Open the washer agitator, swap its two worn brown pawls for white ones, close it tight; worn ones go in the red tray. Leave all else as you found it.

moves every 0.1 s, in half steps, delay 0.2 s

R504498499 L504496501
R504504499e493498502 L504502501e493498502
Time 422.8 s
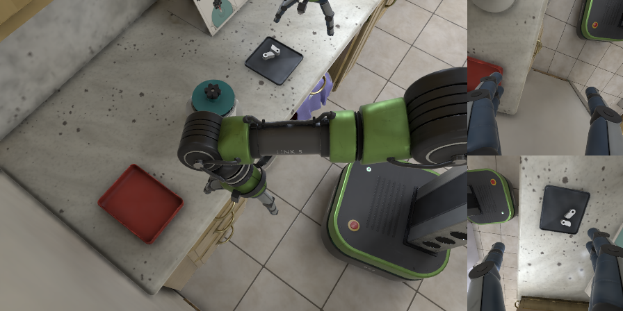C567 R551679427500600500407500538126t500425646i512574647m488574647e615594416 L507680305500600500593500462126t500575645i512426647m488426647e572594305

R504516501e493510502 L504514501e493510502
R504526501e493524502 L504528499e494524500
R504528501e495526503 L504530499e496528501
R502520501e495518503 L504520499e496518501
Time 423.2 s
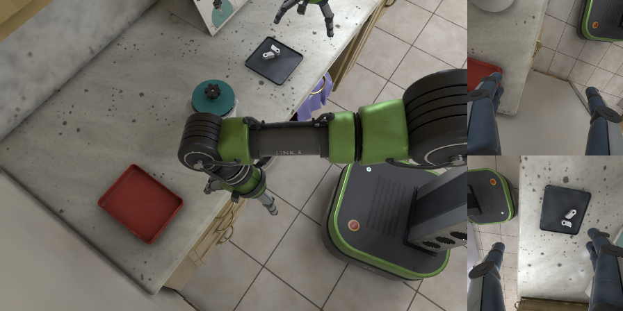C567 R552682427500600500407500538126t500425646i512574647m488574647e615596416 L507682305500600500593500462126t500575645i512426647m488426647e572597305

Re493504502 L504506501e493504502
R504500499 Le493494502
hold
hold
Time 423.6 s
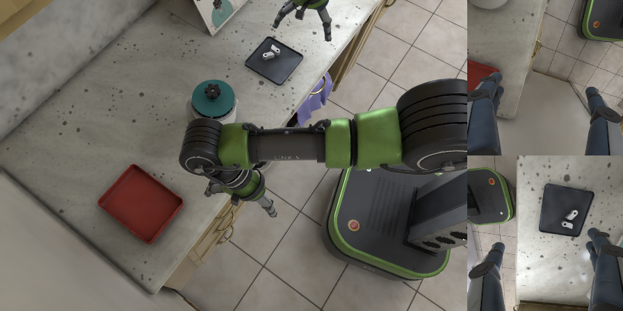C567 R551685427500600500407500538126t500425646i512574647m488574647e615599416 L507685305500600500593500462126t500575645i512426647m488426647e572600305

hold
R503498499500508500500t500502500i500498500m500498500 L508502509499506504500
R499496496501518503500t500511500i500489500m500489500 L512504521497512509500
R498492493501534503500t500512500i500488500m500488500 L526508542492524516500
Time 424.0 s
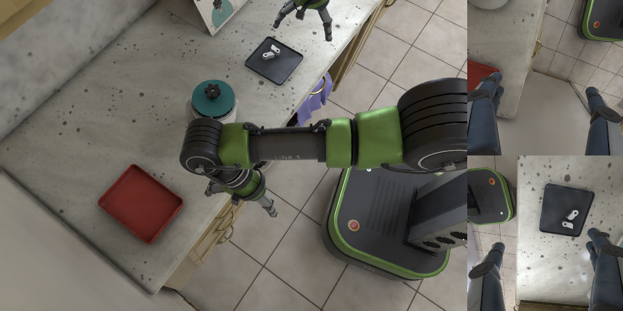C567 R551685427500600500407500538126t500425646i512574647m488574647e615599416 L507685305500600500592500462126t500575645i512426647m488426647e572600305

R497486489503548503500t500511499i500489499m500489499 L539508561487532525500
R497478484503568503500t500510499i500490499m500490499 L556510586484544535500
R499470478503582505500t500511500i500489500m500489500 L570506601482550541500
R502462475503592505500t500512500i500488500m500488500 L581500611481556546500
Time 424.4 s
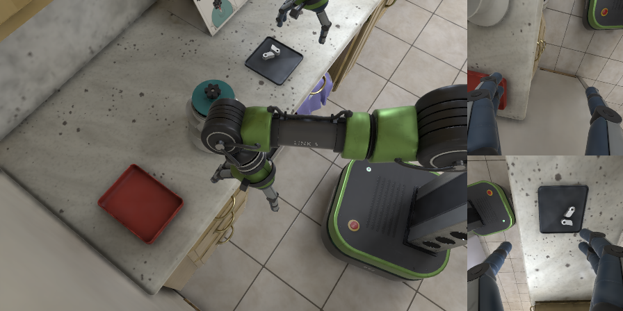C567 R550684425499600502418498557105t500438646i512560647m488560647e617601416 L511687313489599496585507448126t500575645i512426647m488426647e583608308

R505454472501598503500t500513500i500487500m500487500 L588494616480558548500
R508446471499600502500t500512500i500488500m500488500 L590490616482558549500
R512444470497600501500t500501500i500499500m500499500 L588488616484558547500
R514442471495598503500t500508500i500494500m500494500 L588488616484558547500
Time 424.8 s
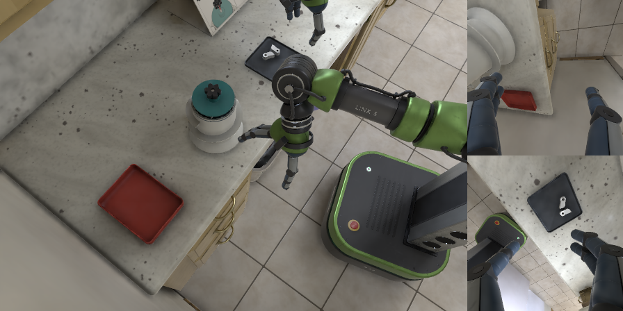C567 R550675421499600505469495595073t500454645i512544646m488544646e629610414 L526686335457590493555520419126t500575645i512426647m488426647e616622312

R514444471495596503500t500503500i500497500m500497500 L586486615487558546500
R513448475493584502500t500505500i500495500m500495500 L586484615487558546500
R511456478494570500500t500506500i500495500m500495500 L587484613489560545500
R509468484496550501500t500516498i500488499m500488499 L587484613489560545500
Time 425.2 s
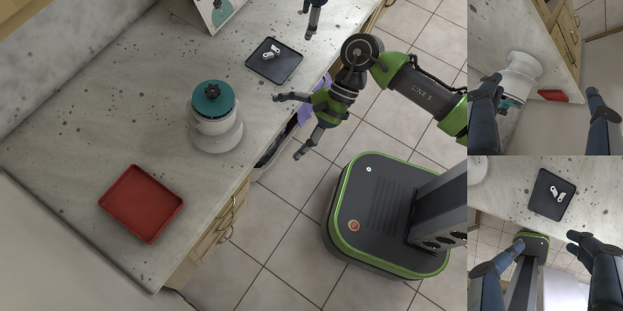C567 R552667416500600503521497598065t500459646i512541647m488541647e638616412 L539684353435576503521522405126t500575645i512426647m488426647e629625307

R506480487497534501500t500504500i500497500m500497500 L586484610491562546500
R504490493t500497500i500502500m500502500 L584482608492560544500
R503496497t500492501 L582484603493558542500
R502498501500502500500 L572484589493552535500
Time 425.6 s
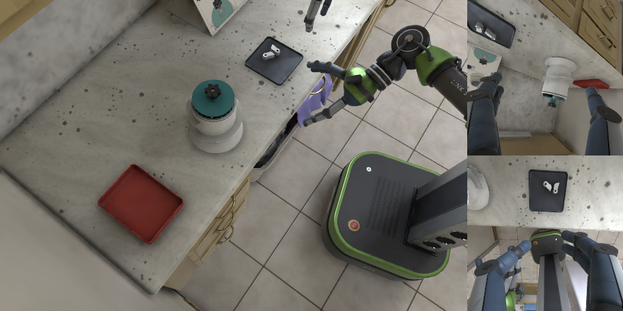C567 R553661413500600500549500587048t500468645i512534646m488534646e645619410 L553680374421556525480515403126t500575645i512426647m488426647e636625302

R502498501i500501500m500501500 L560488574494544530500
L544490552497532522500
L530494535499522516500
L515496518499512508500
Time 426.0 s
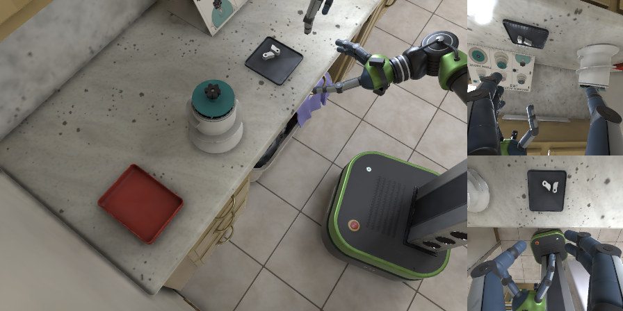C567 R553661414500600500550500586059t500461646i512538646m488538646e645619410 L565678390422541547450503413126t500575645i512426647m488426647e637625300

L506498506
hold
hold
hold
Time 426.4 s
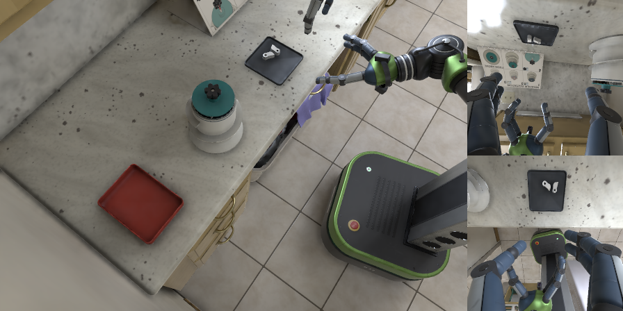C567 R553661414500600500550500586059t500461646i512538646m488538646e645619410 L568677394423538552444500417126t500575645i512426647m488426647e637625300

hold
R503498499
L503498499
hold
R503498499
L501498498
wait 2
L503498499 B501502500
B504510499
B509520497
B514530495
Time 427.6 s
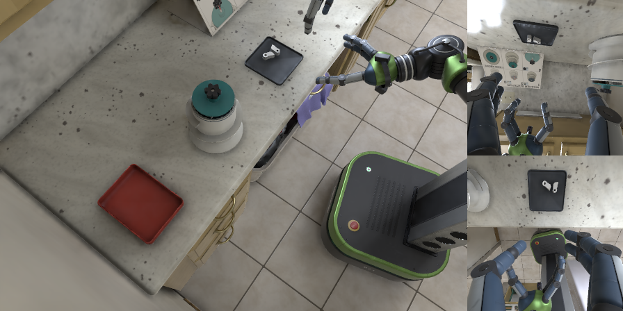C567 R553661413500600500550500586059t500461646i512538646m488538646e644619409 L568677393423538552444500417126t500575645i512426647m488426647e636625299

B518540494
B521548492
B524554491
B526558491
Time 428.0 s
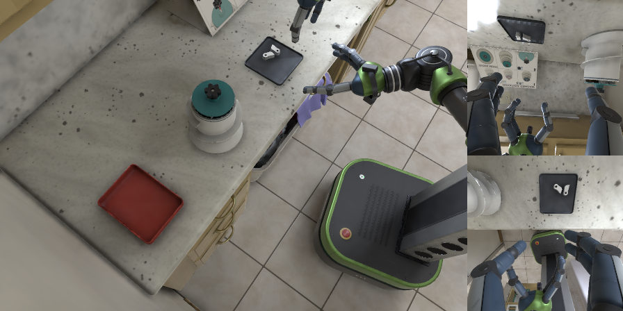C567 R541661403500600500552500585059t500461646i512538646m488538646e632619397 L555677383424538554442500418126t500575645i512426647m488426647e622625287

B527560491
B528560491
B527559491
B525556491
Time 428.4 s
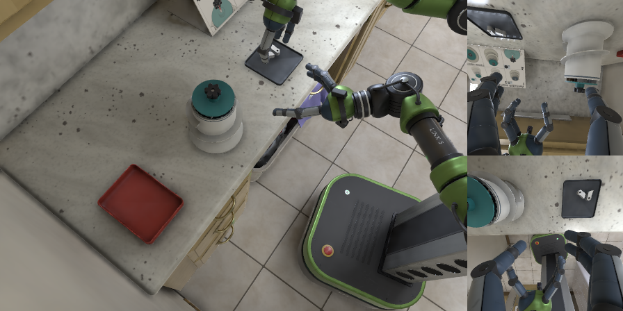C567 R522661387500600500554500584059t500461646i512538646m488538646e614619379 L536677367426538556440500420126t500575645i512426647m488426647e600625270

B523551492
B520544493
B516536495
B511526496
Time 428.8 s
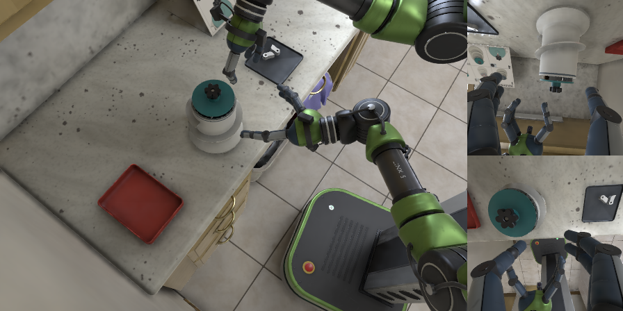C567 R505661374500600500556500583059t500461646i512538646m488538646e597619364 L518677353427538558438501422126t500575645i512426647m488426647e581625255

B507515497
hold
hold
hold
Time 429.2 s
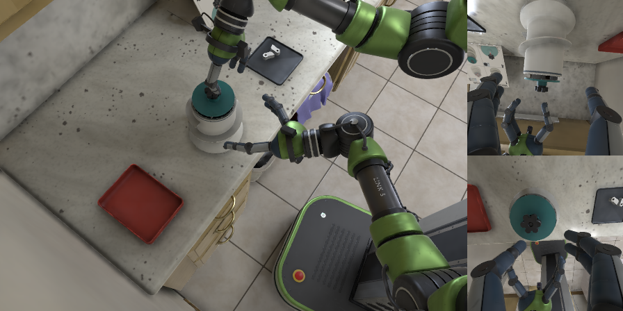C567 R499661370500600500557500582059t500461646i512538646m488538646e592619359 L513677349428538558437501422126t500575645i512426647m488426647e574625250

hold
hold
hold
hold
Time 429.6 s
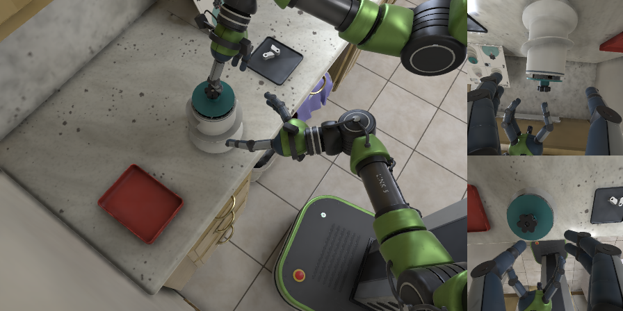C567 R500661371500600500557500582059t500461646i512538646m488538646e592619359 L514677350428538558437500422126t500575645i512426647m488426647e574625250

hold
hold
R503504503500494500500 L496502507
R502510507500488500500 L485506514
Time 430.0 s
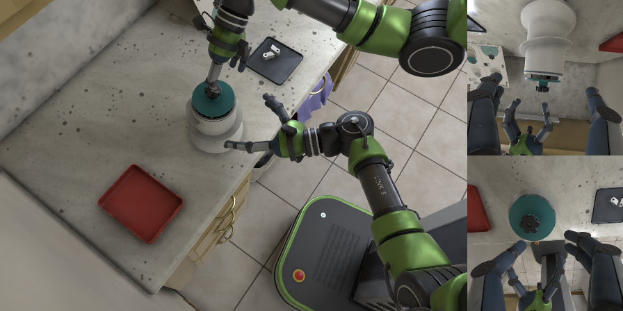C567 R500661370500600500557500582059t500461646i512538646m488538646e591619359 L513677349428538558437500422126t500575645i512426647m488426647e574625250

R503520511500478500500 L468514527
R501528515500472500500 L454522537
R502532513500474500500 L446526549500498500500
R503530509500482500500 L441528552
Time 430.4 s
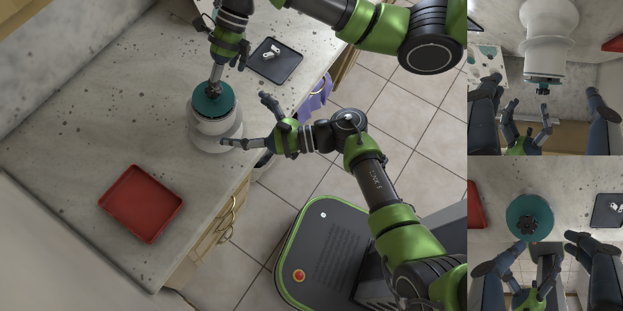C567 R500664372500600500548500588059t500461646i512538646m488538646e590618360 L508679354428537558437500422126t500575645i512426647m488426647e573625256

R505528504500490500500 L441528550
R504524501 L443528546
R503518499 L451526541
R501512498 L458520532
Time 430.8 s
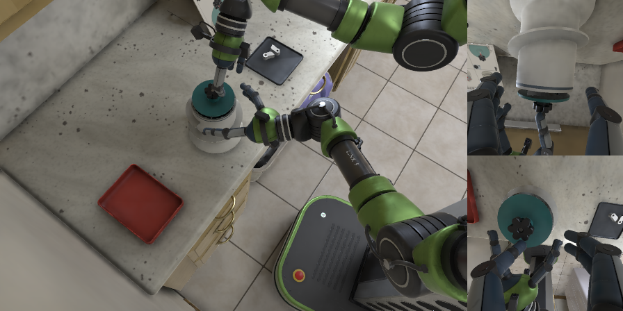C567 R500670373500600500540500592060t500461646i512538646m488538646e589618361 L497684363427537558438500421126t500575645i512426647m488426647e569623271

R501506498 L472514522
L483508513
hold
hold
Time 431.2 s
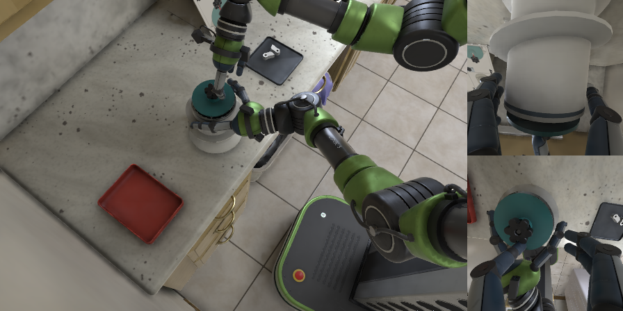C567 R500671373500600500540500592060t500461646i512538646m488538646e589618361 L491688368427537558438500422126t500575645i512426647m488426647e565620280

hold
Lt500496500i500504500m500504500
Lt500495500i500505500m500505500
Rt500500499 Lt500495500i500505500m500505500
Lt500495500i500504500m500504500
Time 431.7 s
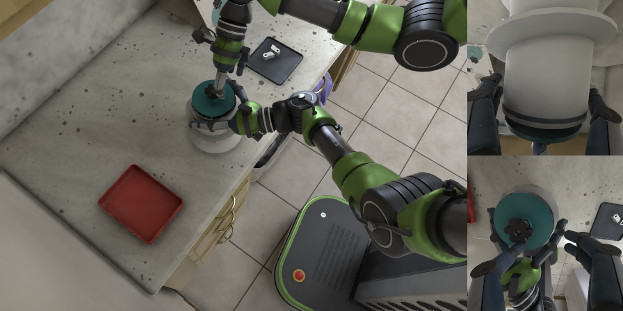C567 R500671373500600500540500592060t500461646i512538646m488538646e589618361 L491688368427537557438500422126t500573646i512428647m488428647e565620281

Lt500495500i500505500m500504500
Lt500495500m500504500
Lt500495500i500504500m500504500
Lt500494500i500504500m500504500
Rt500500501 Lt500494501i500504500m500504500
Lt500500501i500504500m500504500
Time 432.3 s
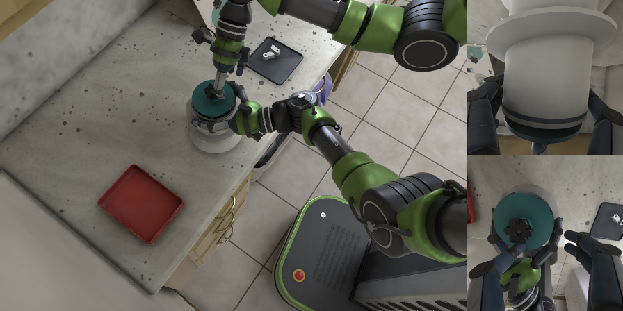C567 R500671373500600500540500592060t500461645i512538646m488538646e589618361 L491688368427537557438500422111t500565645i512437647m488437647e565620281

Li500499500m500504500
Lt500492502i500504501
Lt500479502i500512502m500510502
Lt500467501i500522502m500519502
R502500501 Lt500466500i500524501m500522501
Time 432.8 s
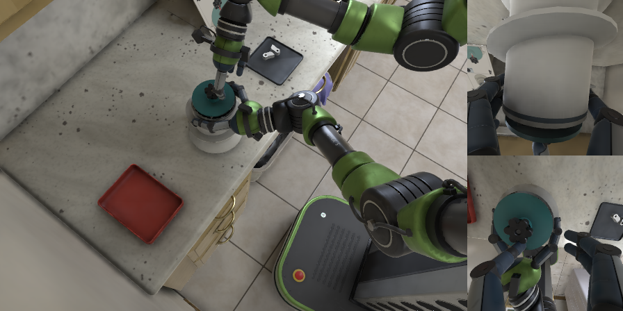C567 R500671373500600500540500592060t500460646i512538646m488538646e589618361 L491688368427538557438500421109t500565646i512438647m488440647e565620281

R505498510 Li500526501m500524501
R508498520 Lt500470500m500524501
R505498531 Lt500471500i500527501
R496498537t500503499
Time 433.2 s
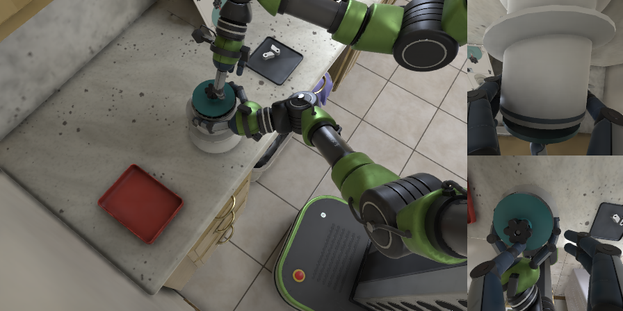C567 R501671375500600500540500592062t500459646i512538646m488538646e589618362 L491688368427537557438500421104t500560646i512438647m488440647e565620281

R483498539
R470498534t500504499
R459496522
R453498508t500498501
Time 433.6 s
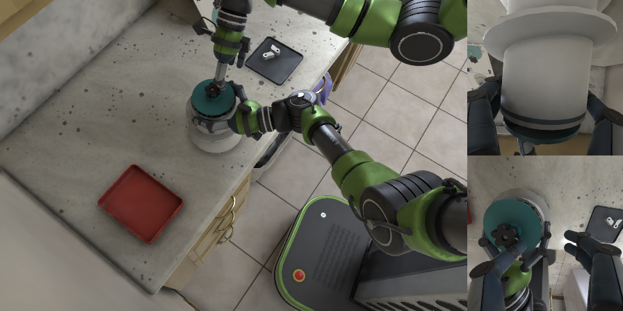C567 R499671381500600500539500592057t500464645i512538646m488538646e586616365 L491688368427538557438500421104t500561645i512439647m488440647e564620281

R457498490t500496501 L503498499
R463498473t500495501
R480498460t500494501
R492498453t500493501
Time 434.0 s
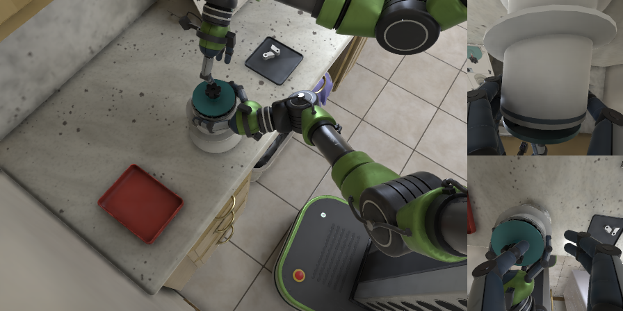C567 R491671381500600500540500592055t500466645i512538646m488538646e579612366 L491688368427538557438500421104t500560645i512439647m488440647e565620281

R511500455t500492501
R523502461t500492500
R523502476t500495500
hold
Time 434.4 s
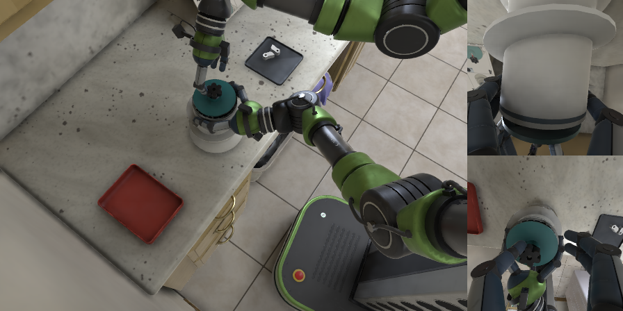C567 R491671375500600500540500591063t500458646i512538646m488538646e580614363 L491688368427538557438500422104t500560645i512438646m488440647e565620280

Rt500501500
Rt500503500
Rt500504500
Rt500505500
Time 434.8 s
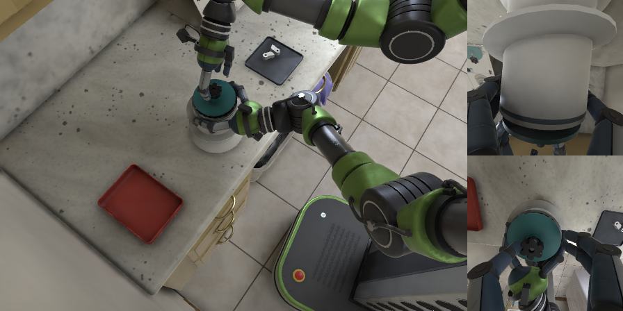C567 R492671374500600500540500592065t500456646i512538646m488538646e582614363 L491688368427538557438500421104t500560645i512438646m488440647e565620281

R512498496t500506500
R523498495t500507500
R534500494
R539500496t500508499
R542500507t500509499
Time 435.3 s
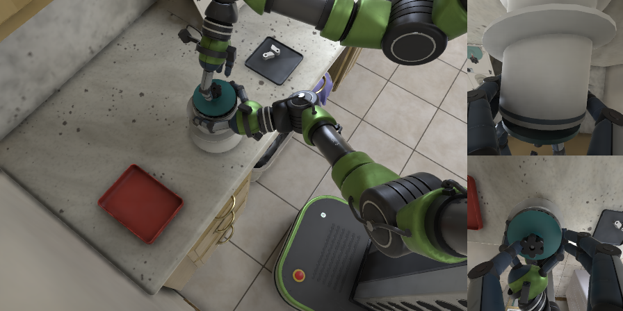C567 R494671373500600500540500592065t500456646i512538646m488538646e584616362 L491688368427538557438500422104t500559645i512438646m488440647e565620281

R539500521t500510499
R526500536t500510499
R511500544t500510499
R490498543
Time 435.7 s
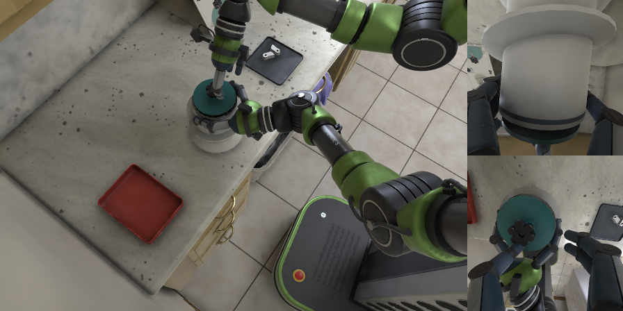C567 R500671374500600500540500592062t500459645i512538646m488538646e588618361 L491688368427538557438500421104t500559645i512438646m488440647e565620281

R475498536t500504500
R465498522t500501500
R459498510t500497501
R458498494t500495501
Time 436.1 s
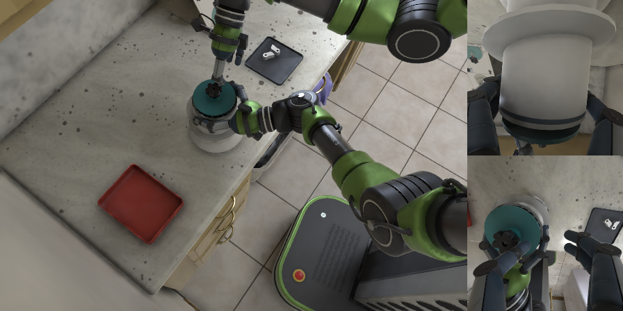C567 R499671382500600500540500592052t500469644i512538646m488538646e586616364 L491688368427538557438500421104t500559645i512438646m488440647e565620281

R461498479t500493501
R474500464t500491501
R490500454t500490501
R509500453t500490501
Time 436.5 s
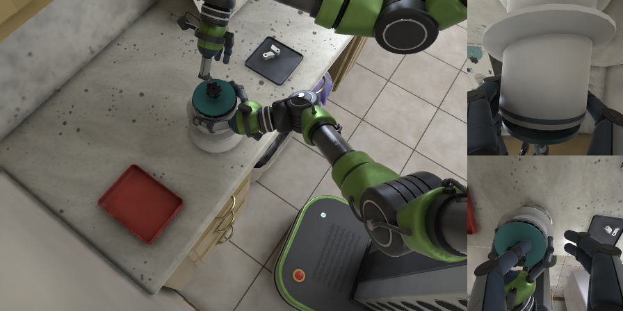C567 R491671381500600500540500592052t500468645i512538646m488538646e580613366 L491688368427538557438500421104t500559645i512438646m488440647e565620281

R527500456t500490501
R539502464t500492500
R545502479
R544500494t500501500
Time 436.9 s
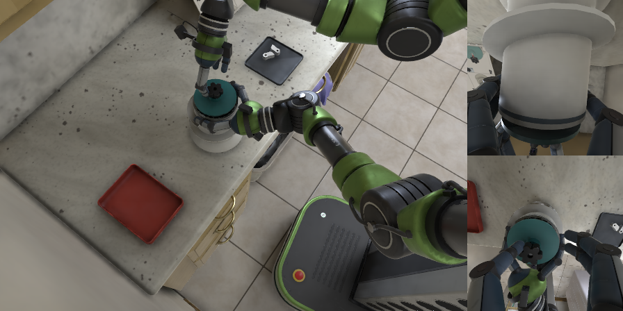C567 R492670375500600500541500591064t500456646i512538646m488538646e581614364 L491688368427537557438500422104t500559645i512438646m488440647e565620280

R544500506t500504500
R537500521t500506500
R527500534t500508500
R508500540t500510500 Lt500472501i500529502m500526502
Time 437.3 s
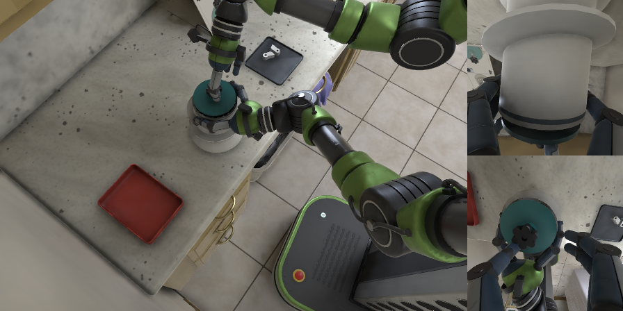C567 R500671374500600500540500592068t500453646i512538646m488538646e588618362 L491688368427538557438500421104t500559645i512438646m488440647e565620281

R488498542t500511499
R472498535t500510499
R460498525t500507499
R455498508t500502500
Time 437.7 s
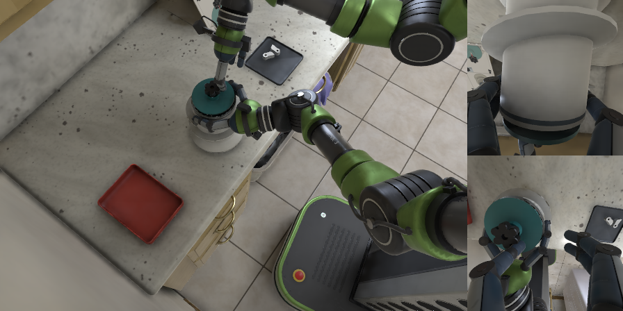C567 R500671380500600499539500592059t500462645i512538646m488538646e588617364 L490687369427537557438500421104t500560645i512438646m488440647e564620281

R456498492t500498501
R465498474t500496501
R477498461t500494501
R496498454t500492501
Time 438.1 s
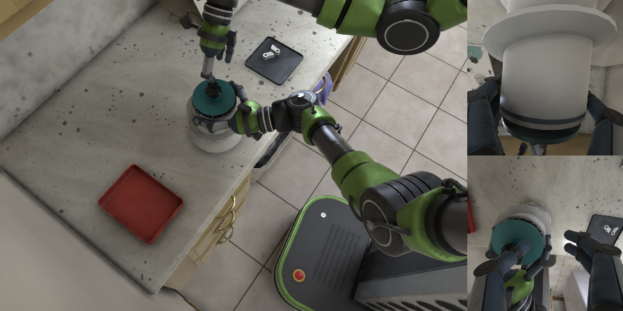C567 R492671382500600500540500592052t500468645i512538646m488538646e579612366 L491688368427538557438500421104t500560645i512438646m488440647e565620281

R513500454t500491501
R529502457t500490501
R541504465t500490501
R547504480t500494500
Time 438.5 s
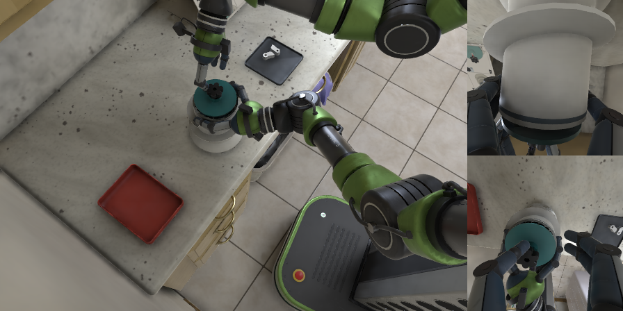C567 R490670376499600500541500591056t500464645i512538646m488538646e580613364 L491687368427537558438500421104t500560645i512438646m488440647e565620280

R548502495t500501500
R545500511
R538500525t500506500
R522498537t500507500
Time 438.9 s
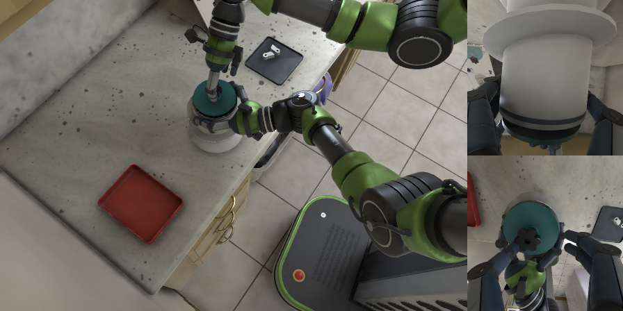C567 R498671373500600500540500592068t500453646i512538646m488538646e588617361 L491688368427538557438500422104t500560645i512438646m488440647e565620281

R503498543t500509500
R482498541t500510499
R470498534t500509499 Lm500524501
R458498520
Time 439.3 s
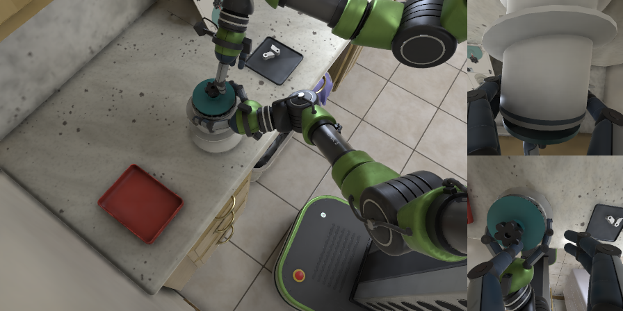C567 R501671380500600499539500592060t500460646i512538646m488538646e587617364 L490687369427537557438500421104t500560645i512438646m488441647e564620281

R456498505
R460498487t500499500
R467498472t500497501
R482498460t500495501
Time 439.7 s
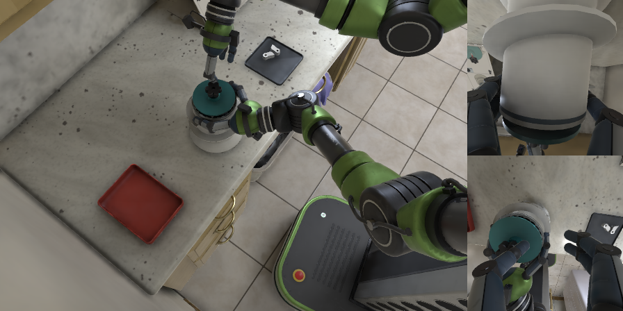C567 R493671382500600500540500592054t500467644i512538646m488538646e580613366 L491688368427538557438500421104t500560645i512438647m488441647e565620281

R499498453t500493501
R517500455t500491501
R532502460t500490501
R544504470t500491501
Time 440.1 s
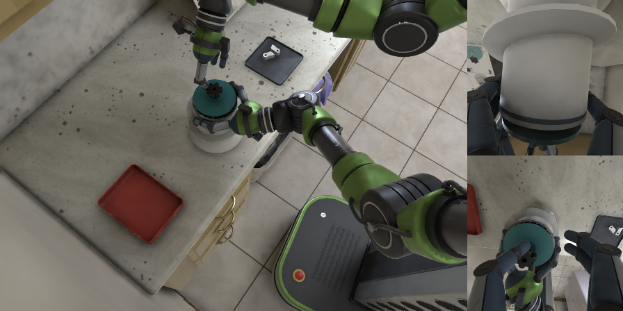C567 R490670377499600500540500591053t500467645i512538646m488538646e579612365 L491688368427538557438500421104t500560645i512438646m488440647e565620280

R547504484
R547502499t500502500
R544500514t500505500
R535500528t500507500
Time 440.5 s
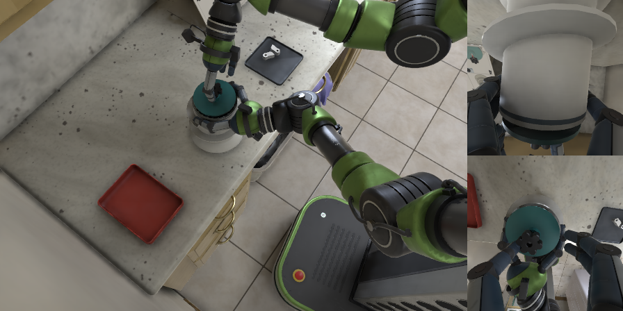C567 R496670373500600500540500592067t500453646i512538646m488538646e585616362 L491688368427538557438500422104t500560645i512438646m488440647e565620281

R520500540t500508499
R498498544t500510499
R482498541t500509499
R467498529t500506500
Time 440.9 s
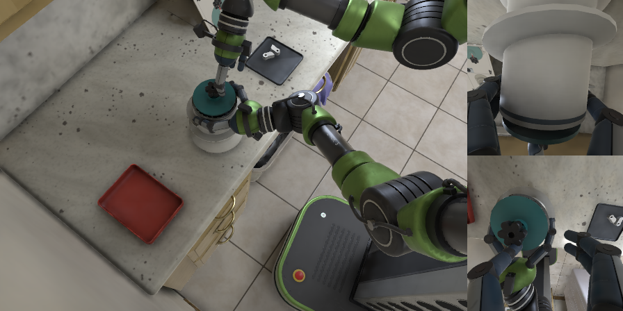C567 R501671377500600500539500592063t500457646i512538646m488538646e589618362 L491688368427538557438500421104t500560645i512438646m488440647e564620281

R461498517
R458498499t500499500
R461498483t500498500
R472498470t500496500
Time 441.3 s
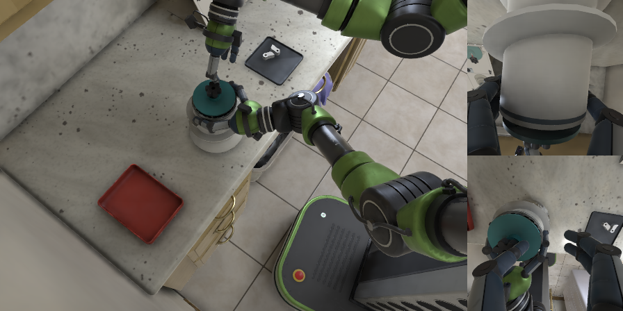C567 R494670383500600500540500592054t500466645i512538646m488538646e581614366 L491688368427538557438500421104t500560645i512438646m488440647e565620281

R486498460t500495501
R502500456t500494501
R514500456t500493501
R516500446505498497500t500494500
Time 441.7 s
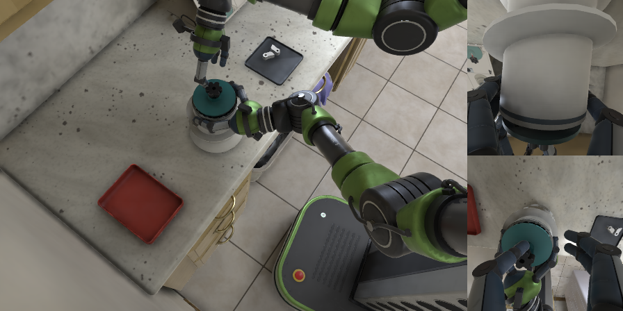C567 R490670379500600500540500592055t500465645i512538646m488538646e579612366 L491688368427538557438500421104t500560645i512438646m488440647e565620280

R509498440509498497500
R504498451
R501498473505500497500t500502500
hold
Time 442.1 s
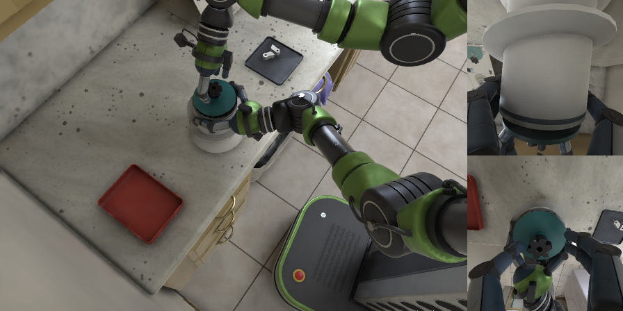C567 R492670368501600504540496592062t500458645i512538646m488538646e581615360 L491688368427538557438500422104t500560645i512438646m488440647e565620281

hold
hold
Rt500504500i500496500m500496500
Rt500505500i500495500m500495500
Rt500505500i500495500m500495500
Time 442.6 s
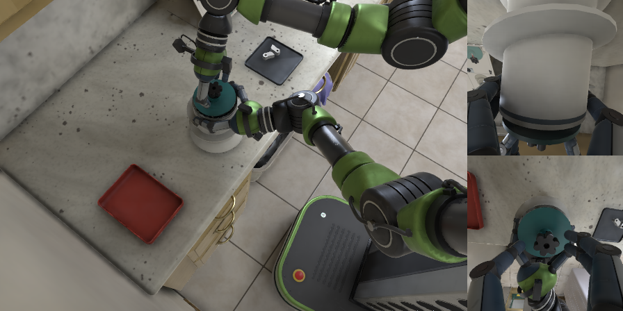C567 R492670368502600505540495592060t500461646i512537646m488537646e581615360 L491688368427538557438500422104t500560645i512438646m488440647e565620281

Rt500505500i500495500m500495500
Rt500505500i500495500m500495500
Rt500505500i500495500m500495500
Rt500505500i500495500m500495500
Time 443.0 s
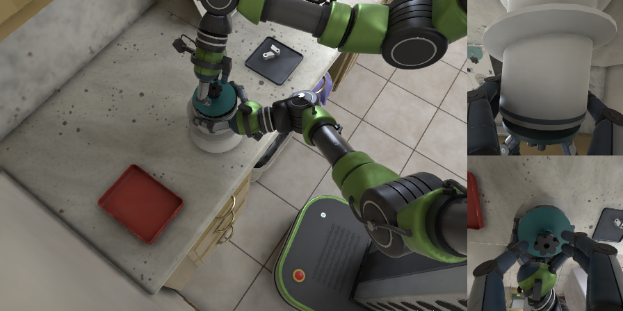C567 R492670368502600505540495592049t500466646i512532647m488532647e581615360 L491688368427538557438500422104t500560645i512438646m488440647e565620281

Rt500505500i500495500m500495500
Rt500505500i500495500m500495500
Rt500505500i500495500m500495500
Rt500505500i500495500m500495500
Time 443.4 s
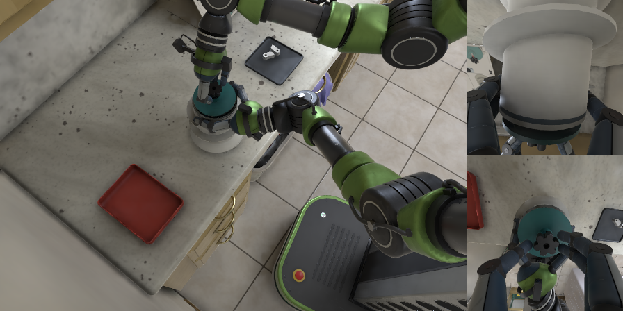C567 R492670368502600505540495592038t500472646i512527647m488527647e581615360 L491688368427538557438500422104t500560645i512438646m488440647e565620281

Rt500501500i500495500m500495500
Rt500501500i500499500m500499500
Rt500511497i500493498m500493498
Rt500522492i500486495m500486495
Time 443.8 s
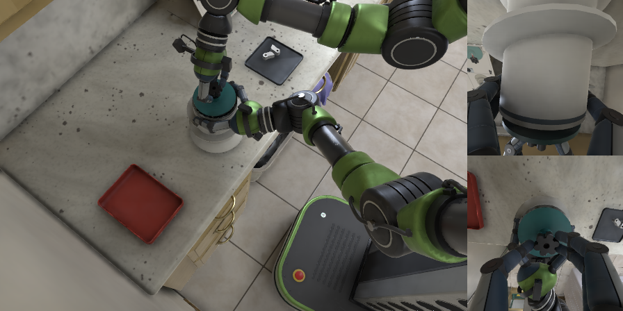C567 R492670368502600505540495592032t500474646i512523647m488522647e581615360 L491688368427538557438500422104t500560645i512438646m488440647e565620281

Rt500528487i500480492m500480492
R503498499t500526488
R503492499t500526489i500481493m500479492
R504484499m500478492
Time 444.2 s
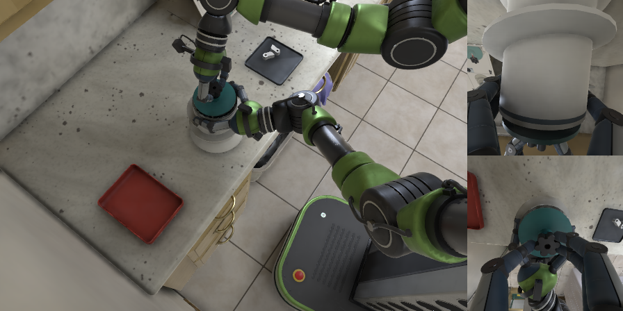C567 R491670367502600505540495592027t500478645i512521646m488522646e581615360 L491688368427538557438500422104t500560645i512438646m488440647e565620281

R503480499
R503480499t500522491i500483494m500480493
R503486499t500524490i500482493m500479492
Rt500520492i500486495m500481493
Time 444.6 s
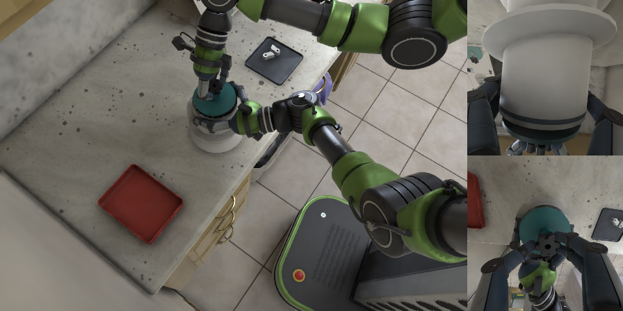C567 R491668367502600505540495592026t500478644i512521646m488522647e581615360 L491688368427538557438500422104t500560645i512438646m488440647e565620281

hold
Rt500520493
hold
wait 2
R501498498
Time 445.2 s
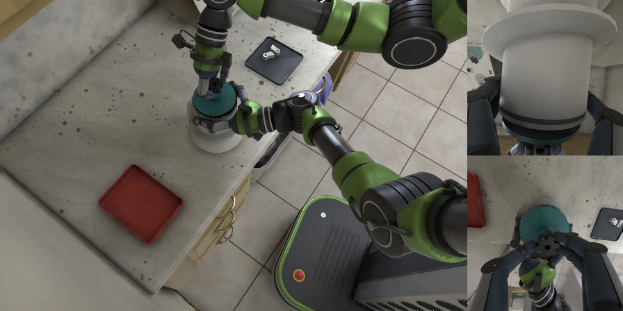C567 R491667368502600505540495592026t500478645i512520646m488522647e581615360 L491688368427538557438500422104t500560645i512438646m488440647e565620281

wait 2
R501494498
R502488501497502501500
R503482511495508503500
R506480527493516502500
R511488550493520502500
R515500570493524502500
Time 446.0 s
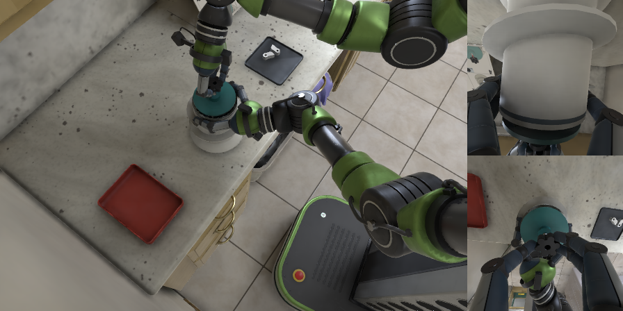C567 R491665368501600503541496591026t500478645i512520646m488522647e581615360 L491688368427538557438500422104t500560645i512438646m488440647e565620281

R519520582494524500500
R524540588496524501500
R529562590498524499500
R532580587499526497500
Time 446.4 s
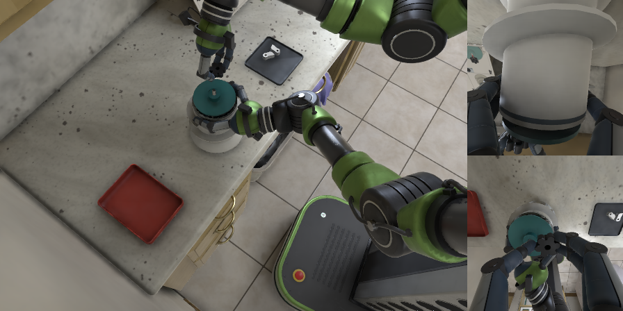C567 R493665379501600499553501585026t500478645i512520646m488522647e583615364 L491688368427538557438500422104t500560645i512438646m488440647e565620281

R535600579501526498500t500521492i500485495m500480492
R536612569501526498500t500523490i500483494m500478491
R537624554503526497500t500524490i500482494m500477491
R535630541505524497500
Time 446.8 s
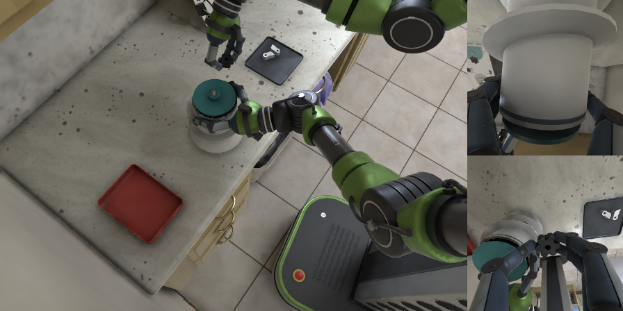C567 R499681396502600496567501574026t500478645i512520646m488522646e586615371 L491688368427538557438500422104t500560645i512438646m488440647e565620281

R529630526509522497500
R523622514511518497500
R516598503511512499500
R509570499508508501500
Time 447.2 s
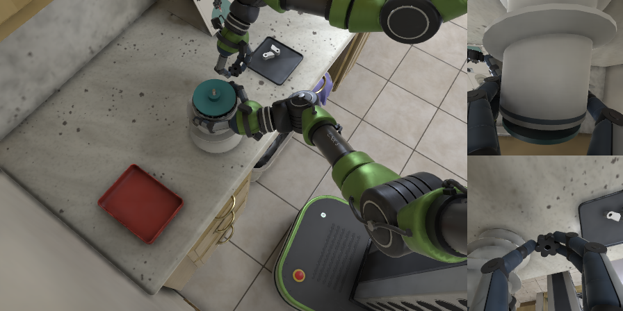C567 R505704404504600499577498564026t500478644i512520646m488522646e583612375 L491688368427538557438500422104t500560645i512438646m488440647e565620281

R505540497 Li500530502m500523501
R503520497
hold
R501500498
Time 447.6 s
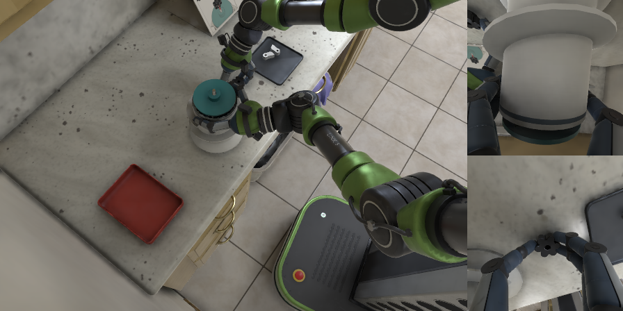C567 R506717404504600502580495560026t500478644i512520646m488522646e577608377 L491688368427538557438500422104t500560645i512438647m488440647e565620281

hold
hold
hold
Rt500518493i500487495m500482493 Lt500479501i500522502m500517501
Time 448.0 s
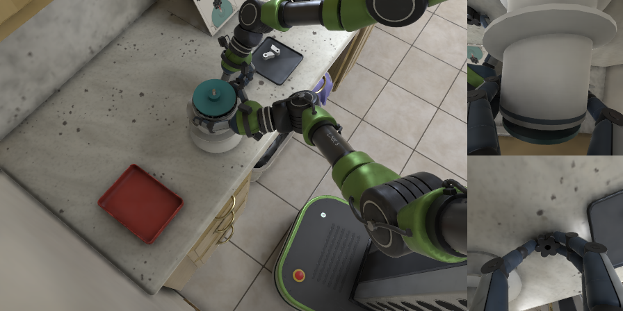C567 R506717404504600503580495560026t500478644i512520646m488522646e577607378 L491688368427538557438500422104t500560645i512438647m488440647e565620281

Rt500506498i500495499m500494498 Lt500493501i500507501m500506501
Rt500499500i500501500m500501500 Lt500501500i500499500m500499500
Rt500498500i500502500m500502500 Lt500502500i500498500m500498500
Rt500497500i500503500m500503500 Lt500503500i500497500m500497500
Rt500496500i500503500m500504500 Lt500504500i500496500m500496500
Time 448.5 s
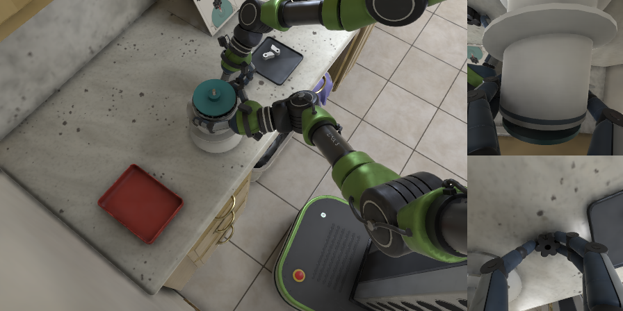C567 R506717405504600503580495560030t500476644i512522646m488524647e577607378 L491688368427538557438500421108t500562645i512436646m488438647e565620281

Rt500493501i500506500m500505500 Lt500514500i500492501m500490500
Rt500492501i500507500 Lt500512501i500492501m500490500
Rt500492501i500504500m500502500 Lt500509500i500495500
Rt500493501 Lt500501500
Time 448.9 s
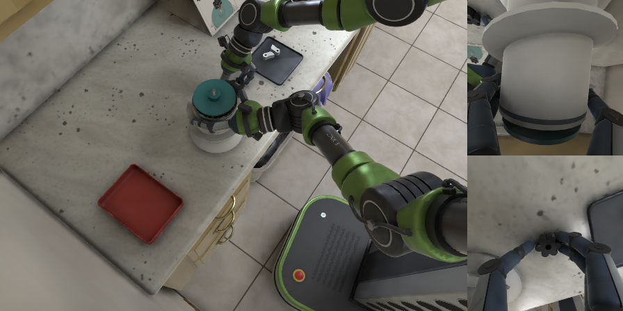C567 R506717405504600503580495560038t500473644i512528646m488529647e577608378 L491688368427538557438500421126t500574645i512428647m488428647e565620281

Rt500493502m500499500 L501498496
R501494496 L509496492
R501486496 L518490485
R499466497500498500500 L534482473
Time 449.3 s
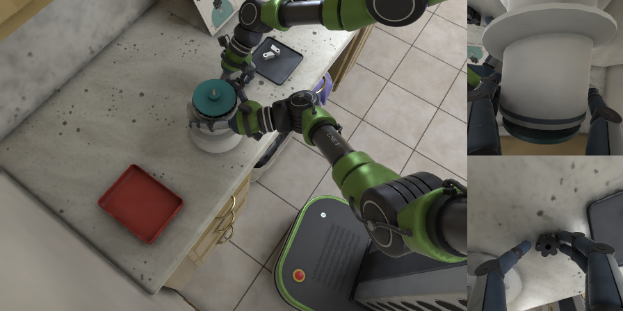C567 R506717405504600503580495560044t500468646i512529646m488529647e577608378 L491688368427538557438500421126t500575645i512427646m488426647e565620280

R492440497497494501500t500502500 L548474463
R483408494495490503500t500504499 L561470455499502502500
R472384489493484502500t500505499 L565464450500506506500
R458368480492480504500 L570458441499514510500
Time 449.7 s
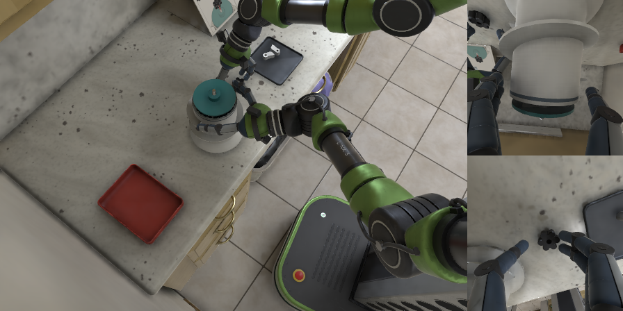C567 R505708404503600501578497562045t500467646i512529646m488529647e583612374 L498684363427538557438500422126t500575645i512426646m488426647e569623270

R447364468494478504500 L574448434498522514500
R444366448497474503500 L583436422494530519500
R444374427499472504500 L587426415494534523500
R452390404501468503500 L588420411494538525500
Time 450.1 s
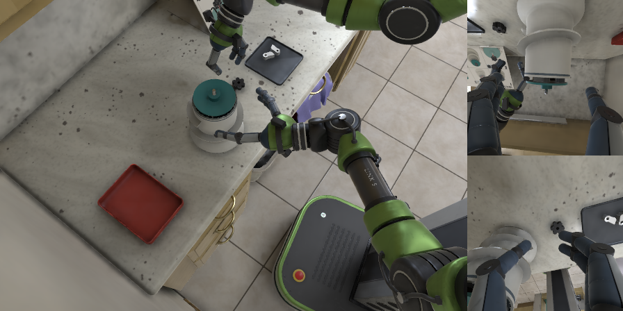C567 R496685399500600498570501572042t500469645i512529646m488529647e583613372 L512675352432534565430494429126t500575645i512426646m488426647e574625249

R464408387504466501500 L585422416494536523500
R481436378504464499500 L568436434496530520500
R497462381507464498500 L547454454498522514500
R512486407506470496500 L527476477
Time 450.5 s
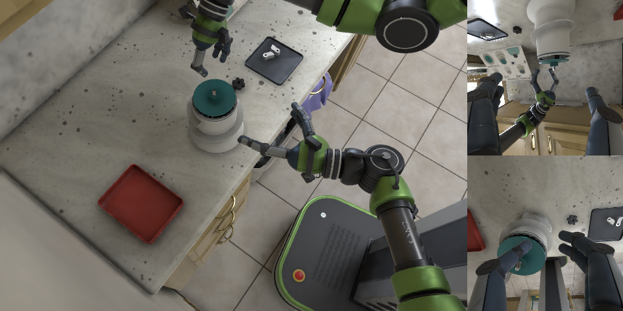C567 R489668381499600500554500584042t500470645i512529646m488529647e580613365 L527662338443529577418481446126t500575645i512426646m488426647e575621223

R516498438506478496500 L513490492499506504500
R514504469503488497500
R508502488
hold
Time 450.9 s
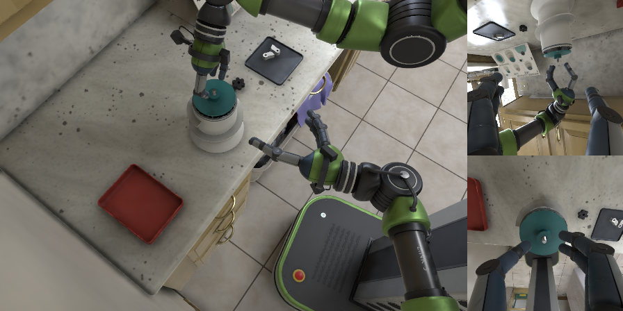C567 R491667368501600504540495591042t500470645i512529646m488529647e581614360 L530659335446528579416477451126t500575645i512426646m488426647e574620218

hold
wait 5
R504504501
R504510501
R503522503
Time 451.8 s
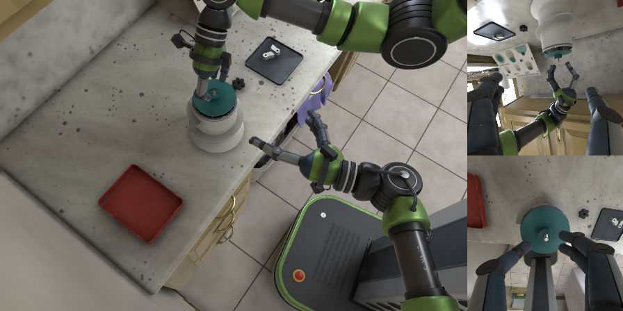C567 R491667367502600504540495592042t500470645i512529646m488529647e581614360 L530659335446528579416477451126t500575645i512426646m488426647e574620218

R503530503
R504532501501500498500
R504528501
R503520499
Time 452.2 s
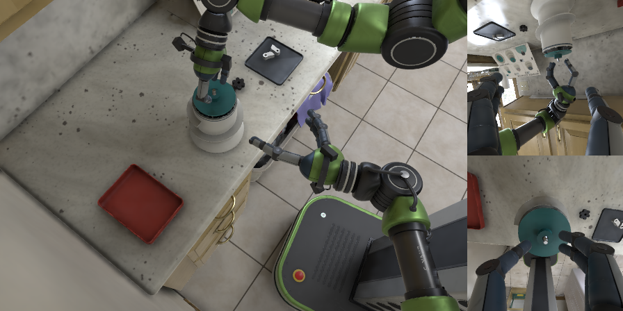C567 R491670368502600504540495592042t500470645i512529646m488529647e581614360 L530659335446528579416477451126t500575645i512426646m488426647e574620218

R503514499
hold
hold
hold
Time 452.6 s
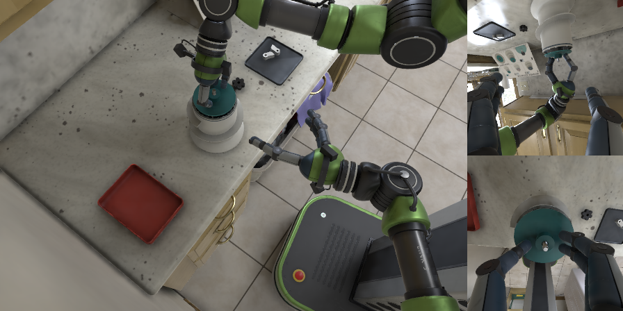C567 R491675368503600505540495592042t500470645i512529646m488529647e581614360 L530659335446528579416477451126t500575645i512426646m488426647e574620218

Rt500505500i500495500m500495500
hold
Rt500505500i500495500m500495500
Rt500505500i500495500m500495500
Rt500505500i500495500m500495500
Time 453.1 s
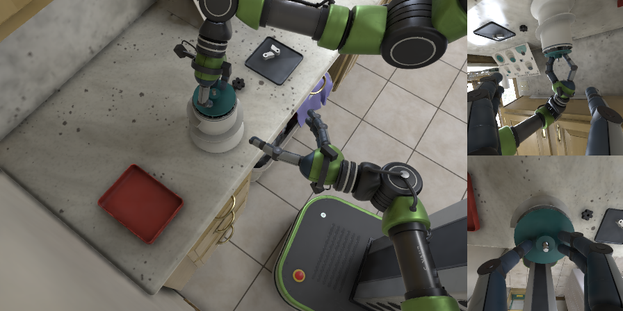C567 R491675368502600505540495592036t500473645i512526646m488526647e581614360 L530659335446528579416477451126t500575645i512426646m488426647e574620218

Rt500505500i500495500m500495500
Rt500505500i500495500m500495500
Rt500505500i500495500m500495500
Rt500501500i500499500m500499500
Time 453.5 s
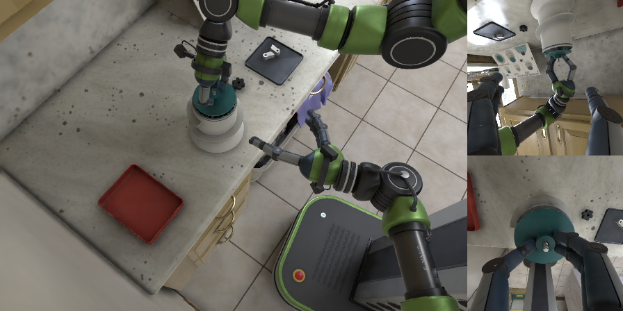C567 R492675368503600505540495592024t500479645i512520646m488520647e581614360 L530659335446528579416477451126t500575645i512426646m488426647e574620218

Rt500509496i500493497m500492497
R502500501t500519491i500486494m500485494
Rt500526487i500480492m500479491
R502496501
R502492501t500524489
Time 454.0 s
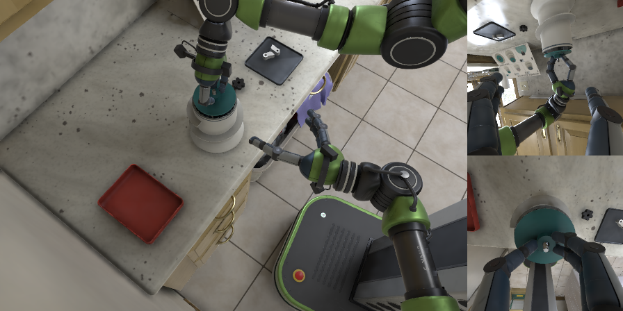C567 R492675368503600505540495592019t500481644i512518646m488518646e581614360 L530659335446528579416477451126t500575645i512426646m488426647e574620218

R504484501
R504478501
R502474501
R502474501
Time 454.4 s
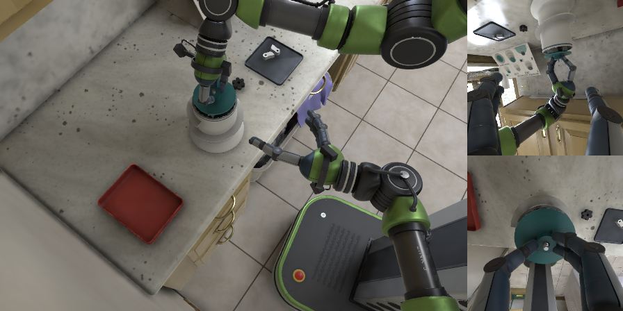C567 R492674368503600505540495592019t500482644i512518646m488518646e581614360 L530659335446528579416477451126t500575645i512426646m488426647e574620218

R502474501
R502474501
R504476501
R502478501
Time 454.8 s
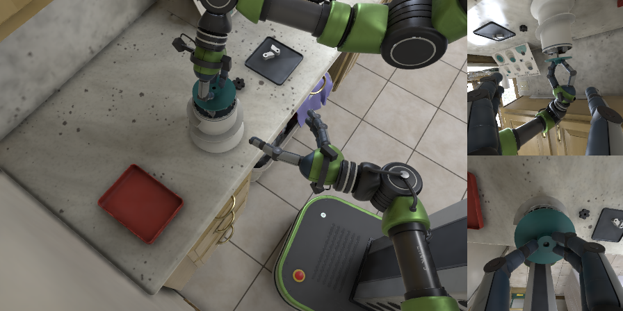C567 R491669368502600505540495592019t500482644i512518646m488518646e581614360 L530659335446528579416477451126t500575645i512426646m488426647e574620218

R505478504499500502500
R507476504
R518476510497502503500
R530478518494502504500
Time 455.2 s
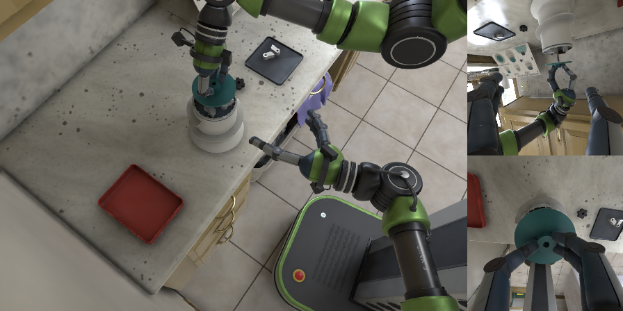C567 R492665368502600505540495592019t500482644i512518646m488518646e581615360 L530659335446528579416477451126t500575645i512426646m488426647e574620218

R543486529494502506500
R553496537494502504500
R564510542497502503500
R573524545497502501500
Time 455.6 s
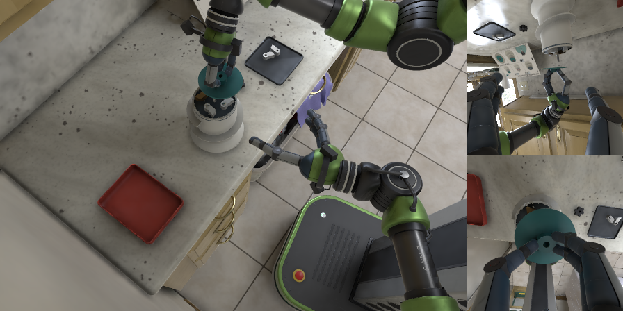C567 R498662373499600501541499591019t500482644i512518646m488518646e587617361 L530659335446528579416477451126t500575645i512426646m488426647e574620218

R581542548498502499500
R587560548501502498500
R587580543501502496500
R583598536
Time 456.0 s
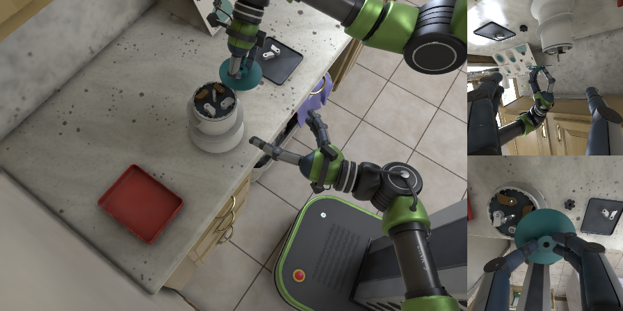C567 R511669381498600500542501591019t500482644i512518646m488518646e598621361 L530659335446528579416477451126t500575645i512426646m488426647e574620218

R572618526502500494500
R557632513504498495500 L503500499
R539640502506496496500
R525640494507496498500
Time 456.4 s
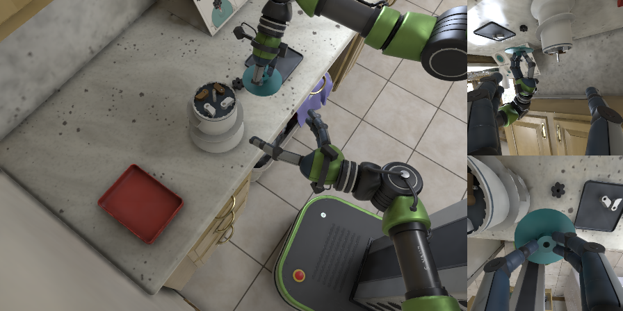C567 R524689387501600501542499591019t500482644i512518646m488518646e605623360 L530659335446528579416477451126t500575645i512426646m488426647e574620218

R516624490506496500500
R509596490
R504562495504498501500
R501534496
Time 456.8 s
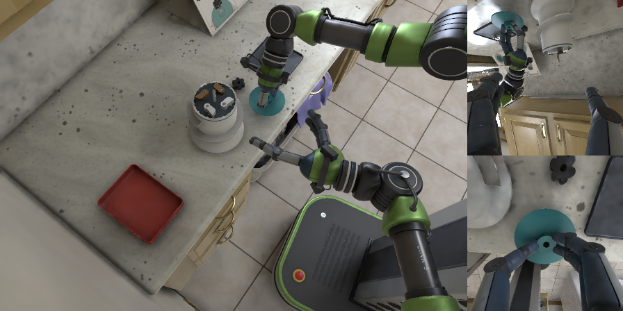C567 R528710386502600504540496591019t500482644i512518646m488518646e604623360 L530659335446528579416477451126t500575645i512426646m488426647e574620218

R501516498
R501504498500500500500
Rt500523490i500480492
hold
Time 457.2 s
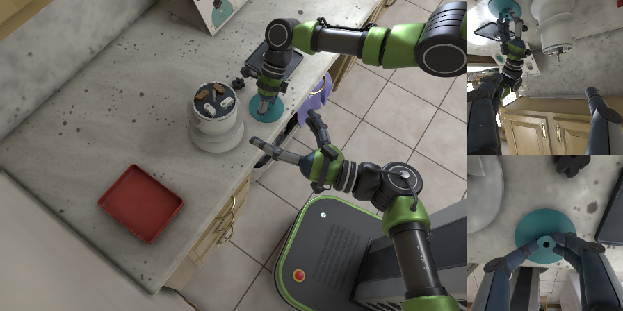C567 R528716385502600505540495592019t500482644i512518646m488518646e602622361 L530659335446528579416477451126t500575645i512426646m488426647e573620218

hold
Rt500512496i500490497m500489497
Rt500501500i500500501m500499500
Rt500499500i500501500m500501500
Rt500498500i500503500m500503500
Rt500497499i500503499m500504499
Rt500495500i500505500m500506500
Rt500493501i500505500
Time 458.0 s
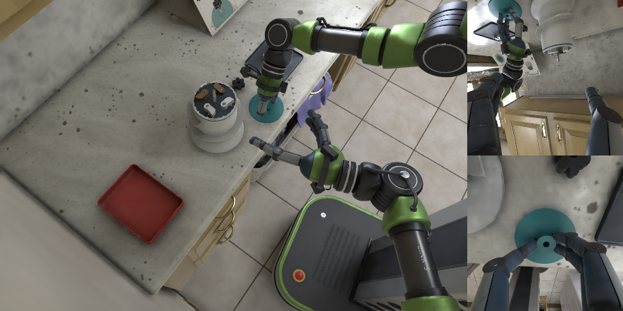C567 R528716385502600505540495592024t500479645i512521646m488520647e601622361 L530659335446528579416477451126t500575645i512426646m488426647e574620218

Rt500493501
Rt500493501
Rt500494501
R503498499t500495501
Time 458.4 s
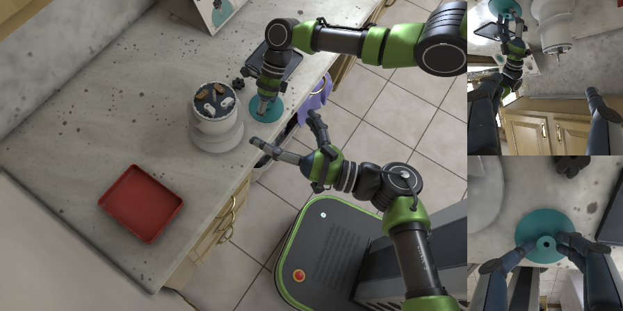C567 R528716385502600505540495592035t500473645i512526646m488525647e601622361 L530659335446528579416477451126t500575645i512426646m488426647e573620218

R502494501
R500480500500496500500t500497501
R496458501501490503500t500501500
R486428504501478503500t500504500
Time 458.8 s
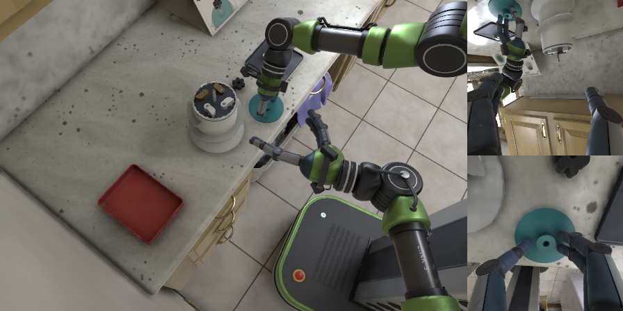C567 R528715385502600505539495592040t500469646i512526646m488525647e602622361 L530659335446528579416477451126t500575645i512426646m488426647e574620218

R474402508503464505500
R458386513504452508500
R442378517505446510500
R428380514507446511500
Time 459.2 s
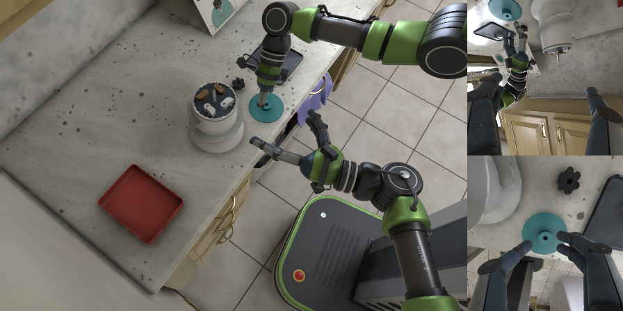C567 R523700387498600506521495598036t500472646i512526646m488525647e602622361 L530659335446528579416477451126t500575645i512426646m488426647e573620218

R419384509507446511500
R413394501509450511500
R410408493509452511500
R411424483511456512500
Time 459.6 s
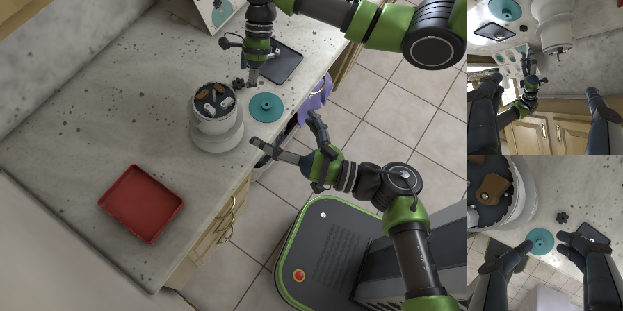C567 R509680389488599508489490599036t500472646i512526646m488525647e592618364 L530659335446528579416477451126t500575645i512426646m488426647e574620218

R412440473510456514500
R420456461511456512500
R426472450511454510500
R440490444511452506500
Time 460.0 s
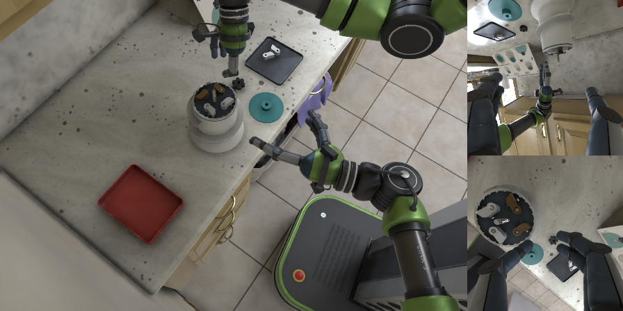C567 R493668385478597510463482591036t500472646i512526646m488525647e580613365 L530659335446528579416477451126t500575645i512426646m488426647e573620218

R456504441512450502500
R473512447511454499500
R489512458509464497500
R498508474505478497500
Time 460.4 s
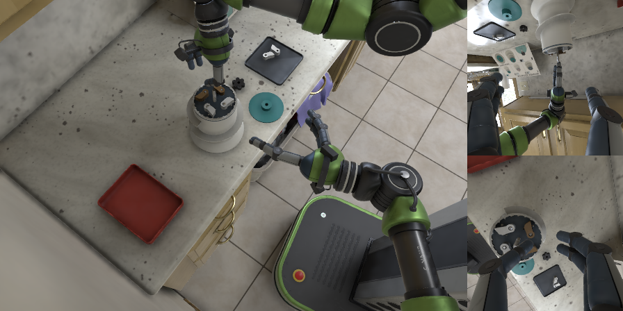C567 R483668375473596509439476575036t500472646i512526646m488525647e572609362 L530659335446528579416477451126t500575645i512426646m488426647e573620218

R502502488503490499500
hold
hold
hold
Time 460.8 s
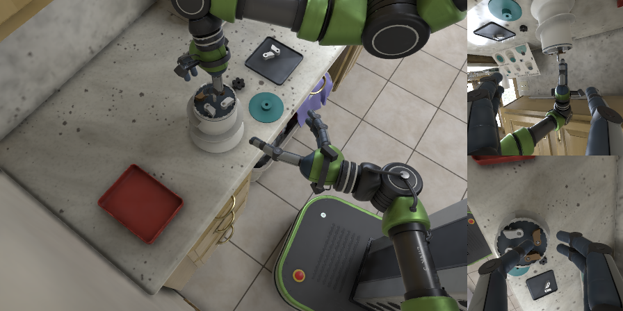C567 R483669371474596509431475568036t500472646i512526646m488525647e570608360 L530659335446528579416477451126t500575645i512426646m488426647e573620218

R500504500499500496500t500506500i500496500m500495500
R500510500499500491500
R501520498497500482500i500496500m500495500
R503528497497500478500i500499500m500499500
R502532494496500475500t500505498i500497499m500496499
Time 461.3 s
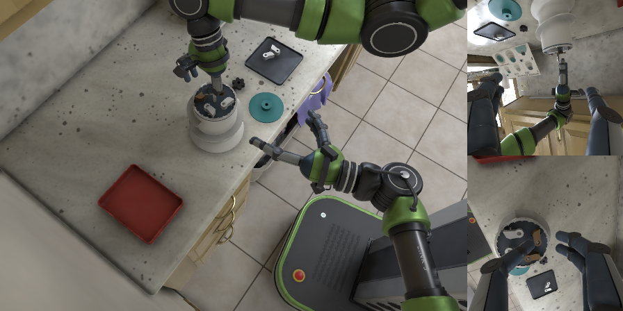C567 R483670371477597509430477568028t500477646i512523646m488522647e567605361 L530659335446528579416477451126t500575645i512426646m488426647e573620218

R504532495497500478500t500501500i500498500m500499500
R506526496497500484500t500503499m500498500
R507522498499500491500t500498501m500501501
R504514499m500501500
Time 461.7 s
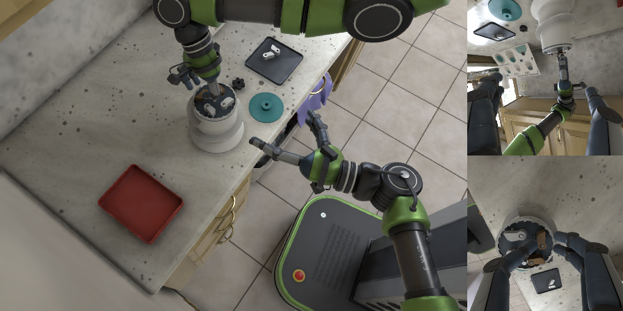C567 R483676371491599507428489569023t500480645i512521646m488519646e557596363 L530659335446528579416477451126t500575645i512426646m488426647e573620218

R504510499
hold
hold
hold
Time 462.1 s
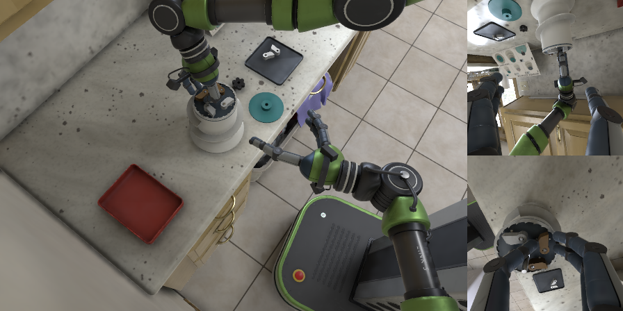C567 R484679370494600506428491569024t500479646i512520646m488520646e555594363 L530659335446528579416477451126t500575645i512426646m488426647e573620218

Rt500505500i500497500m500496500
Ri500496500
Rt500505500i500496500m500496500
Rt500500499i500496500m500495500
Ri500496500
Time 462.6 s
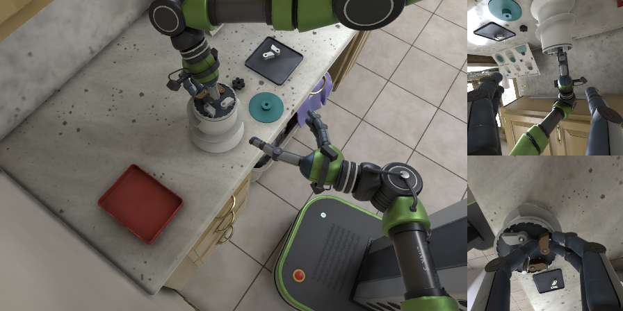C567 R484679370494600506428491569018t500482646i512518646m488517646e555594363 L530659335446528579416477451126t500575645i512426646m488426647e573620218

Ri500496500m500496500
Ri500496500m500495500
Rt500499500i500496500m500495500
Ri500496500m500499500
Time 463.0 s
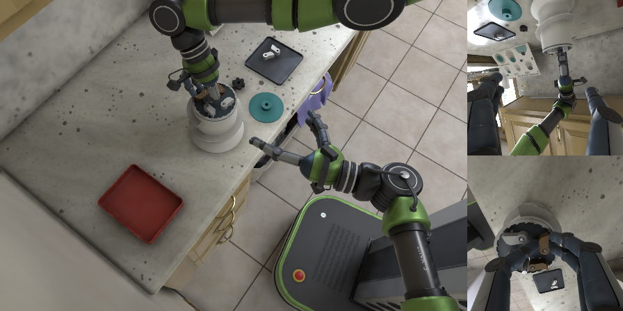C567 R484679370493600506428491569015t500482645i512514646m488514646e555594363 L530659335446528579416477451126t500575645i512426646m488426647e573620218

Ri500495500
Rt500499500i500498500m500501499
Rt500505498i500496498m500494498
R504500499t500510496i500493496m500490496
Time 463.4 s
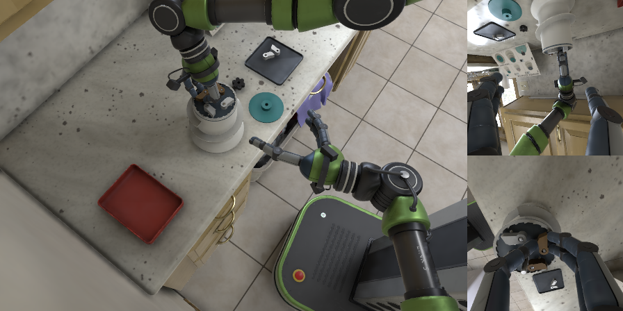C567 R483679370493600506428491569014t500480645i512511647m488512647e555594363 L530659335446528579416477451126t500575645i512426646m488426647e573620218

Rt500515495i500489495m500487495
Rt500513495
R504494499t500512496m500488495
R504492499t500507498i500493497m500491497
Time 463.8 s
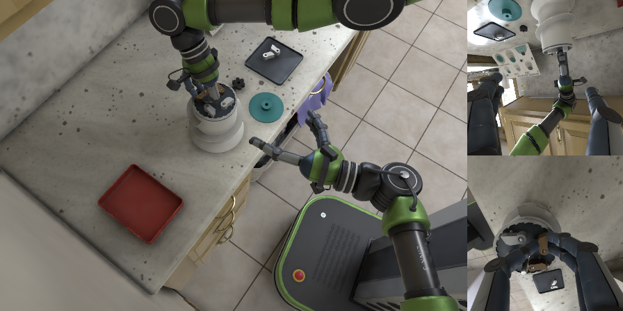C567 R483679370493600506428491569011t500483644i512510646m488511646e555594363 L530659335446528579416477451126t500575645i512426646m488426647e573620218

R504488499
R503484499
R503480499499500502500t500509497i500492497m500490496
R504478499500500506500t500508498i500493498m500491497
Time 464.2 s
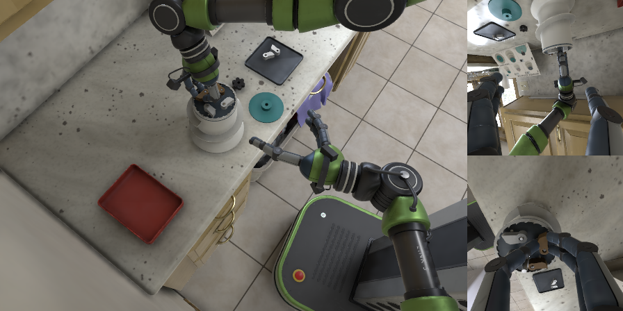C567 R484679370493600506428491569011t500483644i512510646m488511646e555594363 L530659335446528579416477451126t500575645i512426646m488426647e573620218

R506478500503500511500
R506478500503500516500
R509480499503500518500
R507482498503500518500
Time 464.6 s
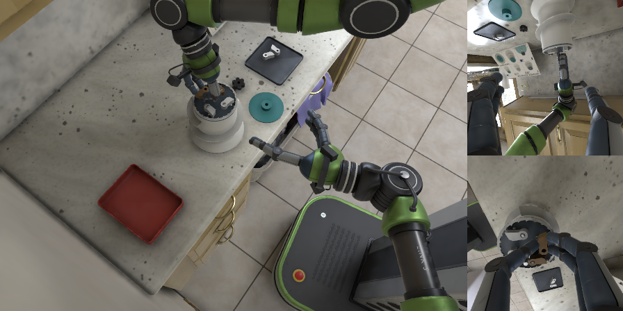C567 R484675370489599507428487568011t500482645i512510646m488510647e561601362 L530659335446528579416477451126t500575645i512426646m488426647e573620218

R506484500503500516500
R506484500503500516500
R506486500502504513500
R504488499501508511500
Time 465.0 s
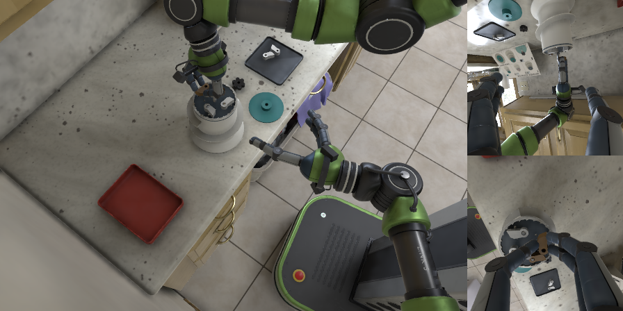C567 R484672370480598508430480568011t500482645i512510646m488510647e567606361 L530659335446528579416477451126t500575645i512426646m488426647e573620218

R499490496498514506500
R497492491497520503500
R487494481494528500500
R479496468492534497500
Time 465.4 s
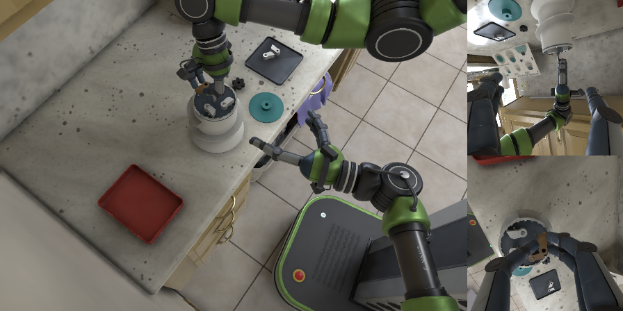C567 R484670370474596510434475571011t500482645i512510646m488510647e572609360 L530659335446528579416477451126t500575645i512426646m488426647e573620218

R467500447491540495500
R459504427487546494500
R451508406485554495500
R446510389484560497500t500510496m500490496
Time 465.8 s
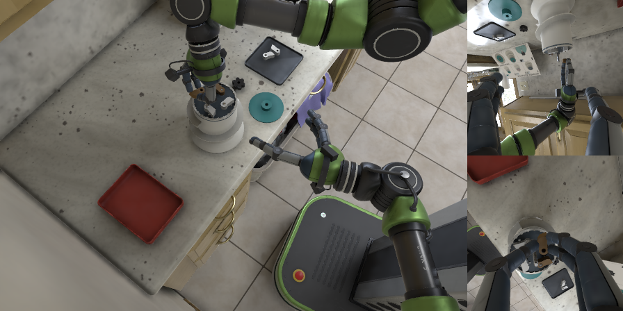C567 R480670363478597511452480585011t500482645i512510646m488510647e568606358 L530659335446528579416477451126t500575645i512426646m488426647e573620218

R444512376484564499500t500512495i500492496m500489495
R441512365484566499500t500513494i500491496m500488494
R441514358483568501500
R442514357484570503500t500512495m500488495
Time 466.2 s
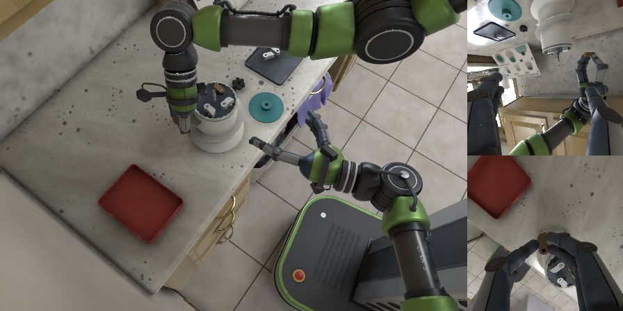C567 R470672344485598509486489598010t500482645i512510646m488510647e561601351 L530659335446528579416477451126t500575645i512426646m488426647e573620218

R446512358485568508500
R451510368484564510500
R464506393486552510500
R474502426491538508500
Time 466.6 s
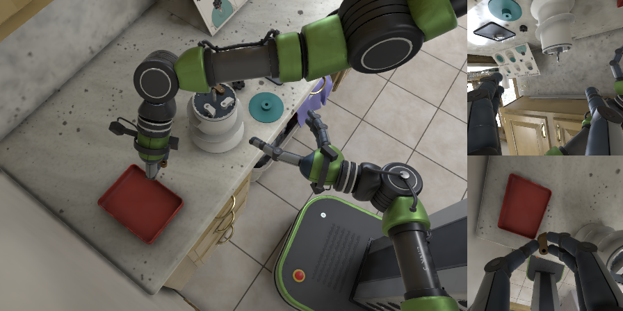C567 R460675319487599506528498596010t500483644i512510646m488510646e554594340 L530659335446528579416477451126t500575645i512426646m488426647e573620218

R488500460496520507500
Rt500510497i500493497m500489496
R503500497499502502500t500507498i500494498m500491496
R504498501
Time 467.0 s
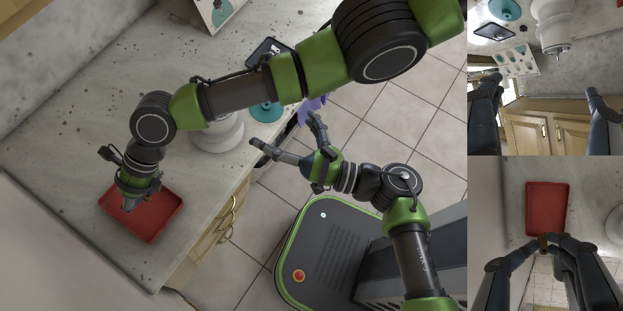C567 R455675306485599504547504588010t500483644i512510646m488510646e551590335 L530659335446528579416477451126t500575645i512426646m488426647e573620218

Rt500508497
R502498501499500502500
R502504501e497504501 L504506501e502506501
R504516501e497516501 L504516501e502518501
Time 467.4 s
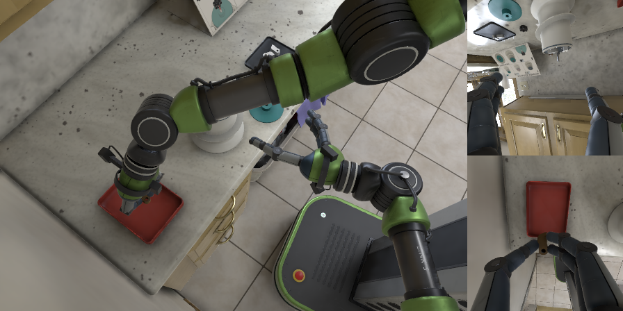C567 R455676306484599504548504588011t500482644i512510646m488510646e552590335 L530659335446528579416477451126t500575645i512426646m488426647e573620218

R504530501e497530501 L504532501e502534501
R503544503e494536500 L502546501e502544501
R502556501e484528497 L502558501e501550504
R502554501e486532498 L502556501e501550503
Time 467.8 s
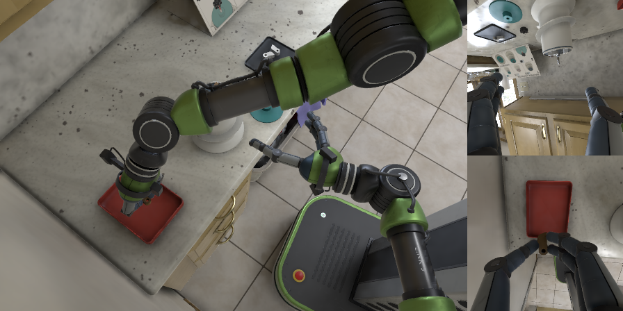C567 R455680306484599504548505588011t500482644i512510646m488510646e551594335 L530663335446528579416477451126t500575645i512426646m488426647e573624218

R504550501e492538499 L504552501e501550503
R504544501e500548500 L504544501e500548500
R504544501e498546499 L504546501e502548501
R504546501e496544499 L502546501e502550501
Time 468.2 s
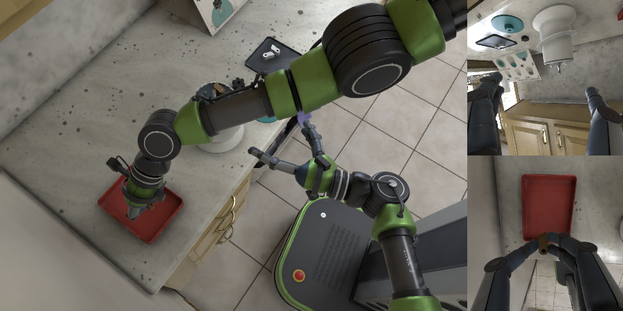C567 R455689306484599504548505588011t500482644i512510646m488510646e550599334 L530672335446528579416477451126t500575645i512426646m488426647e573631218

R504544501e498548499 L502546501e502550501
R504544501e498548499 L502546501e500550500
R504544501e498546499 L504546501e500548500
R504546501500500500500e496544499 L504548501e500548500
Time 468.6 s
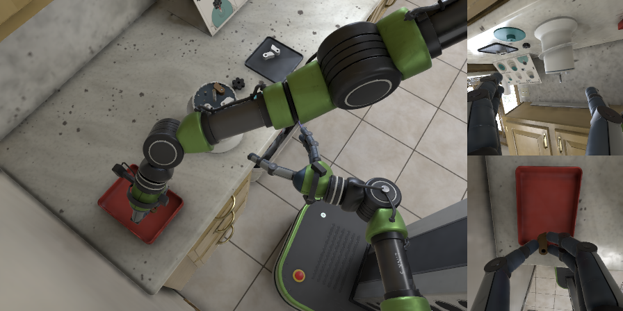C567 R455697306484599504548505588011t500482644i512510646m488510646e550607334 L530680335446528579416477451126t500575645i512426646m488426647e573639218

R504546501e498546499 L504548501e500550500
R504546501e498548499 L502548501e502550501
R504546501e498546499 L502548501e502550501
R502542501e500548500 L502544501e501548498
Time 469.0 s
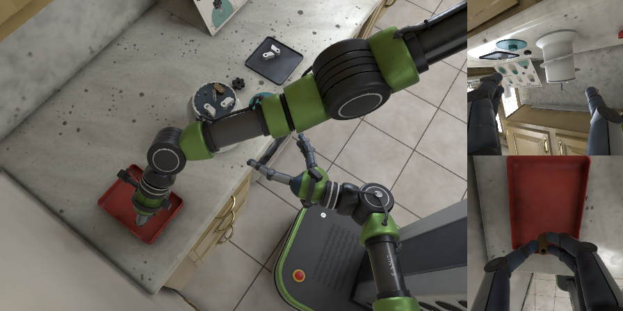C567 R455707306484599504548505588011t500482644i512510646m488510646e550618334 L530690335446528579416477451126t500575645i512426646m488426647e573650218

R502534501e508560503 L502536501e501548496
R504520499e510550501 L502522501e501536496
Re506530502
R504500501
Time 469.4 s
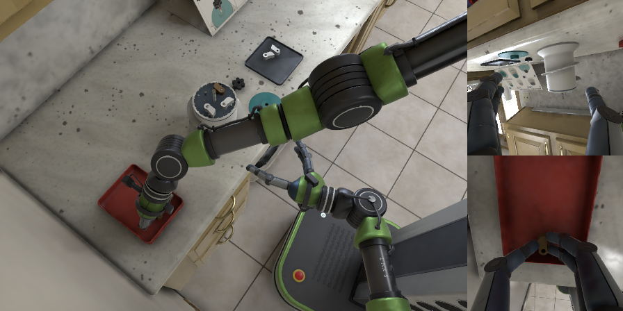C567 R455714306484599504548505588011t500482644i512510646m488510646e551628335 L530698335446528579416477451126t500575645i512426646m488426647e573658218

hold
hold
hold
hold
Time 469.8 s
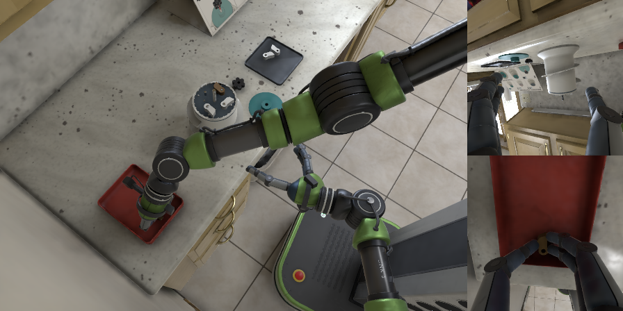C567 R455715306484599504548505588011t500482644i512510646m488510646e552629335 L530698335446528579416477451126t500575645i512426646m488426647e573659218

Rt500504499i500497499m500496498
Rt500501500i500499500m500499500
Rt500498500i500502500m500501500
Rt500497500i500503500m500503500
Rt500497500i500504500m500504500
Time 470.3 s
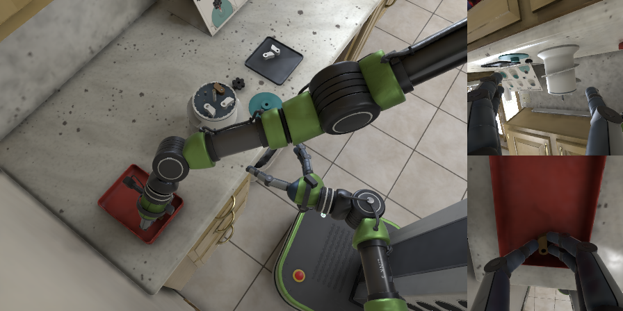C567 R455715306484599504548505588013t500481645i512511647m488511647e552629335 L530698335446528579416477451126t500575645i512426646m488426647e573659218

Ri500503500m500503500
Ri500507500m500507500
Rt500501500
R502496501
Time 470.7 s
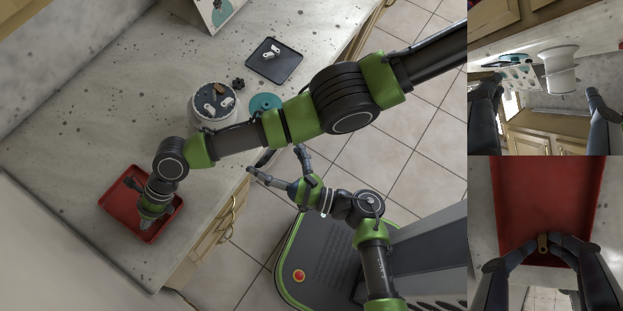C567 R455715306484599504548505588019t500478645i512514647m488514647e552629335 L530698335446528579416477451126t500575645i512426646m488426647e573659218

R504494501
R504490501t500500501
R504486501
R504482501
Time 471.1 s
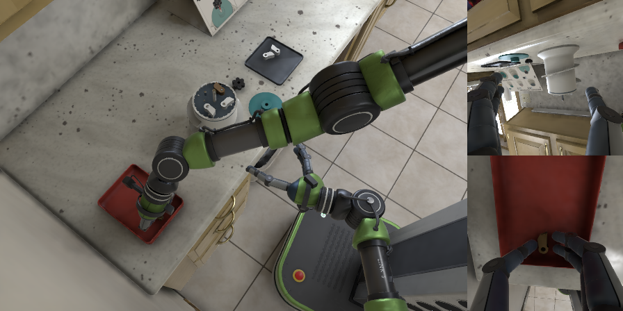C567 R455714306484599504548505588023t500479645i512519646m488519646e552629335 L530698335446528579416477451126t500575645i512426646m488426647e573659218

R504480501
R504474501
R504468506499500497500
R506458515499500496500
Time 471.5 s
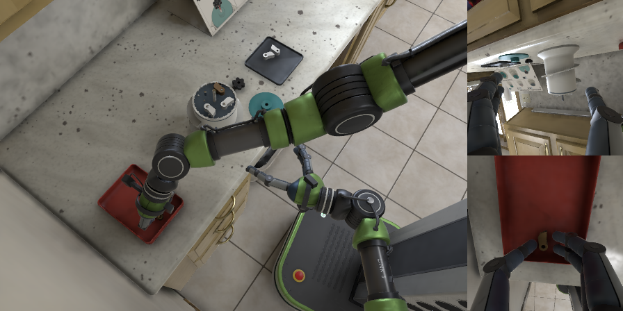C567 R455711306484599504548505588024t500479646i512520646m488520646e554632335 L530698335446528579416477451126t500575645i512426646m488426647e573659218

R508450528498502493500
R510444541498502493500
R513440557499504491500
R518438573499504491500
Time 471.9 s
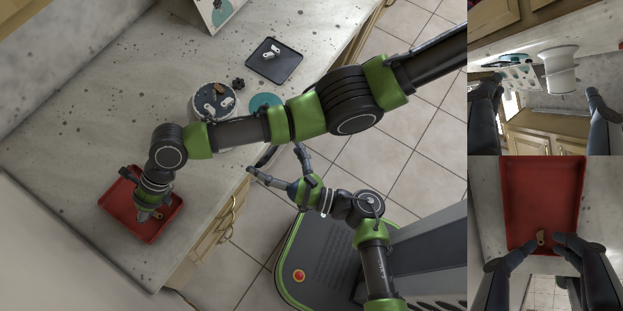C567 R456703310487599503549504587024t500479646i512520646m488520646e556635338 L530698335446528579416477451126t500575645i512426646m488426647e574659218

R522434587499506489500
R527432602501508490500
R530430613503508492500
R536428621503508492500
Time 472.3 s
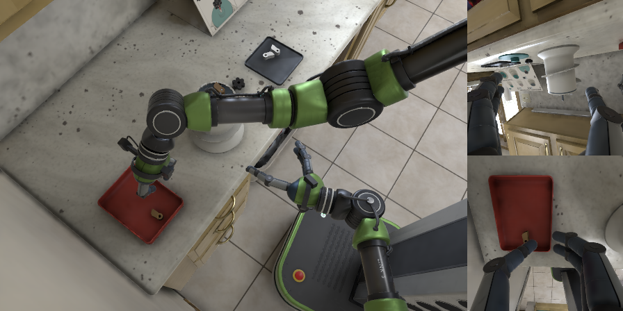C567 R459692324493600503552501586024t500479646i512520646m488520646e559638344 L530698335446528579416477451126t500575645i512426646m488426647e574659218

R538430626503508492500
R543432630503510491500
R550436630505510491500
R561442628505510491500
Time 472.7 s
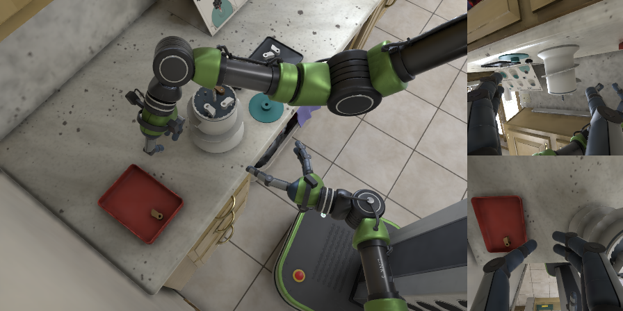C567 R465679346497600504556498583024t500479646i512520646m488520646e561641353 L530698335446528579416477451126t500575645i512426646m488426647e574659218

R574450621504510493500
R589464607503514492500
R606478588503516492500
R604488562500516494500
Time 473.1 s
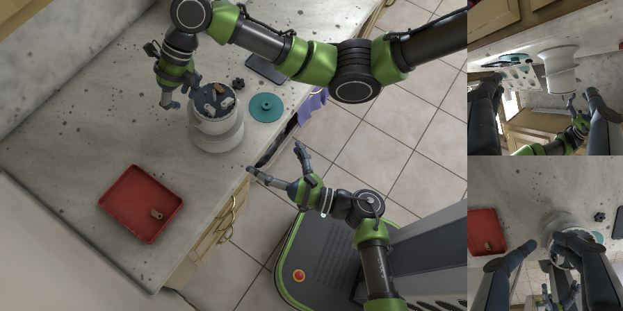C567 R477671368501600506561494579024t500479646i512520646m488520646e567644361 L530698335446528579416477451126t500575645i512426646m488426647e574659218

R585496535500514494500
R556498516
R528500505
hold
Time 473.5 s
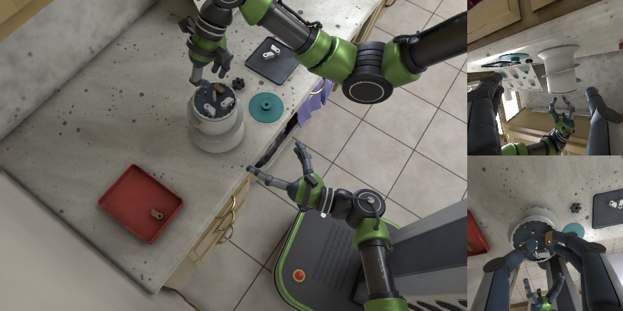C567 R492669376504600506568493573024t500479646i512520646m488520646e575649363 L530698335446528579416477451126t500575645i512426646m488426647e574659218

hold
hold
hold
R503504499500502500500
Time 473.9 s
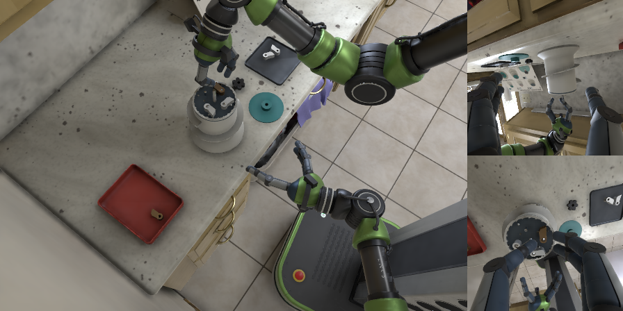C567 R494669376505600506568492573024t500479646i512520646m488520646e577651363 L530698335446528579416477451126t500575645i512426646m488426647e574659218

R503510499
R503520499
R501528498
R503534499
R503534499
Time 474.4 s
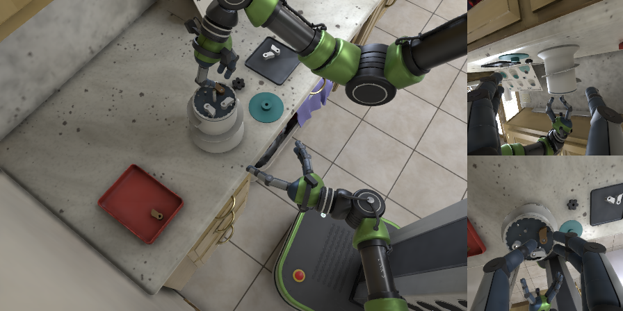C567 R494671376506600506569492572024t500479646i512520646m488520646e578651363 L530698335446528579416477451126t500575645i512426646m488426647e574659218

R502528501500502500500
R502522501
R503516499
R503510499
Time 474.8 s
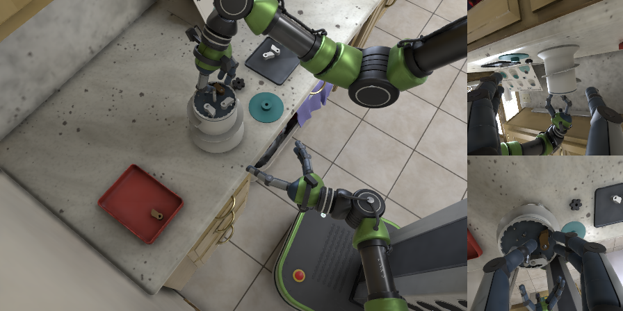C567 R494677376506600506569491572024t500479646i512520646m488520646e579652362 L530698335446528579416477451126t500575645i512426646m488426647e574659218

hold
hold
hold
Rt500505500i500496500m500496500
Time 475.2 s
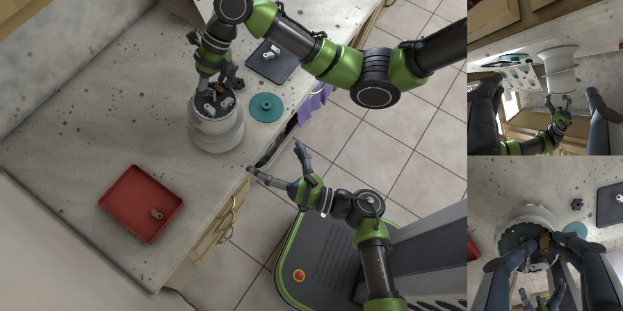C567 R494679376506600506569491572024t500479646i512520646m488520646e580653362 L530698335446528579416477451126t500575645i512426646m488426647e574659218

Rt500506500i500495500m500495500
hold
Rt500506500i500495500m500495500
Rt500501500i500495500m500495500
Ri500495500m500495500
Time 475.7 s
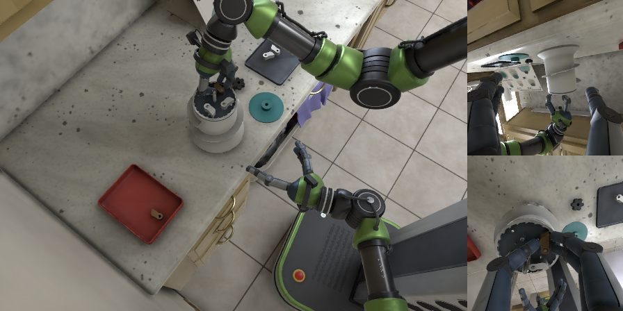C567 R494679376506600506569491572016t500483646i512516647m488516646e580653362 L530698335446528579416477451126t500575645i512426646m488426647e574659218

Rt500505498i500498499m500498499
Rt500512495i500495497m500494497
Rt500518492i500491495m500491495
Ri500490496m500489496
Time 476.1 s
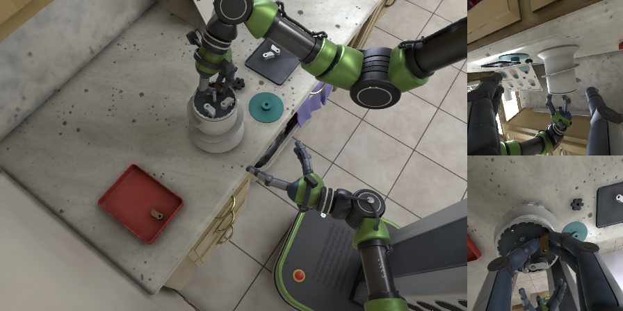C567 R494679376506600506569492572013t500484646i512513647m488513647e580653362 L530698335446528579416477451126t500575645i512426646m488426647e574659218

Rt500515494i500489496m500489496
R502496501
R502492501
R502482501t500514494m500488495
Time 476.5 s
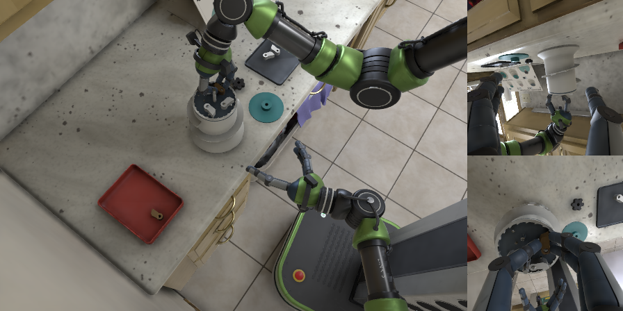C567 R494679376506600506569491572010t500486645i512514646m488514646e580653362 L530698335446528579416477451126t500575645i512426646m488426647e574659218

R502474501500498500500
R502464501502496501500
R502460501504492501500
R501458498512480502500
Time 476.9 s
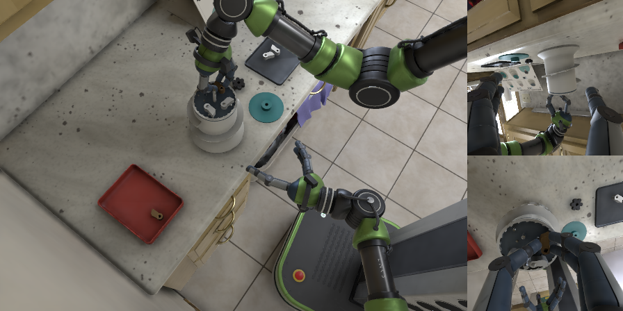C567 R494676376506600506569491572010t500486645i512514646m488514646e579652363 L530698335446528579416477451126t500575645i512426646m488426647e574659218

R497464497522466505500
R487474496531450508500
R478482495537436510500
R467490491541428511500
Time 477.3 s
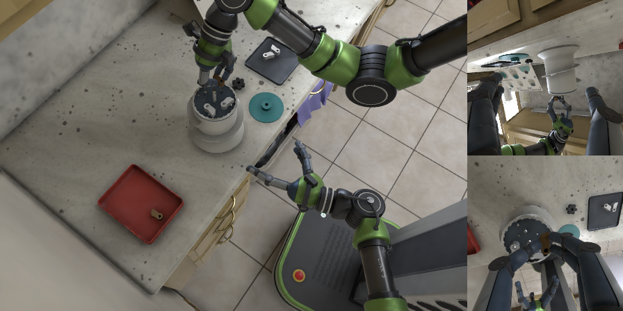C567 R493670376502599515558486580010t500486645i512514646m488514646e576651361 L530698335446528579416477451126t500575645i512426646m488426647e574659218

R458496486542422512500
R450502479541418511500
R446506472541414511500
R443510462541412509500
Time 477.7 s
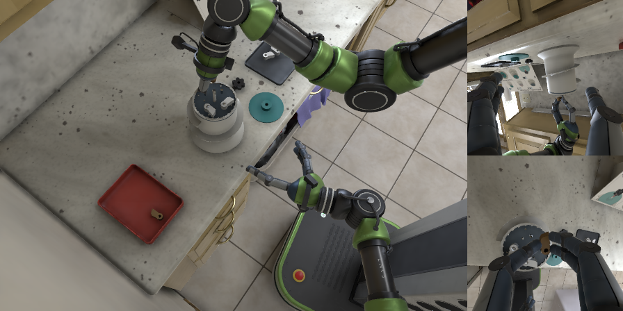C567 R486668375483592536521467592010t500486645i512514646m488514646e575650357 L530698335446528579416477451126t500575645i512426646m488426647e574659218

R445516455540410505500
R448522447542410499500
R452528442541410497500
R457532439542412495500
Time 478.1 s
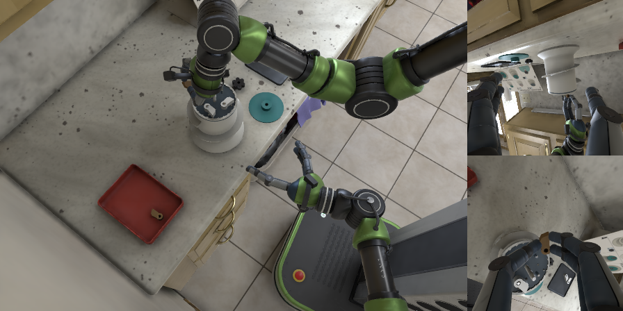C567 R475670369458580542475445580010t500486645i512514646m488514646e573650352 L530698335446528579416477451126t500575645i512426646m488426647e574659218

R462534437540412492500
R464536437541412490500
R468536439542410489500
R469536441544412487500
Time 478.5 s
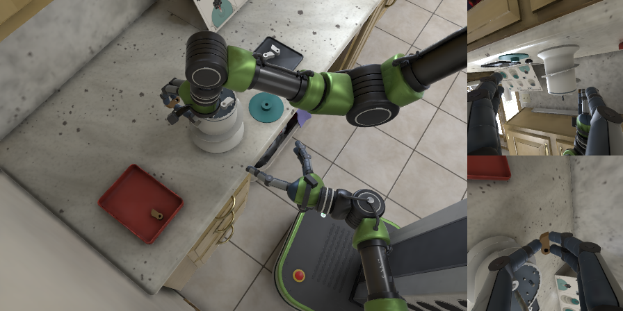C567 R467676357440573533439431539010t500486645i512514646m488514646e572649347 L530698335446528579416477451126t500575645i512426646m488426647e574659218

R473536443544412487500
R476536446543412485500
R480538447543412485500
R481536449543412485500t500513495
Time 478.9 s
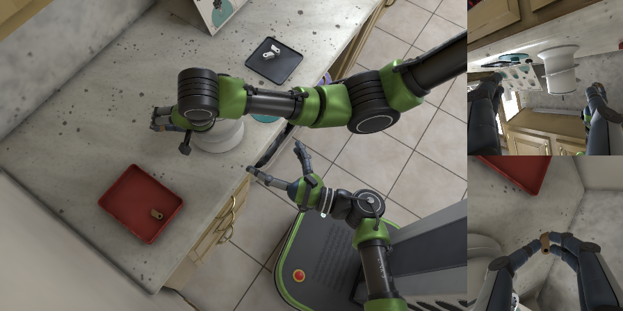C567 R461682348432571519427432490010t500486645i512514646m488514646e571648344 L530698335446528579416477451126t500575645i512426646m488426647e574659218

R481536449543412485500
R480534451543412485500
R480534451542412487500
R482534452542412489500
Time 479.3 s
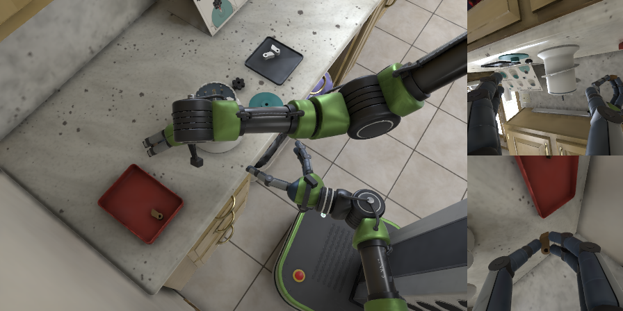C567 R457690337435576499446452431010t500486645i512513646m488514646e568646339 L530698335446528579416477451126t500575645i512426646m488426647e574659218

R483534450542412489500
R483534448544412489500
R483534448543414491500
R483532448542416493500
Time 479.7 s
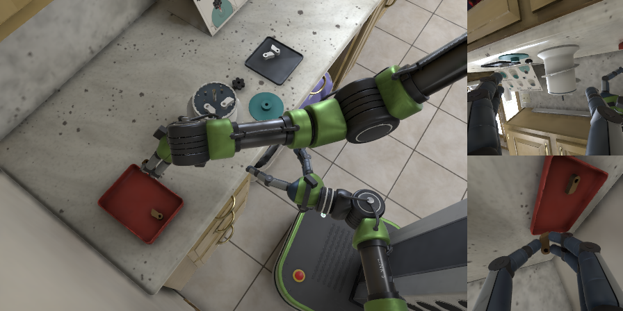C567 R453696328446583486489477403010t500486645i512513646m488514646e566643336 L530698335446528579416477451126t500575645i512426646m488426647e574659218

R484530453538420494500
R489522463531436495500
R494514475522456497500
R498508487513476500500
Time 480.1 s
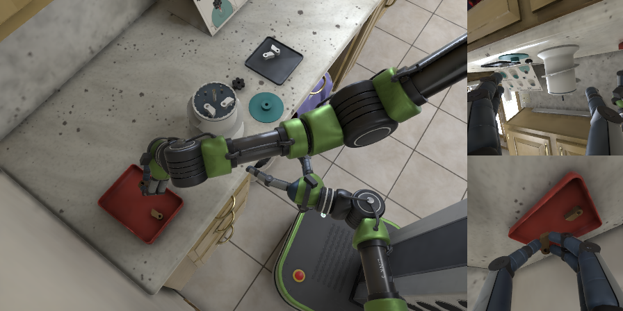C567 R450702320457589483533498406010t500486645i512513646m488514646e564641334 L530698335446528579416477451126t500575645i512426646m488426647e574659218

hold
hold
hold
hold
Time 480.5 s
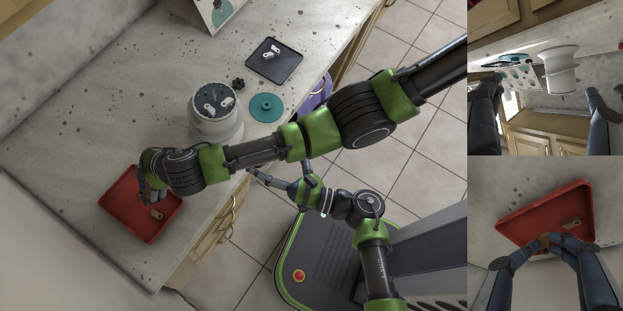C567 R449704316462591484552507415010t500486645i512513646m488514646e562639332 L530698335446528579416477451126t500575645i512426646m488426647e574659218

hold
R504504501
R504512499
R504524499
R502532501
R504538501
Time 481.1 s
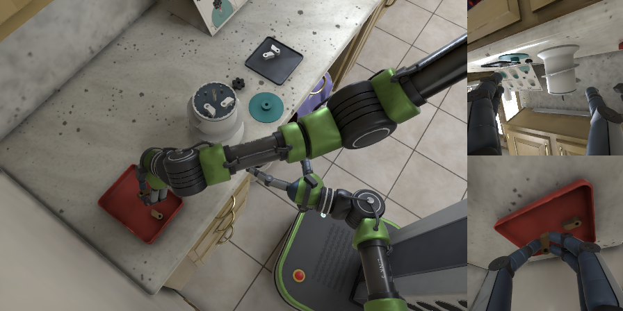C567 R449706316461591484552507415010t500486645i512513646m488514646e562639332 L530698335446528579416477451126t500575645i512426646m488426647e574659218

R504536501498498499500
R504528501
R501516503
hold
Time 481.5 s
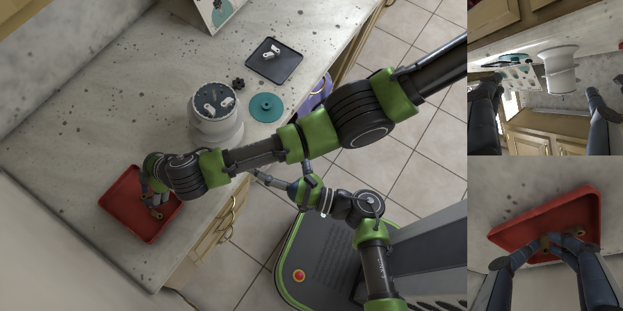C567 R450712316462591484552507415010t500486645i512513646m488514646e560638332 L530698335446528579416477451126t500575645i512426646m488426647e574659218

hold
hold
hold
Rt500506498i500494498m500494498
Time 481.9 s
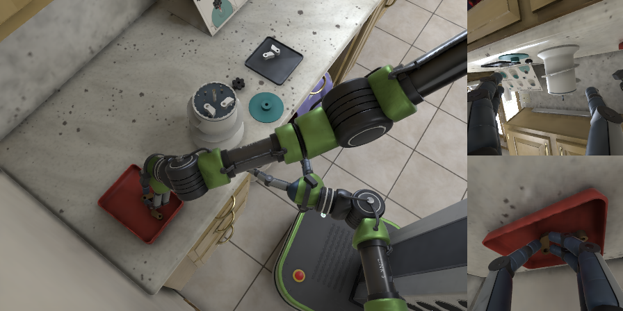C567 R449714316462591483553506415010t500486645i512513646m488514646e559637332 L530698335446528579416477451126t500575645i512426646m488426647e574659218

Rt500499500i500499500m500499500
Rt500499500i500502500m500502500
Rt500498500i500503500m500503500
Rt500497500i500504500m500504500
Rt500496500i500504500m500504500
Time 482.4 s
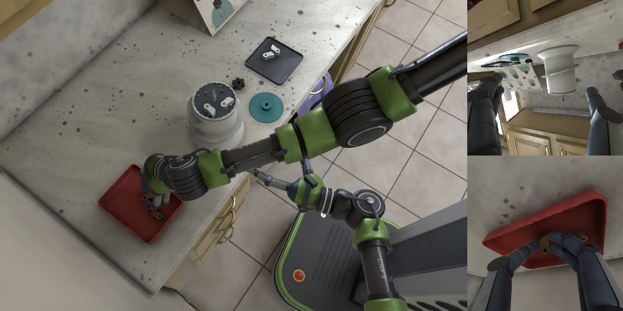C567 R449714316462591483553506415014t500484645i512515646m488515646e559637332 L530698335446528579416477451126t500575645i512426646m488426647e574659218

hold
hold
Rt500499500
Rt500499500i500501500m500501500
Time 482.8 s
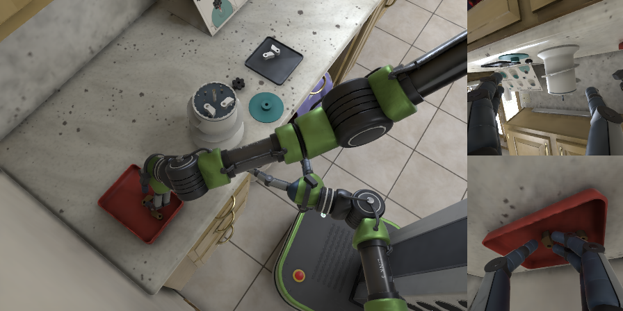C567 R449714316462591483553506415022t500480646i512519646m488519647e559637332 L530698335446528579416477451126t500575645i512426646m488426647e574659218

R504496501
R504492501
R504486501
R502478501
R502474501
R502476501
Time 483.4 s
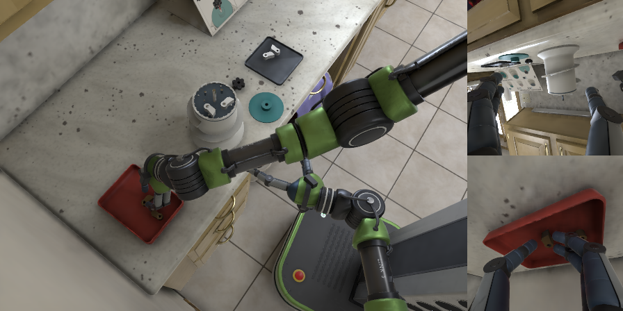C567 R450713316462591483553506415023t500479646i512520646m488520647e560638332 L530698335446528579416477451126t500575645i512426646m488426647e574659218

R504482501
hold
R502496501
hold
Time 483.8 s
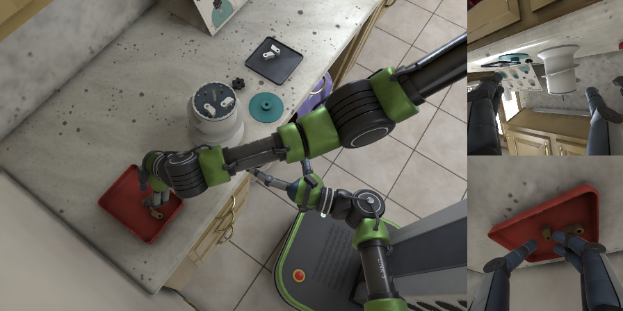C567 R450709316462591483553506415024t500479646i512520646m488520647e562639332 L530698335446528579416477451126t500575645i512426646m488426647e574659218

hold
hold
R504494501 L504496501
R504486501e500488500 L504486501e500488500
R504472501e500474500 L504472501e500474500
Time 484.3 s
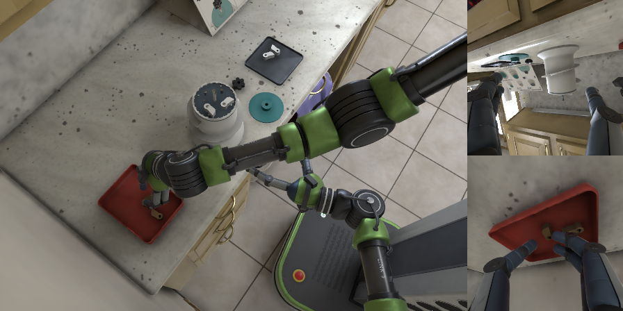C567 R449709316462591483553506415024t500479646i512520646m488520647e561639332 L530698335446528579416477451126t500575645i512426646m488426647e573659218

R502456501e498456499 L502458501e500458500
R502444501e500452500 L502446501e501450498
R502436501e502450501 L502436501e501448496
R504440501e502450501 L504440501e501448498
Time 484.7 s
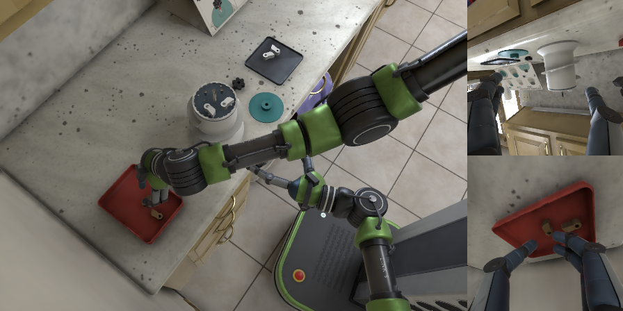C567 R449705316462591483553506415024t500479646i512520646m488520647e562635332 L530694335446528579416477451126t500575645i512426646m488426647e573655218

R504444501e500448500 L504446501e500448500
R504448501e498446499 L502450501e500448500
R502444501e498446499 L502446501e500448500
R502444501e498448499 L502444501e501448498
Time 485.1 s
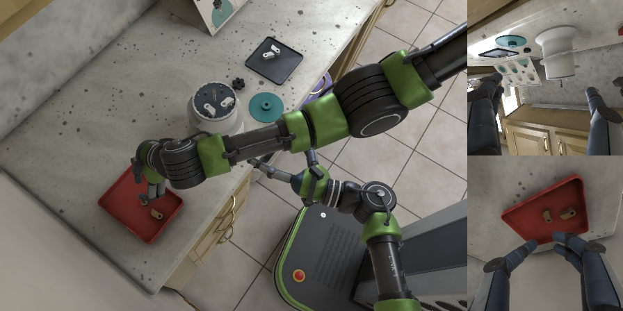C567 R450693316462591483553506415024t500479646i512520646m488520647e562624333 L530683335446528579416477451126t500575645i512426646m488426647e573643217

R502446501e498448499 L504446501e500450500
R504450501e498448499 L504450501e500450500
R504450501e498448499 L504452501e500450500
R502448501e498448499 L502450501e502450501
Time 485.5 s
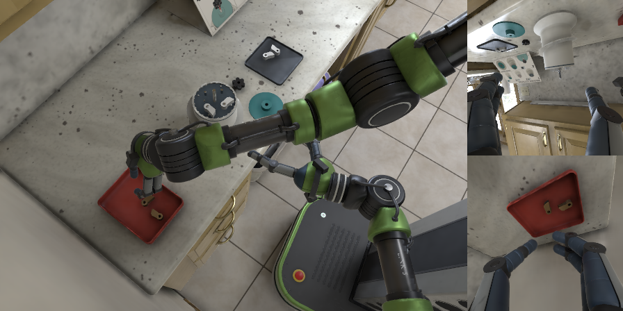C567 R449685316462591483553506415024t500479646i512520646m488520647e562618333 L530674335446528579416477451126t500575645i512426646m488426647e573637217

R502450501e498448499 L502450501e502450501
R502452501e496448499 L502452501e502450501
R504460501e496446499 L504462501e501452504
R504472501e496458499 L504474501e501464504
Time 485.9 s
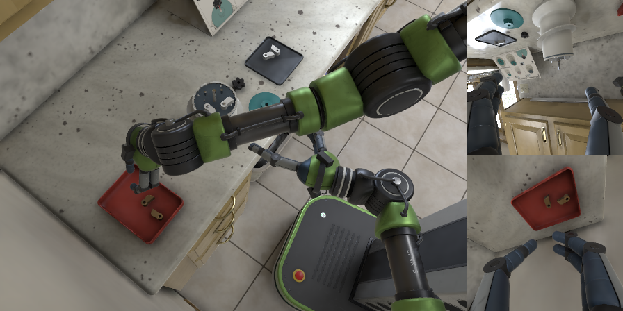C567 R449675316462591483553506415024t500479646i512520646m488520647e562606332 L530664335446528579416477451126t500575645i512426646m488426647e573626217

hold
hold
L502498501
hold
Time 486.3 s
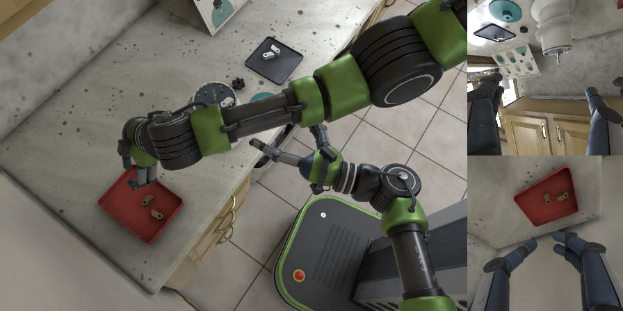C567 R450671316462591483553506415024t500479646i512520646m488520647e561601332 L530661335446528579416477451126t500575645i512426646m488426647e573621218

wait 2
R510496516501502498500
R517496537502504494500
R532494574504506489500
R544492603505506485500
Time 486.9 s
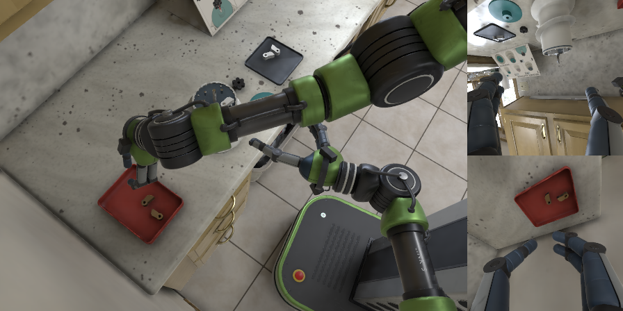C567 R450671319463591484552506415024t500479646i512520646m488520647e562602333 L530660335446528579416477451126t500575645i512426646m488426647e573621218

R555492628504506482500
R559490635502506482500
R562490638502506482500
R564492639502506482500
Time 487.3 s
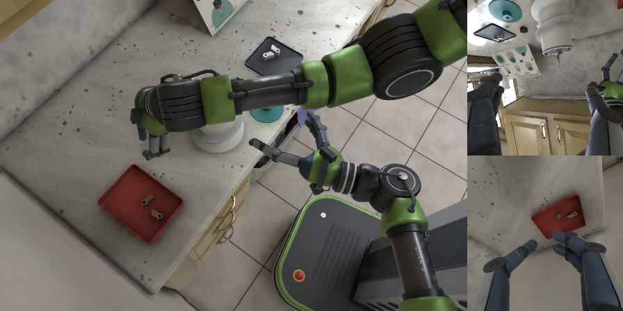C567 R459670339472595487549503413024t500479646i512520646m488520647e569609342 L530660335446528579416477451126t500575645i512426646m488426647e573621218

R567494636502506482500
R569498635502506482500
R574502632501506484500
R579508629501506485500
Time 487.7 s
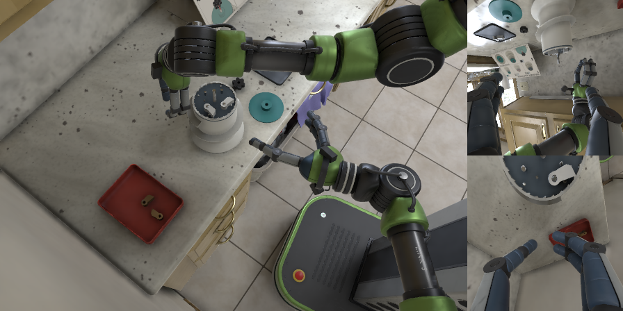C567 R469669360481597488546499411024t500479646i512520646m488520647e573612349 L530660335446528579416477451126t500575645i512426646m488426647e573621218

R585516625501506485500
R588526622502504486500
R591536614502504488500
R595544609503504491500
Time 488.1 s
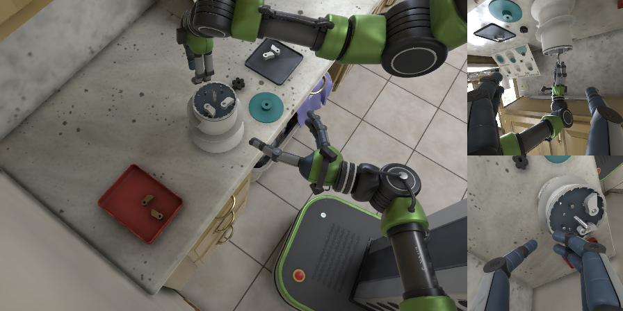C567 R484672386490599489543494410024t500479646i512520646m488520647e582617358 L530660335446528579416477451126t500575645i512426646m488426647e573621218

R597552602503504491500
R601558597503504491500
R602564593503504491500
R601566590503504492500
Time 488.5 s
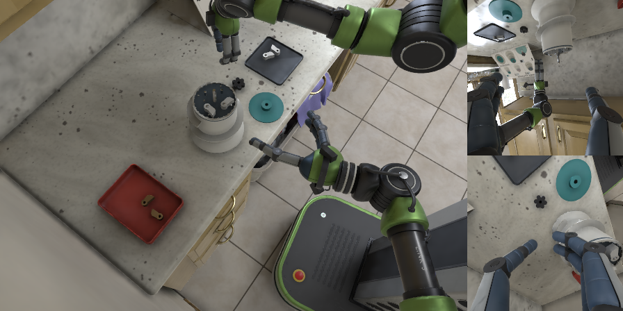C567 R501681405496599491540493409024t500479646i512520646m488520647e591620362 L530660335446528579416477451126t500575645i512426646m488426647e573621218

R600572588503504492500
R597578583502504494500
R591584576502504494500
R579586566501504496500
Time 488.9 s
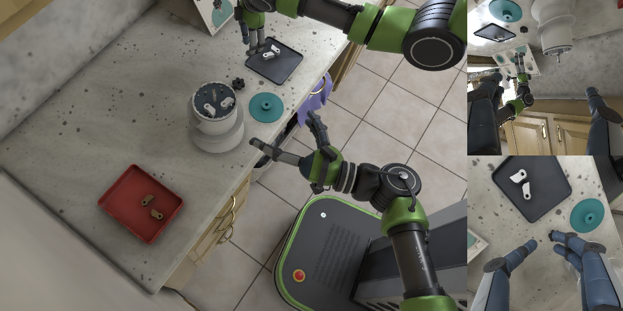C567 R517692419500600491538492408024t500479646i512520646m488520647e596621364 L530660335446528579416477451126t500575645i512426646m488426647e573621218

R560572549501502496500
R540552532
R522528516
hold
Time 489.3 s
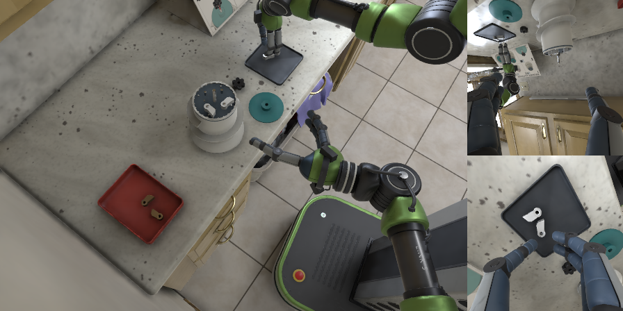C567 R530707431503600491536491407024t500479646i512520646m488520647e599621369 L530660335446528579416477451126t500575645i512426646m488426647e574621218

hold
R501498498500500500500
R501498498
hold
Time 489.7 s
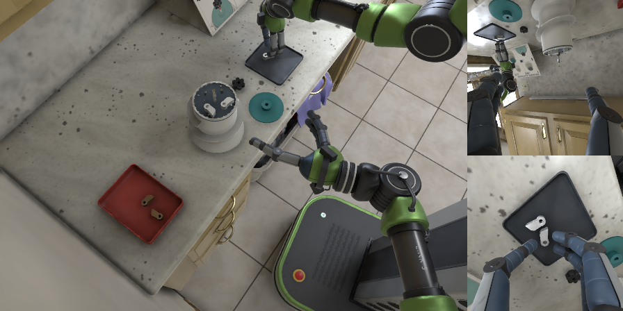C567 R532709432503600492536491407024t500479646i512520646m488520647e599621369 L530660335446528579416477451126t500575645i512426646m488426647e573621218

hold
R501504498
R501510498
R501518498
R503524497
R501524496
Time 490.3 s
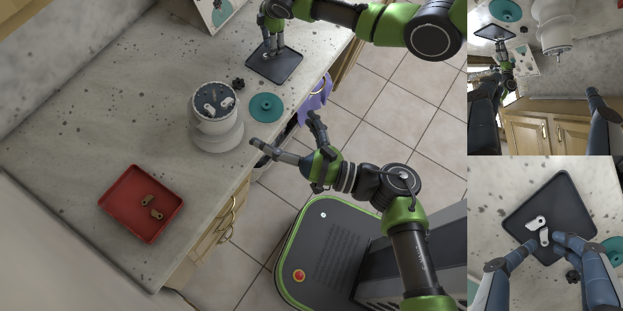C567 R531710432503600491536491407024t500479646i512520646m488520647e598621370 L530660335446528579416477451126t500575645i512426646m488426647e573621218

R501520498
R500514500
R502510501
hold
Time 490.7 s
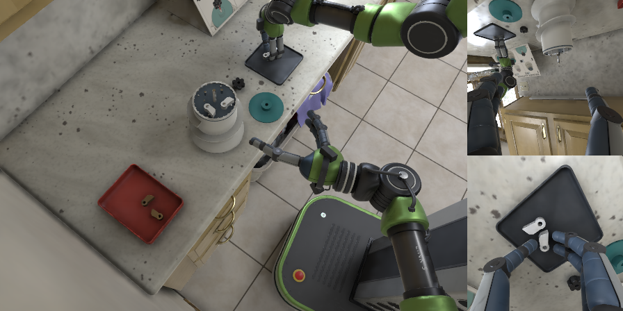C567 R531715431503600491536491407024t500479646i512520646m488520647e597620371 L530660335446528579416477451126t500575645i512426646m488426647e573621218

hold
hold
Rt500504500i500496500m500496500
Rt500505500i500495500m500495500
Rt500505500m500495500
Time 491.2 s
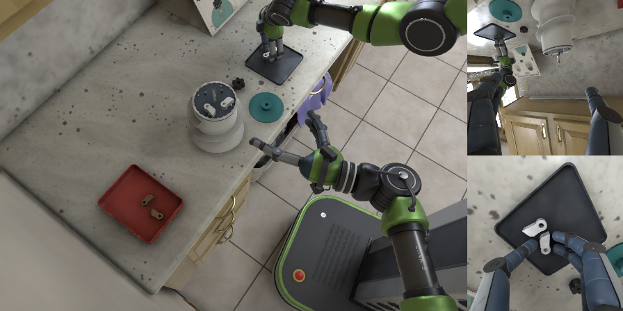C567 R531716432503600491536491407023t500480646i512519646m488519647e596620371 L530660335446528579416477451126t500575645i512426646m488426647e573621218

Rt500505500i500495500m500495500
Rt500505500i500495500m500495500
Rt500501500i500498500m500498500
Rt500505497i500496498m500496498
Rt500511494i500492496m500492496
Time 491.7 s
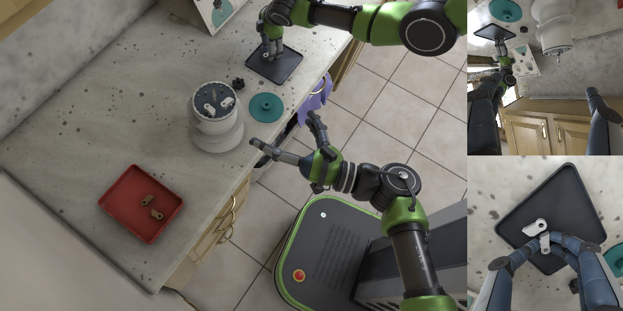C567 R531716432503600491536491407013t500485646i512514647m488514647e596620371 L530660335446528579416477451126t500575645i512426646m488426647e573621218

Rt500516493i500489495m500489495
R501496498t500514494
R501494498m500489496
R501490498
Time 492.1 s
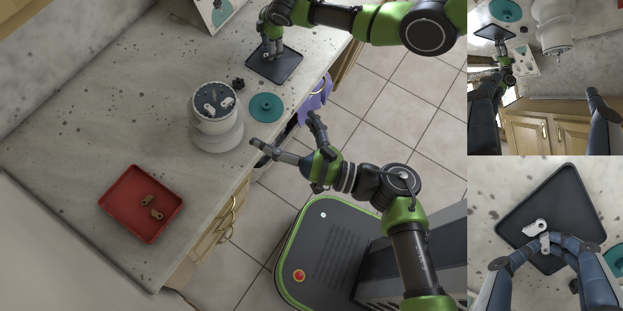C567 R531716432503600491536491407010t500486644i512514646m488514646e596620371 L530660335446528579416477451126t500575645i512426646m488426647e573621218

R503486499
R503482499
R503480499500502500500
R499474497500508500500
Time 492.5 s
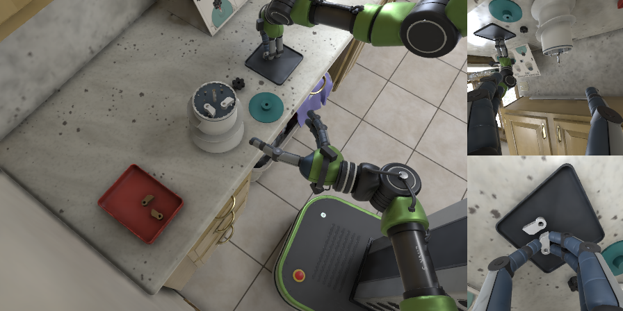C567 R532714431503600491536491407010t500486644i512514646m488514646e597620370 L530660335446528579416477451126t500575645i512426646m488426647e573621218

R497470495497516501500
R492464491493526502500
R488458485491538503500
R480452477490548505500
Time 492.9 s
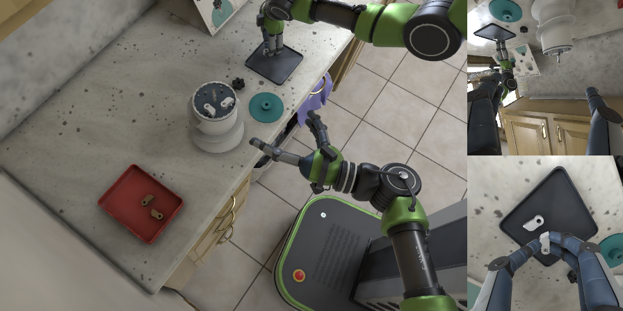C567 R531709431501599490528490405010t500486644i512514646m488514646e598621369 L530660335446528579416477451126t500575645i512426646m488426647e573621218

R471448465487558506500
R459444451484566510500
R450440441482574509500
R441436430482582511500
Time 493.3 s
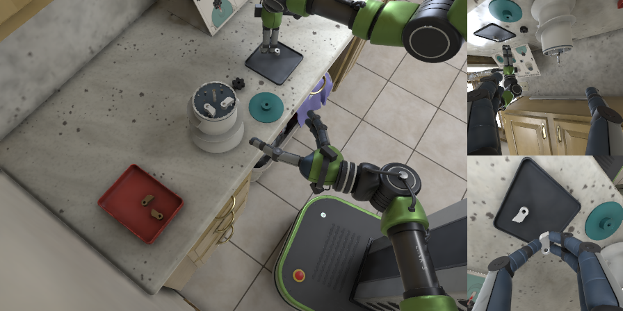C567 R527701426494599484501484401010t500486644i512513646m488514646e598621369 L530660335446528579416477451126t500575645i512426646m488426647e573621218

R433434421480588510500
R428432413479590512500
R425430408477592511500
R424430405477594513500
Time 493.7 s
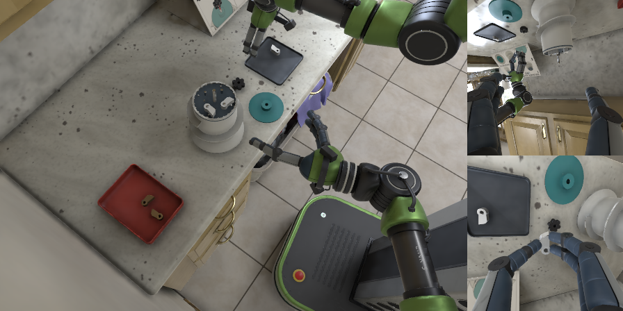C567 R514689412476595481449471419010t500486644i512513646m488514646e593620366 L530660335446528579416477451126t500575645i512426646m488426647e573621218

R424430403477594513500
R426432404474592515500
R430436405474588515500
R437442412475584513500
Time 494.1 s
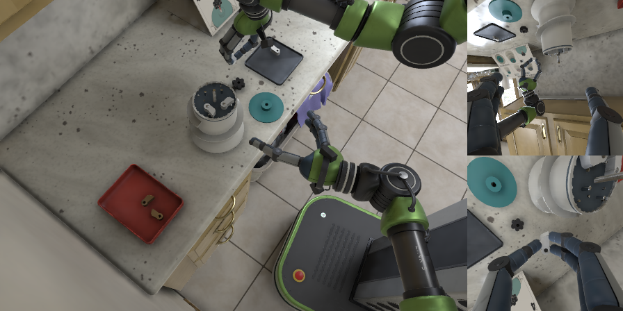C567 R500677395458590488418457464010t500486644i512513646m488514646e589619363 L530660335446528579416477451126t500575645i512426646m488426647e573621218

R443450416475582511500
R453460425477576505500
R463470433478572501500
R472482444479566493500
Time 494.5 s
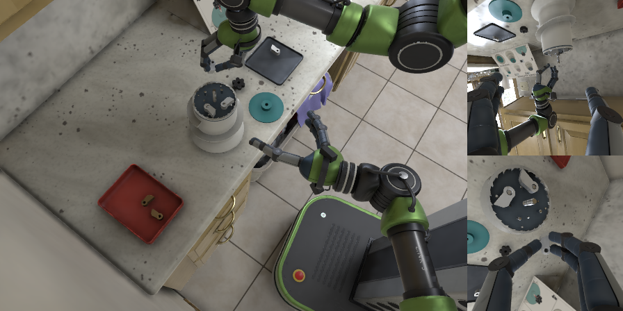C567 R490668382449586498414450508010t500486644i512513646m488514646e586618361 L530660335446528579416477451126t500575645i512426646m488426647e573621218

R480494453481560487500
R483504467482554479500
R487512475484548472500
R490520486486538466500
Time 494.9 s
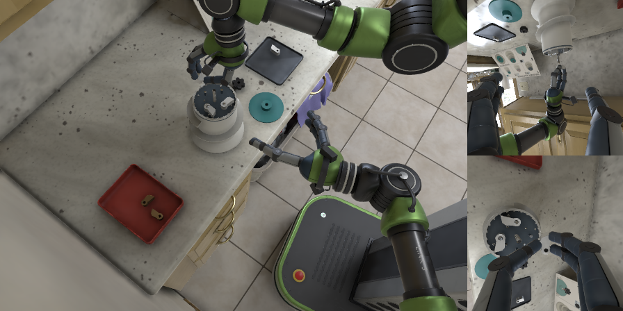C567 R485666373455589508423457547010t500486644i512513646m488514646e582616358 L530660335446528579416477451126t500575645i512426646m488426647e573621218

R494526492489528465500
R497528497491516463500
R500528500492506466500
R500522500494502473500
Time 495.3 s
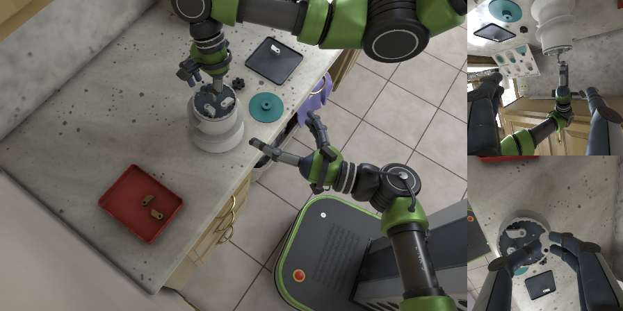C567 R484671370479597509429479568010t500486644i512513646m488514646e567607360 L530660335446528579416477451126t500575645i512426646m488426647e573621218

R502516501496500480500
hold
hold
Rt500512495m500488495
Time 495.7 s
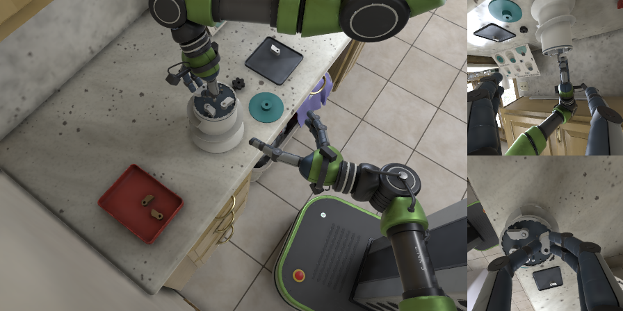C567 R483674370493600506428491568010t500486644i512513646m488514646e559599362 L530660335446528579416477451126t500575645i512426646m488426647e573621218

hold
hold
R502500501
R504500499502502501500
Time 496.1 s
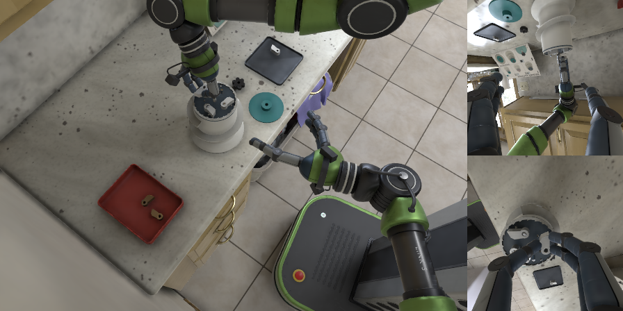C567 R484674370494600506427491568010t500486644i512513646m488514646e557598362 L530660335446528579416477451126t500575645i512426646m488426647e573621218

R504502499503504503500
R507502498503506503500
R504504499503506503500
R504506499
R502506501501502503500
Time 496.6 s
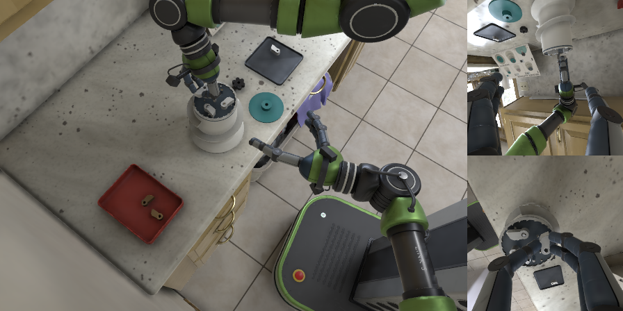C567 R484675370492599508430489570010t500486644i512513646m488514646e559600362 L530660335446528579416477451126t500575645i512426646m488426647e573621218

R502508501
R502508501
R503510499
R503510499
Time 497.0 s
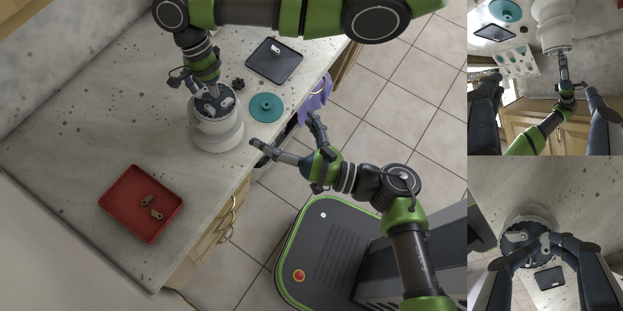C567 R484677370492599509430488571010t500486644i512513646m488514646e559600362 L530660335446528579416477451126t500575645i512426646m488426647e573621218

R503512499
R504510501
R502506501
hold
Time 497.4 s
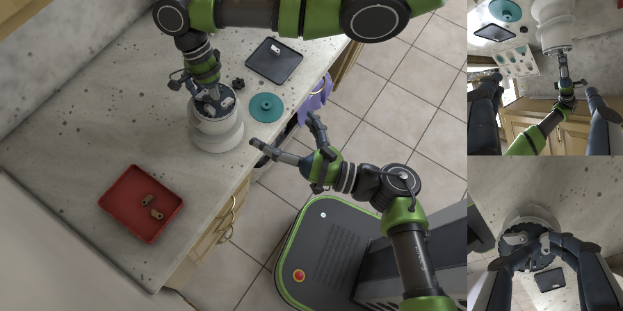C567 R484679370492599509430488571010t500486644i512513646m488514646e559600362 L530660335446528579416477451126t500575645i512426646m488426647e573621218

hold
hold
Rt500506498i500494498m500494498
Rt500499500i500499500m500499500
Rt500498500i500502500m500502500
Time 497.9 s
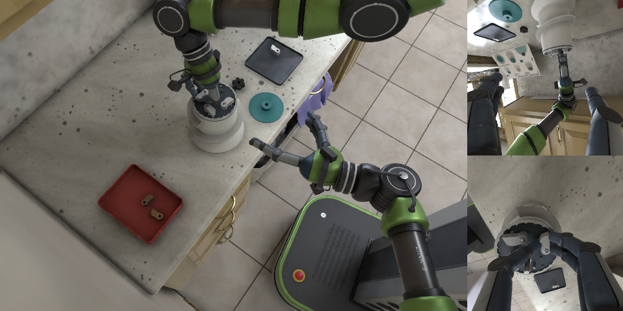C567 R484679370492599508430488571010t500486645i512513646m488514646e558599362 L530660335446528579416477451126t500575645i512426646m488426647e573621218

R504502499t500497500i500503500m500503500
Rt500497500i500504500m500503500
hold
Ri500502500
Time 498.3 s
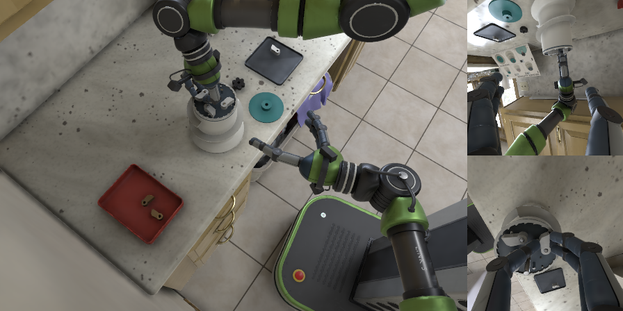C567 R484679370492599508430488571015t500484644i512516646m488516646e558599362 L530660335446528579416477451126t500575645i512426646m488426647e573621218

hold
R502496501t500499500
R502494501
R502486501m500501500
R503480499501500503500t500499500i500501500
R504472499502500507500t500499501m500502500
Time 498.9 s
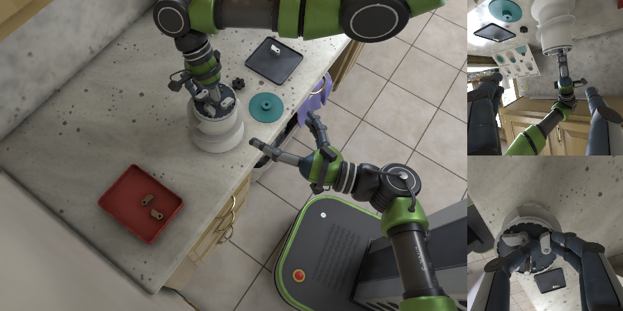C567 R484679370491599509430488571019t500481645i512518646m488517646e559599362 L530660335446528579416477451126t500575645i512426646m488426647e573621218

R504468499503500516500t500499501
R506466500501502522500t500499501
R506466502501508523500
R506466506498518520500
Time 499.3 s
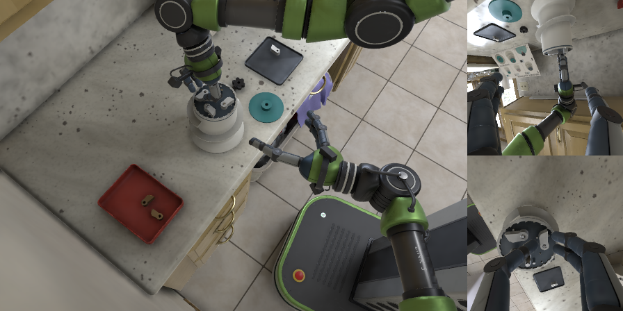C567 R484674370486598510431483571022t500480645i512519646m488519647e565606361 L530660335446528579416477451126t500575645i512426646m488426647e573621218

R505470516493528515500
R506476532489538507500
R512482548487542500500
R522492562489544496500
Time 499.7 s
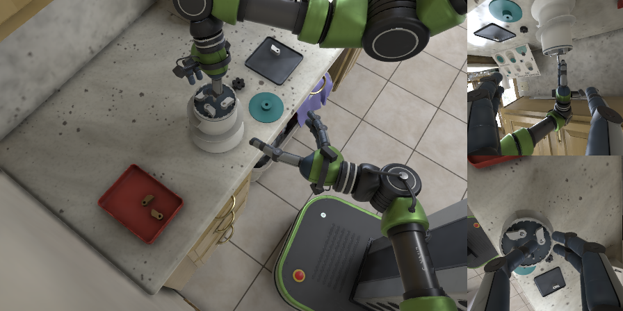C567 R484669372476597510443477579022t500480646i512519646m488519647e572610361 L530660335446528579416477451126t500575645i512426646m488426647e573621218

R531502573489544494500
R543514581490544492500
R554526585492542491500
R566538587492542491500
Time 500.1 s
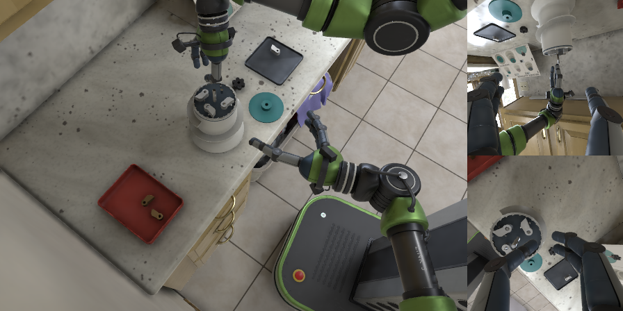C567 R488668383481598509465485593022t500480646i512519646m488519647e575611367 L530660335446528579416477451126t500575645i512426646m488426647e573621218

R577550591495544490500
R585558593495548490500
R590562597495548490500
R594566598494550492500
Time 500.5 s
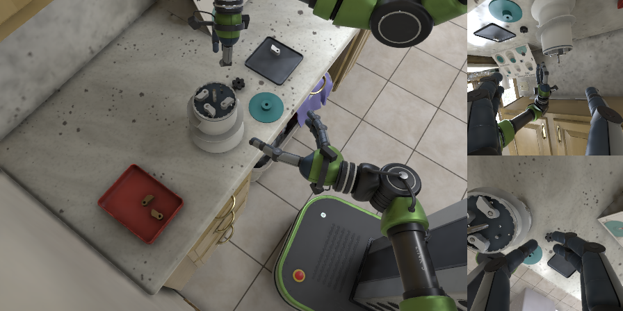C567 R500675399489599509491490599022t500480646i512519646m488519647e582614372 L530660335446528579416477451126t500575645i512426646m488426647e573621218

R596568599496552492500
R596572597496554492500
R597574595498554493500
R591578589500556494500
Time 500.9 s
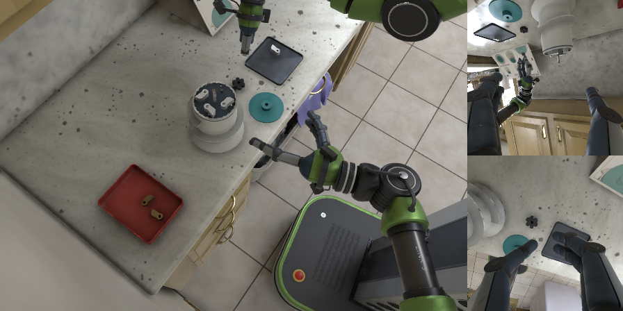C567 R516687417497600507522494597022t500480646i512519646m488519647e589615378 L530660335446528579416477451126t500575645i512426646m488426647e573621218

R583584580502556494500
R568578562504552495500
R548564541503540497500
R527542521503526497500
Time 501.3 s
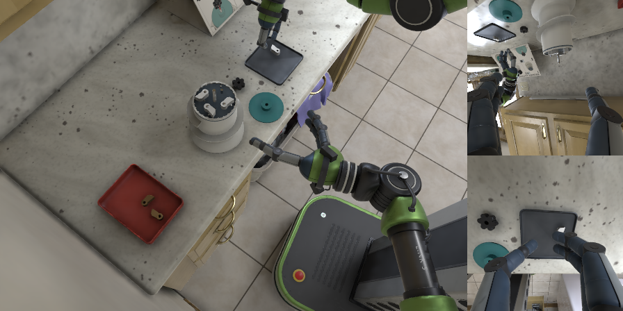C567 R530700431503600506549494587022t500480646i512519646m488519647e593615383 L530660335446528579416477451126t500575645i512426646m488426647e573621218

R511520510
hold
hold
hold
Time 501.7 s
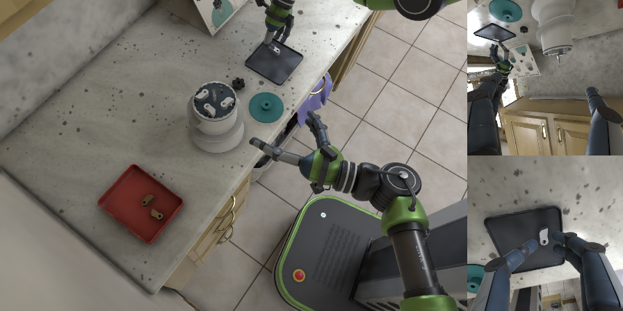C567 R536709437506600506565491575022t500480646i512519646m488519647e593613387 L530660335446528579416477451126t500575645i512426646m488426647e573621218

hold
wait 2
R499498496
hold
hold
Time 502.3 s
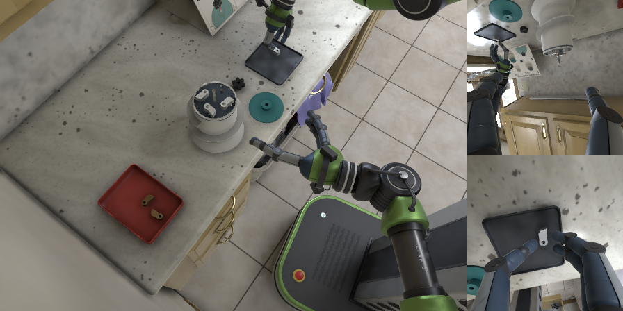C567 R536709437506600506565491575022t500480646i512519646m488519647e593613387 L530660335446528579416477451126t500575645i512426646m488426647e573621218

hold
R502504501t500499500i500501500
R502510501501502503500
R500518500
R501522498499504502500
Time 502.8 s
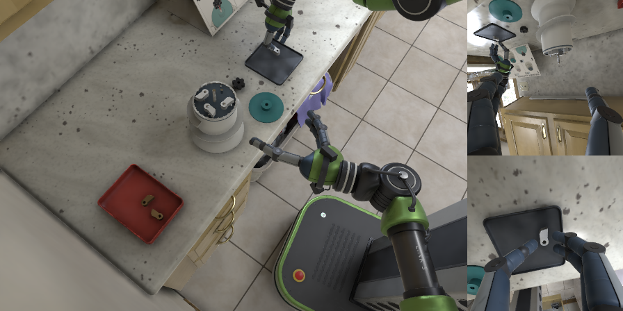C567 R536710437506600507565491575023t500479646i512519646m488519647e593613387 L530660335446528579416477451126t500575645i512426646m488426647e573621218

R500522500
R502518501500502500500
R503514499
R501508498
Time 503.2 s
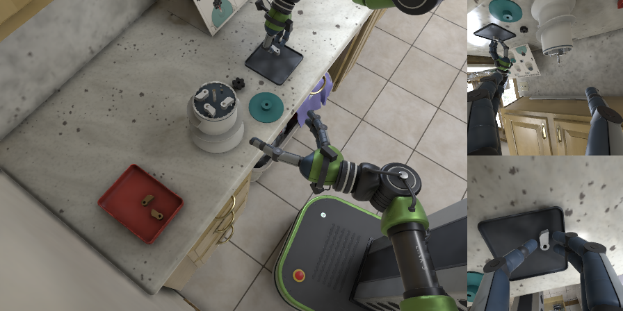C567 R536714437505600506567492574024t500479646i512520646m488519647e591611390 L530660335446528579416477451126t500575645i512426646m488426647e573621218

hold
hold
hold
Rt500505500i500496500m500496500
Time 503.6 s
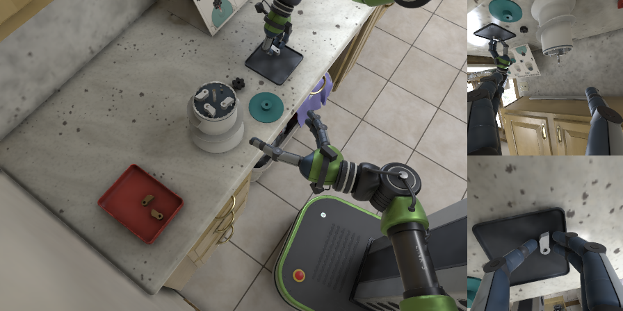C567 R536716437506600506567492574024t500479646i512520646m488519647e590610391 L530660335446528579416477451126t500575645i512426646m488426647e573621218

Rt500506500m500495500
Ri500496500m500495500
R503498499t500506500i500495500m500495500
Rt500506500m500495500
Rt500501500i500498500m500499500
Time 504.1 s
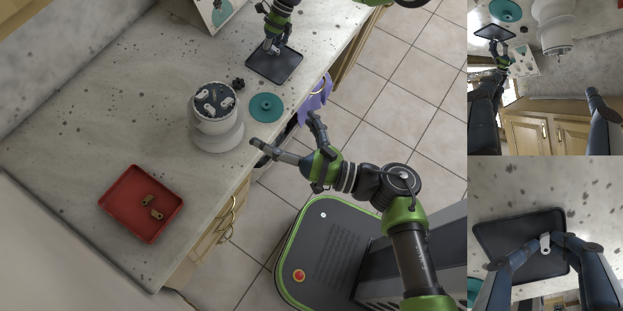C567 R536716437506600506567492574015t500484646i512516646m488515647e590610391 L530660335446528579416477451126t500575645i512426646m488426647e573621218

Rt500506497i500496498m500496498
Rt500512494i500492496m500491496
Rt500516492i500489495m500488495
R501496498
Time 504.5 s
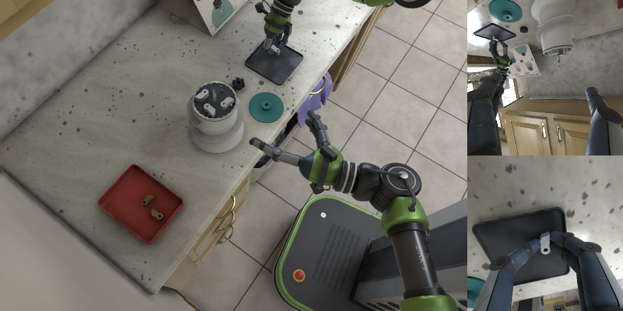C567 R536716437506600506567492574012t500485646i512515647m488514647e590610391 L530660335446528579416477451126t500575645i512426646m488426647e573621218

R501494498t500514494i500489496m500488495
R501492498m500487495
R501488498
R501486498
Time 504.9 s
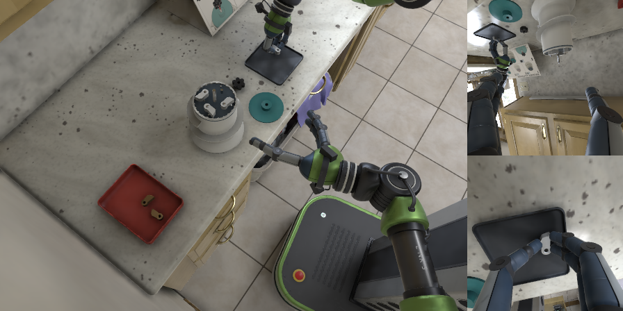C567 R536715437506600506567492574010t500487645i512515646m488514647e590610391 L530660335446528579416477451126t500575645i512426646m488426647e573621218

R503484499
R501482498
R501478496
R496470492
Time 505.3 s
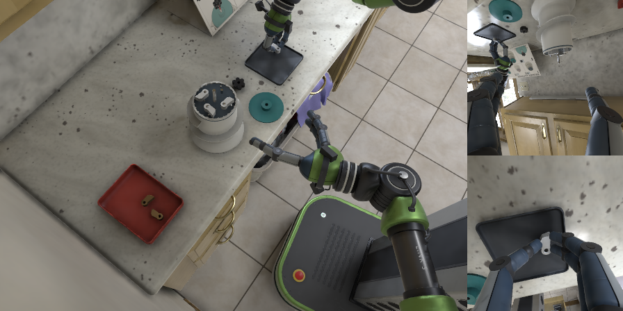C567 R536713437505600507567491574010t500487645i512515646m488514647e592612388 L530660335446528579416477451126t500575645i512426646m488426647e573621218

R493462489498500499500
R486456479
R479452468496500499500
R468448456
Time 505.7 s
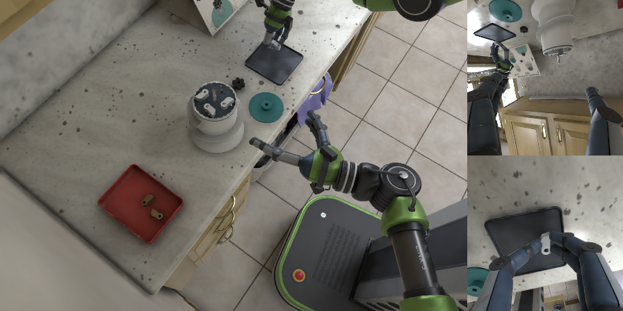C567 R535708436506600506567492574010t500487645i512515646m488514647e594615385 L530660335446528579416477451126t500575645i512426646m488426647e573621218

R459446444
R447442430498500499500
R439440417
R431434408497502501500
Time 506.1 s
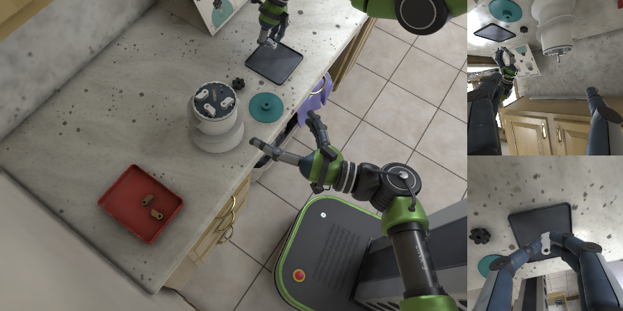C567 R530700429506600505567492574010t500487645i512515646m488514647e595617380 L530660335446528579416477451126t500575645i512426646m488426647e573621218

R428432400
R427430396
R428430392
R430432393
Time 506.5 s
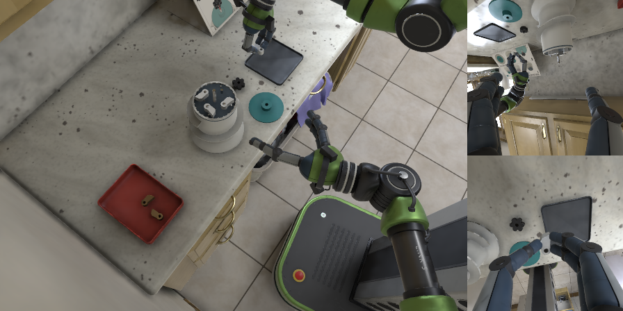C567 R517687412506600504567493574010t500487645i512515646m488514647e594619370 L530660335446528579416477451126t500575645i512426646m488426647e573621218

R431436397499500502500
R435442403
R442448409501502503500
R451458419
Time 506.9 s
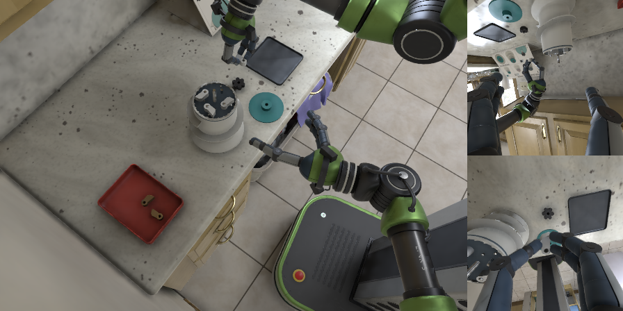C567 R504676393506600504567493574010t500487645i512515646m488514647e590619365 L530660335446528579416477451126t500575645i512426646m488426647e573621218

R461470428502502501500
R473484449502502501500
R482496467502502501500
R492508485
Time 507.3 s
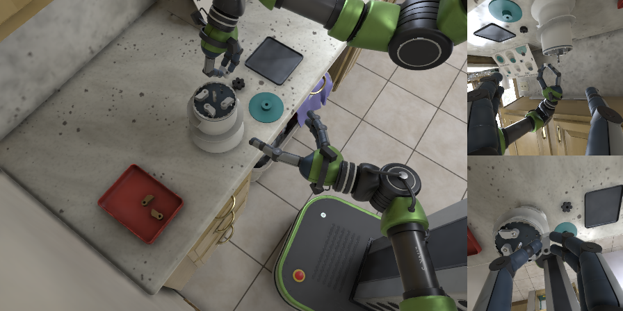C567 R495669379505600505568492573010t500487645i512515646m488514647e586618361 L530660335446528579416477451126t500575645i512426646m488426647e573621218

R498512493
R503516499
R503516499
R504516501
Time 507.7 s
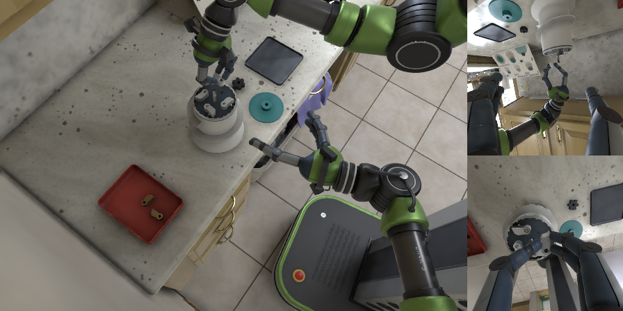C567 R493670376505600506569492572010t500487645i512515646m488514647e585618361 L530660335446528579416477451126t500575645i512426646m488426647e573621218

R502516501502500501500t500513495
R502514501
R503510499
hold
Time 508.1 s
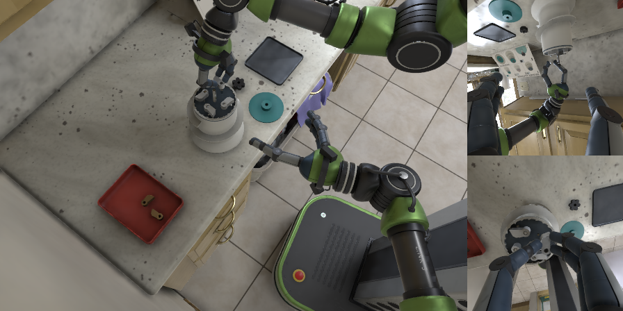C567 R493673376505600506569492572010t500487645i512515646m488514647e585618360 L530660335446528579416477451126t500575645i512426646m488426647e573621218

hold
hold
hold
hold
hold
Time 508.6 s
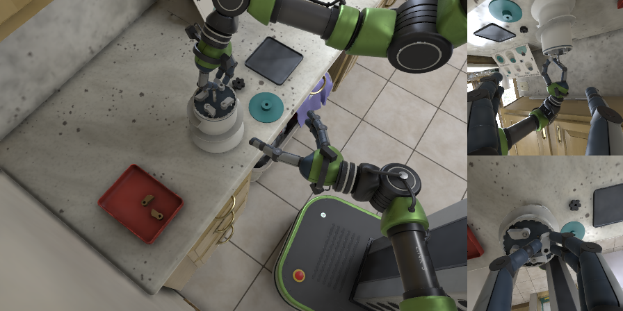C567 R494674376505600507569492572010t500487645i512515646m488514647e586618360 L530660335446528579416477451126t500575645i512426646m488426647e573621218

R504498501
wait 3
R501500498501500498500
hold
R501500498501498498500
R501502498501498498500
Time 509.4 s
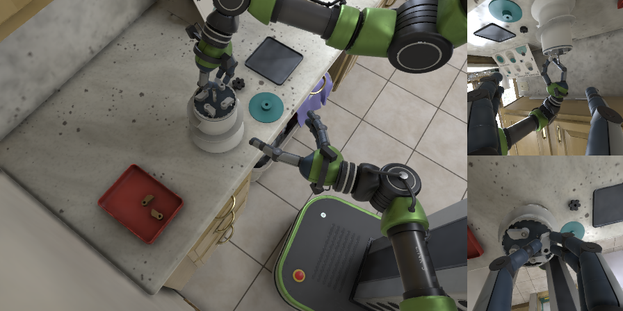C567 R494675376506600507569491572010t500487645i512515646m488514647e585618360 L530660335446528579416477451126t500575645i512426646m488426647e573621218

R501504498501498498500
R501506498501498498500t500513495m500486494
R503506499
R503506499
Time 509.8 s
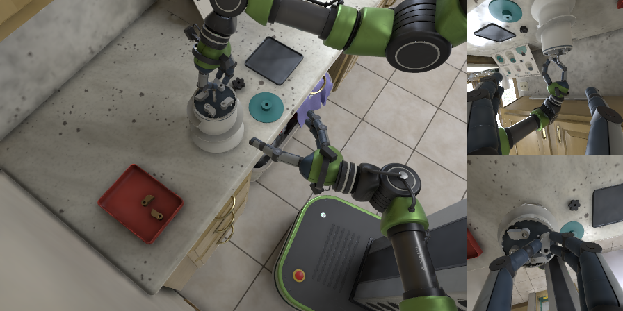C567 R493675376507599507568490573010t500487645i512515646m488514647e584617361 L530660335446528579416477451126t500575645i512426646m488426647e573621218

R503508499
R503510499
R503512499
R503512499
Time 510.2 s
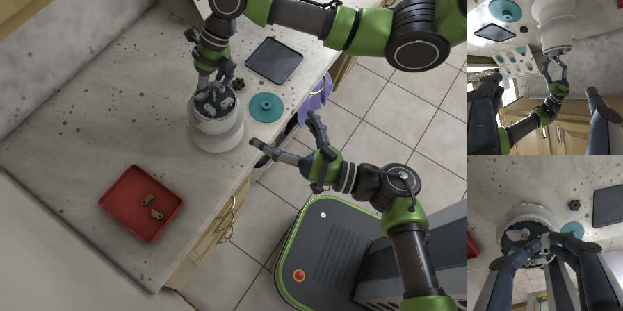C567 R493676376507599507567490573010t500486645i512514646m488513646e584617361 L530660335446528579416477451126t500575645i512426646m488426647e573621218

R502510501
R500506500
hold
R503500499
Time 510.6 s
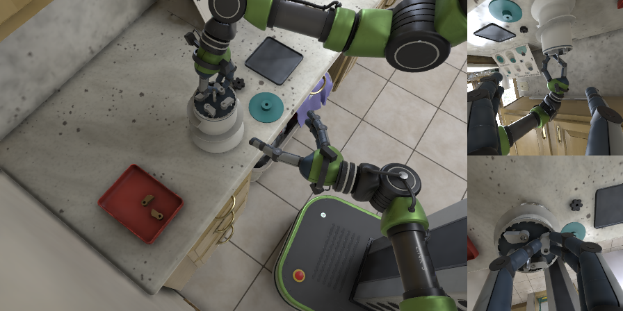C567 R494679376507599507567490573010t500486645i512514646m488513646e584617361 L530660335446528579416477451126t500575645i512426646m488426647e573621218

hold
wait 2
Rt500510496i500492497m500490496
Rt500503499i500497499m500497499
Rt500499500i500501500m500501500
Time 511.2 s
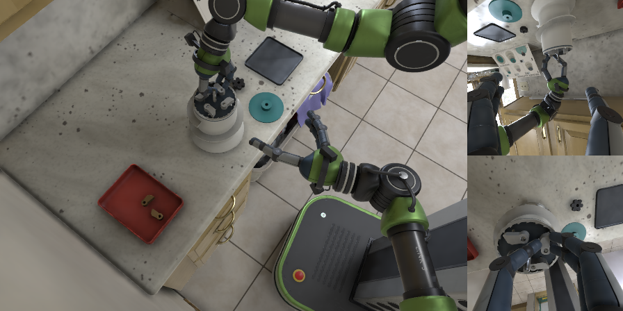C567 R494679376507599507567490573010t500486645i512514646m488513646e584617360 L530660335446528579416477451126t500575645i512426646m488426647e573621218

Rt500498500i500502500m500502500
Rt500497500i500503500m500503500
Rt500496500i500504500m500504500
Rm500503500
Rt500497500i500501500
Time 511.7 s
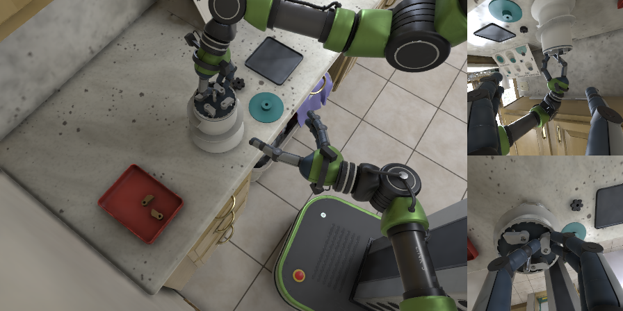C567 R494679376507599507567490573016t500483645i512517646m488516646e584617360 L530660335446528579416477451126t500575645i512426646m488426647e573621218

hold
R502496501
R502492501t500499500
R502486501
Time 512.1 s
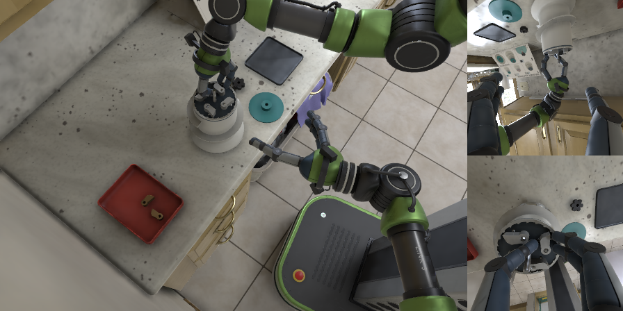C567 R494679376507599507567490573021t500480646i512519646m488519647e584617360 L530660335446528579416477451126t500575645i512426646m488426647e573621218

R503480499i500501500
R503476499m500501500
R503476499
R503478499
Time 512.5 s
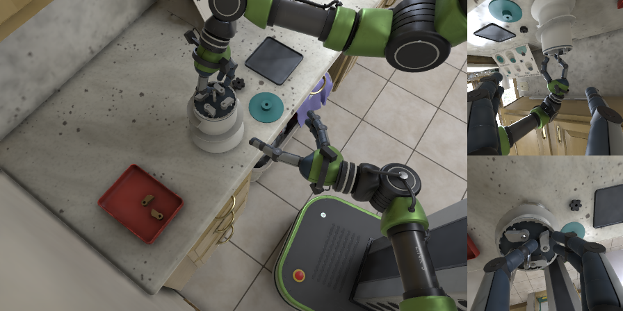C567 R494676376507599507567490573023t500479646i512519646m488519647e584617360 L530660335446528579416477451126t500575645i512426646m488426647e573621218

R500478500 L502500501
R500480500 L496504505501498498500
R502482501 L488510511503494497500
R504482501498498499500 L476520522504488493500
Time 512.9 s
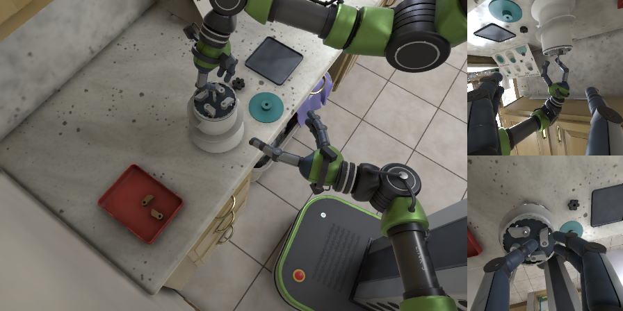C567 R493673376507599507567490573023t500479646i512520646m488520647e584617360 L530661335446528579416478451126t500575645i512426646m488426647e574621218

R508482503497496501500 L463532534506482489500
R512484508495494503500 L448544548505474485500
R519488513494492504500 L437552557506470481500
R527494520494492504500 L432556564507466479500
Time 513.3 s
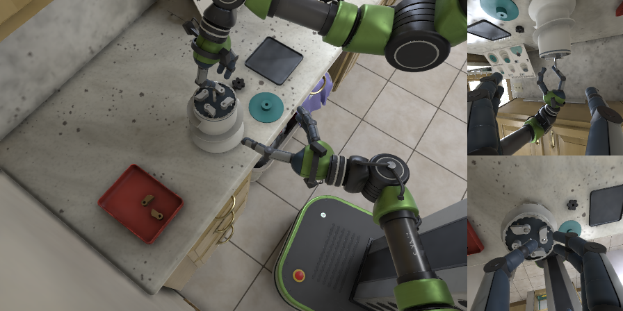C567 R494670376506600506566491575023t500479646i512520646m488520647e585617361 L523666340440529575420484442126t500575645i512426646m488426647e575624228

R533498521495492503500 L434556567507466479500
R538504525495492503500 L444548561504470482500
R544510527495492503500 L454538550503476484500
R552522528496490501500 L469526536501484490500
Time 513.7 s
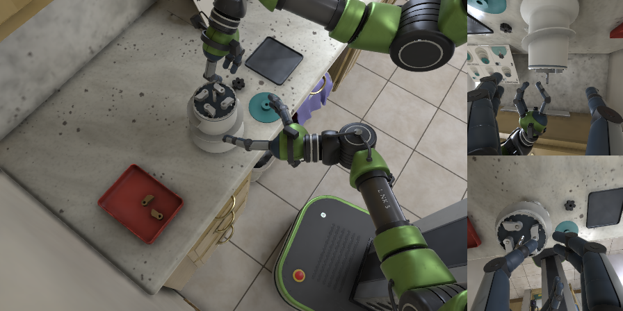C567 R499669380504600503562495578023t500479646i512520646m488520647e589619362 L511676352430533563432496427126t500575645i512426646m488426647e574627250

R560534528496488501500 L482516523500490494500
R568554529497486501500 L492508510499494496500
R571572528497484501500
R573596520497484501500 L501500498
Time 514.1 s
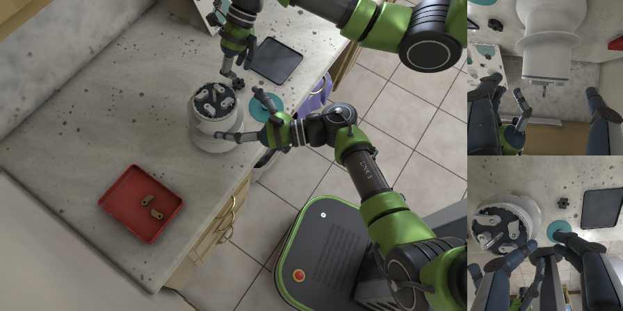C567 R509675385503600500557498582023t500479646i512520646m488520647e595621362 L506680357427537558438500422126t500575645i512426646m488426647e572626260

R572612511497482501500
R566622497502482501500
R558622485506480500500
R542600480509484499500
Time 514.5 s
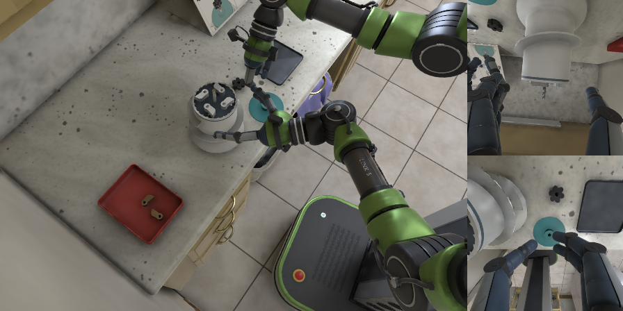C567 R521694388502600499547500588023t500479646i512520646m488520647e602623361 L506680357427537557438500421126t500575645i512426646m488426647e572626261

R530570480509488499500
R515536486
R507514492504496501500
hold
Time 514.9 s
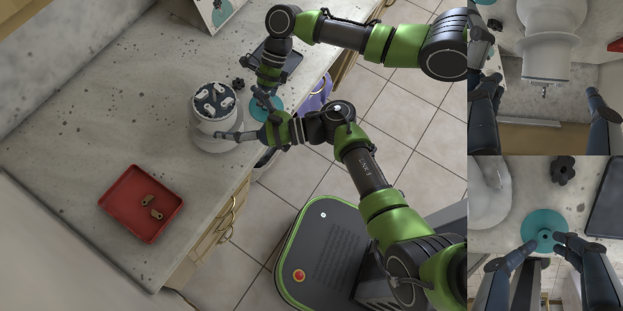C567 R527709385503600504540495591023t500479646i512520646m488520647e605624360 L506680357427537557438500421126t500575645i512426646m488426647e572626261

hold
hold
R502504501t500492500i500508500m500508500 L494502504
R502512501 L486508510
R502520501t500493500 L472514522
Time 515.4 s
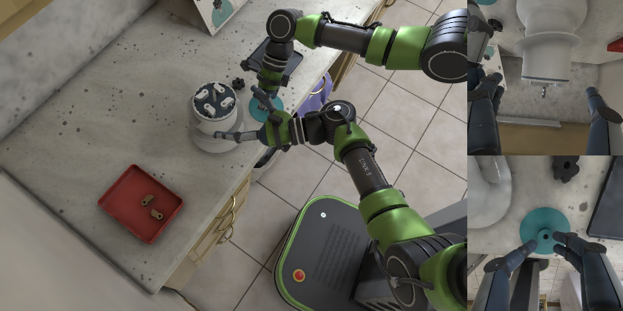C567 R527709385502600505539495592023t500479646i512520646m488520647e605624359 L506680357427537557438500421126t500575645i512426646m488426647e572626261

R502526501 L460520531
R500526500500502500500 L452524537
R500522500m500501500 L451524539
R501516498 L457520534
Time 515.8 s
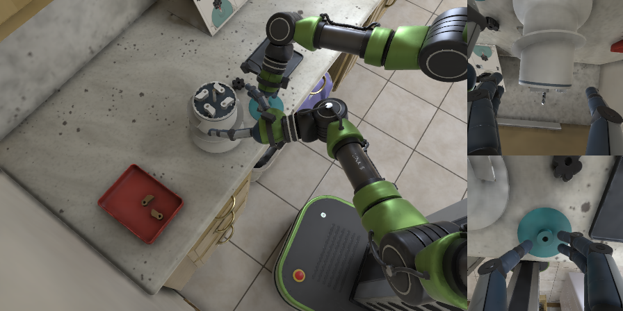C567 R528713385502600505539495592039t500471646i512527646m488527647e603624360 L501683362427537557438500421126t500575645i512426646m488426647e570625269

R503510497 L466516527
L478510516
L487506508
R501500498 L494502504
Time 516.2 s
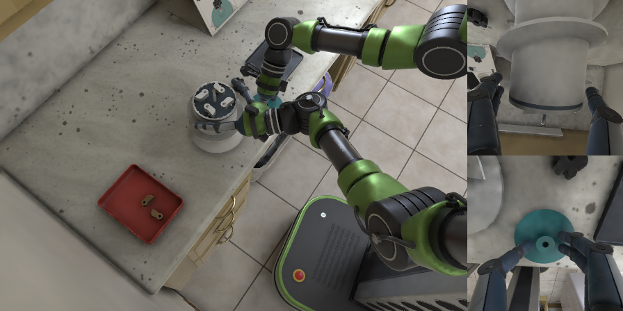C567 R527716386502600505540495591039t500471646i512528646m488528647e602624361 L493687368427537557438500421126t500575645i512426646m488426647e566622279

R501500498t500499500
hold
L501498498
hold
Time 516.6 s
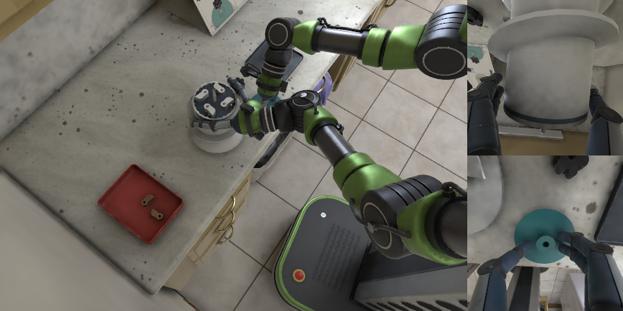C567 R528716386502600504540495591039t500471645i512528646m488528647e602624361 L492688369427537557438500421126t500575645i512426646m488426647e565621280

Rt500504500i500496500m500496500 Lt500495500i500505500m500504500
Rm500495500 Lt500494500m500505500
Rt500505500i500496500m500495500 Li500505500
Rt500505500i500496500m500495500 Lt500495500i500505500m500504499
Rt500505500i500496500m500495500 Lt500494500i500505500m500504499
Rt500505500i500496500m500495500 Lt500494501i500505500m500504500
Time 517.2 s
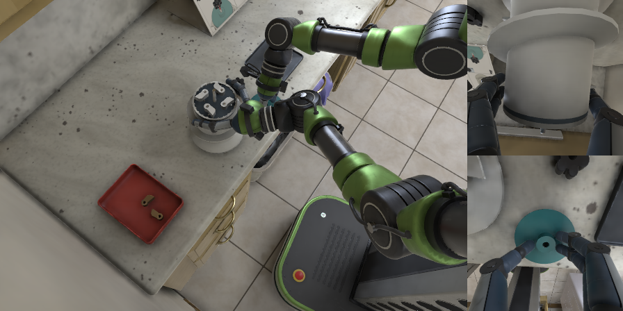C567 R527716385502600505540495591031t500475645i512524646m488523647e602624361 L492688369427537557438500421121t500570645i512432647m488431647e565621280

Rt500505500i500496500m500495500 Lt500494501i500505500m500505500
Rt500499500i500496500m500499500 Lt500499501i500505500m500505500
Rt500499500i500496500 Li500505500m500505500
Rt500510497i500494498m500492497 Li500499500m500505500
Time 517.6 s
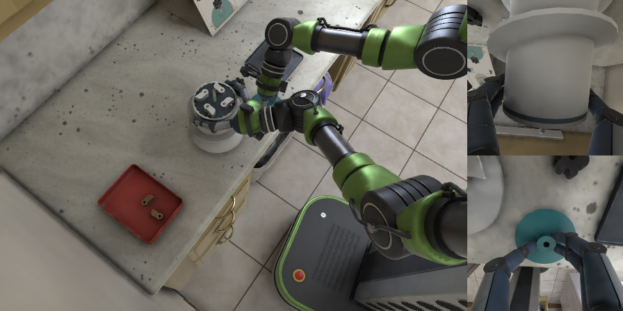C567 R527716385502600505540495591023t500479646i512520646m488520647e602624361 L492688368427537557438500421112t500566645i512438647m488437647e565622280

Rt500520492i500488495m500485494 Lt500499500i500499500m500505500
Rt500520492m500485495 Lt500499500m500505500
Ri500487495m500485495 Lt500494502i500505501m500504501
Lt500482504i500514502m500512502
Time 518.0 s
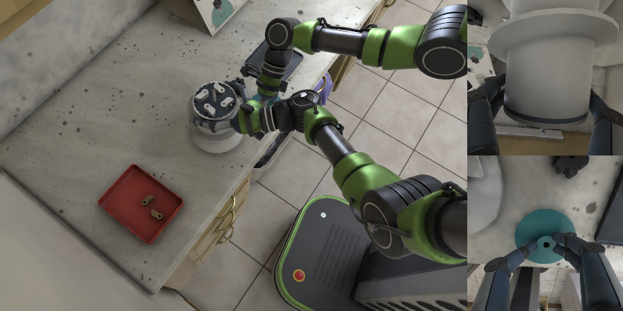C567 R528716386502600505540495591020t500482645i512518646m488519646e602624361 L492688369427537557438500421111t500568645i512438647m488442646e565621280

Lt500470503i500522501m500521501
Lt500468502i500524501m500524501
Li500524501m500525501
R501494498 Li500525501
R503486499 Lm500526500
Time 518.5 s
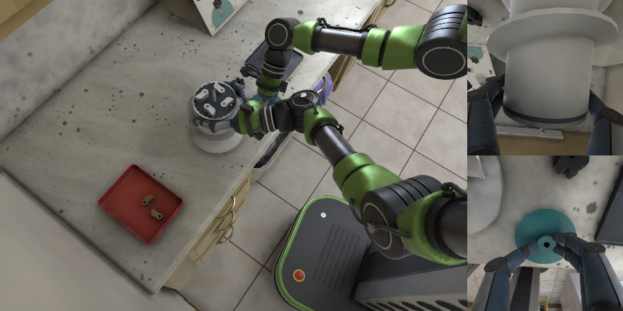C567 R528716385502600505540495591020t500482645i512518646m488519646e602624361 L492688368427537557438500421105t500563646i512440647m488442647e565622280

R503466499
R500440500497498501500
R497406501496498501500
R495376503493498502500t500518492i500486495m500484494
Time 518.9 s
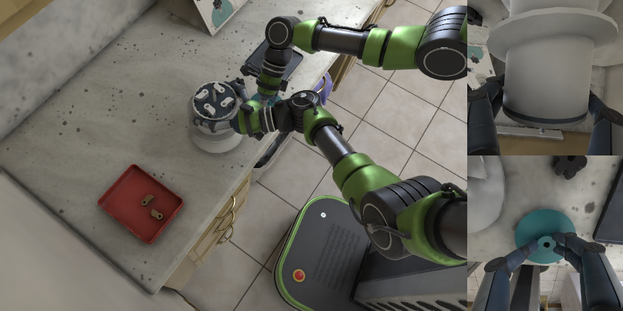C567 R528713385502600505540495591020t500482645i512518646m488519646e604624360 L492688368427537557438500421105t500563646i512441647m488442647e565622280

R491358501t500521491i500484494m500482493
R487352500496498501500t500523490i500482493m500480492
R473354491496498501500t500524489i500481493m500479492
R456362481i500481492
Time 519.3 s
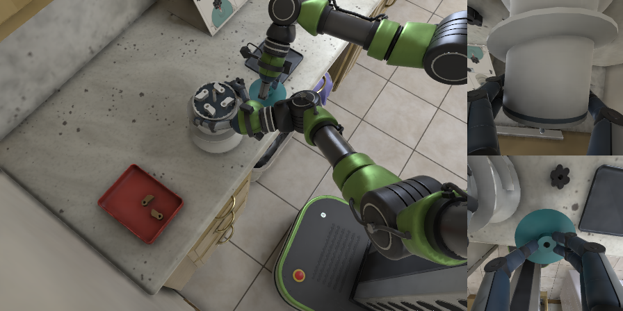C567 R526691386501600501539498592019t500482644i512518646m488519646e607625359 L492688369427537557438500421105t500563646i512441647m488442647e565622280

R430382462
R411408443500502500500
R400440427504502499500t500521491i500483494m500480493
R400468421507502498500t500516494i500487496m500484495
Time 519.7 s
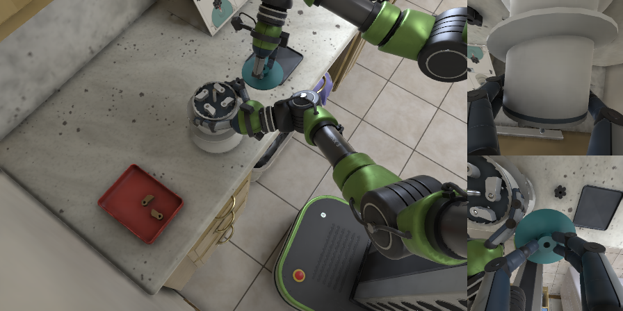C567 R517668382500600500538500592019t500482644i512518646m488519646e599623360 L492688369427537557438500421105t500563646i512441647m488442647e565622280

R421490432507502498500
R445502448505502497500t500519492i500484494m500482493
R474504470t500521491i500482493m500480492
R490502486502500501500t500520491i500483493m500481492
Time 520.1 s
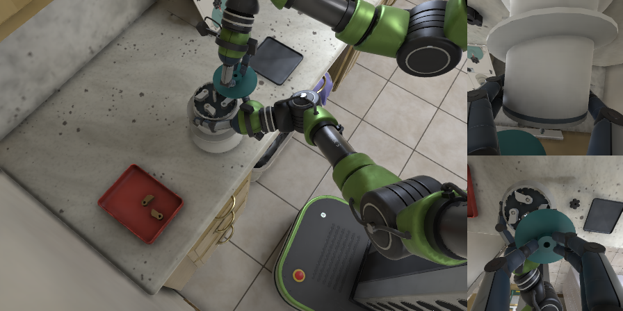C567 R501663369502600504540496592020t500482645i512519646m488519647e588619359 L492688369427537557438500421105t500563646i512440647m488442647e565622280

Rt500516494i500486495m500484494
hold
Ri500487495
R500498500
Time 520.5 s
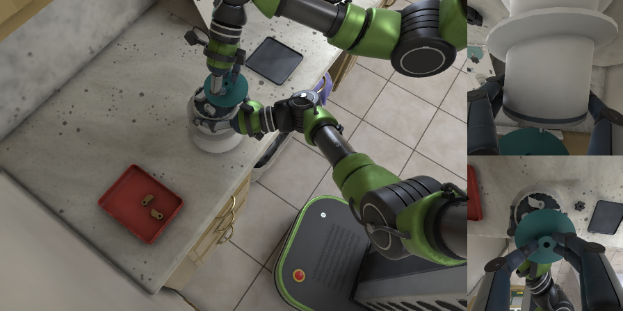C567 R499664367502600505540495592019t500482645i512518646m488518647e587619359 L492688369427537557438500421105t500563646i512440647m488442647e565622280

R496498501
R487500500
R477502501503500499500
R468504500
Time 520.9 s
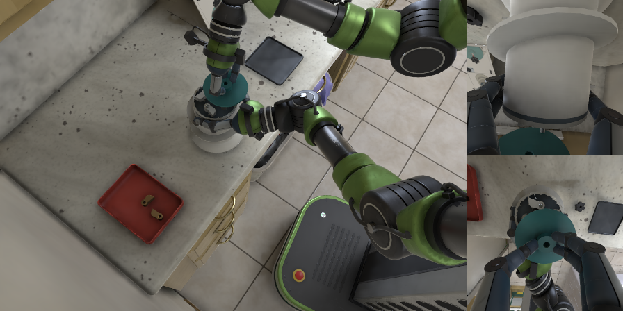C567 R498664367502600505540495592020t500482645i512518646m488518647e586618359 L492688369427537557438500421105t500563646i512440647m488442647e565622280

R468506500503500499500
R477508501
R487508500
R496508501
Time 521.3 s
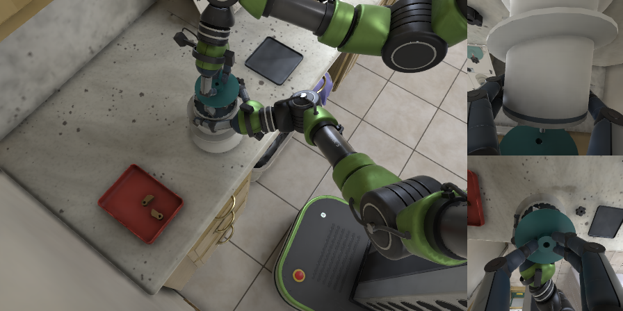C567 R492665367504600506540493592020t500482645i512518646m488518647e581616359 L492688369427537557438500421105t500563646i512440647m488442647e565622280

R500508500
R503510499
R503514499
R503520499
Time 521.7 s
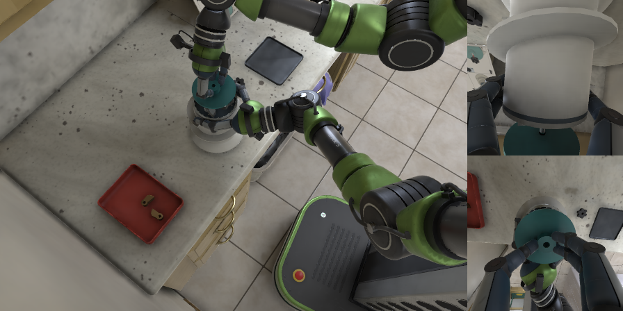C567 R491667368503600506540493592020t500482645i512518646m488518647e580616360 L492688369427537557438500421105t500563646i512440647m488442647e565622280

R501524498
R501528498
R503526499
R503522499
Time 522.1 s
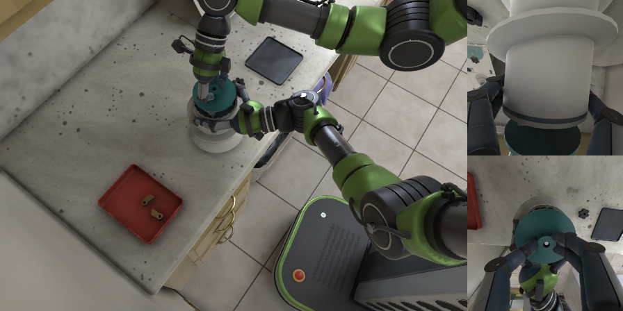C567 R491671367503600506540493592020t500482645i512518646m488518647e581616360 L492688369427537557438500421105t500563646i512440647m488442647e565622280

R503514499
R503508499
hold
hold
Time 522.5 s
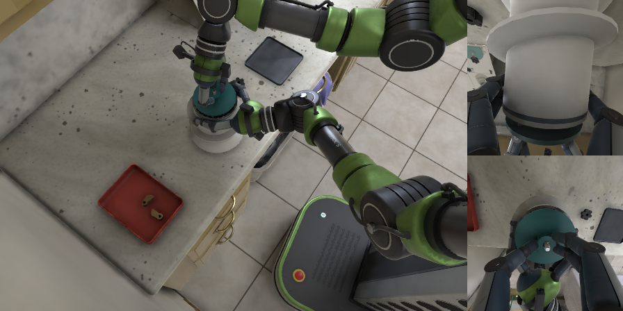C567 R491675367503600506540493592020t500482645i512518646m488518647e581616360 L492688369427537557438500421105t500563646i512440647m488442647e565622280

hold
Rt500509497i500493498m500492498
Rt500501500i500499500m500499500
Rt500498500i500501500m500501500
Rt500497500i500503500m500503500
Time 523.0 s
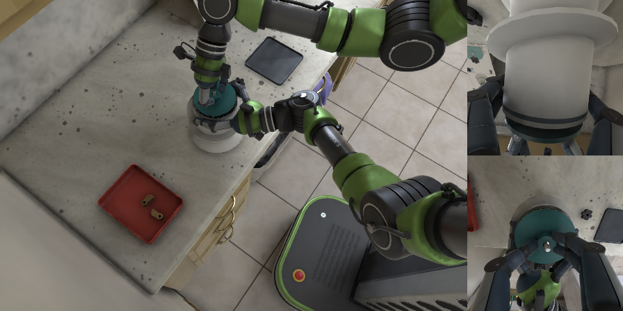C567 R491675367503600506540493592020t500481645i512519646m488519647e581616360 L492688369427537557438500421105t500563646i512440647m488442647e565622280

R501500498t500496500i500504500m500504500
Rt500494500i500506500m500507500
Rt500493500
Rt500492501m500503500
Rt500493501
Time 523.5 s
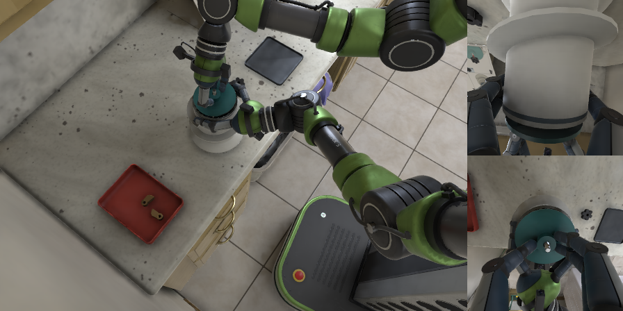C567 R491675367503600506540493592030t500477645i512524646m488525647e581616360 L492688369427537557438500421105t500563646i512440647m488442647e565622280

hold
R502498501
R502496501
R503488499
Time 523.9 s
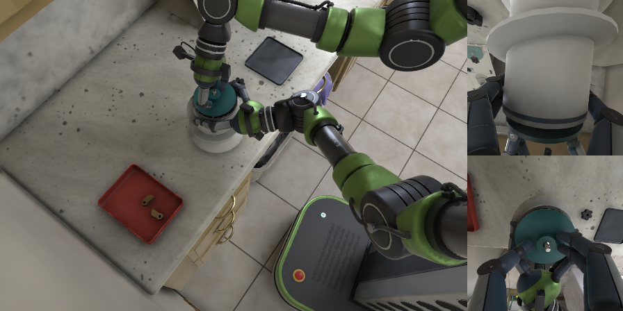C567 R491675367503600506540493592038t500471645i512526646m488527647e581616360 L492688369427537557438500421105t500563646i512440647m488442647e565622280

R503480499
R502470501500502500500t500502500
R501462504497506501500t500503500
R497458516495512503500t500503500
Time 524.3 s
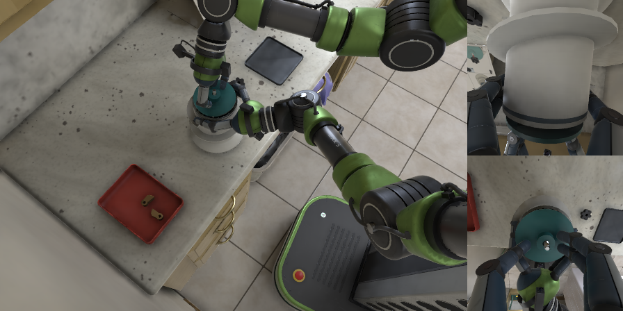C567 R491673367503600506540493592040t500469646i512526646m488526647e581616360 L492688369427537557438500421105t500563646i512440647m488442647e565622280

R495462534490518505500
R496476558490522505500
R500496582490526505500
R509522594494526504500
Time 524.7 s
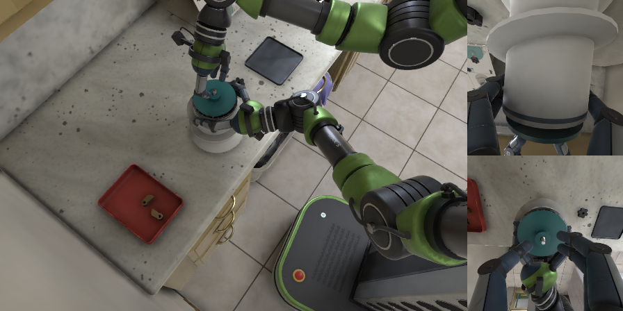C567 R491667370502600503545496589037t500472646i512526646m488526647e581616361 L492688369427537557438500421105t500563646i512440647m488442647e565622280

R520546599497524501500
R529570596498522499500
R536588590501522498500
R542604577501522498500
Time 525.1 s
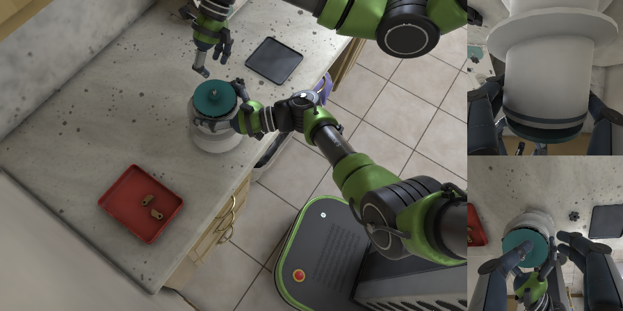C567 R491669386500600498559502581037t500472646i512526646m488526647e582615367 L492688369427537557438500421105t500563646i512440647m488442647e565622280

R546618564503522497500
R550624546505518497500
R549626529508516496500
R542610514509512497500
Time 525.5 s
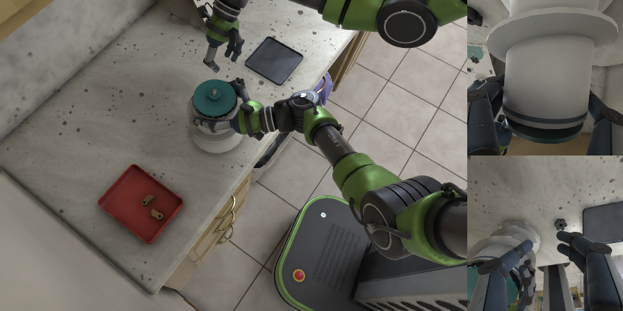C567 R499690401502600498570501571037t500472646i512526646m488526647e583614373 L492688369427537557438500421105t500563646i512440647m488442647e565622280

R532584504509508497500
R520550498
R511522497
R505506497502500501500
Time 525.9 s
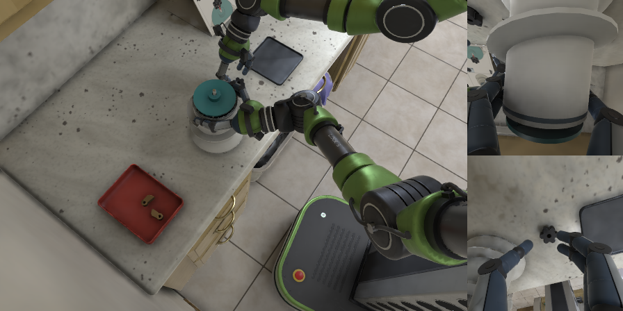C567 R506709405504600502575496566037t500472646i512526646m488526647e583614374 L492688369427537557438500421105t500563646i512440647m488442647e565622280

hold
hold
hold
hold
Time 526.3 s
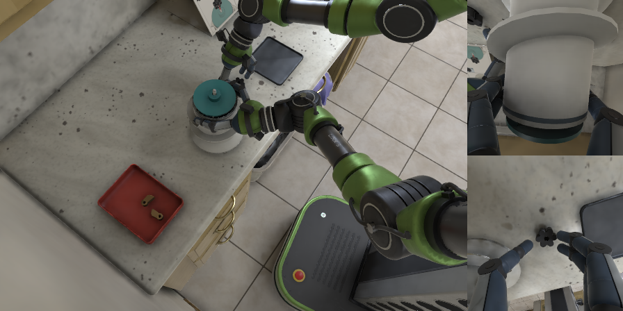C567 R507711404504600503575495566037t500472646i512526646m488526647e583614374 L492688369427537557438500421105t500563646i512440647m488442647e565622280

hold
R501498498
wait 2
R501502496t500496500i500504500m500504499
R503508497i500505500
R503516497m500504500
R503522499
R503522499
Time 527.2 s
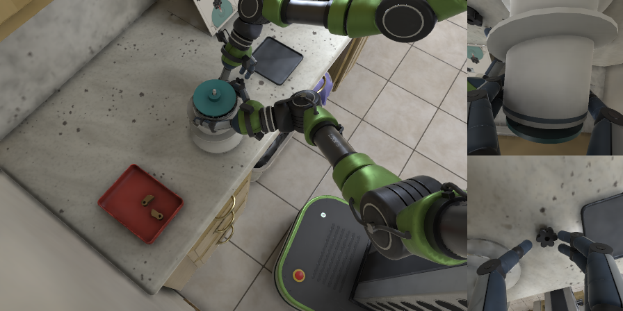C567 R507712404504600503575495566043t500469646i512530647m488529646e582613375 L492688369427537557438500421105t500563646i512440647m488442647e565622280

R503518499
R503514499502500501500
R503508499
R501504498
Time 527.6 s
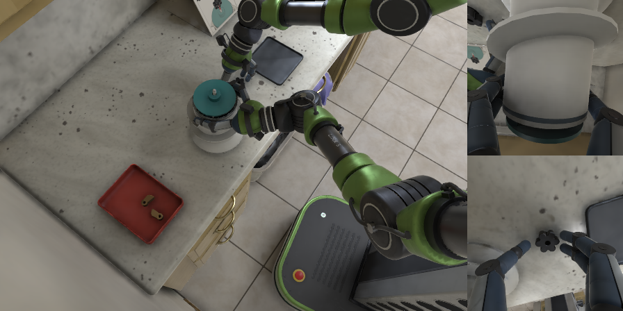C567 R507716404504600503575495566045t500468646i512531647m488531647e579611377 L492688369427537557438500421105t500563646i512441647m488442647e565622280

hold
hold
hold
Rt500504500i500496500m500495500
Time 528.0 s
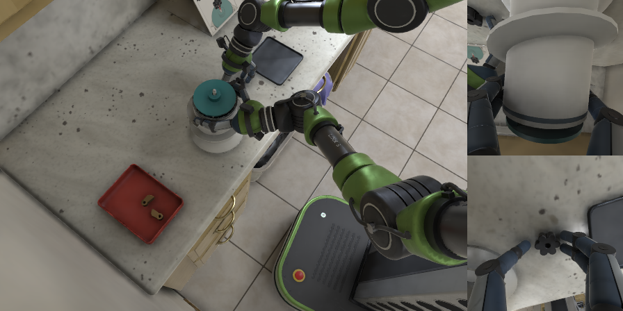C567 R507717404504600504575495566045t500468646i512531647m488531647e578610377 L492688369427537557438500421105t500563646i512440647m488442647e565622280

Rt500505500i500495500
Rt500505500m500494500
Rt500505500i500495500m500494500
Rt500505500i500495500m500494500
Rt500505500i500495500m500494500
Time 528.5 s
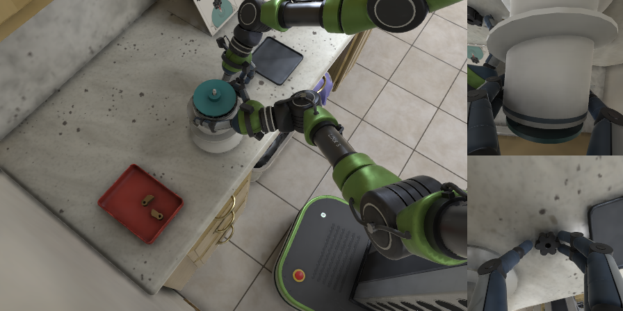C567 R507717404504600504575495566036t500473646i512527646m488526647e578610377 L492688369427537557438500421105t500563646i512440647m488442647e565622280

Rt500501500i500495500m500494500
Ri500495500m500499499
Ri500495500
Ri500494500
Rt500511497i500493498m500490498
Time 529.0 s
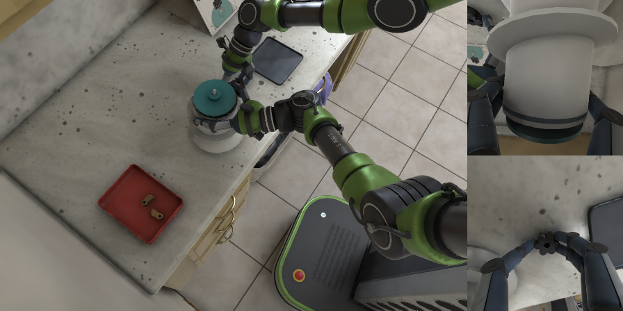C567 R507717404504600504575495566031t500474646i512522647m488522647e578610377 L492688369427537557438500421105t500563646i512441647m488442647e565622280

Rt500520493i500486495m500483495
Rt500521492i500485494m500483495
R503492499
R503486499
R501468498498498499500i500485494m500483494
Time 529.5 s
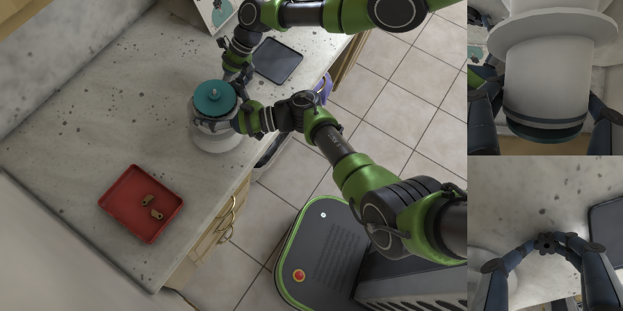C567 R507717404504600504575495566027t500476645i512520647m488521647e578610377 L492688369427537557438500421105t500563646i512440647m488442647e565622280

R496444499496496501500t500520493i500484494
R493412496493492502500t500521492m500482494
R489388490491490503500i500483494
R484372480491486501500t500523491i500481493m500480493
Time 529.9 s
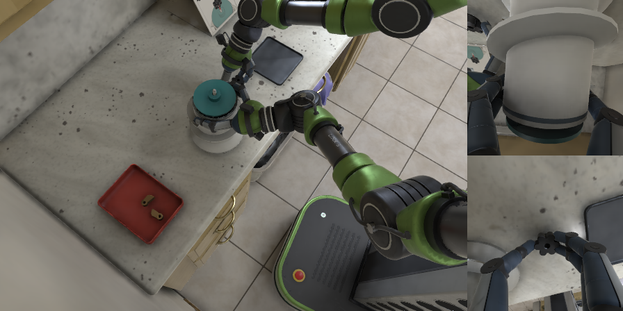C567 R506711404504600502574496567027t500476645i512521647m488521647e583614374 L492688369427537557438500421105t500563646i512440647m488442647e565622280

R477366467493482502500t500526489i500479492m500478492
R470368450497478501500
R468376432500476500500
R466388417502476501500m500477491
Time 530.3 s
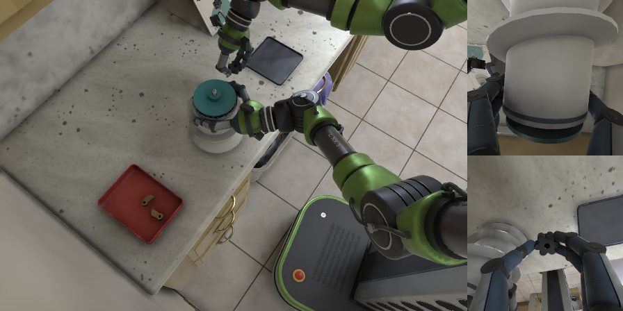C567 R503688400501600498568501574027t500477645i512520647m488521647e587617370 L492688369427537557438500421105t500563646i512441647m488442647e565622280

R466400405502476501500
R467418396503476499500
R466436392504474499500
R472460400507474498500
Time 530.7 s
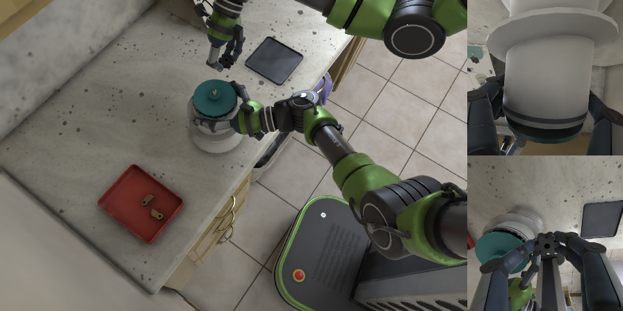C567 R498671388501600499558500582027t500477645i512520647m488521647e586617367 L492688369427537557438500421105t500563646i512440647m488442647e565622280

R480480415507476498500
R487500443504482499500
R494512468
R499516489500496500500
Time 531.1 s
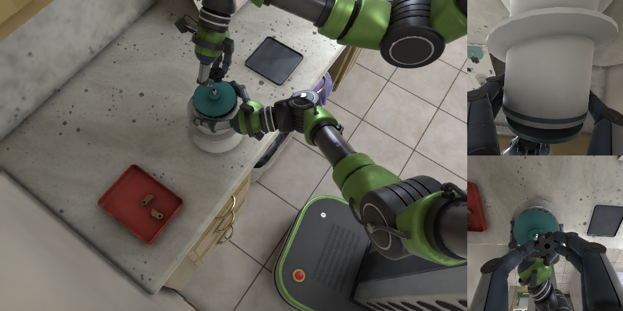C567 R492663369502600504543495590027t500477645i512520647m488521647e581616360 L492688369427537557438500421105t500563646i512440647m488442647e565622280

R501514496
hold
hold
hold
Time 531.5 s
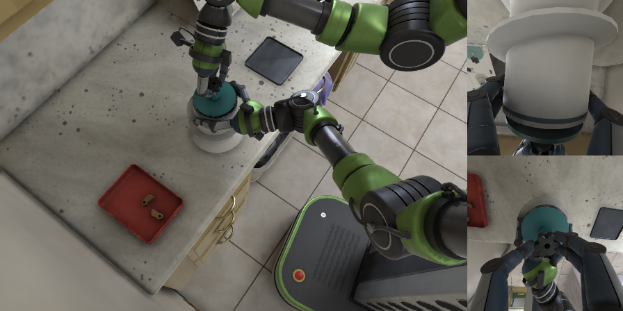C567 R491665367502600505540495592027t500477645i512520647m488521647e581616360 L492688369427537557438500421105t500563646i512440647m488442647e565622280

R503500499
hold
R502502501
R502504501499500502500
R502506501
R503506499
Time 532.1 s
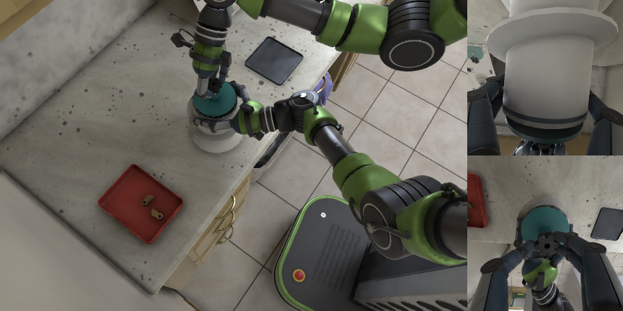C567 R491666367502600504540495592027t500477645i512520647m488521647e581616360 L492688369427537557438500421105t500563646i512440647m488442647e565622280

R503506499
R503506499
R503508499
R503510499
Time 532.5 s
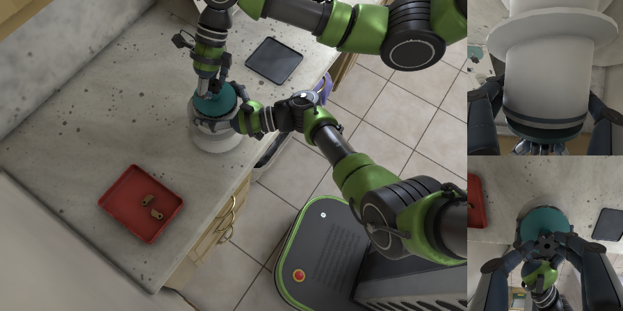C567 R491667367501600504540496592027t500477645i512520647m488521647e581616360 L492688369427537557438500421105t500563646i512440647m488442647e565622280

R503510499
R501510498
R501508498
R501506498i500478491
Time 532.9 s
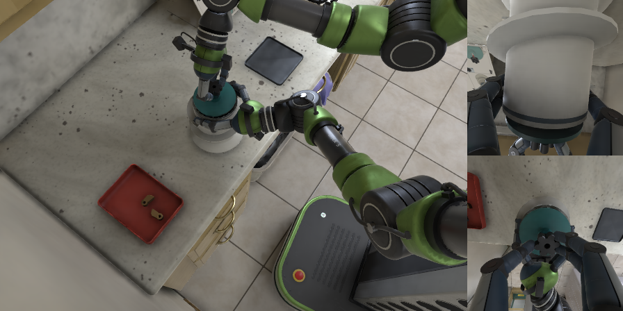C567 R491669367501600504540496592027t500477645i512521647m488521647e582616360 L492688369427537557438500421105t500563646i512440647m488442647e565622280

hold
hold
Rt500519493i500483494m500483494
Rt500507498i500494498m500494498
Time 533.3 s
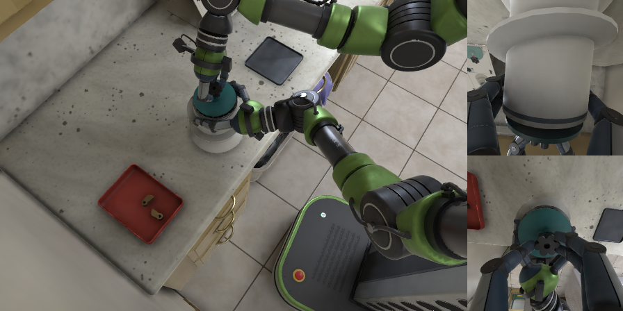C567 R491670367501600504540495592027t500477645i512521647m488521647e581616360 L492688369427537557438500421105t500563646i512440647m488442647e565622280

Rt500499500i500501500m500501500
Rt500498500i500502500m500502500
Rt500497500i500503500m500503500
Rt500496500i500504500m500503500
Rt500488501i500514500m500514500
Rt500488500i500517499m500518499
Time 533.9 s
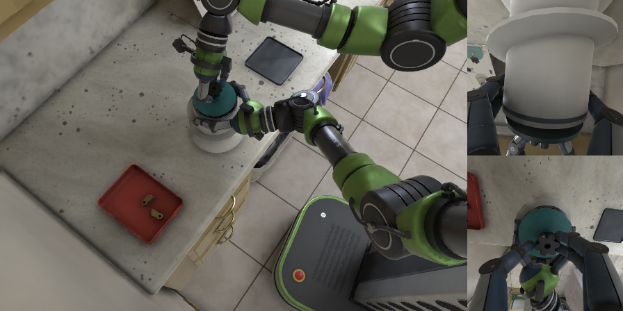C567 R491670367501600504540496592034t500473645i512524647m488525647e581616360 L492688369427537557438500421105t500563646i512440647m488442647e565622280

Ri500512499m500514499
Ri500505500m500505500
R503498503t500498500
R501498523496500501500
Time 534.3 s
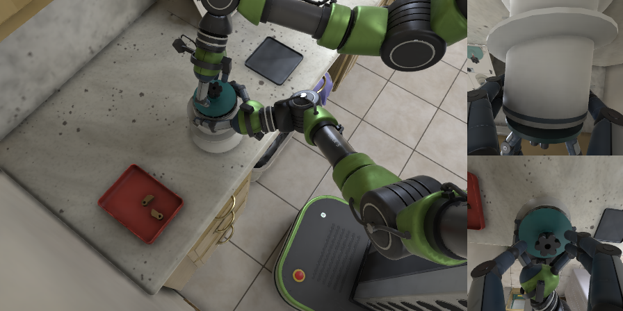C567 R491670367501600504540496592060t500462645i512538646m488540646e581616360 L492688369427537557438500421105t500563646i512440647m488442647e565622280

R498498544492498504500m500499500
R496498549m500499500
R498498544
R500498538
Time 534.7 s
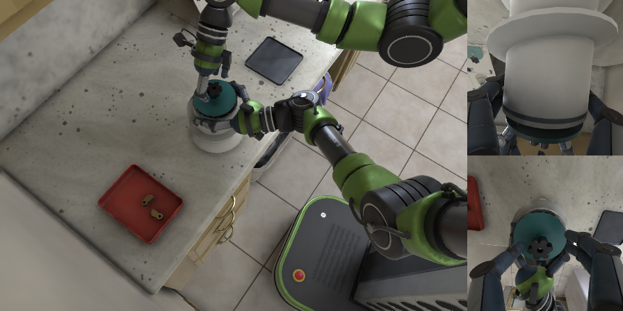C567 R491670372500600501540499592060t500461645i512538647m488539647e581615362 L492688369427537557438500421105t500563646i512440647m488442647e565622280

R503500537
R513500536t500504500
R527500532t500506500
R542500520
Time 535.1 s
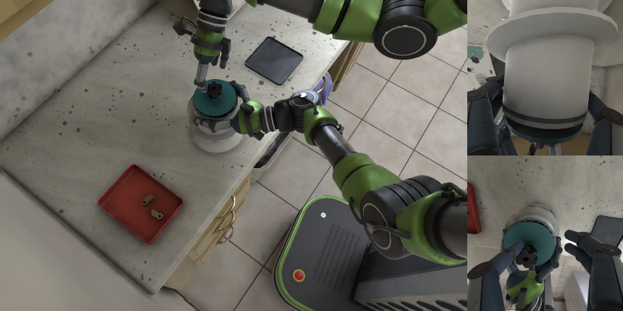C567 R490670379499600501539500592064t500457645i512538647m488538647e579614365 L492688369427537557438500421105t500563646i512440647m488442647e565622280

R551500504t500507500 Lt500473502i500527501m500528501
R551502485
R544502470
R530502459t500497500
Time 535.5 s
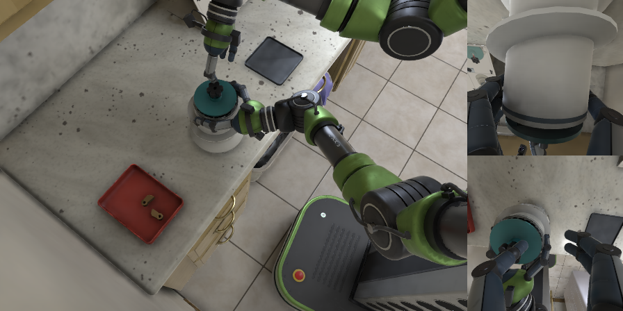C567 R497670383499600501540500592055t500466645i512538647m488538647e585617365 L492688369427537557438500421105t500563646i512440647m488442647e565622280

R516502453t500495501
R494502454t500493501
R478502459t500492501
R463500473t500491501 Li500525501m500526500
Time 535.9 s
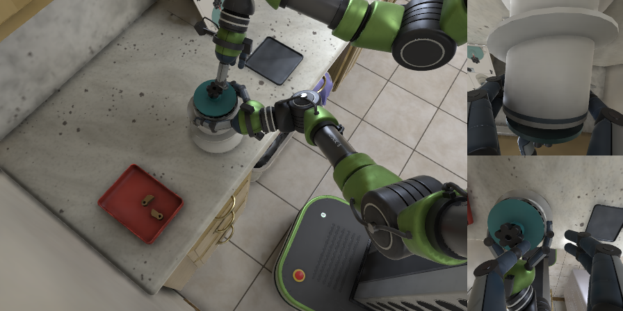C567 R501670377499600501540500592053t500468645i512538647m488538647e589619362 L492688369427537557438500421105t500564645i512441647m488443647e565622280

R454500487500502500500t500489501
R454498504t500492500
R458496518
R470496528
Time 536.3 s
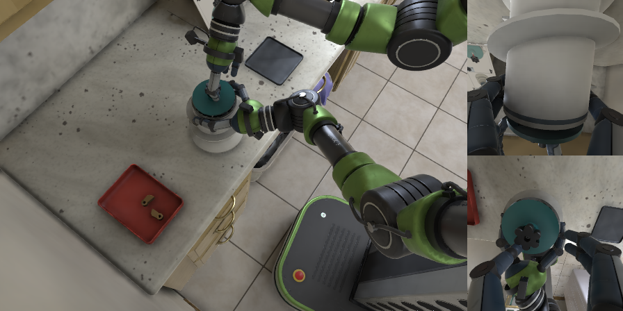C567 R495671373500600500539500592066t500455646i512538647m488538647e584617362 L492688369427537557438500421105t500564645i512441647m488443647e565621280

R482498536t500504500
R499498540t500506500
R517498539t500507500
R533498528t500509499
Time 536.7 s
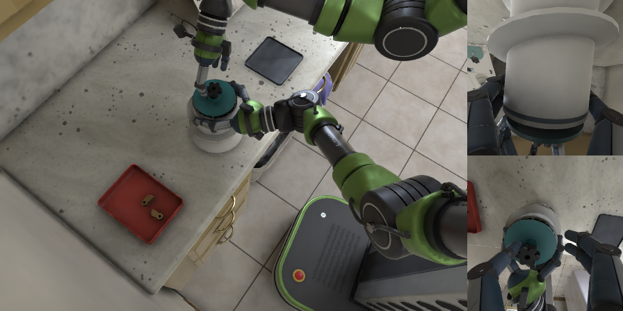C567 R490671378500600500540500592068t500453646i512538647m488538647e579614364 L492688369427537557438500421105t500564645i512441647m488443647e565622280

R546500513t500510499
R552502496t500509499
R549502480
R538502466
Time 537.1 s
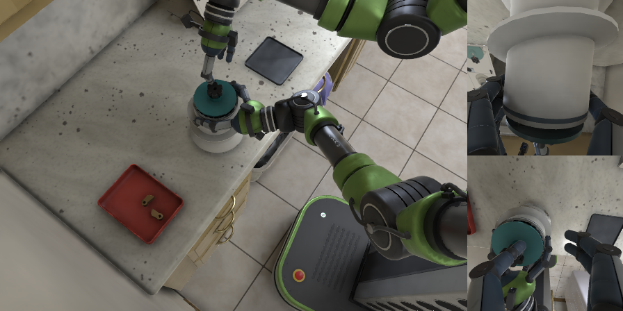C567 R495670383499600500541500591058t500463645i512538647m488538647e582615366 L492688369427537557438500421105t500564645i512441647m488443647e565622280

R525502456t500498501
R507502452t500496501
R488502454t500494501
R471500465t500491501
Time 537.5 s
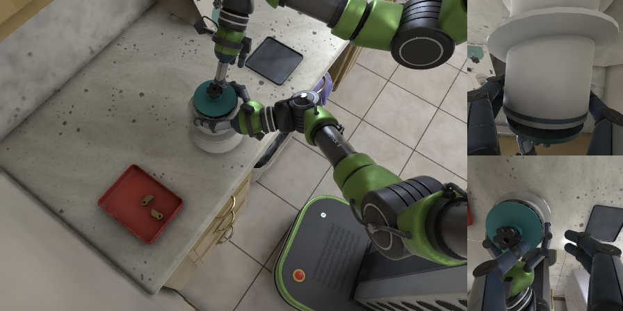C567 R501671377500600500540500592052t500469644i512538647m488538647e589619362 L492688368427537557438500421105t500564645i512441647m488443647e565622280

R459500478t500489501
R453498495t500488502
R454498510t500492501
R463498523
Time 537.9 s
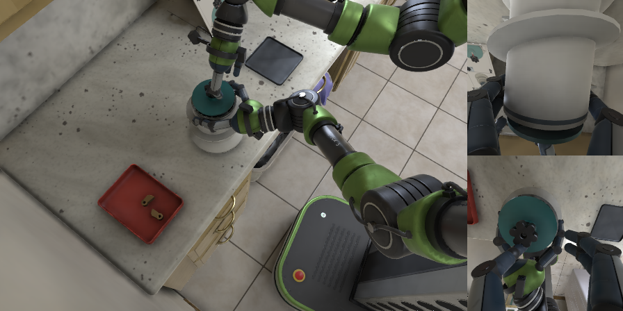C567 R496671372500600500539500592063t500458646i512538647m488538647e585617362 L491687369427537557438500421105t500564645i512441647m488443647e565621281

R473498531t500502500
R489498539t500504500
R505498542t500506500
R524498535t500508499
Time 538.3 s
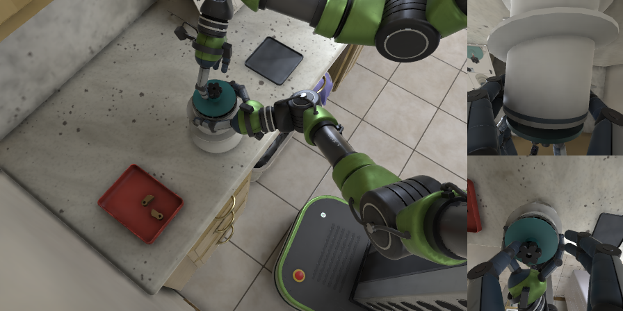C567 R490671377500600500540500592068t500453646i512538647m488538647e579614365 L492688369427537557438500421105t500564645i512441647m488443647e565622280

R539500523t500509499
R549502506t500510499
R552502490t500508499
R545502473
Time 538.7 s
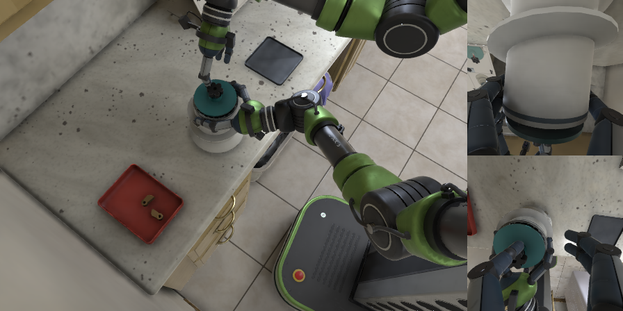C567 R494671383499600500541500591062t500459645i512538647m488538647e581615366 L492688369427537557438500421105t500564645i512441647m488443647e565622280

R535502463t500499500
R517502455t500497501
R499502451t500495501
R480500458t500493502
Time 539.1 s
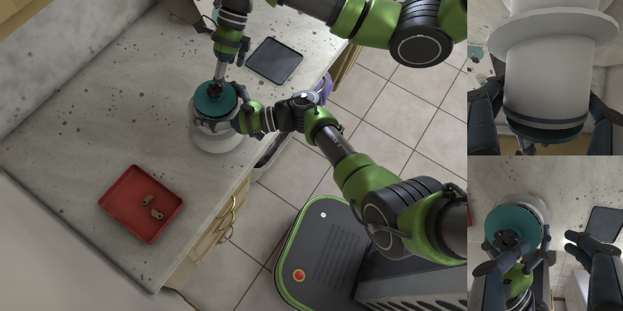C567 R501671378500600500540500591053t500468644i512538647m488538647e589619363 L492688368427537557438500421105t500564645i512441647m488443647e565622280

R466500470t500490502
R454500485t500488502
R451500501t500487501
R455498515t500492500
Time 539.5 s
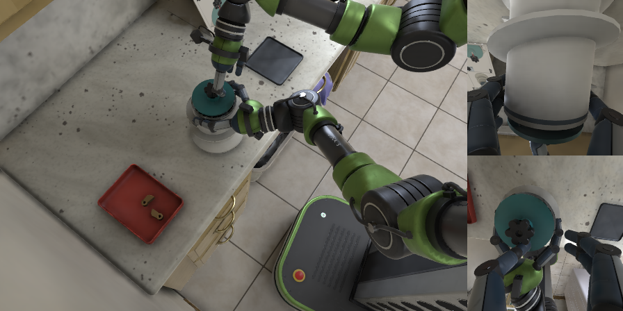C567 R498672373500600500539500592059t500463646i512538647m488538647e586618362 L491687369427537558438501421105t500564645i512441647m488443647e565621281

R466498527t500499500
R480498535t500503500
R495498540t500505500
R515498537t500507500
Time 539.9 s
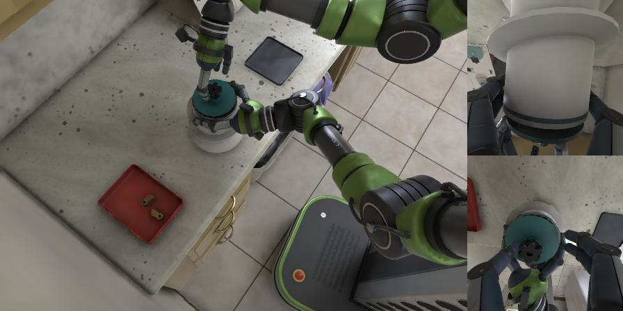C567 R491672376500600500539500592068t500453646i512538647m488538647e581615363 L492688369427537557438500421105t500564645i512441647m488443647e565622280

R532498530t500508500
R544500514t500510499
R551502500t500510499
R551502481t500507499
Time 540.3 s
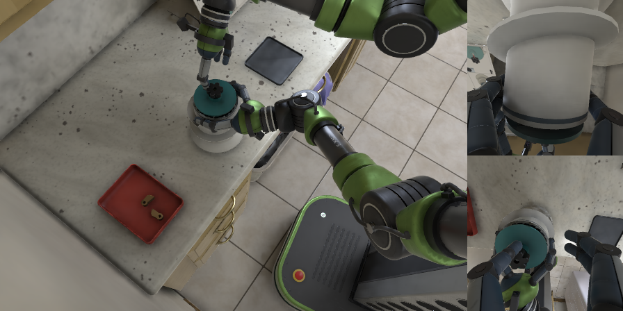C567 R493671383499600501541500591063t500458646i512538647m488538647e582615366 L492688369427537557438500421105t500564645i512441647m488443647e565622280

R542502470t500501500
R526502458t500498500
R512502451t500496501
R490502453t500494501
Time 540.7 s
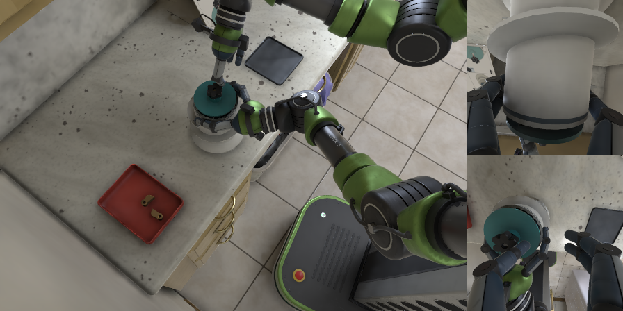C567 R500671380499600500541500591054t500467645i512538647m488538647e587618364 L492688368427537557438500421105t500564645i512441647m488443647e565622280

R475502460t500491501
R464500475t500489501
R459500489t500487501 Lt500470502i500524500m500525500
R469498498t500489501
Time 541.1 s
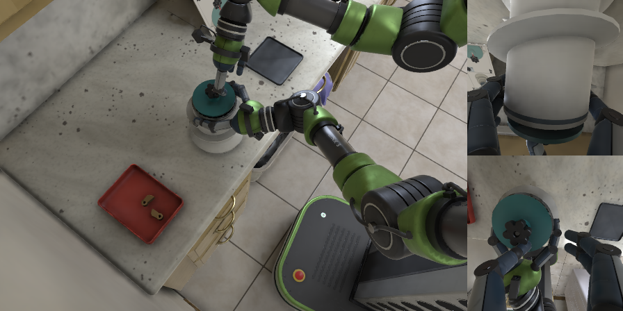C567 R499672373500600500539500592055t500466645i512538647m488538647e587618361 L491687369427537558438501421105t500564645i512441647m488443647e565621280

hold
Rt500501500
Rt500503500
Rt500505500
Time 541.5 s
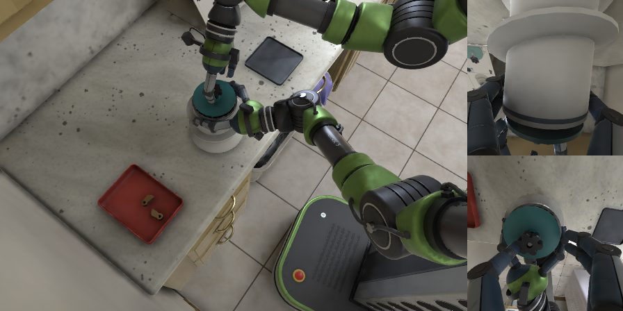C567 R495672373500600500539500592067t500454646i512538647m488538647e584617362 L492688369427537557438500421105t500563645i512441647m488442647e565622280

Rt500506500
Rt500507500
R501498498t500508500
Rt500509499
Rt500509499
Rt500510499
R495496503
R490496505t500510499
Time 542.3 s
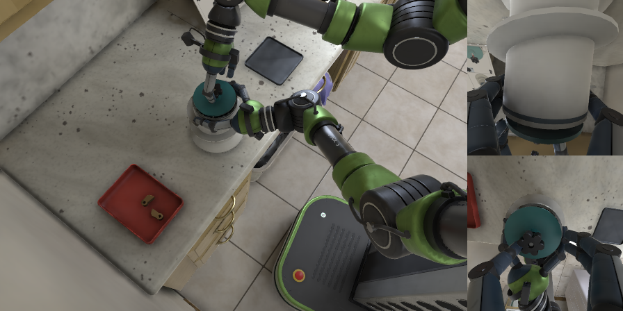C567 R495672372500600500540500592064t500457646i512538647m488538647e584617362 L492688369427537557438500421105t500563645i512440647m488442647e565621280

R484496510
R480496515t500510499
R483498520t500510499
R486498523t500510499
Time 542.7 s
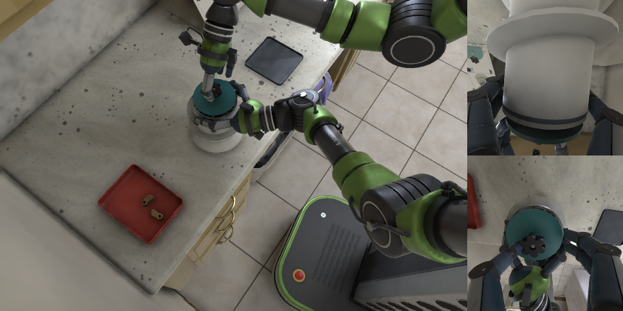C567 R493672373500600500539500592062t500459645i512538647m488538647e582616363 L492688369427537557438500421105t500563645i512440647m488442647e565621281

R492498516t500510499
R497498509
R492498504
R484498499
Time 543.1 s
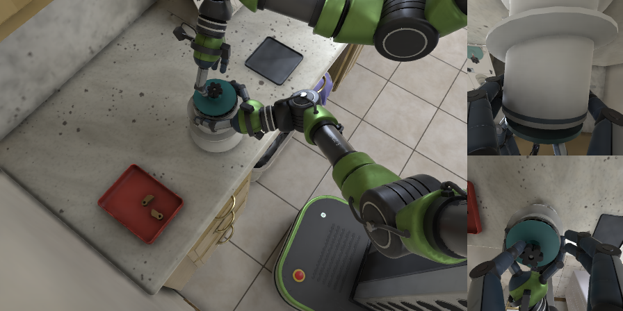C567 R490672376500600500540500592060t500462645i512538647m488538647e579614364 L492688369427537557438500421105t500563645i512440647m488442647e565621280

R492498480
R508498456500498500500t500503500
R519498449502478501500t500495501
R520498460504452499500t500492501
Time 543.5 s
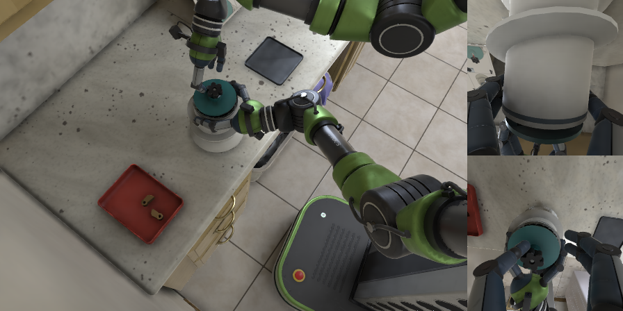C567 R488672376500600500540500592053t500468645i512538647m488538647e577613365 L492688369427537557438500421105t500563645i512440647m488442647e565621280

R516498471507434498500t500492501
R511496478509428499500
R509496484507444498500t500498500
hold
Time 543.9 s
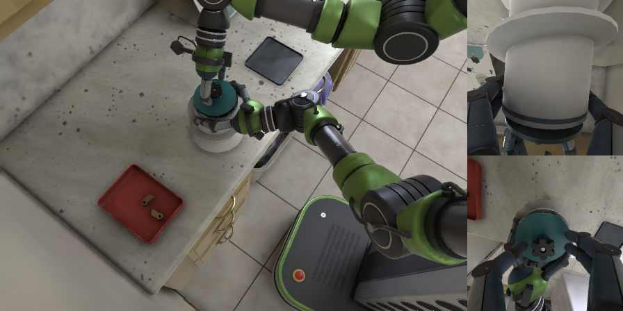C567 R491672369500600503513497599060t500462646i512538647m488538647e577613361 L492688369427537557438500421105t500563645i512440647m488442647e565622280

hold
hold
hold
Rt500505500i500495500m500495500
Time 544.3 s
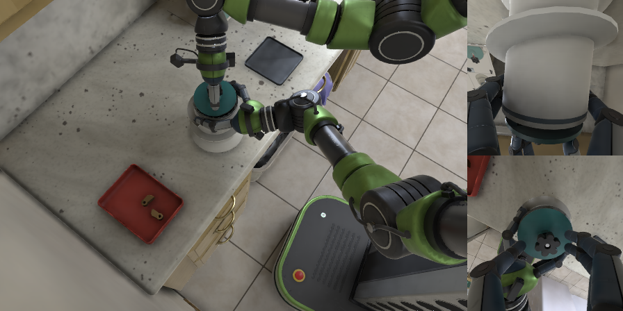C567 R492671367499600506494494600061t500461646i512538647m488538647e575612361 L492688369427537557438500421105t500563645i512440647m488442647e565622280

hold
Rt500505500i500495500m500495500
Rt500505500i500495500m500495500
Rt500505500i500495500m500495500
Rt500505500i500495500m500495500
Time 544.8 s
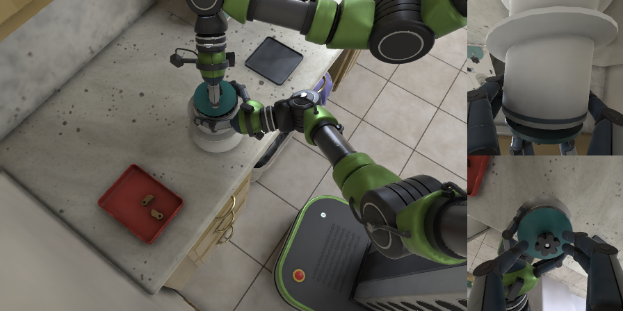C567 R492671367499600506494494600051t500465646i512534647m488534647e575612361 L492688369427537557438500421105t500563645i512440647m488442647e565622280

Rt500505500i500495500m500495500
Rt500505500i500494500m500495500
Rt500505500i500494500m500495500
Rt500505500i500494500m500495500
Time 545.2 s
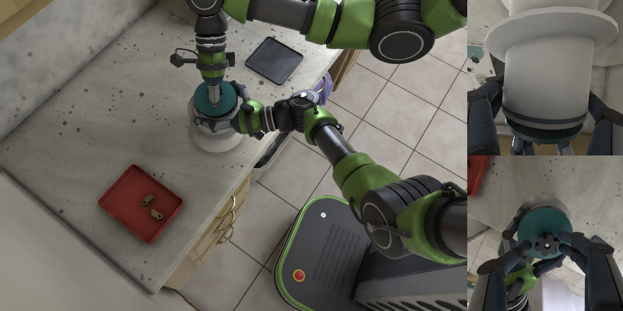C567 R492671367499600506494494600038t500472646i512527647m488527647e575612361 L492688369427537557438500421105t500563645i512440647m488442647e565622280

Rt500505500i500494500m500495500
Rt500506500i500500499m500499500
Rt500508497i500493498m500494498
Rt500517493i500486495m500486495
Rt500525488i500478492m500478492
hold
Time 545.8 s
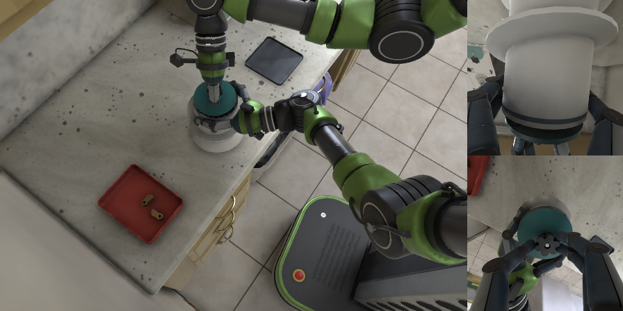C567 R492671367499600506494494600031t500477646i512524647m488525647e575612361 L492688369427537557438500421105t500563645i512440647m488442647e565622280

R503498499500504500500t500524489m500478492
R503498499500512500500
R503498499500526500500i500482494
R503498499500544500500
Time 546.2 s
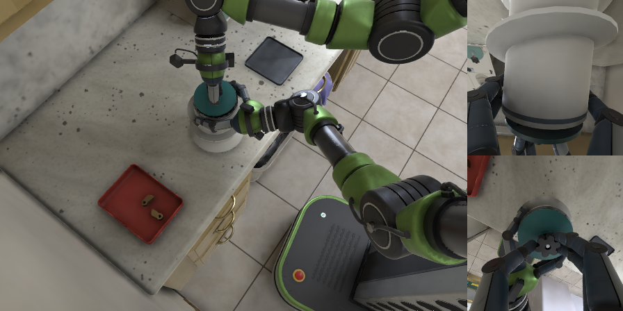C567 R492672367500600506495494600026t500479644i512520646m488524646e575612361 L492688369427537557438500421105t500563645i512440647m488442647e565622280

R500498500500560500500
R500498500500566500500
R500496500500564500500
R503498499499558502500
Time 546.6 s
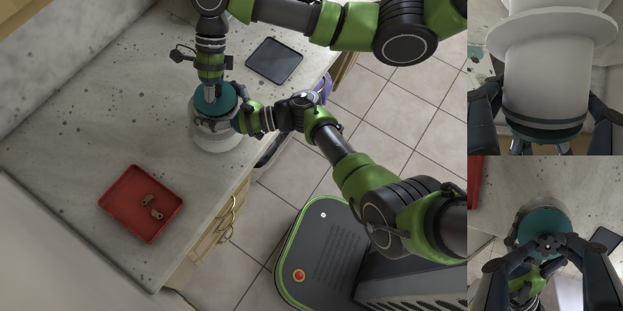C567 R491672367501600506521494597026t500479644i512520646m488524646e579615360 L492688369427537557438500421105t500563645i512440647m488442647e565622280

R503498497499550502500m500476491
R503498497499546502500
R503498497500544500500
R501498496500544500500
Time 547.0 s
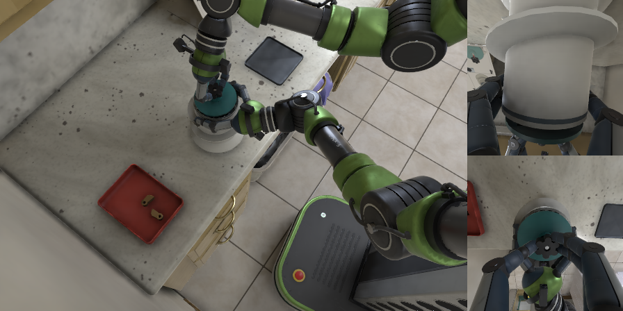C567 R491672368503600505552494585022t500481643i512517645m488524646e583617359 L492688369427537557438500421105t500563645i512440647m488442647e565622280

R501498496500540500500
R502498494500530500500
R502498494500522500500
hold
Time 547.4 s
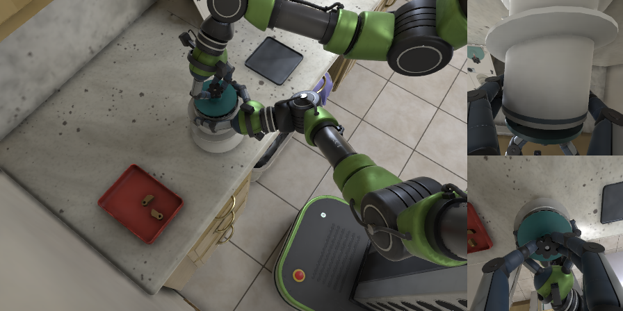C567 R491672368504600504571494570022t500481643i512517645m488524646e586618358 L492688369427537558438500422105t500563645i512440647m488442647e565622279

Rt500521491i500487495m500474490
hold
hold
Rt500513495i500492497m500484495 Lt500483502i500516501m500516501
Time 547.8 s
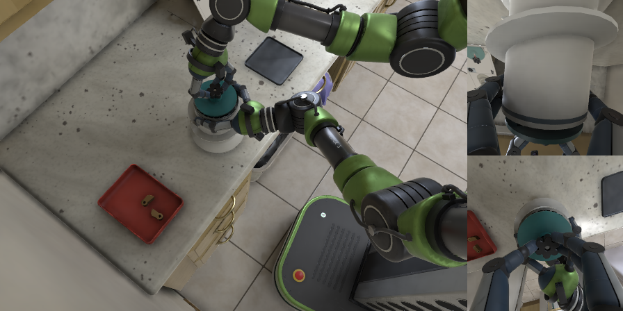C567 R491672368504600504575494566023t500481643i512517645m488525646e586618358 L492688368428537558437500422105t500563645i512440646m488441646e565622279

Rt500502500i500499500m500497500 Lt500497501i500503501m500503501
Rt500499500i500501500m500501500 Lt500501500i500499500m500499500
Rt500497500i500502500m500502500 Lt500503500i500498500m500498500
Rt500496500i500503500m500502500 Lt500503500i500497500m500497500
Rt500493500i500509500m500505499 Lt500506500i500494500m500493500
R503498497t500486501i500519500m500513499 Lt500511500i500491501m500491501
Rt500487501i500522500m500513499 Lt500510500i500492501m500491501
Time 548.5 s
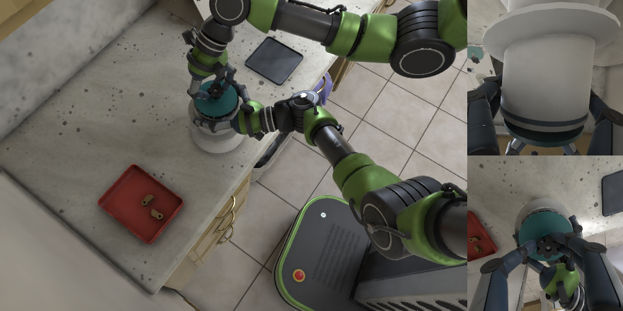C567 R491672368504600504576494565031t500476644i512520646m488529647e586618358 L492688369427537557438500421114t500567645i512435646m488437646e565622280

Rt500490501i500518500m500506500 Lt500508499i500494500m500493500
Rt500495501i500505500 Lt500501500
R501496498i500498501m500498501 L503496497t500498501
R501490498 L511494491
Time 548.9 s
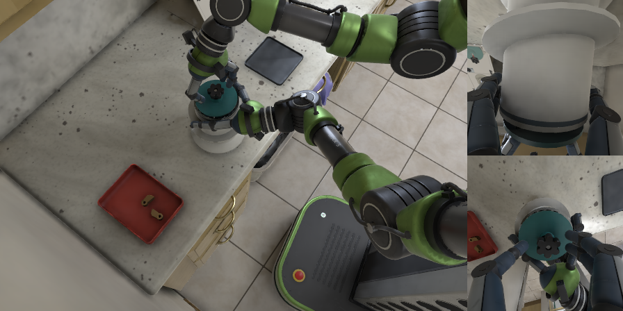C567 R491671368504600504576494565059t500464645i512541646m488539646e586619358 L492688368427537557438500421126t500578645i512427647m488427647e565622280

R503478499t500499500m500499500 L523488482
R508462501 L540480469t500499500
R518448502 L552472458
R534434507 L563466449
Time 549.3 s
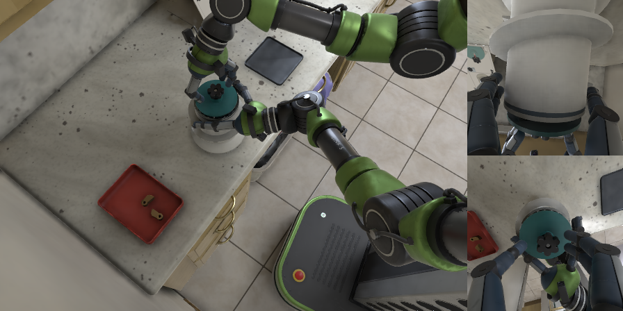C567 R491669368504600504576494565058t500462645i512537647m488537647e586619358 L494687367427537557438500421126t500575646i512426647m488426647e566622278

R549424510 L568464447
R558420515 L571464445
R556426514 L563466449
R544442513 L551472460
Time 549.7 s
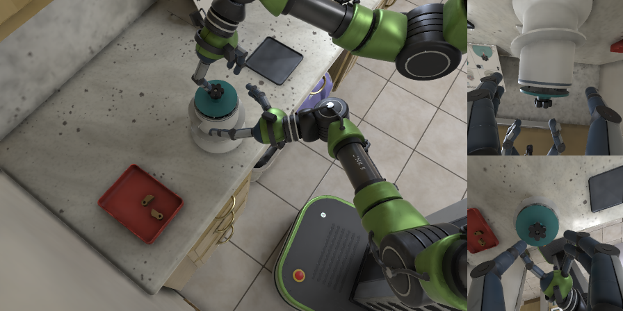C567 R497658369504600504576495565058t500462645i512537647m488537646e589620358 L505681358427538557438500421126t500575646i512426647m488426647e571626264

R531462508 L534482473
R516482503 L517490487
hold
hold
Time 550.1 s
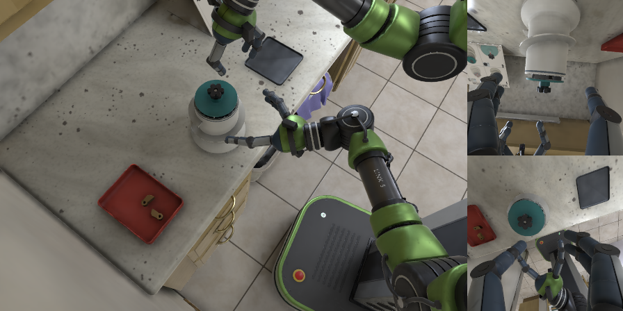C567 R505648372504600504576494565058t500462645i512537647m488537646e593621358 L514677352427537557438500421126t500575646i512426647m488426647e574627253

R503498499
hold
hold
hold
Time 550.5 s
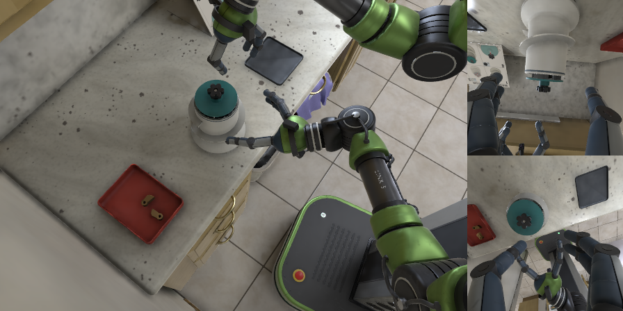C567 R505648372504600504576494565058t500462645i512537647m488537646e593621358 L514676352427537557438500421126t500575646i512426647m488426647e574627253

hold
hold
hold
hold
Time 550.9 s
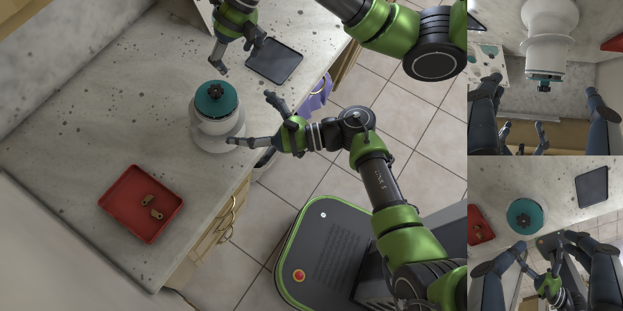C567 R505648372504600504576494565058t500462645i512537647m488537646e593621358 L514676352427537557438500421126t500575646i512426647m488426647e574627253

hold
hold
hold
hold
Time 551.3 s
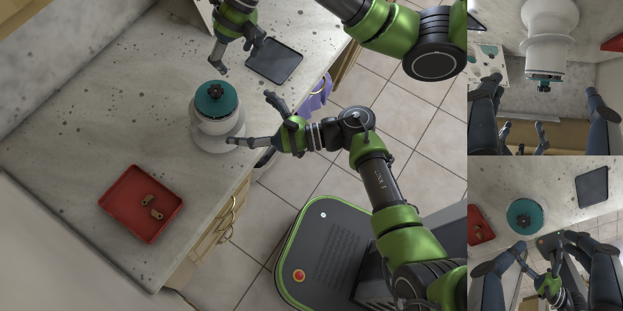C567 R505648372504600504576494565058t500462645i512537647m488537646e593621358 L514676352427537557438500421126t500575646i512426647m488426647e574627253

done
